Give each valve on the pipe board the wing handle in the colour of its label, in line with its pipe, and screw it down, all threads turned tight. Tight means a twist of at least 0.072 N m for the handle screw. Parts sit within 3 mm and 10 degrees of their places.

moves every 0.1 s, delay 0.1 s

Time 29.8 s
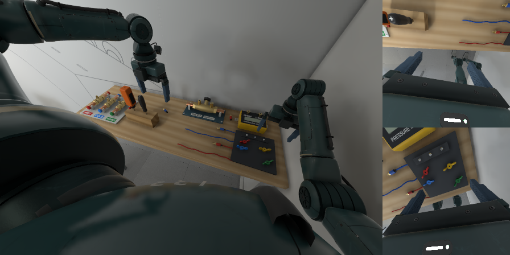C548 R588608331500600499587499452110e577580263 L463574355500600501587501452110e403509311 E530549

hold
E491500
E467500
E433499
E401499
E378499
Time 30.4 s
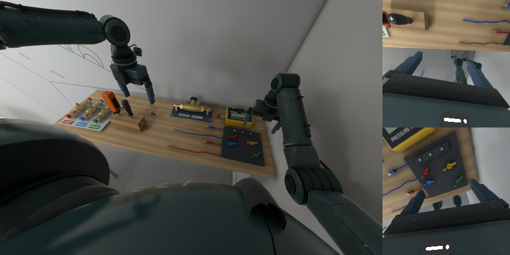C548 R562608348500600499596499472110e567580279 L435574343500600501596501472110e386509287 E517548

E371499
E378499
E401499
E436499
hold
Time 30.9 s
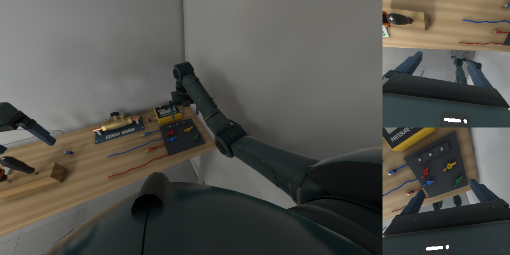C548 R487608362501600500596499528110e528580306 L383574290499600500596501528110e371510216 E484548

hold
hold
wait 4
B500501501
B501503502
B503507503
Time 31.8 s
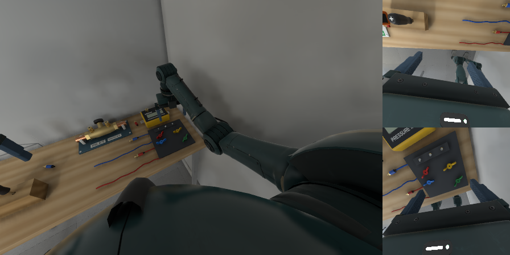C548 R477608361501600500594499535110e522580308 L378574281499600500594501535110e372510207 E480548

B504510504
B505512506
B506515508
B508518509
B509521510
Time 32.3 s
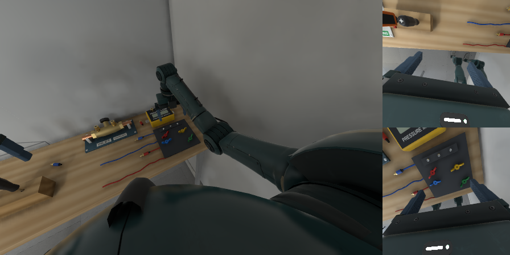C548 R477608361501600500594500535110e521580308 L378574281499600500594501535110e371510206 E480548

B510523512
B510526513
B511528514
B512530515
B513532516
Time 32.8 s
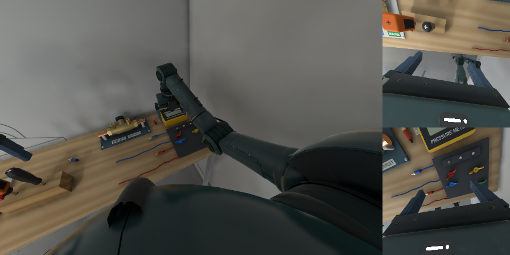C548 R477608361501600500594499535110e522580308 L378574281499600500594501535110e372510207 E480548

B513533516
B514535517
B514536519
B515537519
B516539520
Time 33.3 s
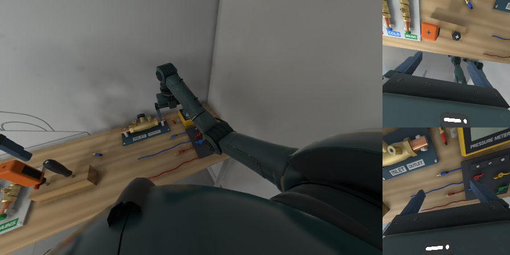C548 R478608361501600500594499535110e519580308 L378574281499600500594501535110e370510206 E480548

B516540519
B516540520
B515540520
B516540520
B516540520
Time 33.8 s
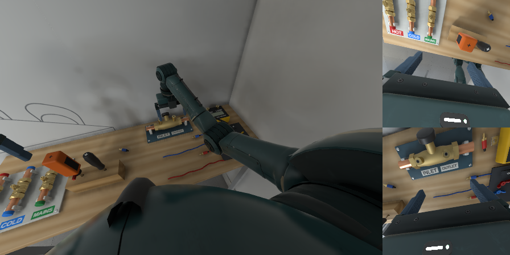C548 R477608361501600500594499535110e519580308 L378574281499600500594501535110e370510206 E480548

B516540520
B515540520
B515539519
B515537519
B515536518
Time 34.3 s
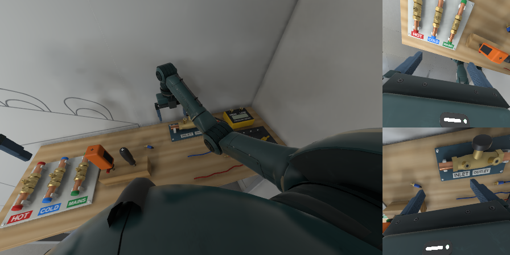C548 R478608361501600500594499535110e520580308 L378574281499600500594501535110e371510206 E480548

B514534517
B513533516
B512531516
B512530515
B511527514
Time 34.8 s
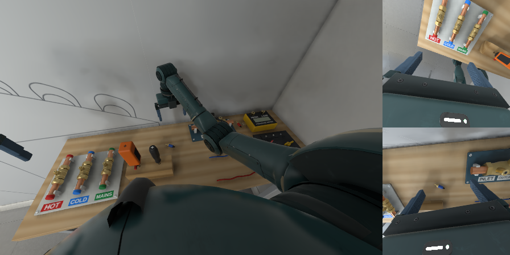C548 R478608361501600500594499535110e520580308 L378574281499600500594501535110e371510206 E480548

B510524512
B509522511
B508520510
B507517509
B506514507
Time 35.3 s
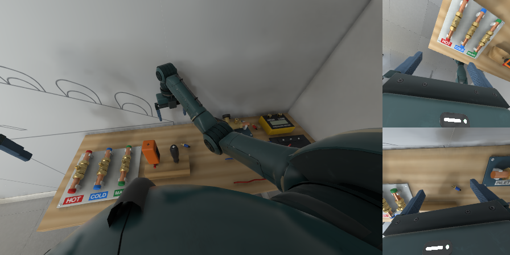C548 R478608361501600500594499535110e521580308 L378574281499600500594501535110e372510206 E480548

B505512506
B503509504
B502506503
hold
hold
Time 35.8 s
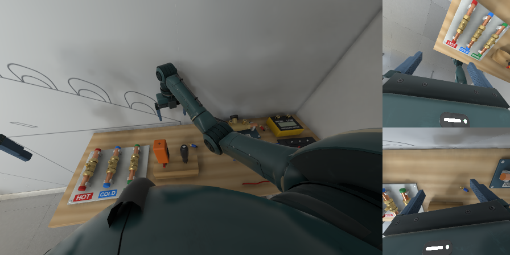C548 R478608361501600500594499535110e523580308 L378574281499600500594500535110e373510207 E480548

hold
hold
hold
R510500498e526500512
R520500495e544501517
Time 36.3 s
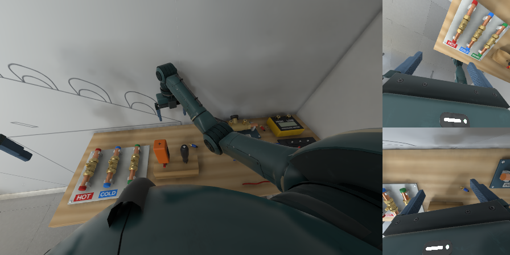C548 R478608361500600500594500535110e526580310 L378574281499600500594501535110e373510207 E480548

R534501492e554502515
R543501488e561504509
R553502485499501500500e568503505
R559502483499502500494e573497500
R562502482499504500500e577488496
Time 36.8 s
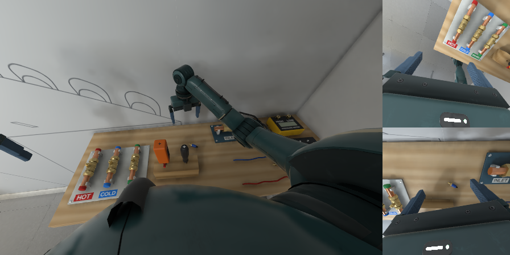C548 R496608356501600501594499535110e552581315 L378574281499600500594501535110e373510207 E480548

R562501483499507500484e577479492
R562501483499509500500e575471488
R562502482499511500486e569473479
R562502482499512500500e560478471
R562501483499513500487e555476466
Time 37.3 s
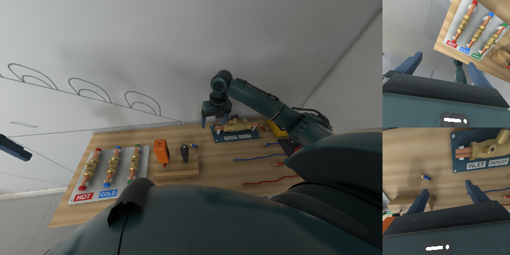C548 R533609346501600500598499519081e598568306 L378574281499600500594501535110e372510207 E480548

R562501483499513500500
R562501483500514500487
R561501483500515500500
R560501483499515500487
R560501484499515500500
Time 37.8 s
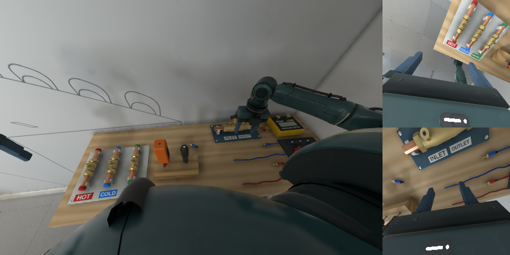C548 R563610338500600500600500496060e619551289 L378574281499600500594501535110e372510207 E480548

R561501484500515500487e510426469
R562501484500516500500e501436473
R562501484500516500495e497451476
R561501484500515500500e496465478
R562501484500515500500
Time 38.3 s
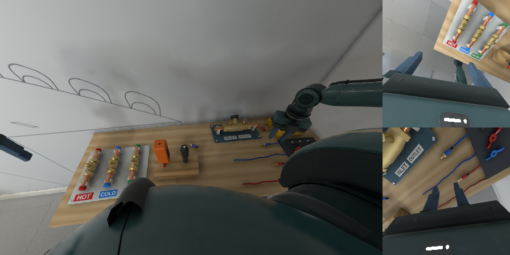C548 R596611330500600499595500468036e624515273 L378574281499600500594501535110e373510207 E480548

R561501483500515499500
R561501483500514499500
R561501484500513500500
R561502484500512500500
R560504484500512499500
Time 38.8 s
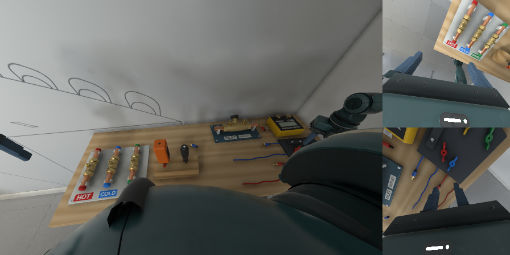C548 R632611320499600500581501441036e624508263 L378574281499600500594501535110e373510207 E480548

R558507486500511499500
R552514490499509500500
R547524495499508500500
R537531500500506499500
R528534504
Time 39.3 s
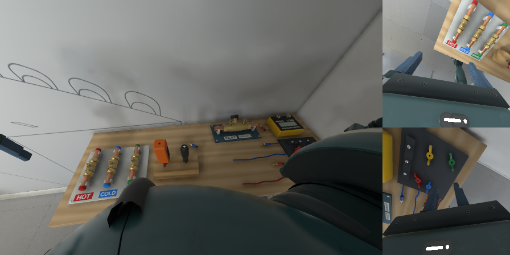C548 R661618315499600500569500428036e627520267 L378574281499600500594501535110e372510207 E480548

R519531506
R511523506
R505514503
R502507501
hold
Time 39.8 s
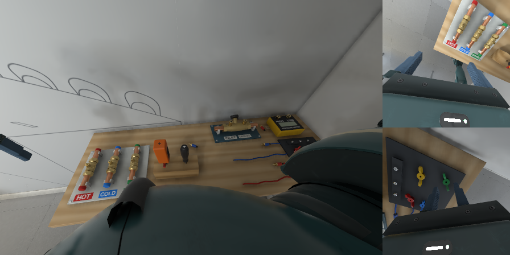C548 R668631317500600500568500427036e627531274 L378574281499600500594501535110e372510207 E480548

hold
R499502501
R499508500
R499515499
R499518499
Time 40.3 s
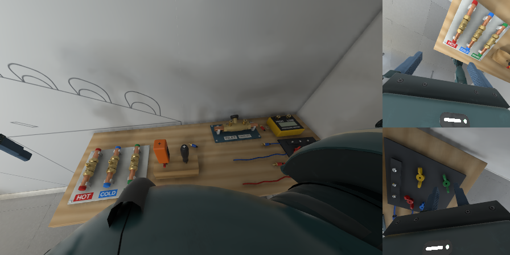C548 R668632317500600500568500427036e626532275 L378574281499600500594501535110e373510207 E480548

R499519500
R499517500
R500513500500499500500
R500508500
R500504500500500500500
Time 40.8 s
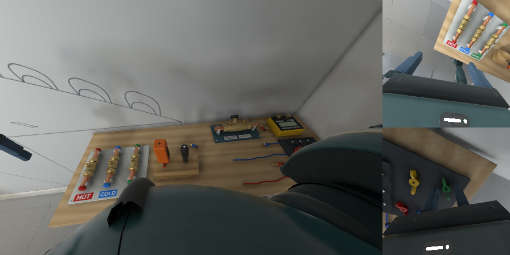C548 R668641317500600500569500427036e625538279 L378574281499600500594501535110e373510207 E480548

hold
hold
R500501500500500500464
hold
hold
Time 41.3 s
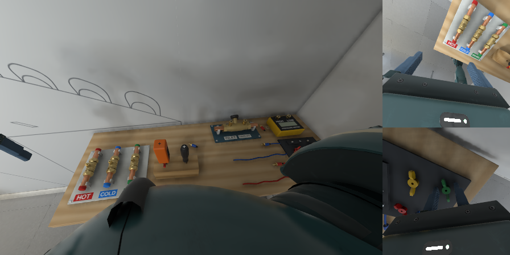C548 R668642317500600500569500427027e625539279 L378574281499600500594501535110e373510207 E480548

hold
hold
hold
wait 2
R498488500
R495475501
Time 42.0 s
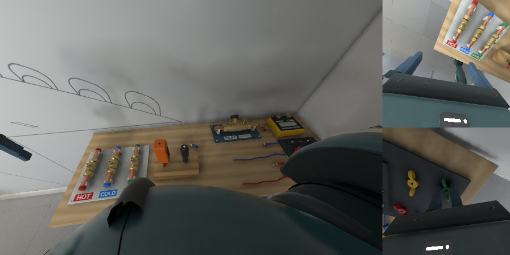C548 R668642317500600500569500427019e625537278 L378574281499600500594501535110e373510207 E480548

R487467501
R474468503
R460471505
R448477506500499501500
R441484507500496501500
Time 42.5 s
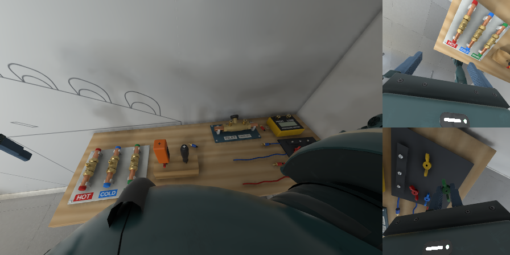C548 R654626318501600500569500428019e627520268 L378574281499600500594501535110e373510207 E480548

R437488508499493501500
R436490508499491501500
R438491508500490501500
R437492508500489501500
R437492508500487501500
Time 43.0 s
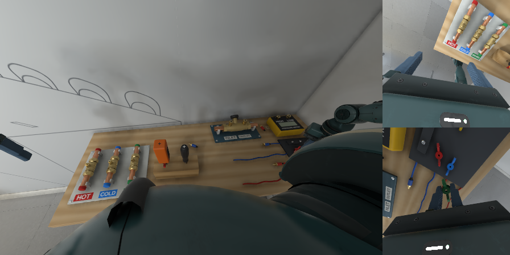C548 R621620323500600500579500439019e625514268 L378574281499600500594501535110e373509207 E480548

R436492508500486500500
R437492508500486500500
R436491507500485501500
R437491507500484501500
R438492508500485500500
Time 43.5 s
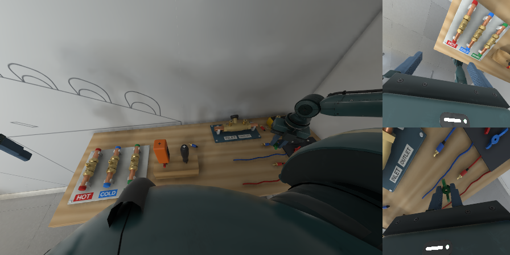C548 R586615326500600500593500462019e625525276 L378574281499600500594501535110e373509207 E480548

R437492509500485500500
R437491509500485500500
R437491508500485500500e475558537
R437491507500486500500e464554540
R437492508500487500500e457547540
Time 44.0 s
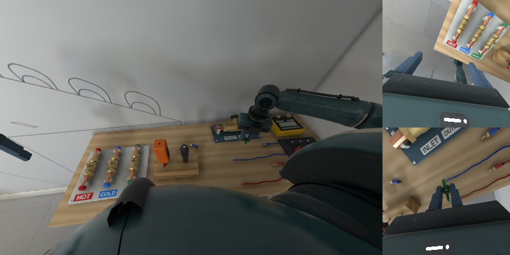C548 R552611331500600500599500489019e614555294 L378574281499600500594501535110e372510207 E480548

R437493508500488500500
R437492507500488500500
R437492505500490501500e446513536
R437493503500492501500e448498534
R437493501e446492531
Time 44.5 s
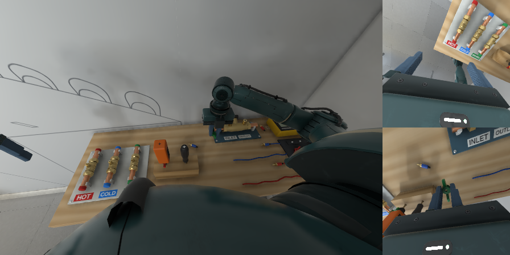C548 R522607334500600500600500509019e591568311 L378574281499600500594501535110e373510207 E480548

R437495497500498500500e445490526
R437497492e444493519
R437498488e442498512
R438500486
R438500485
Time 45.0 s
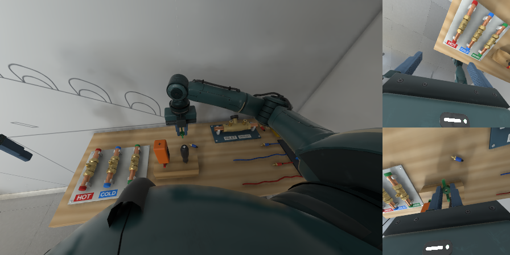C548 R484605330501600500599499513019e553565323 L378574281499600500594501535110e373510207 E480548

R438500485
R438500485
R439501486
R441501486
R451504488
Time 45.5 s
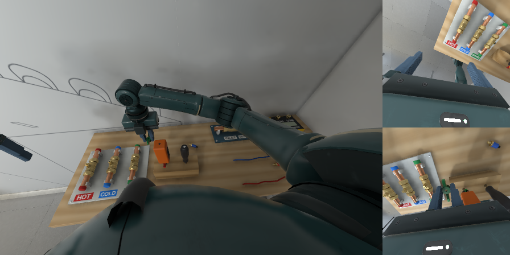C548 R454605323501600500599499513019e527563319 L378574281499600500594501535110e372510207 E480548

R460509490e464493483
R473518493e477499486
R484525496
R493525500
R498519502
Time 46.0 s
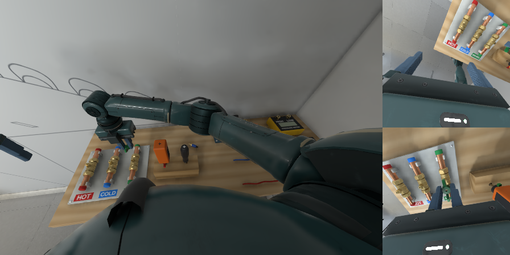C548 R435613318501600500599499513019e509562310 L378574281499600500594501535110e373510207 E480548

R500512502
hold
R500501501
hold
hold
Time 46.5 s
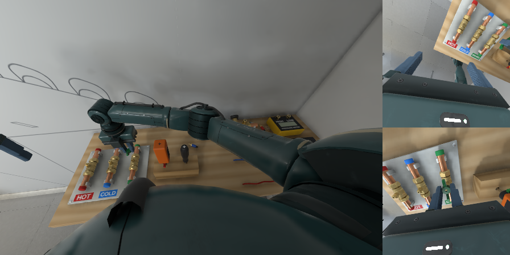C548 R434618319500600500599500513019e509564309 L378574281499600500594501535110e373510207 E480548

hold
R500506496
R500512491
R500516490
R500517492
R500515495
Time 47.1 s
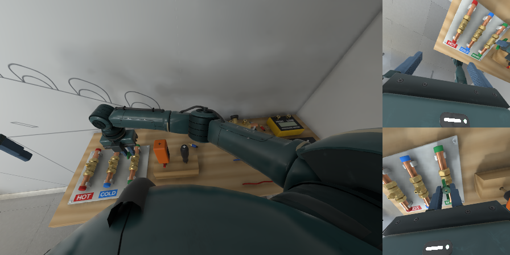C548 R434623316500600500599500513019e509567307 L378574281499600500594501535110e372510207 E480548

R500511498
R500507500
R500505500
R500506500
R500506500
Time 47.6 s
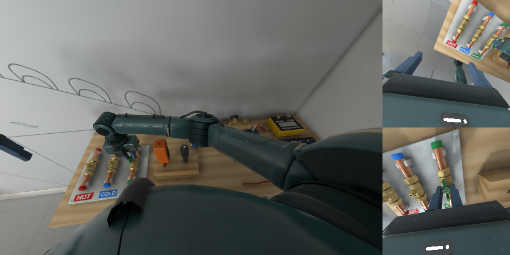C548 R434628315500600500599500513019e509569306 L378574281499600500594501535110e372510207 E480548

R500504500
hold
hold
R500500500
hold
R500501500
R500502500
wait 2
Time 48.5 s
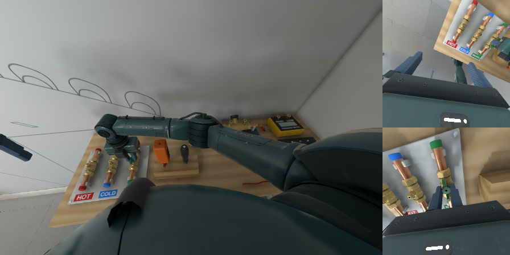C548 R434629315500600500599500513019e509569306 L378574281499600500594501535110e372510207 E480548

R500502500500500500514
hold
hold
hold
R500492500
R500480501
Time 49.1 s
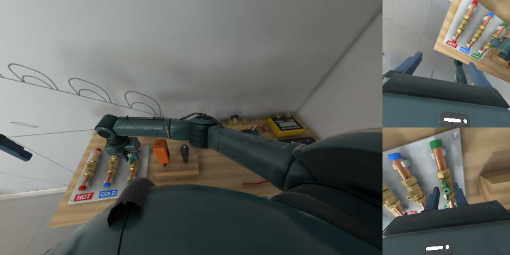C548 R435630315500600500599500513033e509569306 L378574281499600500594501535110e372510207 E480548

R501468503e503485510
R503460506
R508459508
R515466509
R526475511
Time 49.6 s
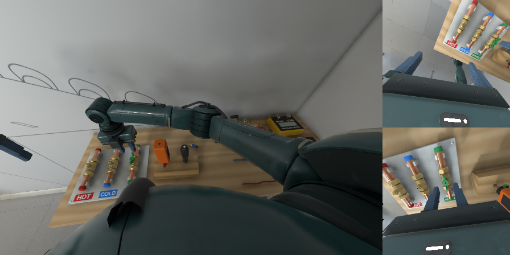C548 R437611317500600500599500513033e512562313 L378574281499600500594501535110e373510207 E480548

R540484513
R551491514e549504521
R558497515
R562500515
R563502515e562501510
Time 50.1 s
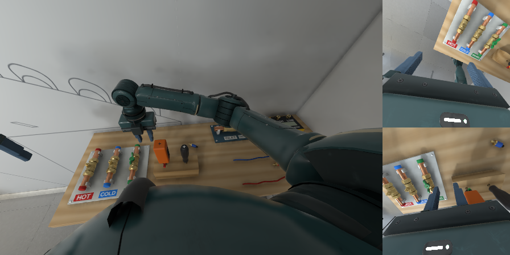C548 R461604325499600500599501513033e538564322 L378574281499600500594501535110e372510207 E480548

R563502516e564491508
R563501515e561489503
R562501514
R562502512
R564504508500503500500
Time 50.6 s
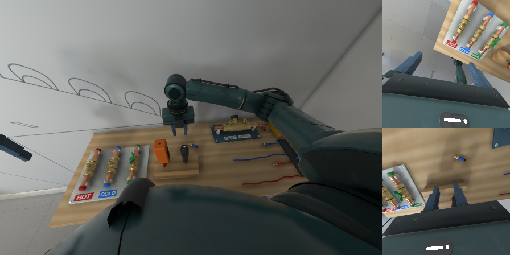C548 R492605332500600500599500513033e565561324 L378574281499600500594501535110e372510207 E480548

R564506504500510500500
R563507500499517499503
R563508497499521499500
R563508495500524500500
R564508495500527500500
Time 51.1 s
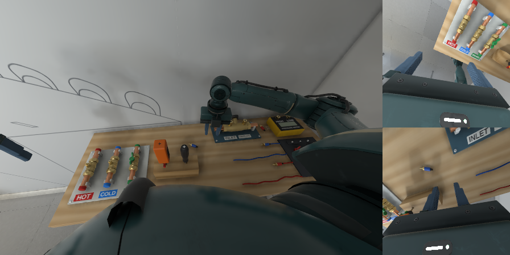C548 R529608334500600500599500487036e603556307 L378574281499600500594500535110e373510207 E480548

R563509494499528499500
R563509494499529500500
R562509493500530500500
R562509493500531500500
R564509494500531500500
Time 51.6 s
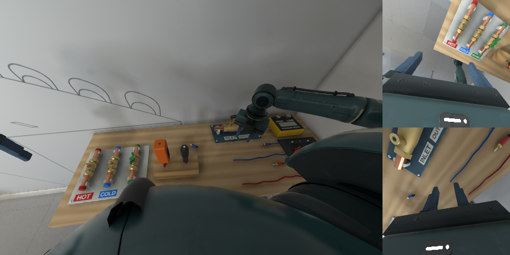C548 R564613331500600500578500437036e623539284 L378574281499600500594501535110e372510207 E480548

R563509494500529500500
R563509494499527499500e508474471
R562509494499526499500e506480473
R562509494500524500500
R563510493500521500500
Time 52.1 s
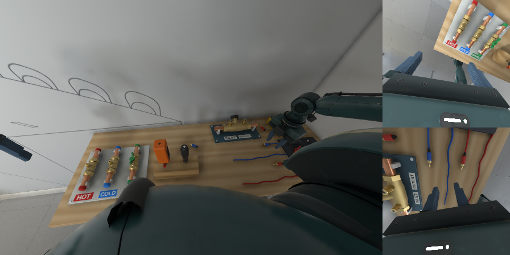C548 R598617328500600500535500406036e627525269 L378574281499600500594501535110e373510207 E480548

R563512493500516500500
R561514494500510500500
R554518495500505499500
R543522496
R530522497
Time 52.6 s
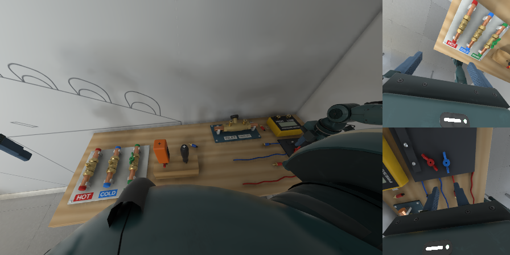C548 R629625324500600500514500401036e627524267 L378574281499600500594501535110e372510207 E480548

R517519498
R508514499
R503507500
R500502500
hold
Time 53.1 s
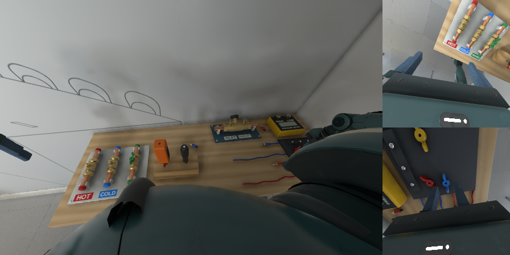C548 R636633324500600500515500401036e627527270 L378574281499600500594501535110e373510207 E480548

R500500500
hold
hold
R499510501500500500491
R499519501
R499522501
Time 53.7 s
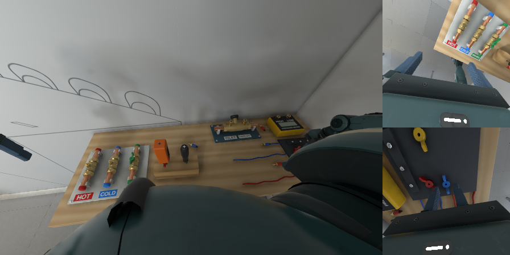C548 R636637324500600500515500401027e627529272 L378574281499600500594501535110e373510207 E480548

R500518500
R500511499
R500505499
hold
hold
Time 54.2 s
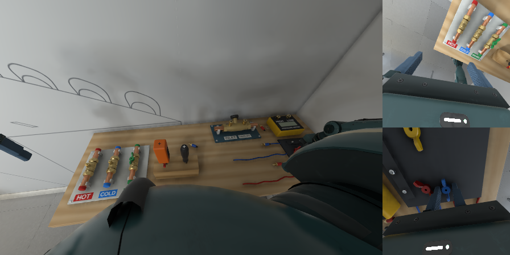C548 R636642324500600500515500401027e626532274 L378574281499600500594501535110e373510207 E480548

hold
R500500500500500500472
hold
hold
hold
hold
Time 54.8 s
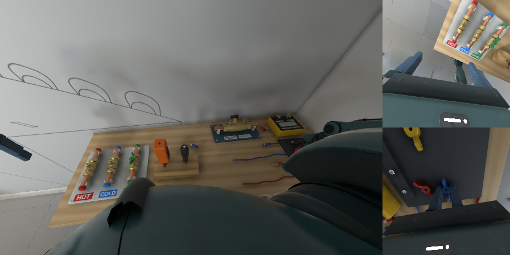C548 R636642324500600500515500401020e626532274 L378574281499600500594501535110e373510207 E480548

hold
R500491500
R500481500
R500473500
R500471500
R500474500
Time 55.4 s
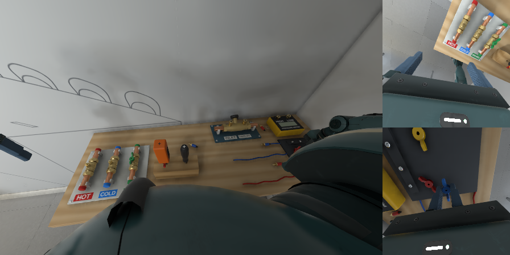C548 R636632324500600500515500401019e627526270 L378574281499600500594501535110e373510207 E480548

R500479500
R500488501
hold
hold
hold
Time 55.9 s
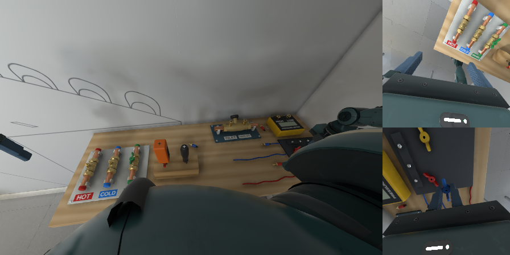C548 R636626324500600500515500401019e627523267 L378574281499600500594501535110e373510207 E480548

hold
B501505500
B504513500
B506521500
B507526500
B508529500
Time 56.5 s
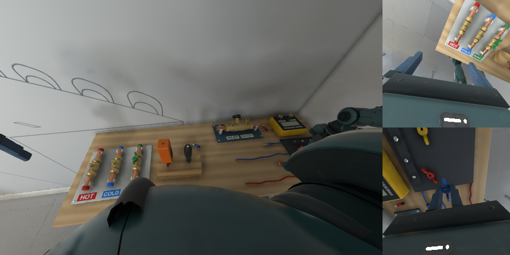C548 R636627324500600500515500401019e627524267 L378574281499600500594501535110e372509207 E480548

B508527500
B506522500
B504514500
hold
hold
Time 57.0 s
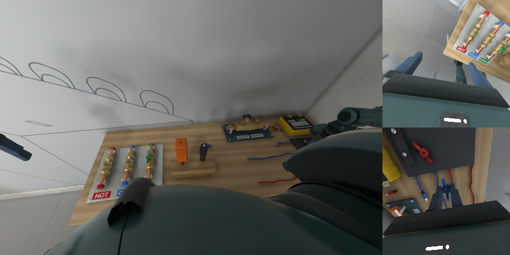C548 R636626324500600500515500401019e628524267 L379574281499600500594500535110e373510207 E480548

R499501501 B500500500
R488498502
R473494503
R460491505
R450490506
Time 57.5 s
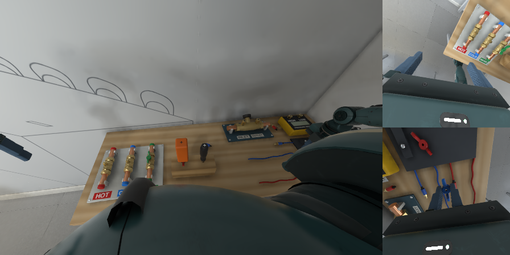C548 R629625325500600500515500401019e627522267 L378574281499600500594501535110e373510207 E480548

R443489507500497500500
R438488508500494500500
R436487508500488501500
R437487508500483501500
R437488508500479501500
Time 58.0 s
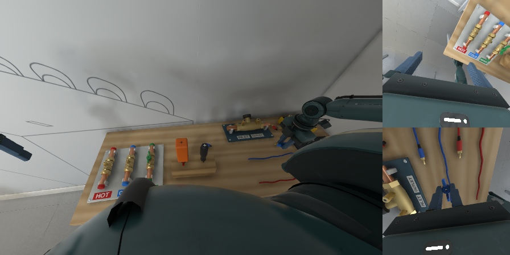C548 R596618329500600500528500404019e627527273 L378574281499600500594501535110e373509207 E480548

R437488509500476500500
R437488509500474500500
R438488508500473500500
R437488508500471500500
R437488508500470500500e470535542
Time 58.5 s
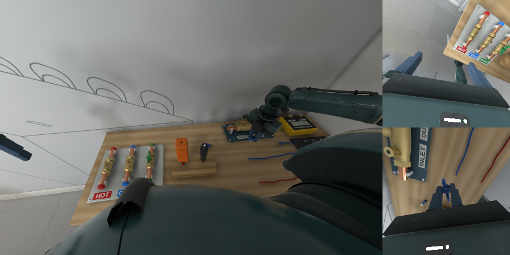C548 R563612333500600500568500427019e619545290 L378574281499600500594501535110e373509207 E480548

R436488508500470500500e463530544
R437488507500471500500
R437490503500472501500
R437492500500473501500
R436495496500475500500
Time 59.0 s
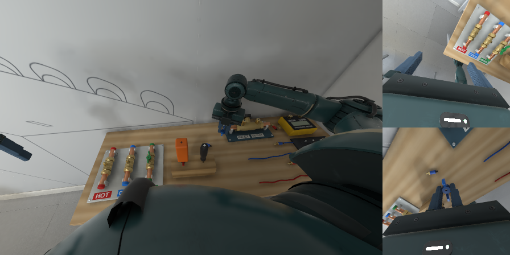C548 R532606336500600500595500468019e601557308 L378574281499600500594501535110e373509207 E480548

R436497492501477500500
R436498488501479500500
R437499487500483501500e442504518
R437500486500490501500e442500514
R437500486500495501500e439500509
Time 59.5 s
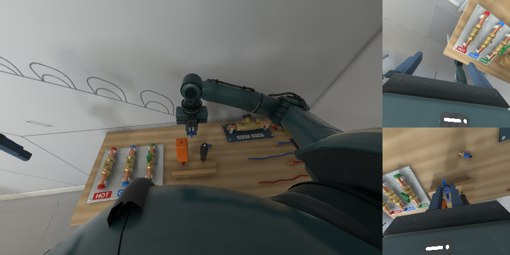C548 R494605331500600500599500511019e563563323 L378574281499600500594501535110e373510207 E480548

R437499486
R437499486
R437500486
R438501486
R439502486
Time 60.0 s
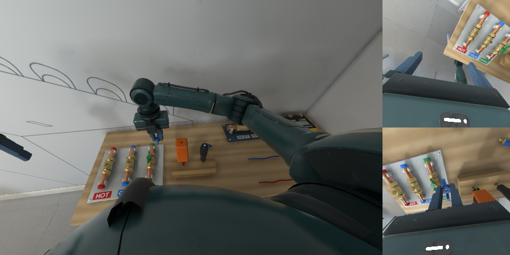C548 R463605324500600500599500514019e537563322 L378574281499600500594501535110e373509207 E480548

R441503487
R450506490
R461511492
R473519496
R484525499
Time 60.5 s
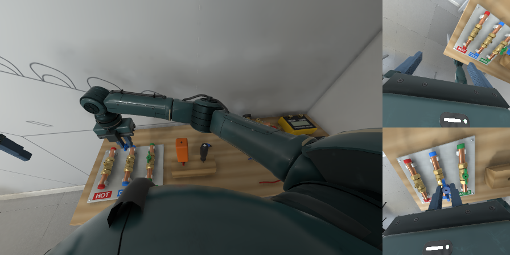C548 R435607317500600500599500514019e509559311 L378574281499600500594501535110e373509207 E480548

R493525503
R498521504500500500500
R500512503
R500505501
hold
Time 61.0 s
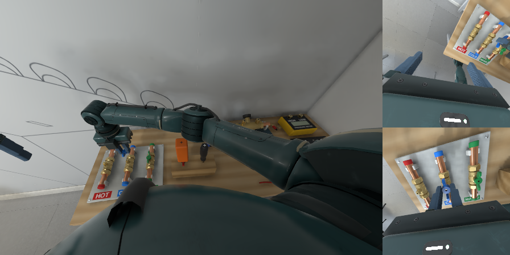C548 R430618317500600500599500514019e504562306 L378574281499600500594501535110e373509207 E480548

hold
hold
R499505495e500500500
R499511490
R499515489
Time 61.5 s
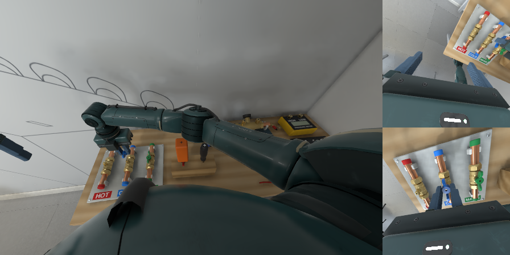C548 R430621315500600500599500513019e504563306 L378574281499600500594501535110e373510207 E480548

R499515491
R499513495
R499511498
R500508500
R500506500
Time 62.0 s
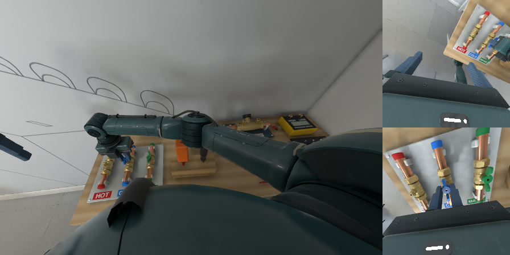C548 R429627313500600500599500514019e504566304 L378574281499600500594501535110e373509207 E480548

R500506500
R500506500
R500504500
hold
hold
R500503500500500500514
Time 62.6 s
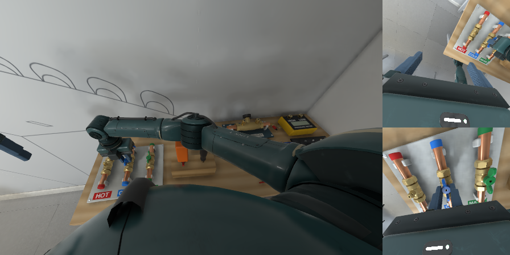C548 R429629313500600500599500514019e503567303 L378574281499600500594501535110e372510207 E480548

hold
hold
hold
R501492500
R501481501
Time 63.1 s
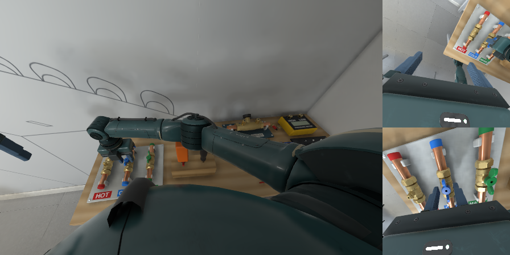C548 R429630313500600500599500514033e503567303 L378574281499600500594501535110e373509207 E480548

R501469501
R503460500
R508460501e510483515
R517468504
R529476507
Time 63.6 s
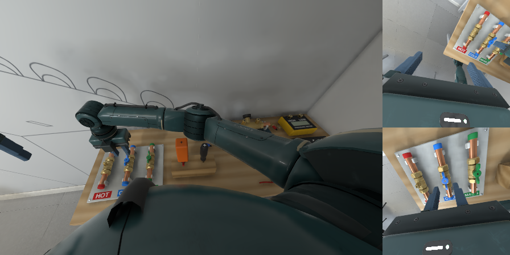C548 R432611314499600501599500514033e508560311 L378574281499600500594501535110e373510207 E480548

R542484511
R552490514
R558495515
R561499515
R561500515e559504512
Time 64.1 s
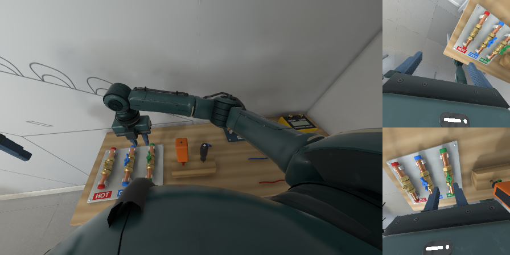C548 R458604320499600501599501513033e535564322 L378574281499600500594501535110e373510207 E480548

R562501516e560500508
R562501516
R561502516
R562502516
R561501516
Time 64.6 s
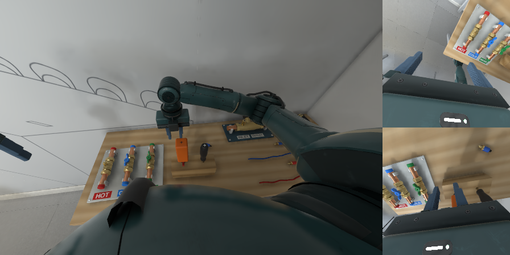C548 R491605329499600500599501513033e568563322 L378574281499600500594501535110e373510207 E480548

R561501516499501499500
R561501514499504500500
R562503511500507500500
R562504508500510499503e552483472
R562505506500513499500
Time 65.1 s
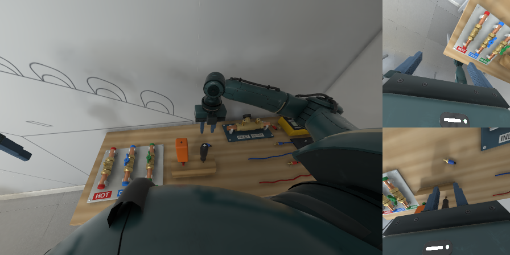C548 R524605336499600500600501506033e597558311 L378574281499600500594501535110e372509207 E480548

R562507503500515500500
R562508501500516500500
R563508500500517500500
R563509499499518499500
R563509499499519499500
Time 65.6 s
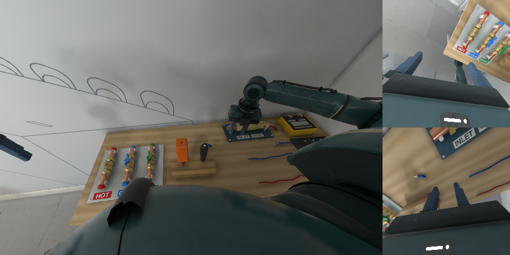C548 R554609338499600500598501480036e616548295 L378574281499600500594501535110e372510207 E480548

R561509499500519500500
R561508498500518500500
R563509498500518500500
R562509499500518500500
R562509499500517499500e505485481
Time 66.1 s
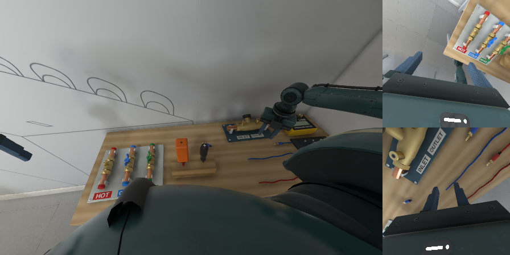C548 R591614337499600500584500445036e626530276 L378574281499600500594501535110e372510207 E480548

R563508499500516499500e503492487
R562508499500515500500
R563509499500513500500
R563510498500511499500
R561512499500508499500
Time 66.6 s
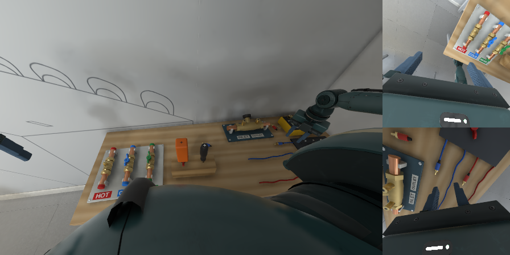C548 R625619336500600500565500424036e627527272 L378574281499600500594501535110e373510207 E480548

R559515500500504500500
R552518500
R542522501
R528522502
R515519502500500499500
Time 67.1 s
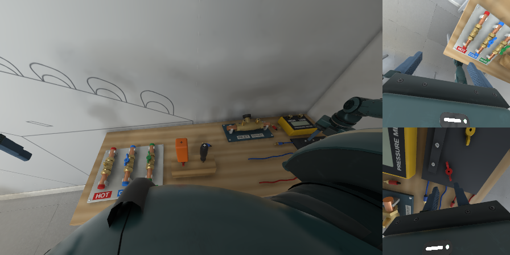C548 R653628337499600499561500421036e625536279 L378574281499600500594501535110e372510207 E480548

R507514501
R503508500
hold
hold
R499500501
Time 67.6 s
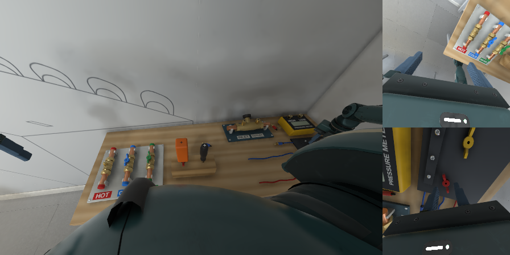C548 R656633337500600499561500421036e624539282 L378574281499600500594501535110e373510207 E480548

hold
hold
R499510500
R499519500
R499522500500501500500
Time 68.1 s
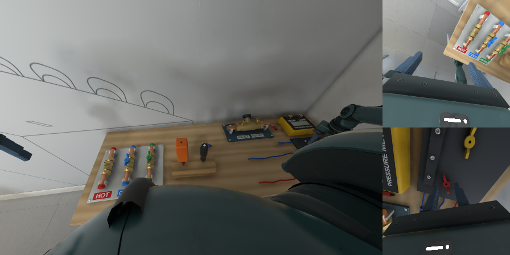C548 R655637337500600499561500421036e623542283 L378574281499600500594501535110e373510207 E480548

R500517500
R500510500
R500505500
hold
hold
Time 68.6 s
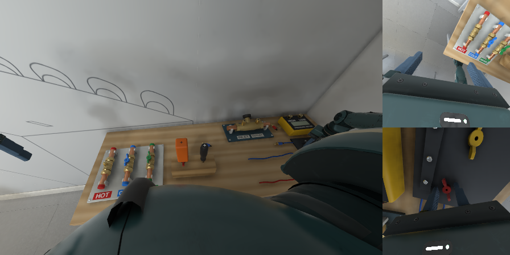C548 R655642337500600500560500420036e622545285 L378574281499600500594501535110e373510207 E480548

hold
R500500500500500500463
hold
hold
hold
hold
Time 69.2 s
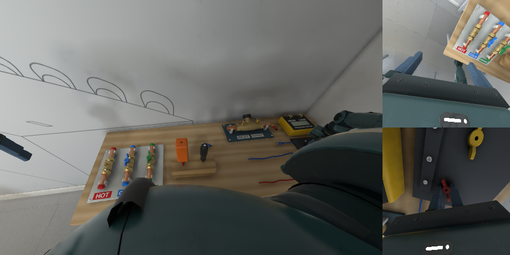C548 R655642337500600500560500420019e622545285 L378574281499600500594501535110e373510207 E480548

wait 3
R500491500
R500481500
R501472499
R500471499
R500473500
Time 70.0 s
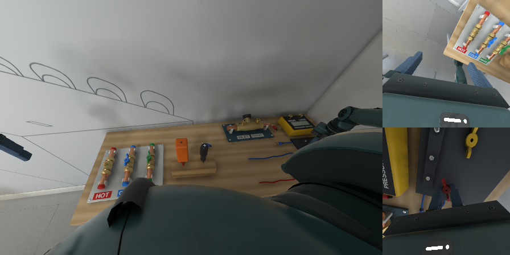C548 R656633337500600500560500420019e624539281 L378574281499600500594501535110e373510207 E480548

R500479500
R500488501
R500496500
hold
hold
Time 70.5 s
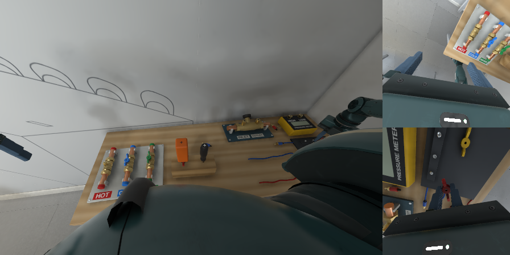C548 R655626337500600500560500420019e625536279 L378574281499600500594501535110e373510207 E480548

B500502500
B502507500
B504515500
B505522501
B506528501
B507531500
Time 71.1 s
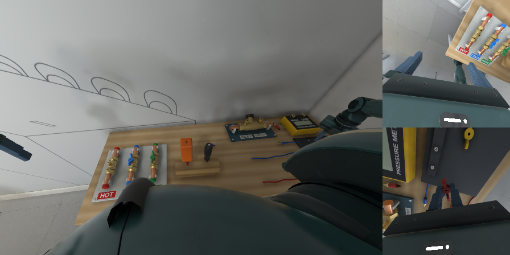C548 R655626337500600500560500420019e623536279 L378574281499600500594501535110e371509206 E480548

B508532500
B508531501
B507528501
B506523500
B504516500
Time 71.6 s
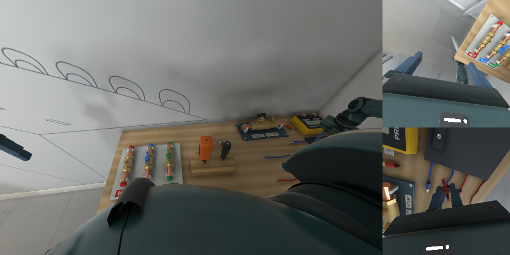C548 R656626337500600500560500420019e624536279 L378574281499600500594501535110e372510207 E480548

B502509500
hold
hold
hold
hold
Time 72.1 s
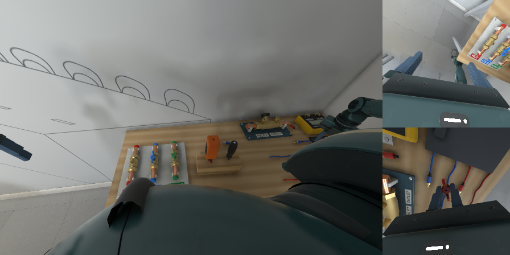C548 R656626337500600500560500420019e625536279 L378574281499600500594501535110e372510207 E480548

hold
R487497500
R473494501
R459491502
R449489502
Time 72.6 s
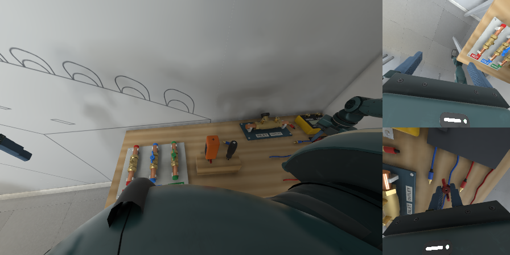C548 R650625337500600500560500420019e626533277 L378574281499600500594501535110e372510207 E480548

R442487503500499501500
R438486503500497501500
R437487503500493500500
R436487503500490500500
R435487503499487501500
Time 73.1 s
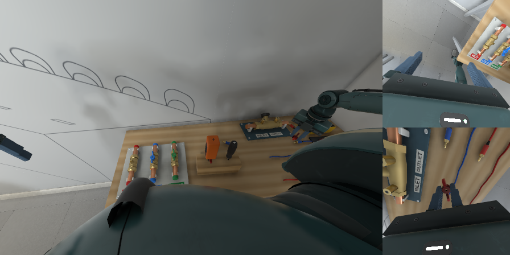C548 R616618339501600500566500425019e626528274 L378574281499600500594501535110e373510207 E480548

R436487503499486501500
R436487502500484501500
R437486502500483500500
R437486503500482500500
R437488503500481500500
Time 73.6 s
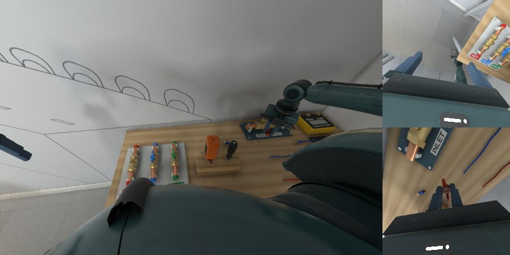C548 R581610340501600500585499447019e623538283 L378574281499600500594501535110e373509207 E480548

R436489501500481500500
R437490499500482500500e475528536
R436492497500481501500e470525537
R436494494500481500500
R436497490500482500500
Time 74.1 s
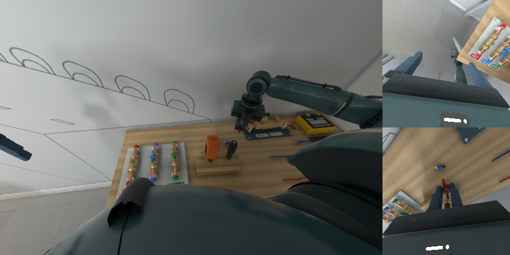C548 R547605339500600500598500480019e608553303 L378574281499600500594501535110e373509207 E480548

R436499489500484500500
R436500488500486501500
R436500487500487501500
R436500487500489500500
R437500487500492500500e442507521
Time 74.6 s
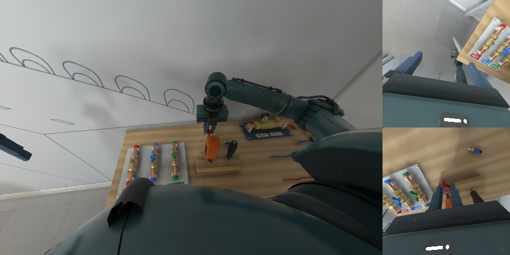C548 R512604333500600500600500507019e580564318 L378574281499600500594501535110e373509207 E480548

R436500487500495501500e443496519
R437500487e443494514
R436499487e439495509
R437500487
R437500487
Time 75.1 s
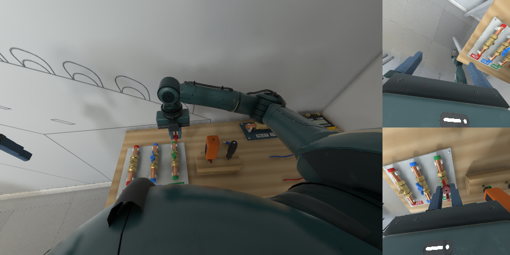C548 R481605326500600500599500513019e555562324 L378574281499600500594501535110e373509207 E480548

R437500487
R437502488
R440504489
R449507490
R459510492
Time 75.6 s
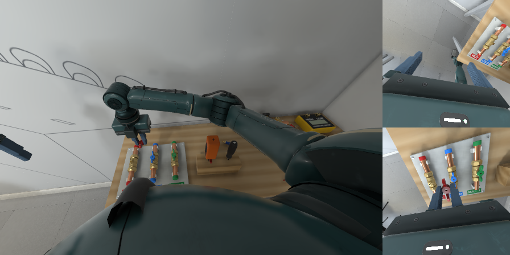C548 R448605319501600500599500513019e522560318 L378574281499600500594501535110e373509207 E480548

R473518496
R484526499
R493526503
R497521504500500500500e497504496
R500512503
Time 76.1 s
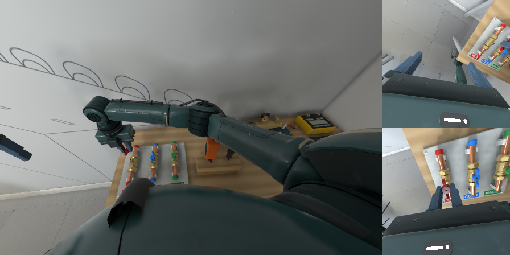C548 R434616317500600500599500513019e508562309 L378574281499600500594501535110e373510207 E480548

R500504501
hold
hold
hold
R500506495
R500512491
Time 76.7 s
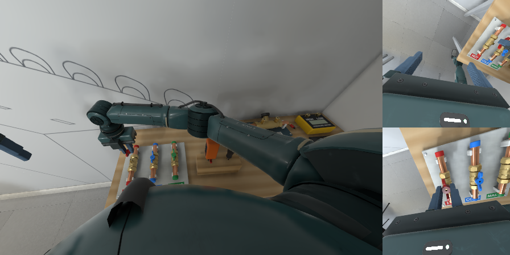C548 R434618318500600500599500513019e508562309 L378574281499600500594501535110e373509207 E480548

R500515490
R500515492
R500513495
R500511497
R499507499
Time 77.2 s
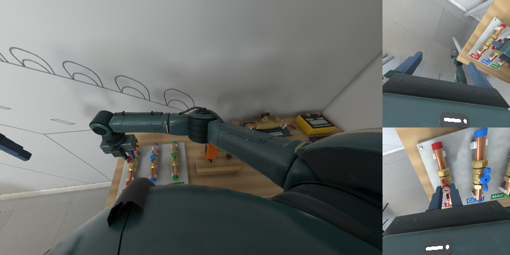C548 R434626313500600500599500513019e508567307 L378574281499600500594501535110e373509207 E480548

R500505500
R500506500
R500507501
R500504501
R500503501
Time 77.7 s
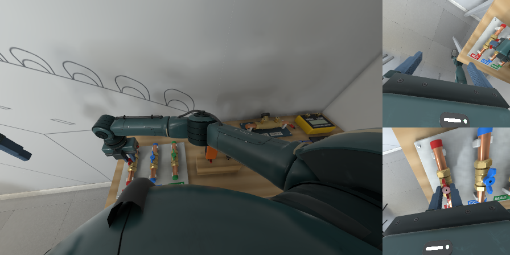C548 R434629313500600500599500513019e508567307 L378574281499600500594501535110e372509207 E480548

hold
hold
R500503501500501500514
hold
hold
hold
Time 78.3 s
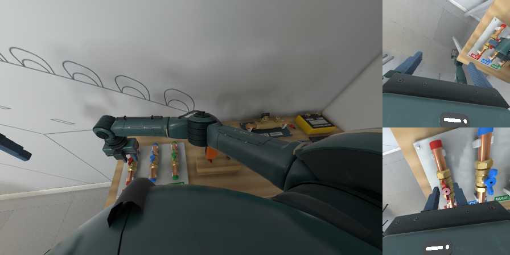C548 R434630313500600500599500513033e508568306 L378574281499600500594501535110e373509207 E480548

R500495500
R500486500
R500476502
R501470505
R502465509
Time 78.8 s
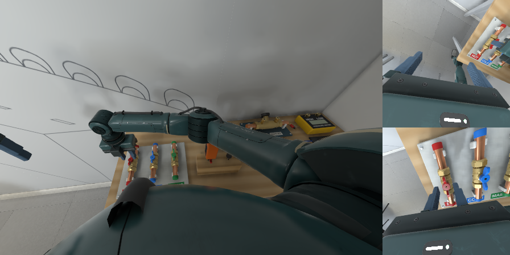C548 R434620315500600500599500513033e508564309 L378574281499600500594501535110e373509207 E480548

R503465513e502480510
R503467514
R503474512
R502483508
R501493504
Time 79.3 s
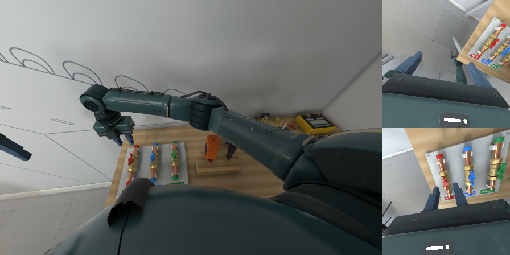C548 R435605321500600500599500513033e509556313 L378574281499600500594501535110e373509207 E480548

hold
R500500500
hold
B500498500
B499495501
B497490502
B495485503
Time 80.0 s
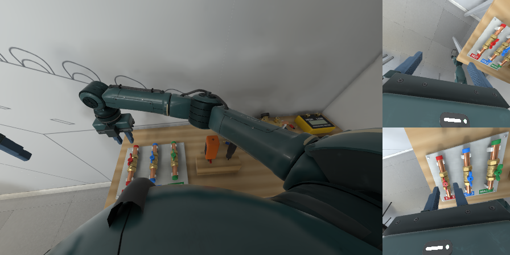C548 R435605321500600500599500513033e510556313 L378574281499600500594501535110e374509206 E480548

B494480504
B493476505
B492472506
B491469506
B490466506
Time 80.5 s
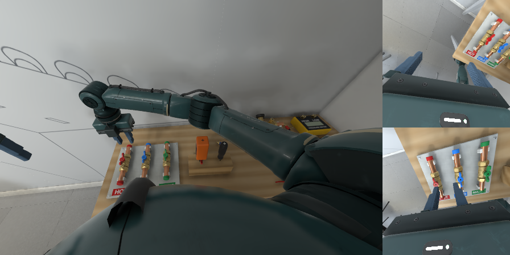C548 R435605321500600500599500513033e510556313 L378574281499600500594501535110e373509207 E480548

B489464507
B489463508
B489463508
B489464507
B490465507
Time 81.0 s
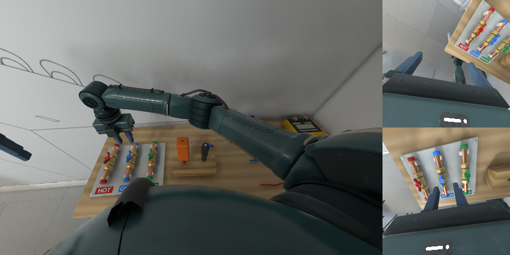C548 R435605321500600500599500513033e511556313 L378574281499600500594501535110e374510206 E480548

B491466507
B491469506
B492473505
B493477505
B494481504
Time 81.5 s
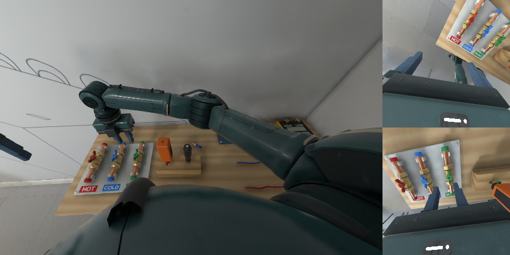C548 R435605321500600500599500513033e510556313 L378574281499600500594501535110e374510206 E480548

B496485503
B497490502
hold
hold
R499500500
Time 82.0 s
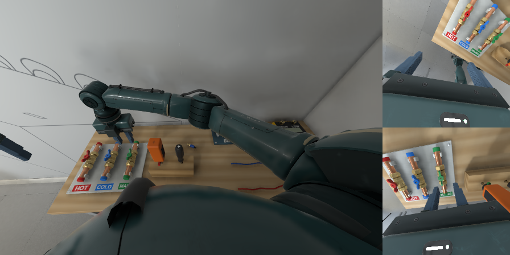C548 R435605321500600500599500513033e509556313 L378574281499600500594501535110e372509206 E480548

hold
hold
hold
hold
R513500503
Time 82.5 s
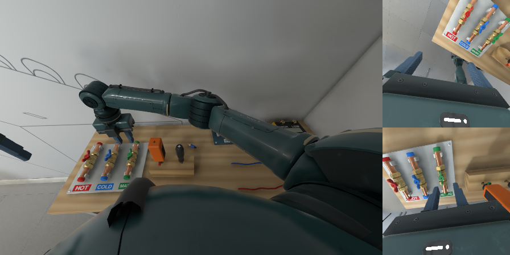C548 R435605321500600500599500513033e509556313 L378574281499600500594501535110e373509207 E480548

R528500506
R543500509
R551499511
R559500512
R563500513e561505514
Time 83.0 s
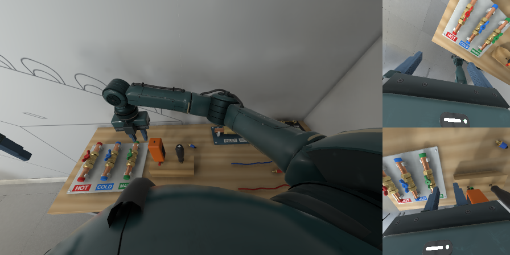C548 R455604325500600500599500513033e532561322 L378574281499600500594501535110e373510207 E480548

R565500513e563502510
R565500513499500499497e563501504
R565500512e562500498
R565501512e562498493
R565502510500500500500e562496488
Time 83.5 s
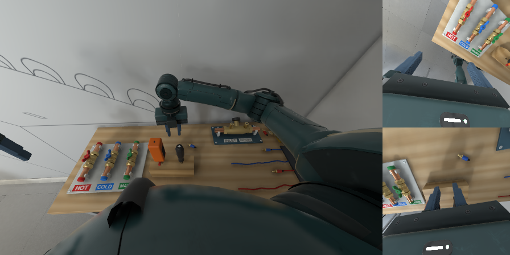C548 R490604332500600500599500513030e566562323 L378574281499600500594500535110e373510207 E480548

R565504506e561493483
R566505504
R566507501499500499496
R564508500
R565509499
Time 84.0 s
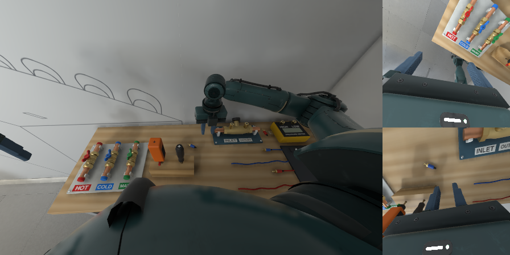C548 R525607335500600500599500513026e599557310 L378574281499600500594501535110e372510207 E480548

R566509498500501500500
R565508498500501500497
R564508498500501500500
R565509498
R565509498500502499500
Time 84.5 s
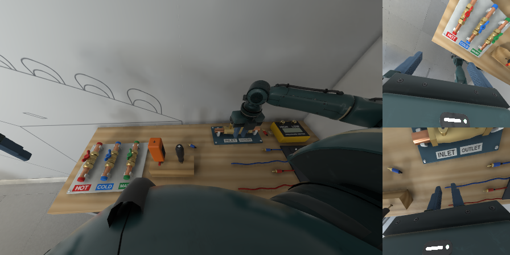C548 R560611334499600500599501511023e621542288 L378574281499600500594501535110e373510207 E480548

R565508498
R565508499500502500500
R565509499
R565509498500501500500e505483479
R564508498500501499500e504487481
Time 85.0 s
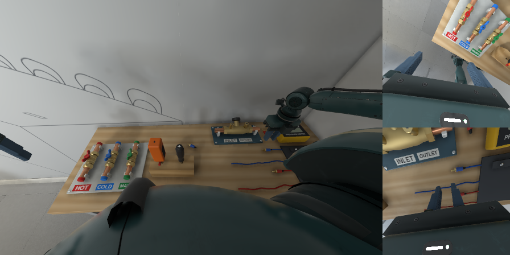C548 R595616333500600499600501509023e627528272 L378574281499600500594501535110e373509207 E480548

R564508498501502499500e502492488
R565509498
R565509498500501500500
R565510498
R564513500
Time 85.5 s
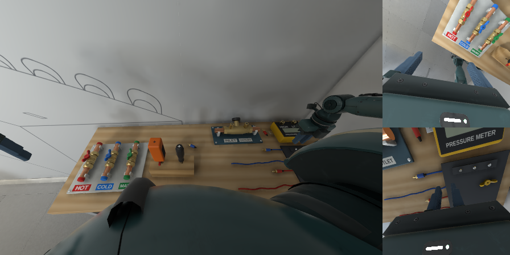C548 R627620332500600500600500506023e627526269 L378574281499600500594501535110e373510207 E480548

R559516501500500499500
R548520503
R536522505
R521522506
R509519506
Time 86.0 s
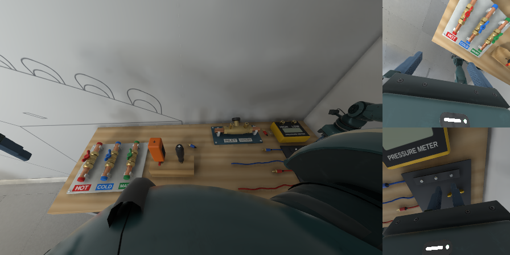C548 R657630334500600500600500506023e625537279 L378574281499600500594501535110e372510207 E480548

R502512504
R500505502
hold
hold
hold
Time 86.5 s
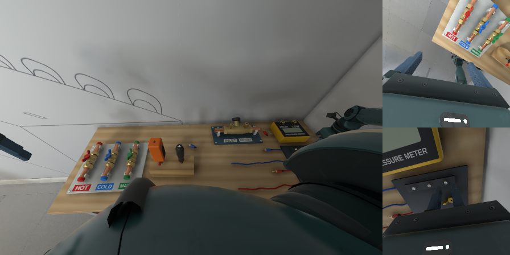C548 R658634335500600500600500506023e624540282 L378574281499600500594501535110e373509207 E480548

hold
R499506500
R499510499
R499511501
R500509503
R500508504
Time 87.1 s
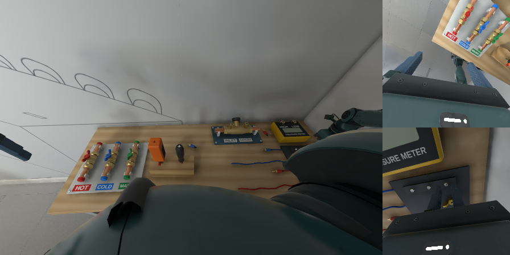C548 R658638335500600500600500506023e623542283 L378574281499600500594501535110e373509207 E480548

R501506503
hold
hold
hold
R500500500501500500476
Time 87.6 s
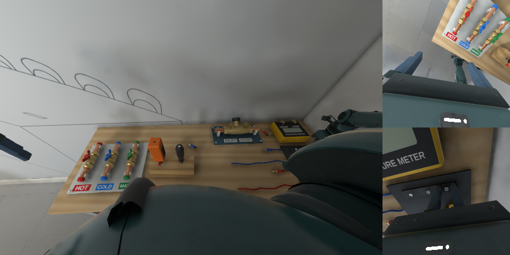C548 R658640336500600500600500506023e622544285 L378574281499600500594501535110e373509207 E480548

hold
R500500500
hold
hold
hold
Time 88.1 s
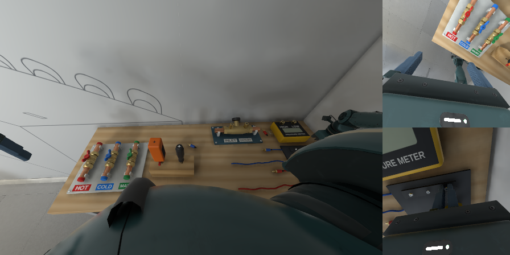C548 R658640336500600500600500506008e622544285 L378574281499600500594501535110e373509207 E480548

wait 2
R500494500
R499487500
R495478500
R488472500
R474471500
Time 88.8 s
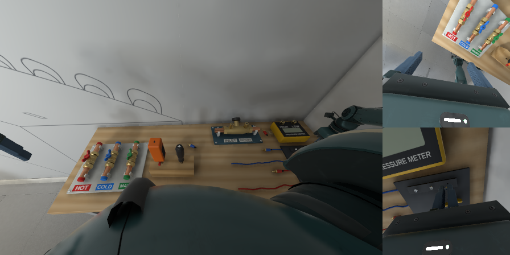C548 R656633336500600501600500506008e624540282 L378574281499600500594501535110e373509207 E480548

R460475499
R448480500
R440484500
R436488500499500501500e502495491
R436491499
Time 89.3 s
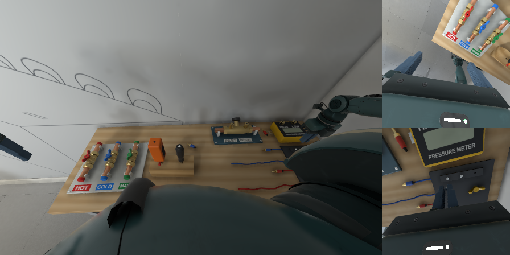C548 R627621336501600501600499506008e627529271 L378574281499600500594501535110e373509207 E480548

R436491500
R436491500
R436491500
R435492500
R435491500
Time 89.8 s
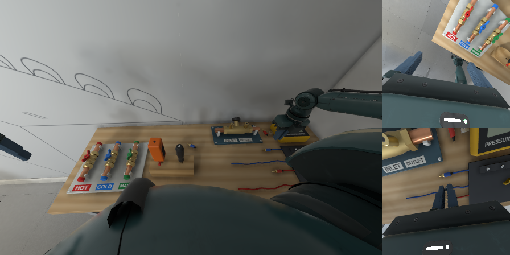C548 R593616336500600500600500506008e626532276 L378574281499600500594501535110e373509207 E480548

R435491500
R437491500
R436491500
R436491500e477523538
R436491499e471523540
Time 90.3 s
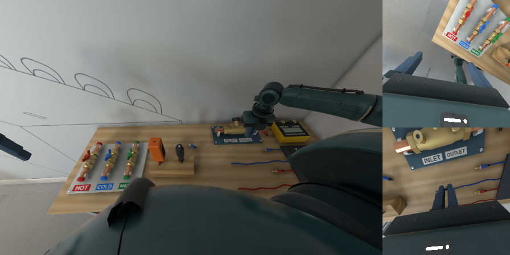C548 R558612336500600500600500506008e618545292 L378574281499600500594501535110e373509207 E480548

R436491500
R437492500
R437491500
R436491499
R436492498
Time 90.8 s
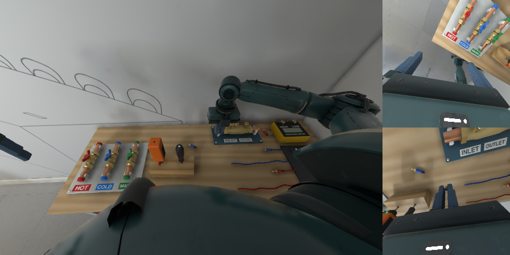C548 R523607336500600500600500506008e595556313 L378574281499600500594501535110e373509207 E480548

R435493498e442507529
R436494496
R436495494500500501500
R437498492
R437499491
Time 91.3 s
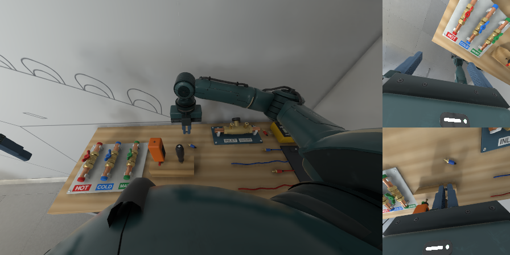C548 R489604333500600500600500505008e562560324 L378574281499600500594501535110e373509207 E480548

R436500490
R437500490
R436500489e438493493
R436500489
R439501490
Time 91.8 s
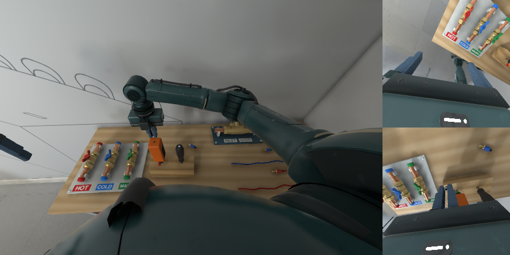C548 R454604327500600500600500505008e528558322 L378574281499600500594501535110e373509207 E480548

R442503490
R452508491
R463514491
R477523493
R488530494
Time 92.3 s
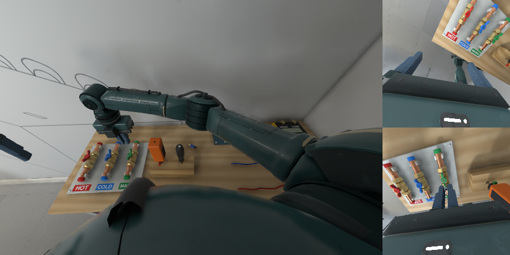C548 R431610321500600500600500505008e505556309 L378574281499600500594501535110e373509207 E480548

R496528497
R499521501
R500512502
R501505501
hold
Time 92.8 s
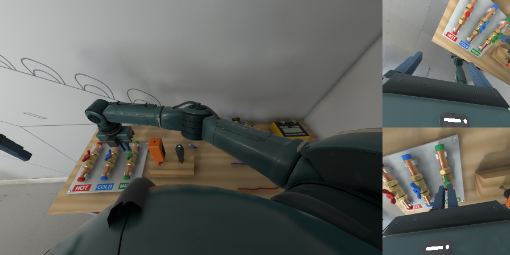C548 R430620321500600500600500506008e504561306 L378574281499600500594501535110e373510207 E480548

R500500501
hold
hold
R500506498
R501512496
R501513496
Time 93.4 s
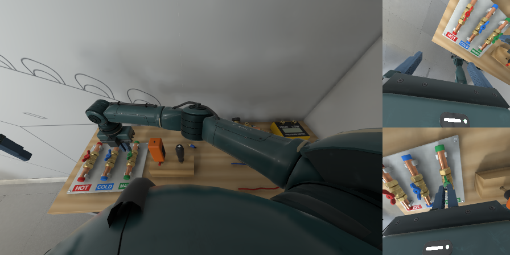C548 R430620321500600500600500506008e504561306 L378574281499600500594501535110e373510207 E480548

R501510498e499501500
R500507500
R500504501
R500505500
R500506500
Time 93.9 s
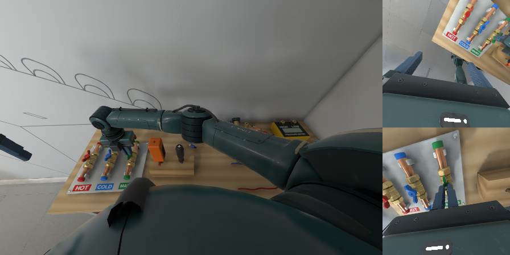C548 R430625320500600500600500506008e504563306 L378574281499600500594501535110e372510207 E480548

R500505501500500500500
hold
hold
R500503501500500500514
hold
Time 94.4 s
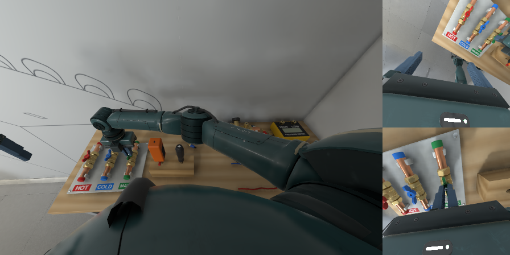C548 R430626320500600500600500506008e503563305 L378574281499600500594501535110e372510207 E480548

hold
hold
R500494500
R500481501
R501468503
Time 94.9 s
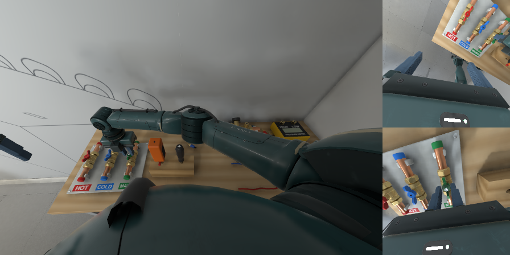C548 R431623320500600500600500506022e504562306 L378574281499600500594501535110e373510207 E480548

R503460505
R509461508
R518468509
R531479509
R544488510e543501525
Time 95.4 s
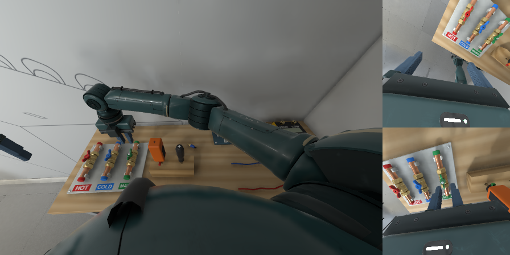C548 R436606323499600500600501506022e509556312 L378574281499600500594501535110e373510207 E480548

R554495510
R561498510
R563501510
R563501510
R563502510e561502505
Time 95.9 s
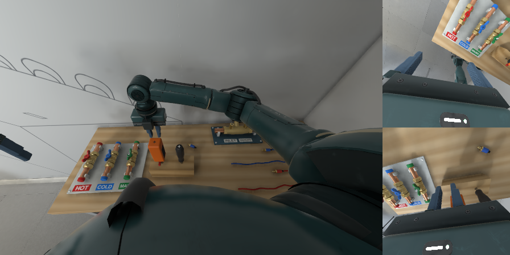C548 R470604330499600501600501506022e544560324 L378574281499600500594501535110e373510207 E480548

R564502510e561498501
R563502509
R564502508
R563504506
R564506503
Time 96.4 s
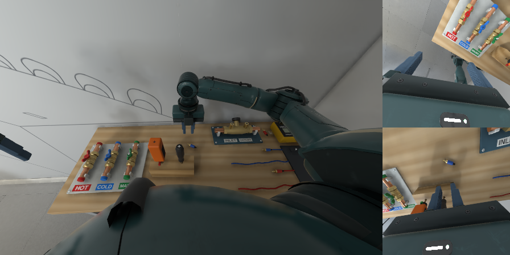C548 R501604334499600500600501506022e571559323 L378574281499600500594501535110e373510207 E480548

R564508501
R564509500
R563509499
R562509498
R563509498
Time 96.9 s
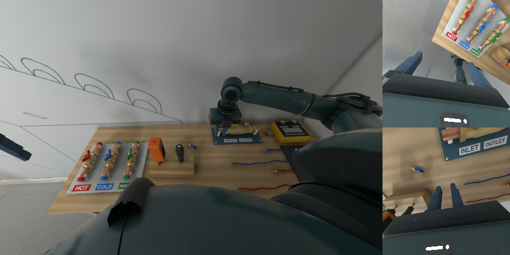C548 R535608334499600500600501506022e602555308 L378574281499600500594501535110e372510207 E480548

R564509497
R563509497
R563509498
R563509498
R563509498
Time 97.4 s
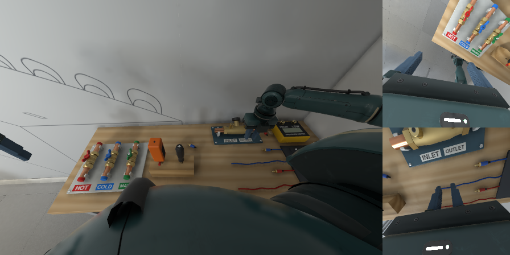C548 R572614333500600500600500506022e624538283 L378574281499600500594501535110e373510207 E480548

R563509498
R563509498e507482476
R563509498
R563509498
R562510497
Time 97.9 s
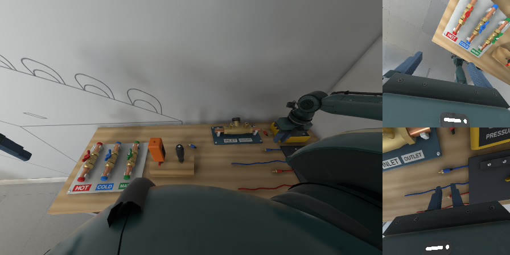C548 R603618332499600500600501506022e627529272 L378574281499600500594501535110e373510207 E480548

R563510498
R562511499501500499500
R560514500
R552518502
R540522504
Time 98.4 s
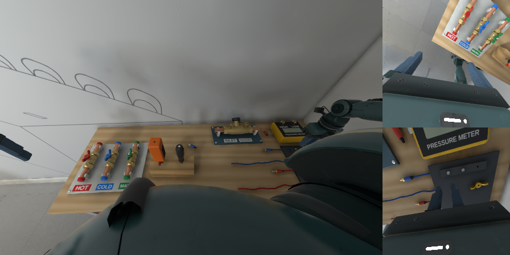C548 R639626332500600500600500506022e627529271 L378574281499600500594501535110e373510207 E480548

R525522506
R513520506
R505515504
R501508502
hold
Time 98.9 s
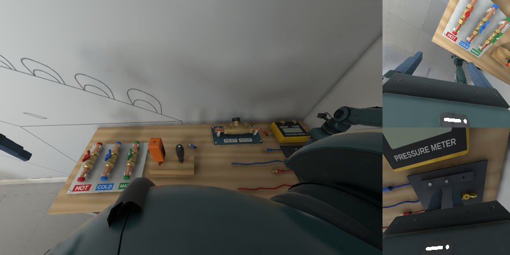C548 R646635334500600500600500506022e626535277 L378574281499600500594501535110e373510207 E480548

hold
R500505501
R500510502
R500512503
R501510503
R501507503
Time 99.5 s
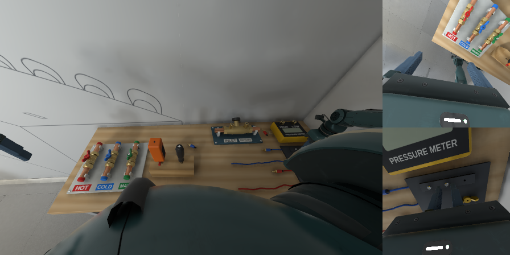C548 R646639335500600500600500506022e624538280 L378574281499600500594501535110e373510207 E480548

R501505503
R500503502
hold
hold
R500500500500500500478
hold
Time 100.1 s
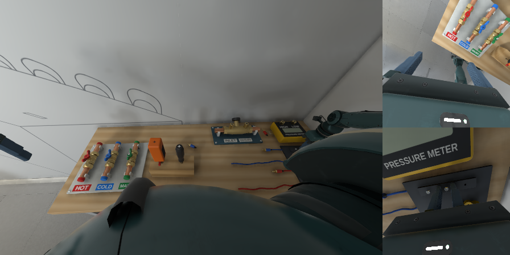C548 R646640336500600500600500506022e624540281 L378574281499600500594501535110e373510207 E480548

hold
hold
hold
hold
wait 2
R500485500
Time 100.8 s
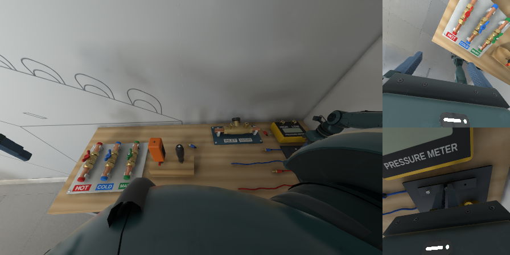C548 R647640336500600500600500506008e624540281 L378574281499600500594501535110e373510207 E480548

R500471500
R500466500
R500470500
R500481500
hold
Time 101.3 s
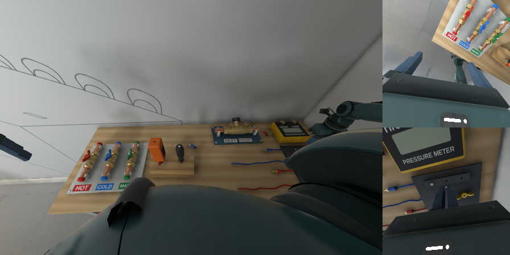C548 R647627336500600500600500506008e626533275 L378574281499600500594501535110e373510207 E480548

hold
hold
hold
hold
B501505500
B504512500
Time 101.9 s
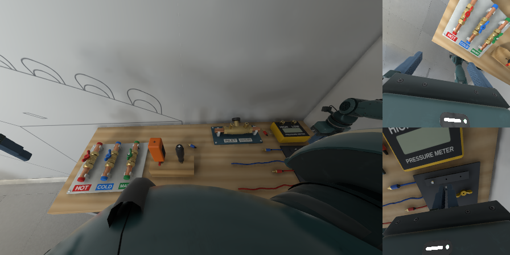C548 R646626336500600500600500506008e626533275 L378574281499600500594501535110e372509207 E480548

B507520500
B509527500
B509530500
R500499500 B509530500
B508528500
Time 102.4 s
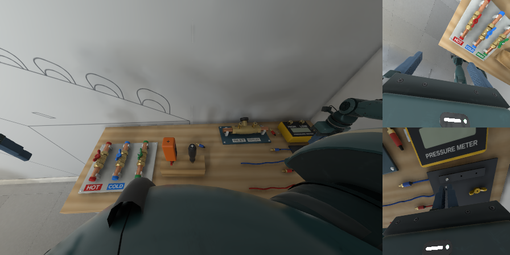C548 R647626336500600500600500506008e628533275 L378574281499600500594501535110e374509207 E480548

B507523499
B505515499
B503507500
hold
hold
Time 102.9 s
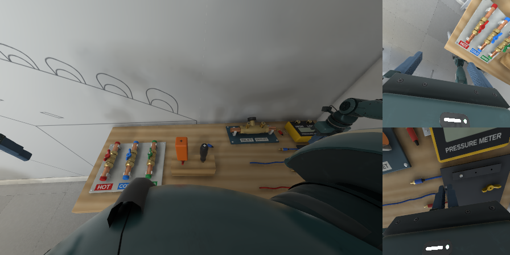C548 R647626336500600500600500506008e626533275 L378574281499600500594501535110e373510207 E480548

hold
hold
hold
R487498500
R473495500
R460492500
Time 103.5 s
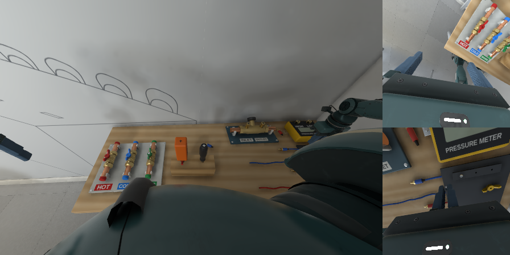C548 R643626336500600500600500506008e626531274 L378574281499600500594501535110e372509207 E480548

R450490500
R443490500
R439489500
R438489501
R436489500
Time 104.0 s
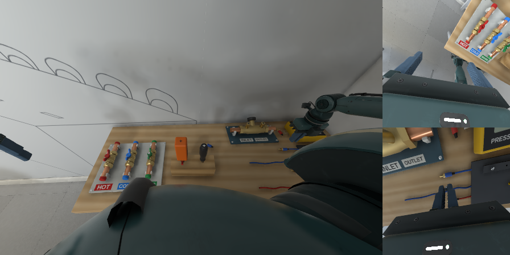C548 R614620336501600500600499506008e627529272 L378574281499600500594501535110e373509207 E480548

R437489500
R437489500
R437489501
R437489501
R437489500
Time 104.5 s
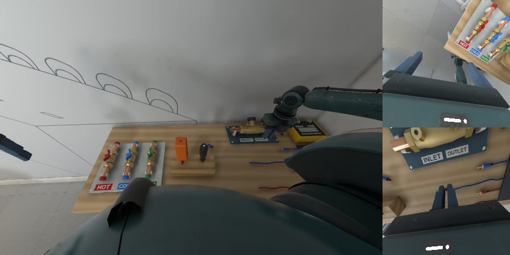C548 R583615336501600501600499506008e625535279 L378574281499600500594501535110e373509207 E480548

R438489500
R438489500e476525537
R437489500e470522540
R437489500e464523540
R437490499e459522539
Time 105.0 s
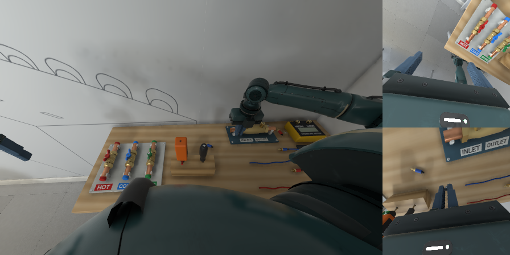C548 R549609336500600501600500506008e613548298 L378574281499600500594501535110e372509207 E480548

R437492497499500501500
R436494495
R436496493
R437498491
R437499489
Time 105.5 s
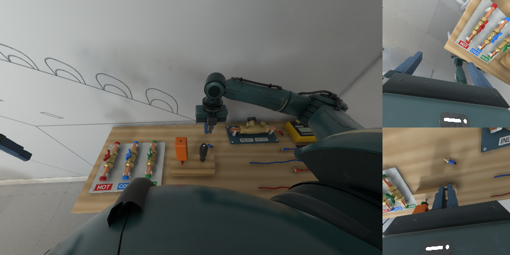C548 R511605333500600500600500506008e581560319 L378574281499600500594501535110e373509207 E480548

R438500489
R437500488
R437500489e438500507
R437500489e439496503
R437500489
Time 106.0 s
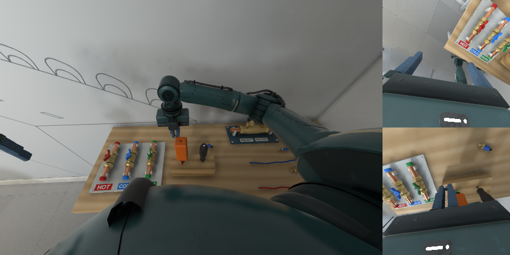C548 R477605327500600500600500506008e548562324 L378574281499600500594501535110e373510207 E480548

R437500488
R437500489
R439502489
R443505490
R451508492
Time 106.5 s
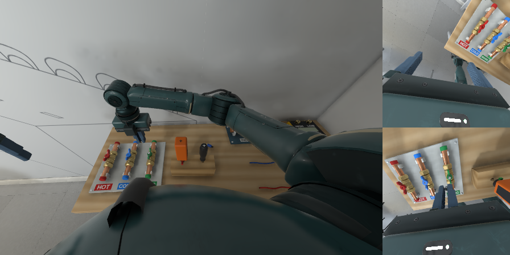C548 R444605321500600499600500505008e515558315 L378574281499600500594501535110e373509207 E480548

R462513495
R475521497
R486527500
R495527503
R499520505
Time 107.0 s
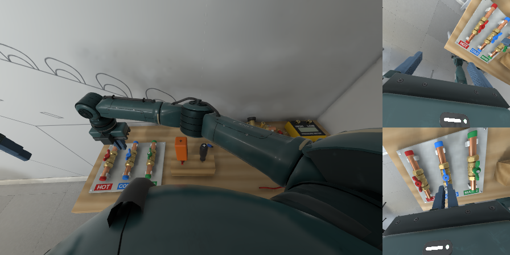C548 R429615318500600500600500506008e503560306 L378574281499600500594501535110e373509207 E480548

R500512504
R500505502
hold
hold
hold
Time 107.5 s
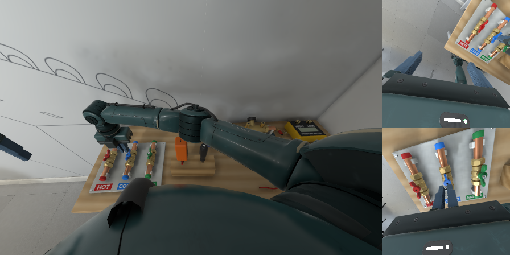C548 R429619320500600500600500506008e502561305 L378574281499600500594501535110e373509207 E480548

R501506499e500499501
R502511498
R502512500
R501510500
R500507500
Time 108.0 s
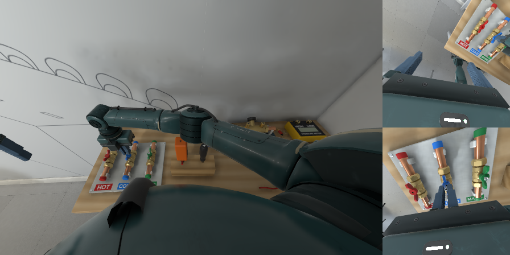C548 R429624319500600500600500506008e503562305 L378574281499600500594501535110e373510207 E480548

R500505499
R500505500
R500505500
R500503500
hold
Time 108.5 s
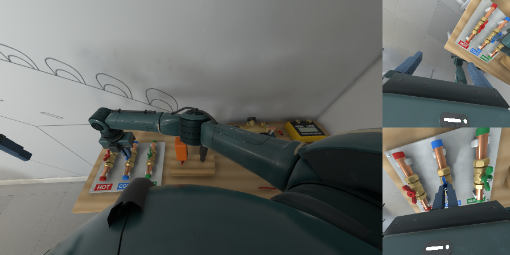C548 R429626319499600500600501506008e502563304 L378574281499600500594501535110e372510207 E480548

hold
R500503500500500499514
hold
hold
hold
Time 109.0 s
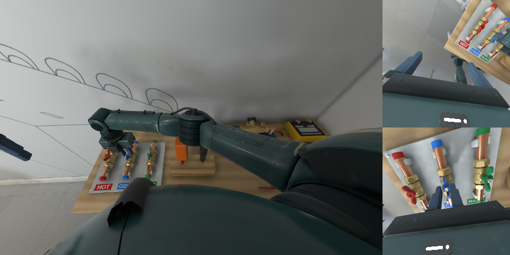C548 R429627319500600500600500506022e502563304 L378574281499600500594501535110e373510207 E480548

R500493500
R500481500
R502469501
R504462501
R511464502
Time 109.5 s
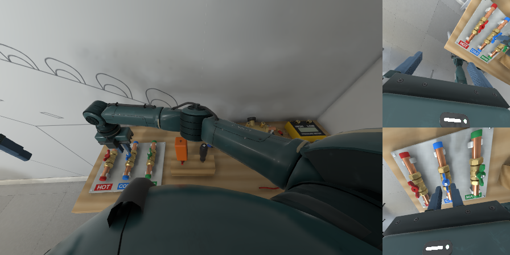C548 R430617319500600500600500506022e503561306 L378574281499600500594501535110e373510207 E480548

R520471503
R534480506e534499524
R547487508e547504526
R556493509e555507524
R561497510e559508520
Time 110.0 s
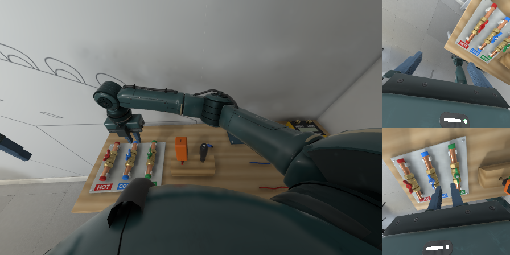C548 R450605323500600501600500506022e524560320 L378574281499600500594501535110e373510207 E480548

R562499510e560507515
R563500511e561506509
R563501511e561504504
R563502511e562501500
R562502510
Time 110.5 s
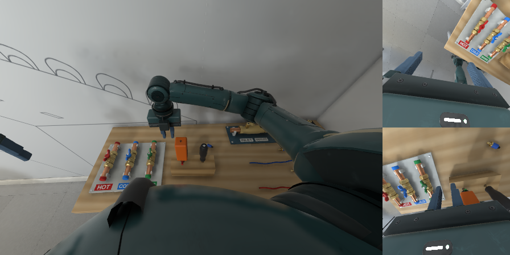C548 R484604329500600501600500506022e557562324 L378574281499600500594501535110e372510207 E480548

R562501511
R562501511
R563502511
R562502509
R562503506
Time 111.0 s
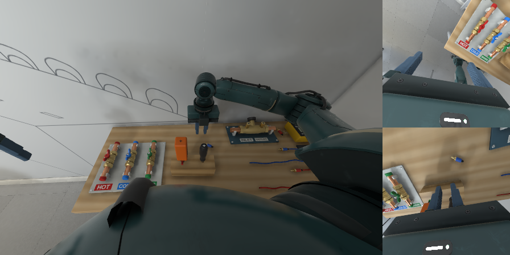C548 R517604335500600500600500506022e589559316 L378574281499600500594501535110e373510207 E480548

R563505504
R563507502
R563508500
R563509499500500500500
R562510498
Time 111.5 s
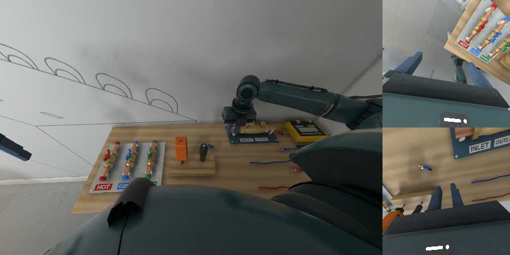C548 R548608336500600500600500506022e611551301 L378574281499600500594501535110e373510207 E480548

R562510497
R563510498
R563509498
R562509497
R562510497e508479474
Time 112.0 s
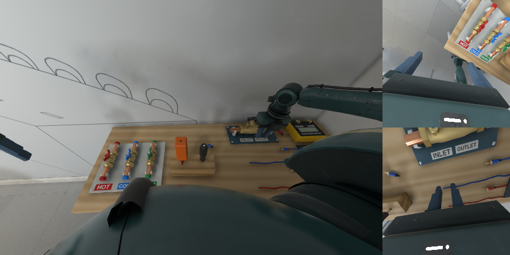C548 R585613334500600500600500506022e626532277 L378574281499600500594501535110e373510207 E480548

R561510498e505486480
R562509498
R563510497
R563510497
R563510498
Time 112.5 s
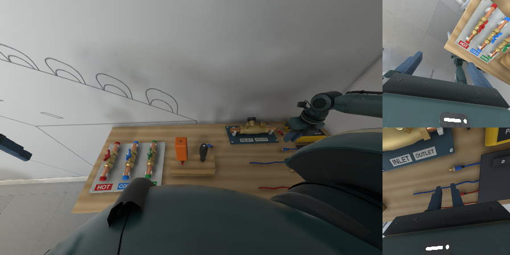C548 R619619333500600500600500506022e627526269 L378574281499600500594501535110e373510207 E480548

R563510498
R560513498
R558516500
R551519502
R540522504
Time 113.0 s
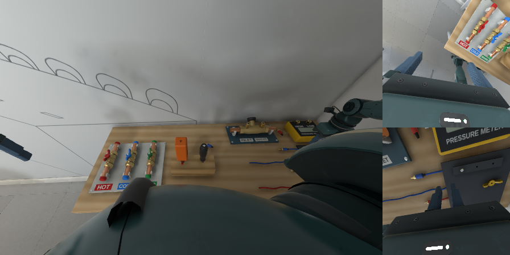C548 R650626333499600500600501506022e626532274 L378574281499600500594501535110e372510207 E480548

R526522505
R512520506
R504514505
R501508503
R500503501
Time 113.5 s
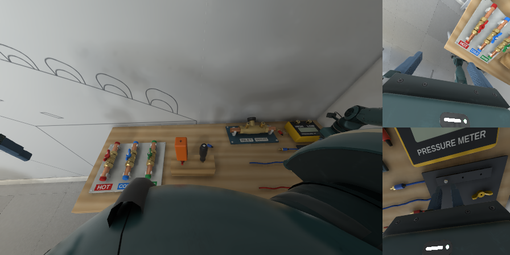C548 R658635335500600500600500506022e624540282 L378574281499600500594501535110e373510207 E480548

hold
hold
hold
R499505501
R498510502
R499511503
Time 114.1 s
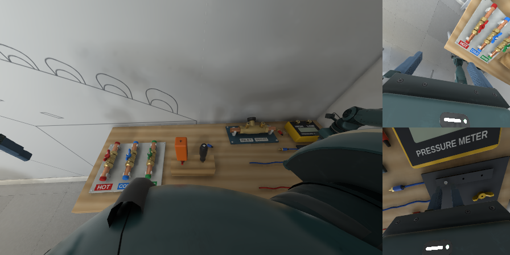C548 R657637336500600500600500506022e623542283 L378574281499600500594501535110e373510207 E480548

R500509504
R500507503
R500505502
R500503502
hold
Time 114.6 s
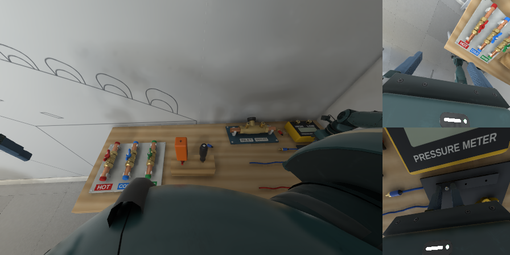C548 R657641337500600500600500506022e622545285 L378574281499600500594501535110e373510207 E480548

hold
hold
R501499500
hold
R501500500
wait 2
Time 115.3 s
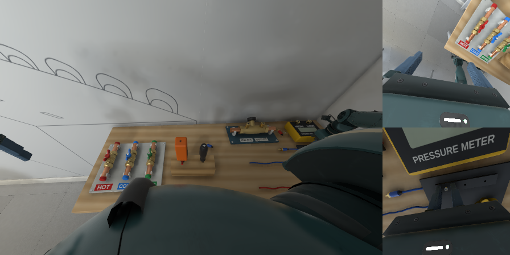C548 R658640337500600500600500506022e621545286 L378574281499600500594501535110e373510207 E480548

hold
R500500500501500500478
hold
hold
hold
hold
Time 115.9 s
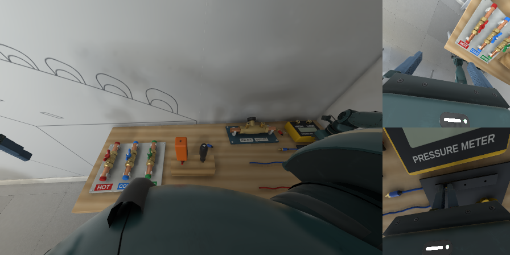C548 R658641337500600500600500506008e622545285 L378574281499600500594501535110e373510207 E480548

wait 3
R500485500
R500471500
R501466500
R500470500
R500482500
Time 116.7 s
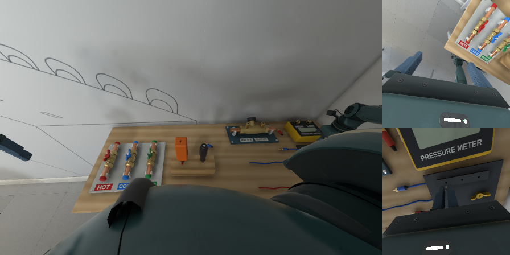C548 R658629337500600501600500506008e625537280 L378574281499600500594501535110e373510207 E480548

hold
R500500500
hold
hold
B501503500
B503510500
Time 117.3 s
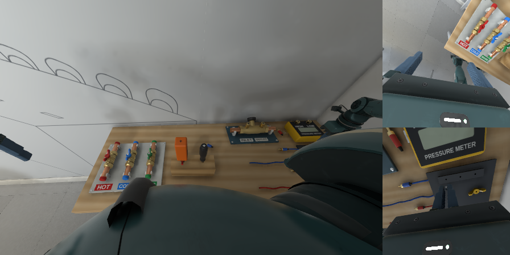C548 R658626337500600501600500506008e625537279 L378574281499600500594501535110e372510207 E480548

B505517500
B506524500
B508529500
B509532500
B510533500
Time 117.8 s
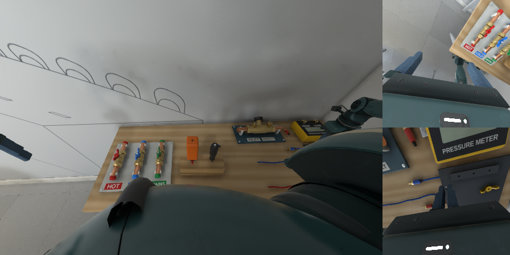C548 R658626337500600501600500506008e625537279 L378574281499600500594501535110e372510207 E480548

B509533500
B509532500
B508529500
B507524500
B505518500
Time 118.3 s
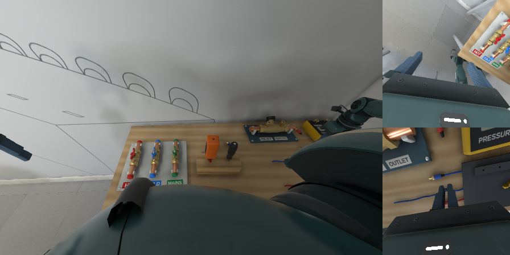C548 R658626337500600501600500506008e625537279 L379574281499600500594500535110e373510207 E480548

B503511500
hold
hold
hold
hold
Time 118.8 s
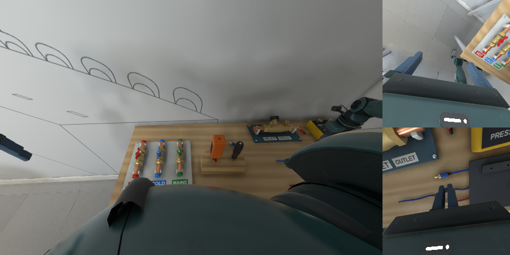C548 R658626337500600501600500506008e625537279 L378574281499600500594501535110e372510207 E480548

hold
R487497500
R473494501
R460490502
R450488501
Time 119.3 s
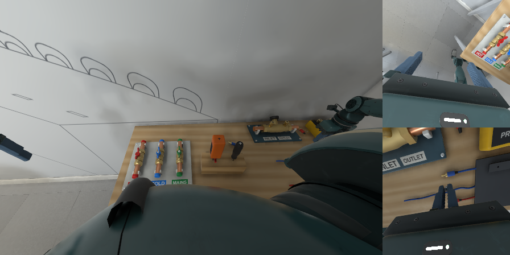C548 R648624338500600501600500506008e626533275 L378574281499600500594501535110e372510207 E480548

R443487501
R439487502
R437487502
R436486502
R437486501
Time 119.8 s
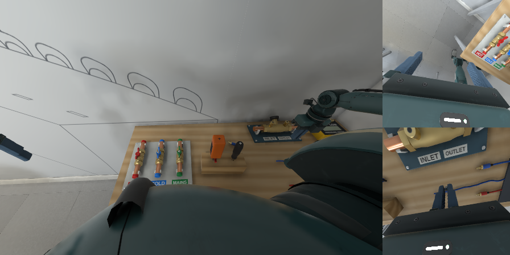C548 R615617338501600501600499506008e627528272 L378574281499600500594501535110e373510207 E480548

R437486501
R437487502499500501500
R438487502
R437487502
R437487501
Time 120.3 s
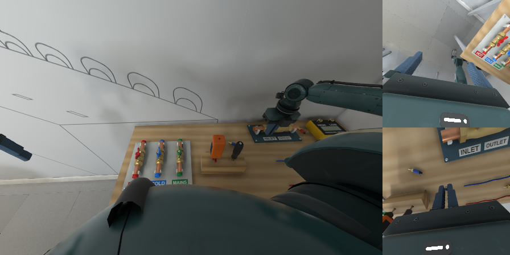C548 R581609339500600500600500506008e624535281 L378574281499600500594501535110e373509207 E480548

R436488499
R437490498
R437493496e473525538
R436496494e468523539
R436498492e462523539
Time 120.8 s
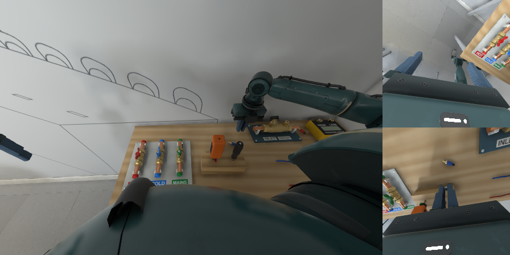C548 R547605337500600500600500506008e612549300 L378574281499600500594501535110e372509207 E480548

R437500491e457523537
R437500490e451520535
R437500490
R437500490
R436500490
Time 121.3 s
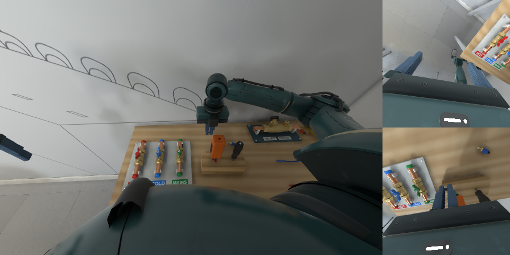C548 R512605332500600500600500506008e585560317 L378574281499600500594501535110e373509207 E480548

R436500490
R437500490
R436499490
R437500490500500500500e438498505
R436500490e438496500
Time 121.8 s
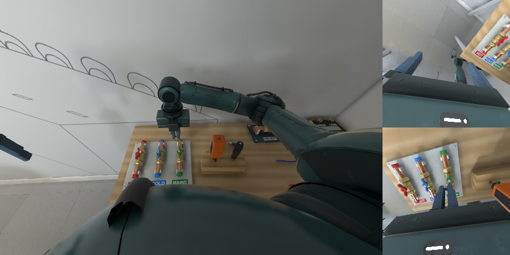C548 R478605326501600500600499506008e551563324 L378574281499600500594501535110e373509207 E480548

R436501490e439495495
R438502491
R441504492
R449507493
R461512494
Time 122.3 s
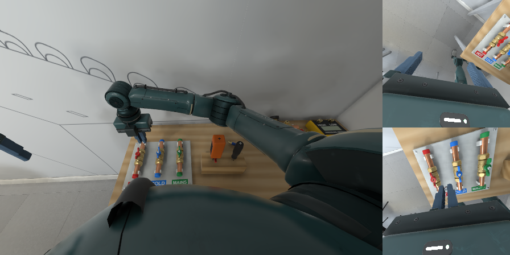C548 R446606321501600500600499506008e520560317 L378574281499600500594501535110e373509207 E480548

R475520497
R486527500
R494527503
R498520504
R500512504
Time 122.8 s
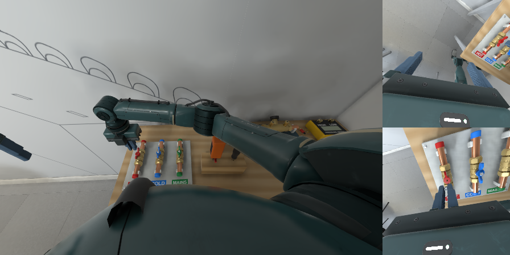C548 R438618321500600500600500506008e513564312 L378574281499600500594501535110e373509207 E480548

R501505502
hold
hold
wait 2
R501506499
R502512499
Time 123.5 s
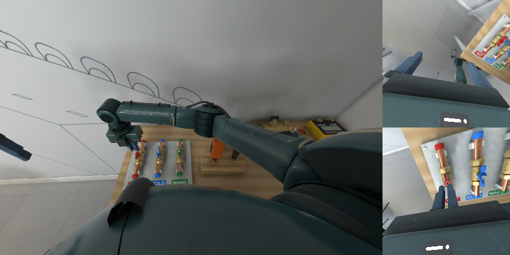C548 R439619321500600500600500506008e513564312 L378574281499600500594501535110e373509207 E480548

R502513499
R501510499
R500507500
R500505500
R500505500e500499500
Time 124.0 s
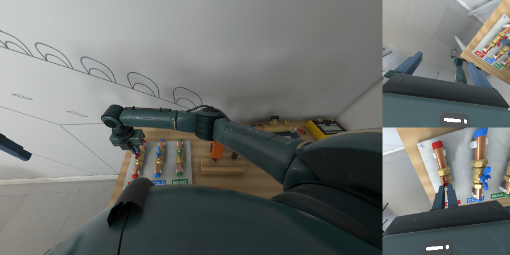C548 R439625321500600500600500506008e513567311 L378574281499600500594501535110e373510207 E480548

R500506500e500499500
R500504501
hold
hold
R500502501500500500514
hold
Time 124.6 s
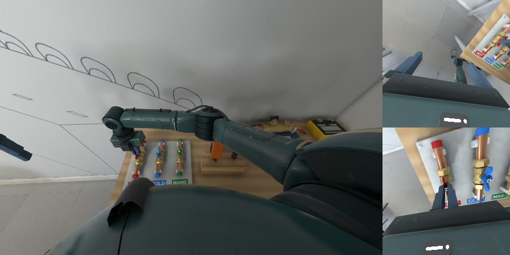C548 R439626321500600500600500506008e513567311 L378574281499600500594501535110e372510207 E480548

hold
hold
R500493499
R501482499
R508471500
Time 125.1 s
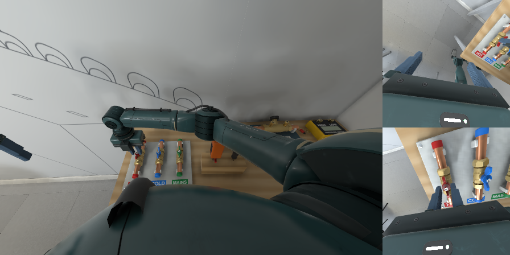C548 R439623321500600500600500506022e514566311 L378574281499600500594501535110e373510207 E480548

R518465498
R530464496499501500511
R542464495e539493520
R549465494500500500517e545488521
R553466494500500499500e549476522
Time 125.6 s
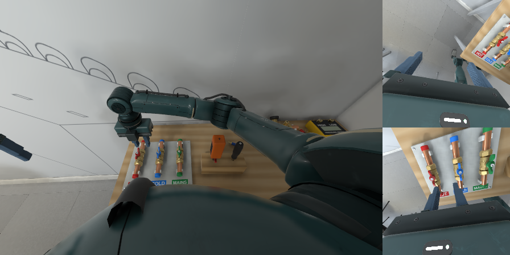C548 R457604319499600500600501505042e531562321 L378574281499600500594501535110e373510207 E480548

R554467493499501499513e550469519
R553467493499501499500e550466514
R554467493499500499513e551466509
R555468493499500499500e551467503
R556471493499501499500e552475497
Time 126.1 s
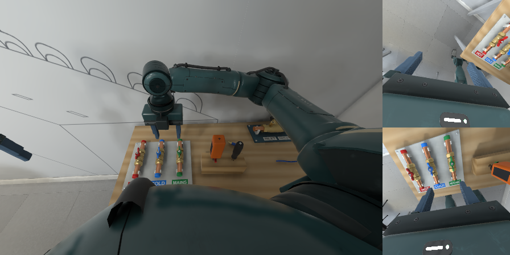C548 R483588316499600500600501504066e553547328 L378574281499600500594501535110e373510207 E480548

R558474493e554483491
R559481492e556490486 Le500502500
R557488493
R552495494499501499500
R544499495
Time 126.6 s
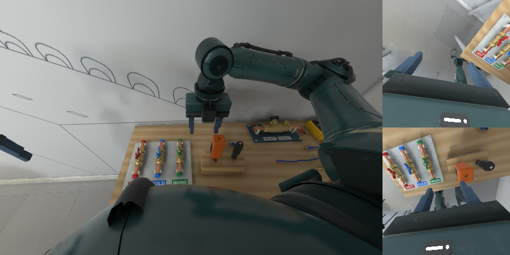C548 R513577312499600500600501503066e583539322 L378574281499600500594501535110e372510207 E480548

R532505498
R519509501
R509509503
R503505502
R501502501
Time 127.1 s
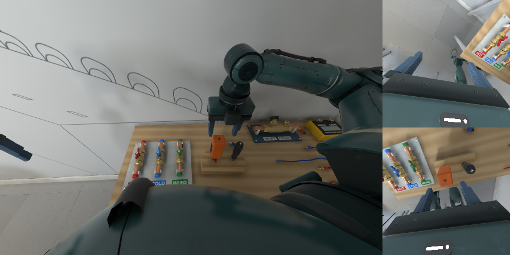C548 R526581312500600499600500503066e599540313 L378574281499600500594501535110e372510207 E480548

hold
hold
hold
R499509502
R498519504500501500500
R498526504
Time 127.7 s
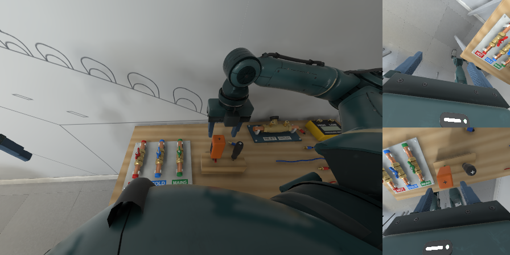C548 R525585313500600499600500502066e599542313 L378574281499600500594501535110e372510207 E480548

R499528503501502500500
R500529502
R500530501
R500530500
R500527500
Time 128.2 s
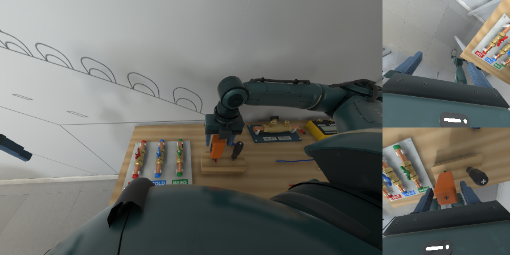C548 R525599314501600500600499500066e599547312 L378574281499600500594501535110e372510207 E480548

R500521500
R500515500
R500508500
hold
hold
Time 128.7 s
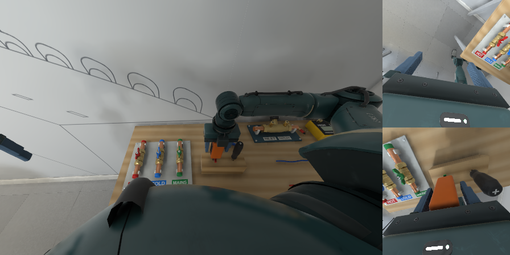C548 R525608314500600500600500500066e600551311 L378574281499600500594501535110e372510207 E480548

R500500499500500500460
R500500500500500500460
R500500500500500500460
R500500500500500500460
R500500500500500500460
R500500500500500501490
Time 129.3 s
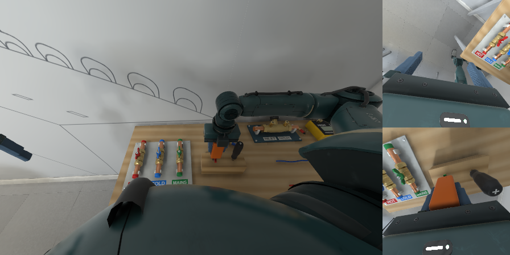C548 R525608314501600500600499500042e600551311 L378574281499600500594501535110e372510207 E480548

R500500500500500501490
R499500500500500500490
hold
hold
hold
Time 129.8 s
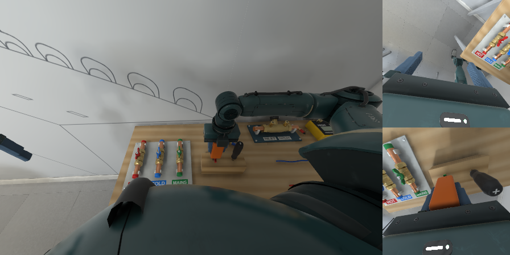C548 R525608314501600500600499501042e599551311 L378574281499600500594501535110e372510207 E480548

hold
R500500500
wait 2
R500495500
R500489500e501493501
R500482500e501489502
R500477500
R500472500
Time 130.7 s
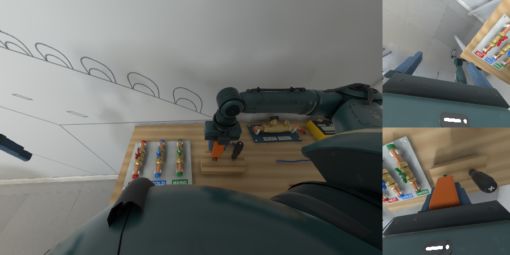C548 R525602314500600500600500500042e600548312 L378574281499600500594501535110e372510207 E480548

R500470500
R500468500
R499466500
R495466501
R490468502499499500500
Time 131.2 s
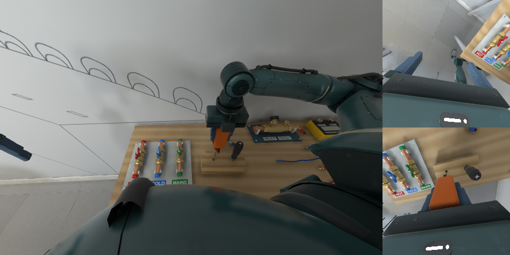C548 R525585314500600500600500500042e598542314 L378574281499600500594501535110e372510207 E480548

R484475504
R477483506500499500500
R468491508501498500500
R459496509500498500500e461493520
R451499511500498500500e455486519 Le501498500
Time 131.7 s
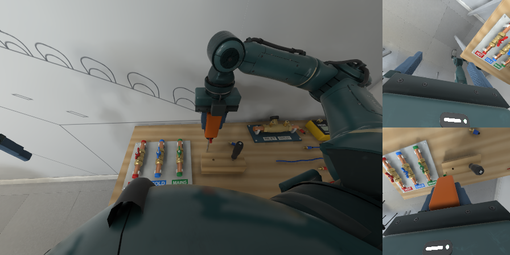C548 R512576317500600500600500503042e582538323 L378574281499600500594501535110e372509207 E480548

R447500513e451489517
R453502512501499501500e456496511 Le500502500
R462505511500499501500e466500507
R476510509e478504504
R487512507e489504502
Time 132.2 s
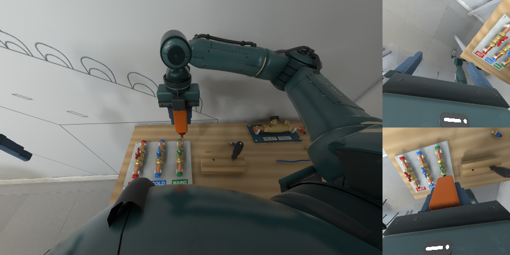C548 R489578323500600499600500505042e561536328 L378574281499600500594501535110e373509207 E480548

R495510504
R499504502
hold
R501500500
hold
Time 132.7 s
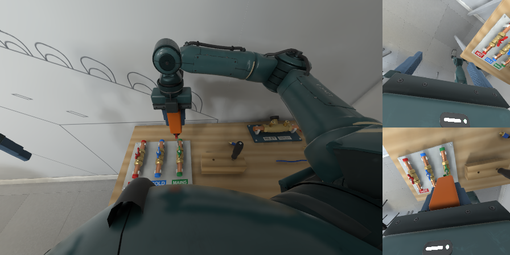C548 R486581324500600500600500505042e560537328 L378574281499600500594501535110e373509207 E480548

hold
R500506499
R500513499
R500511500
R500504501
hold
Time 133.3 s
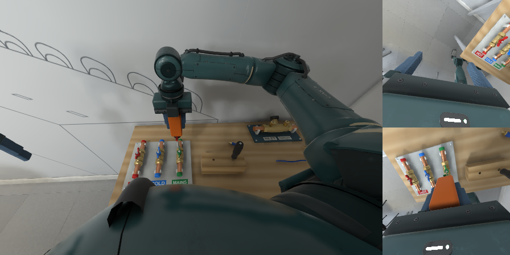C548 R486585324500600500600500505042e561539328 L378574281499600500594501535110e373509207 E480548

hold
hold
R500502498
R500505496
R500506497
R500504499
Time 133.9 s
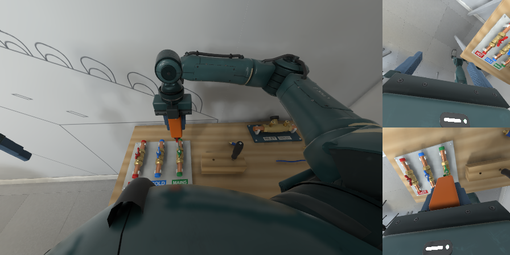C548 R487587323500600500600500505042e561540328 L378574281499600500594501535110e373509207 E480548

R500504500
R500505500
R500505500
R500506500
R500508500
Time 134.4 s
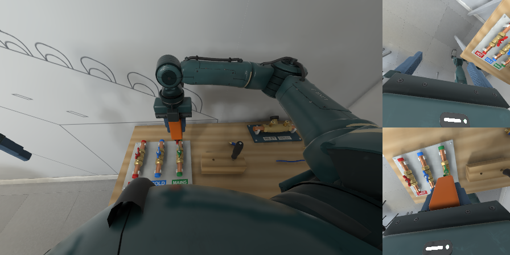C548 R487589324500600500600500505042e561541328 L378574281499600500594501535110e373509207 E480548

R500510500
hold
hold
hold
hold
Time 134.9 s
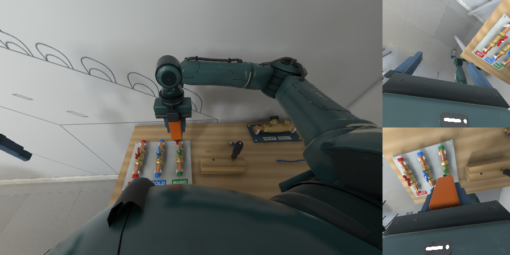C548 R486589324500600500600500505042e561541329 L378574281499600501594501535110e372509207 E480548

R500510500
hold
R500510500
hold
R500510501
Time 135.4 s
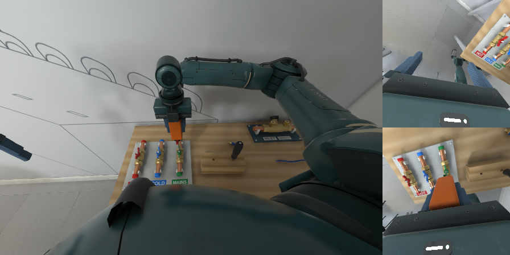C548 R486590324500600500600500505042e560541329 L378574281499600501594501535110e373509207 E480548

hold
R500510500
hold
R500510500
hold
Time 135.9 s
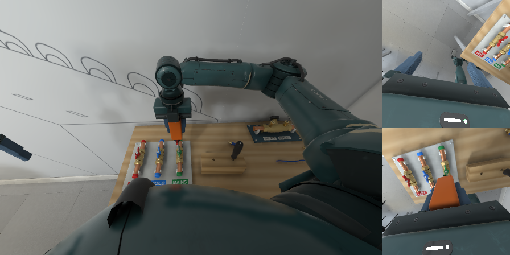C548 R486590324500600500600500505042e560542329 L378574281499600501594501535110e372509207 E480548

hold
hold
hold
hold
hold
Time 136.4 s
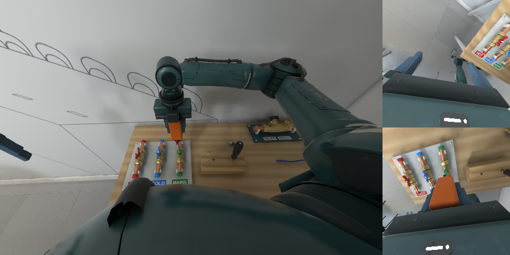C548 R486590324501600500600499505042e560542329 L378574281499600501594501535110e372509207 E480548

hold
hold
hold
hold
hold
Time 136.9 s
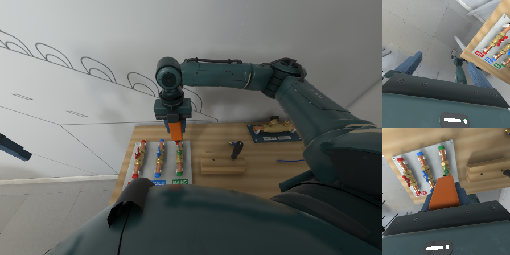C548 R486590324501600500600499507042e560542329 L378574281499600501594501535110e372509207 E480548

hold
R500508501500502501500
hold
hold
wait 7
R500505500500500501500
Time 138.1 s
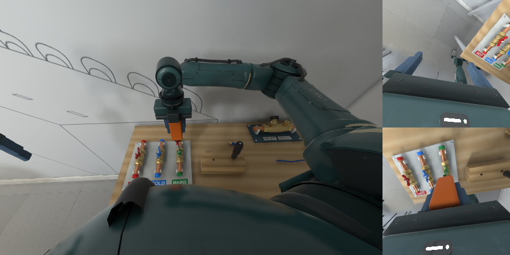C548 R486590324500600500600500507042e561542329 L378574281499600501594501535110e372509207 E480548

R500501500500499501500
R500498500
R499494500
R498485500
R496477500
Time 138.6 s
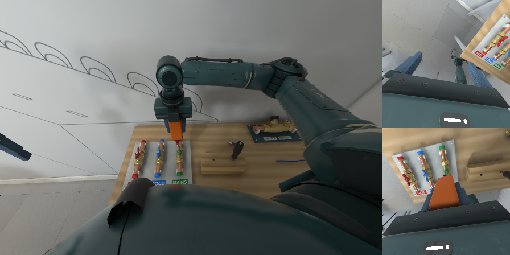C548 R486588323500600500600500508042e561541328 L378574281499600500594501535110e373509207 E480548

R491479499
R483484499500501499500
R472490498
R463494497500501500500
R461498497
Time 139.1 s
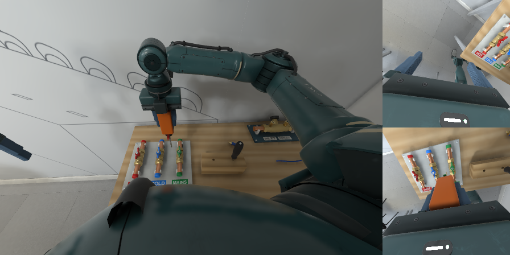C548 R477580323500600500600500507042e552537329 L378574281499600500594501535110e373509207 E480548

R465501499501501501500
R475505500e477498497
R485507500
R494507501500500500500
R499507502
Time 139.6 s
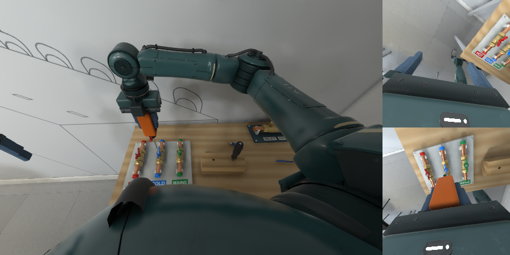C548 R463583322500600500600500506042e537537327 L378574281499600500594501535110e373509207 E480548

R500506502
R501505501
R501503500
R500501500
R500500500
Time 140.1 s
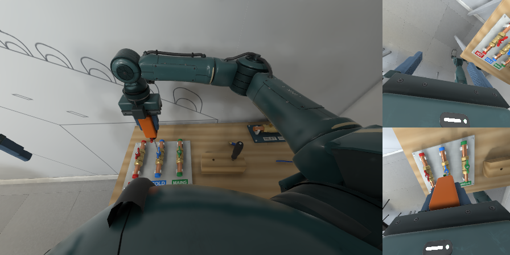C548 R463586323500600500600500506042e537538327 L378574281499600500594501535110e373509207 E480548

hold
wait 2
R500502498
R499504496
R499505497
R500504499
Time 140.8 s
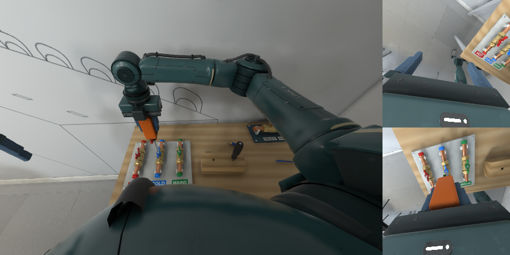C548 R463587322500600500600500506042e537539327 L378574281499600500594501535110e373509207 E480548

R500504500
R500505500
R500505500
R500507500
R500509500
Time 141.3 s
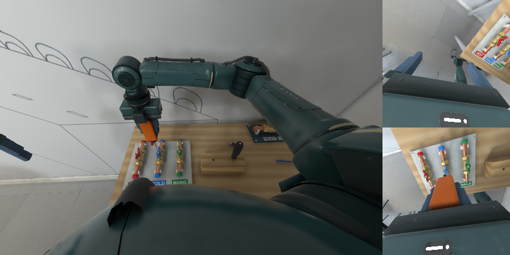C548 R463589322500600500600500506042e537540327 L378574281499600500594501535110e373509207 E480548

R500510500
hold
R500511500
hold
hold
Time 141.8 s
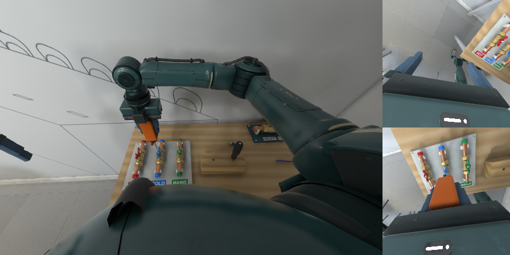C548 R463589322500600500600500506042e537541327 L378574281499600501594501535110e372509207 E480548

hold
hold
hold
R500511500
hold
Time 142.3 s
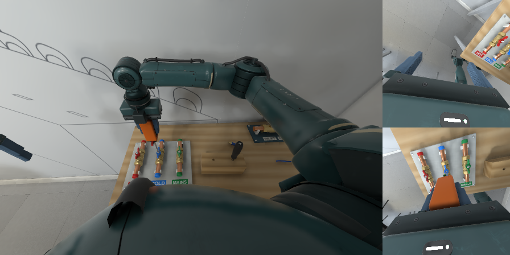C548 R463590322500600500600500506042e537541327 L378574281499600501594501535110e372509207 E480548

hold
hold
R500511500
hold
hold
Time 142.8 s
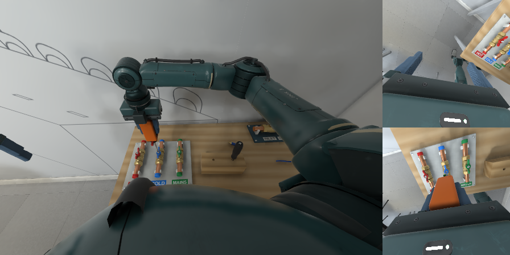C548 R463590322500600501600499506042e537541327 L378574281499600501594501535110e372509207 E480548

hold
hold
hold
hold
hold
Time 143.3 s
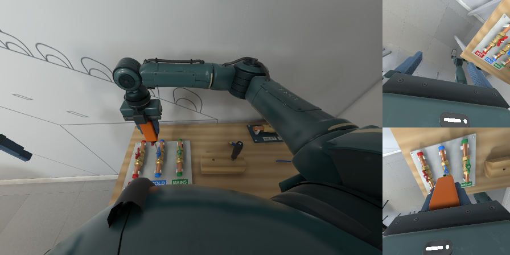C548 R463590322501600501600499506042e537541327 L378574281499600501594501535110e372509207 E480548

hold
hold
hold
hold
hold
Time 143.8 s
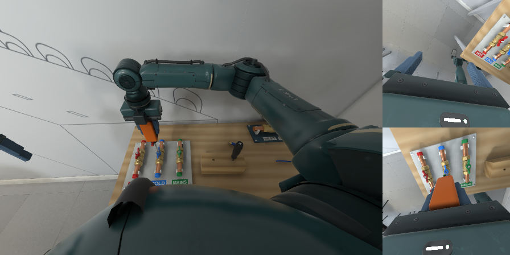C548 R463591322501600500600499506042e537541327 L378574281499600500594501535110e372509207 E480548

hold
hold
hold
hold
hold
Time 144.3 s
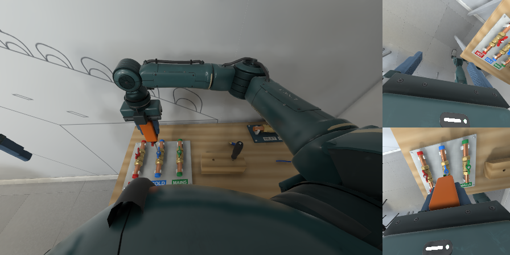C548 R463591322501600500600499509042e537541327 L378574281499600500594501535110e372509207 E480548

hold
hold
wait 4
R500504501499501501500
R500501501499499501500
R500498500
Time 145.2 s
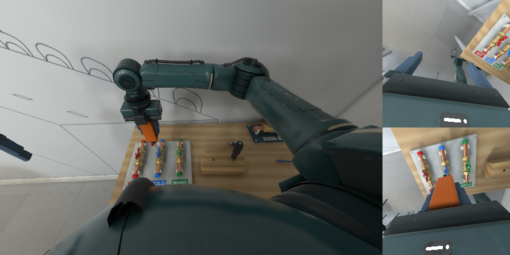C548 R463591322500600500600500508042e537541327 L378574281499600500594501535110e373509207 E480548

R499494500
R498485499
R496476499
R491478499
R483484499500501499500
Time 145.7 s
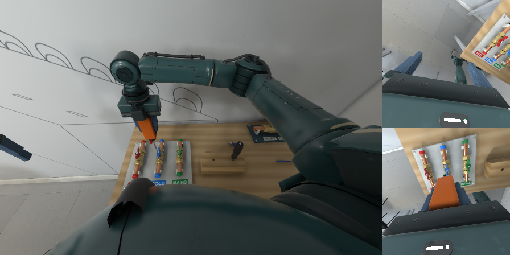C548 R462584322500600500600500509042e535538327 L378574281499600500594501535110e373509207 E480548

R472490498
R463494498501501500500e465492489
R462498498501502501500e465493487 Le500501500
R466502499e467497486
R475506500e476502489
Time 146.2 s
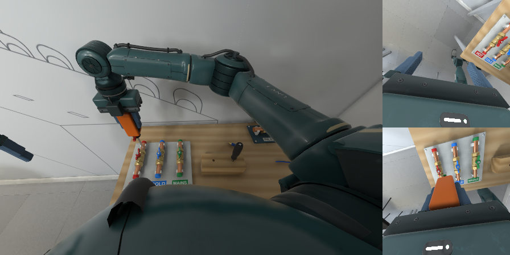C548 R445581321500600500600500506042e518535320 L378574281499600500594501535110e373510207 E480548

R485506501e486501492 Le500500500
R494508501
R498507502
R500505502
R501505501
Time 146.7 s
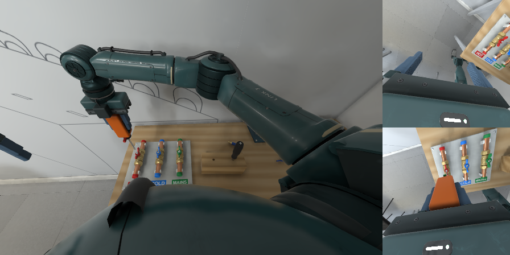C548 R439584321500600500600500506042e514535318 L378574281499600500594501535110e373509207 E480548

hold
R500501500
hold
hold
R500499500
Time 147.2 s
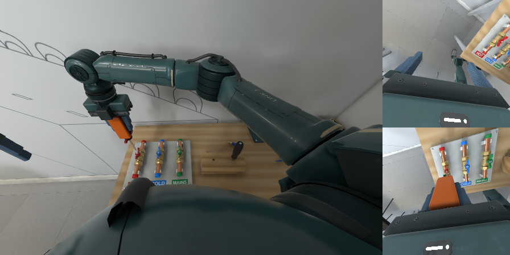C548 R439586322500600500600500506042e514537319 L378574281499600500594501535110e373509207 E480548

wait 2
R500502498
R500505496
R500506497
R500504499
R500504500
R500505500
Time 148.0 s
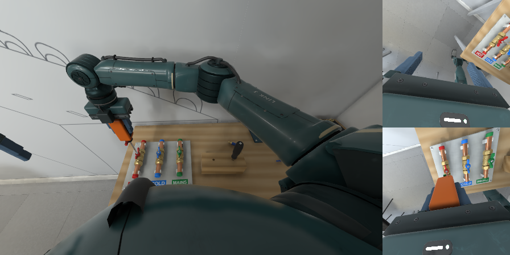C548 R439588321500600500600500506042e514538318 L378574281499600500594501535110e373509207 E480548

R500506500
R499506500
R499508500
R499510500
hold
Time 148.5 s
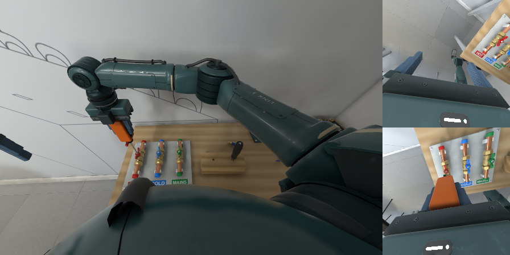C548 R439589321500600500600500506042e513539319 L378574281499600501594501535110e372509207 E480548

hold
hold
R500511501
hold
hold
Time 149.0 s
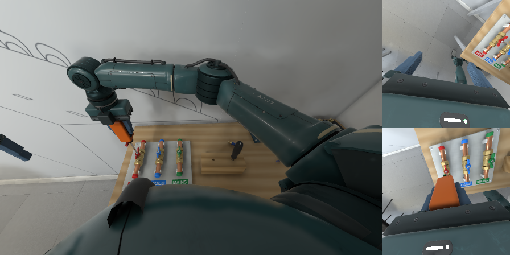C548 R439589321500600501600500506042e513539319 L378574281499600500594501535110e372509207 E480548

hold
hold
hold
R499511500
hold
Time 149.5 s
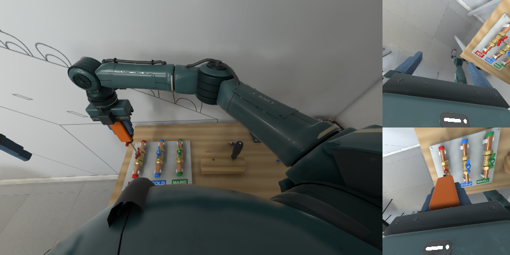C548 R439590321500600500600500506042e513539319 L378574281499600501594501535110e372509207 E480548

hold
hold
hold
hold
hold
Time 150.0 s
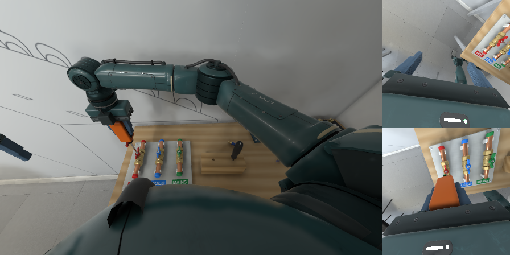C548 R439590321500600501600500506042e513539319 L378574281499600501594501535110e372509207 E480548

R500510501
hold
hold
hold
hold
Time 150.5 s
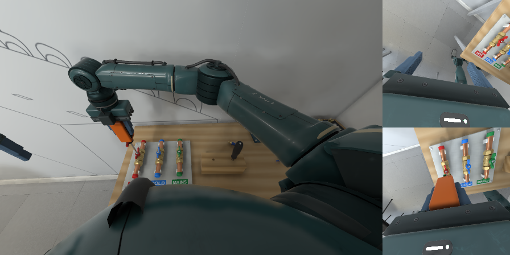C548 R439590321500600500600500506042e513539319 L378574281499600501594501535110e372509207 E480548

hold
hold
hold
hold
hold
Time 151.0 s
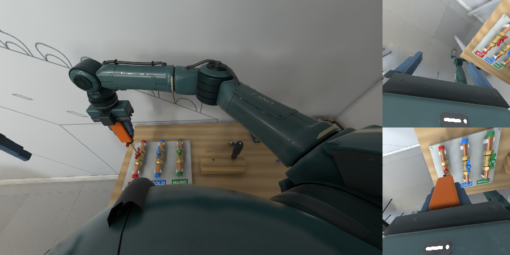C548 R439590321500600500600500507042e513539319 L378574281499600500594501535110e372509207 E480548

hold
hold
hold
hold
hold
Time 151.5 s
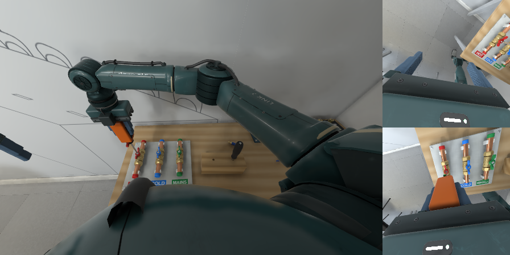C548 R439590321500600501600500509042e513539319 L378574281499600500594501535110e372509207 E480548

hold
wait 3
R500504501499501500500
R500501501499499500500
R500498500
R500493500
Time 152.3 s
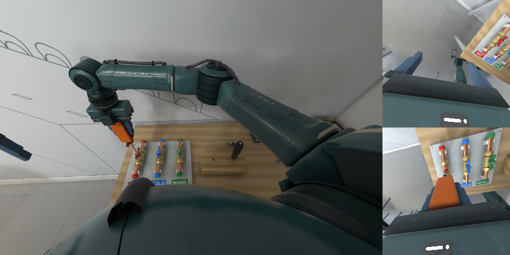C548 R439590321500600500600500509042e514539318 L378574281499600500594501535110e373509207 E480548

R501481499
R504470499
R511470499e510483505
R519475498e519485509
R530484497 Le500500500
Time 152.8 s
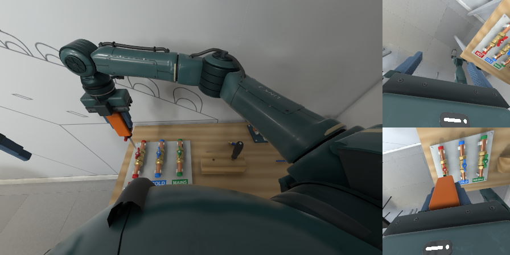C548 R444579320500600500600500509042e518534321 L378575281499600500594501535110e373510207 E480548

R539492496500501500500
R550497496e548503516
R559498495500502500500e556501514 Le500500500
R563500494e558503510
R564500494499502499500e559504505
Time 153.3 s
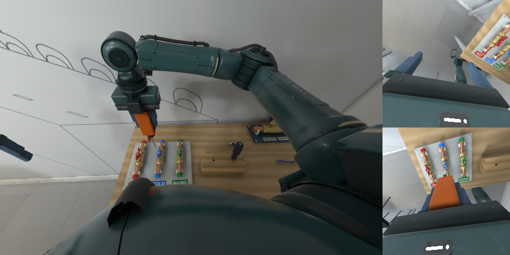C548 R471576318499600501600501507042e544534328 L378574281499600500594501535110e372509207 E480548

R562498494499503499500
R564500494
R564500494500502499500
R563500494499502499500
R558501495499502499500
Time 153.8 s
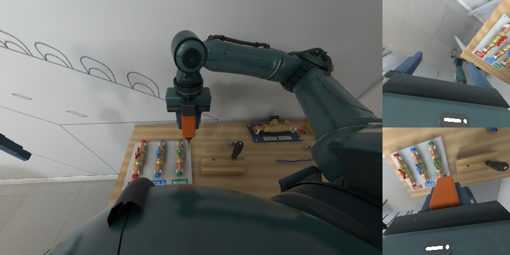C548 R502576315500600501600500503042e571536326 L378574281499600500594501535110e373509206 E480548

R551503496
R540509498500501500500
R530516501
R518520503e519505486
R509519504e510505492
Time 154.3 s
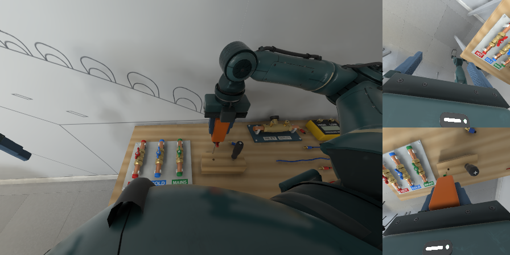C548 R524582315500600500600500501042e598538314 L378573281499600500594501535110e372509207 E480548

R503512504e505503496
R501505502
hold
hold
hold
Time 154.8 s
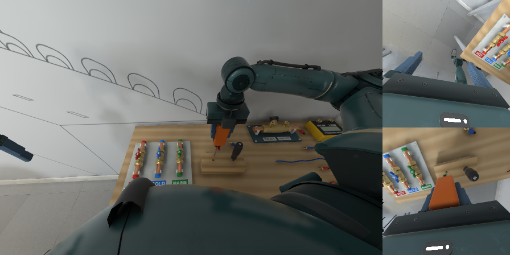C548 R525587316500600500600500501042e600541312 L378575281499600500594501535110e372510207 E480548

hold
R499505497
R499512495
R499515496
R500514498
R500515499
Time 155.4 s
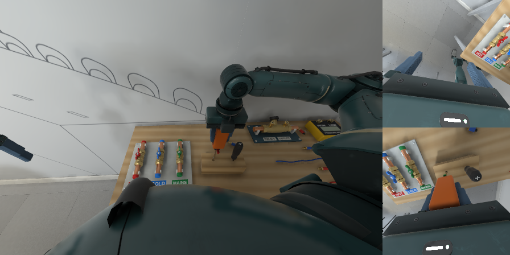C548 R525592314500600500600500501042e600544312 L378575281499600500594501535110e372510207 E480548

R500515500
R500518500
R500520500
R500521500
R500519500
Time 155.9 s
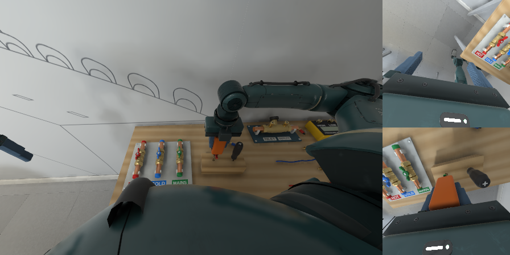C548 R525602314500600500600500501042e600548311 L378575281499600500594501535110e372510207 E480548

R500514500
R500510500
hold
hold
R500500500
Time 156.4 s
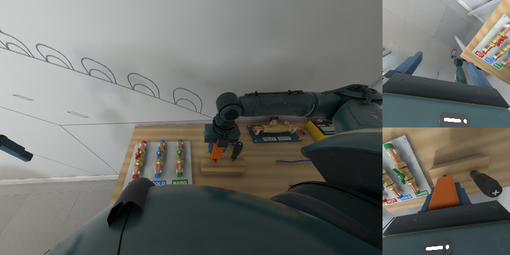C548 R525608314500600500600500501042e600550311 L378575281499600500594501535110e372510207 E480548

hold
R500501500500500500520
hold
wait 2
R500498500
R500489500
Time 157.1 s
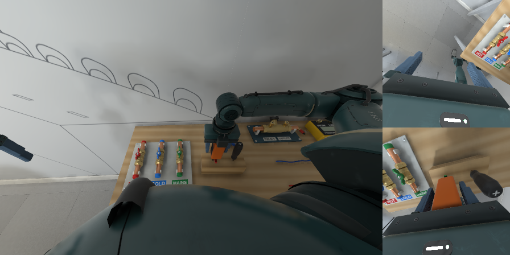C548 R525609314500600500600500501062e600550311 L378575281499600500594501535110e372510207 E480548

R500477500
R500466500
R500459500e499481504
R500459501
R499463502
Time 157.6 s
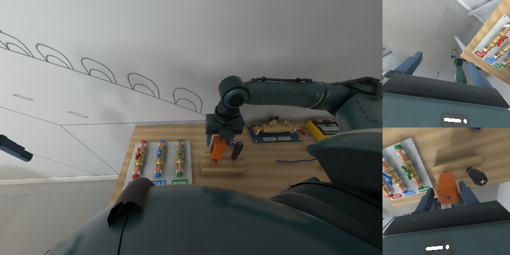C548 R525592314500600500600500501062e600541312 L378574281499600500594501535110e373510207 E480548

R496472506
R492480511
R487487517
R485492521
R486496521
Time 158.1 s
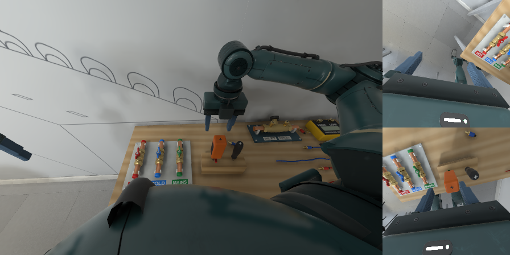C548 R521580320500600500600500501062e594538317 L378574281499600500594501535110e373509207 E480548

R489499516
R494500509
hold
hold
hold
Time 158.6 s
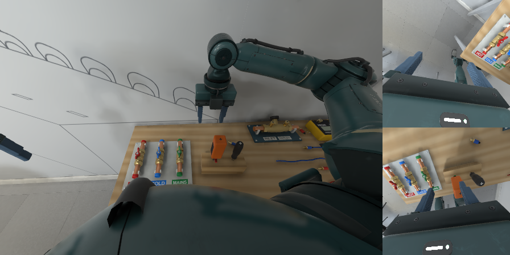C548 R517579326500600500600500501062e590538319 L378574281499600500594501535110e373509207 E480548

hold
hold
hold
hold
hold
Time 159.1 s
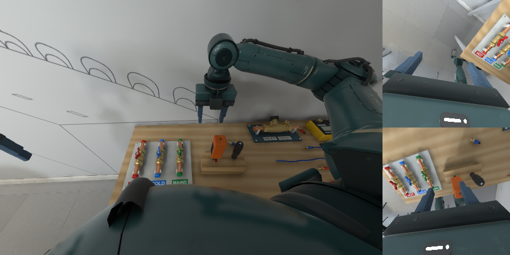C548 R517579326500600500600500501062e590538319 L378574281499600500594501535110e373509207 E480548

hold
hold
hold
hold
hold
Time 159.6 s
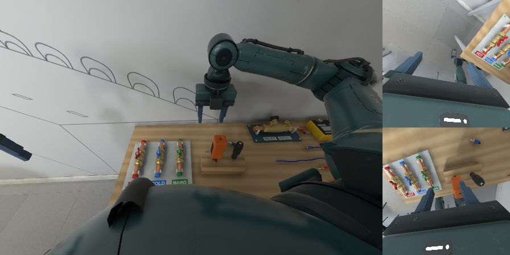C548 R517579326500600500600500501062e590538319 L378574281499600500594501535110e373509207 E480548

done
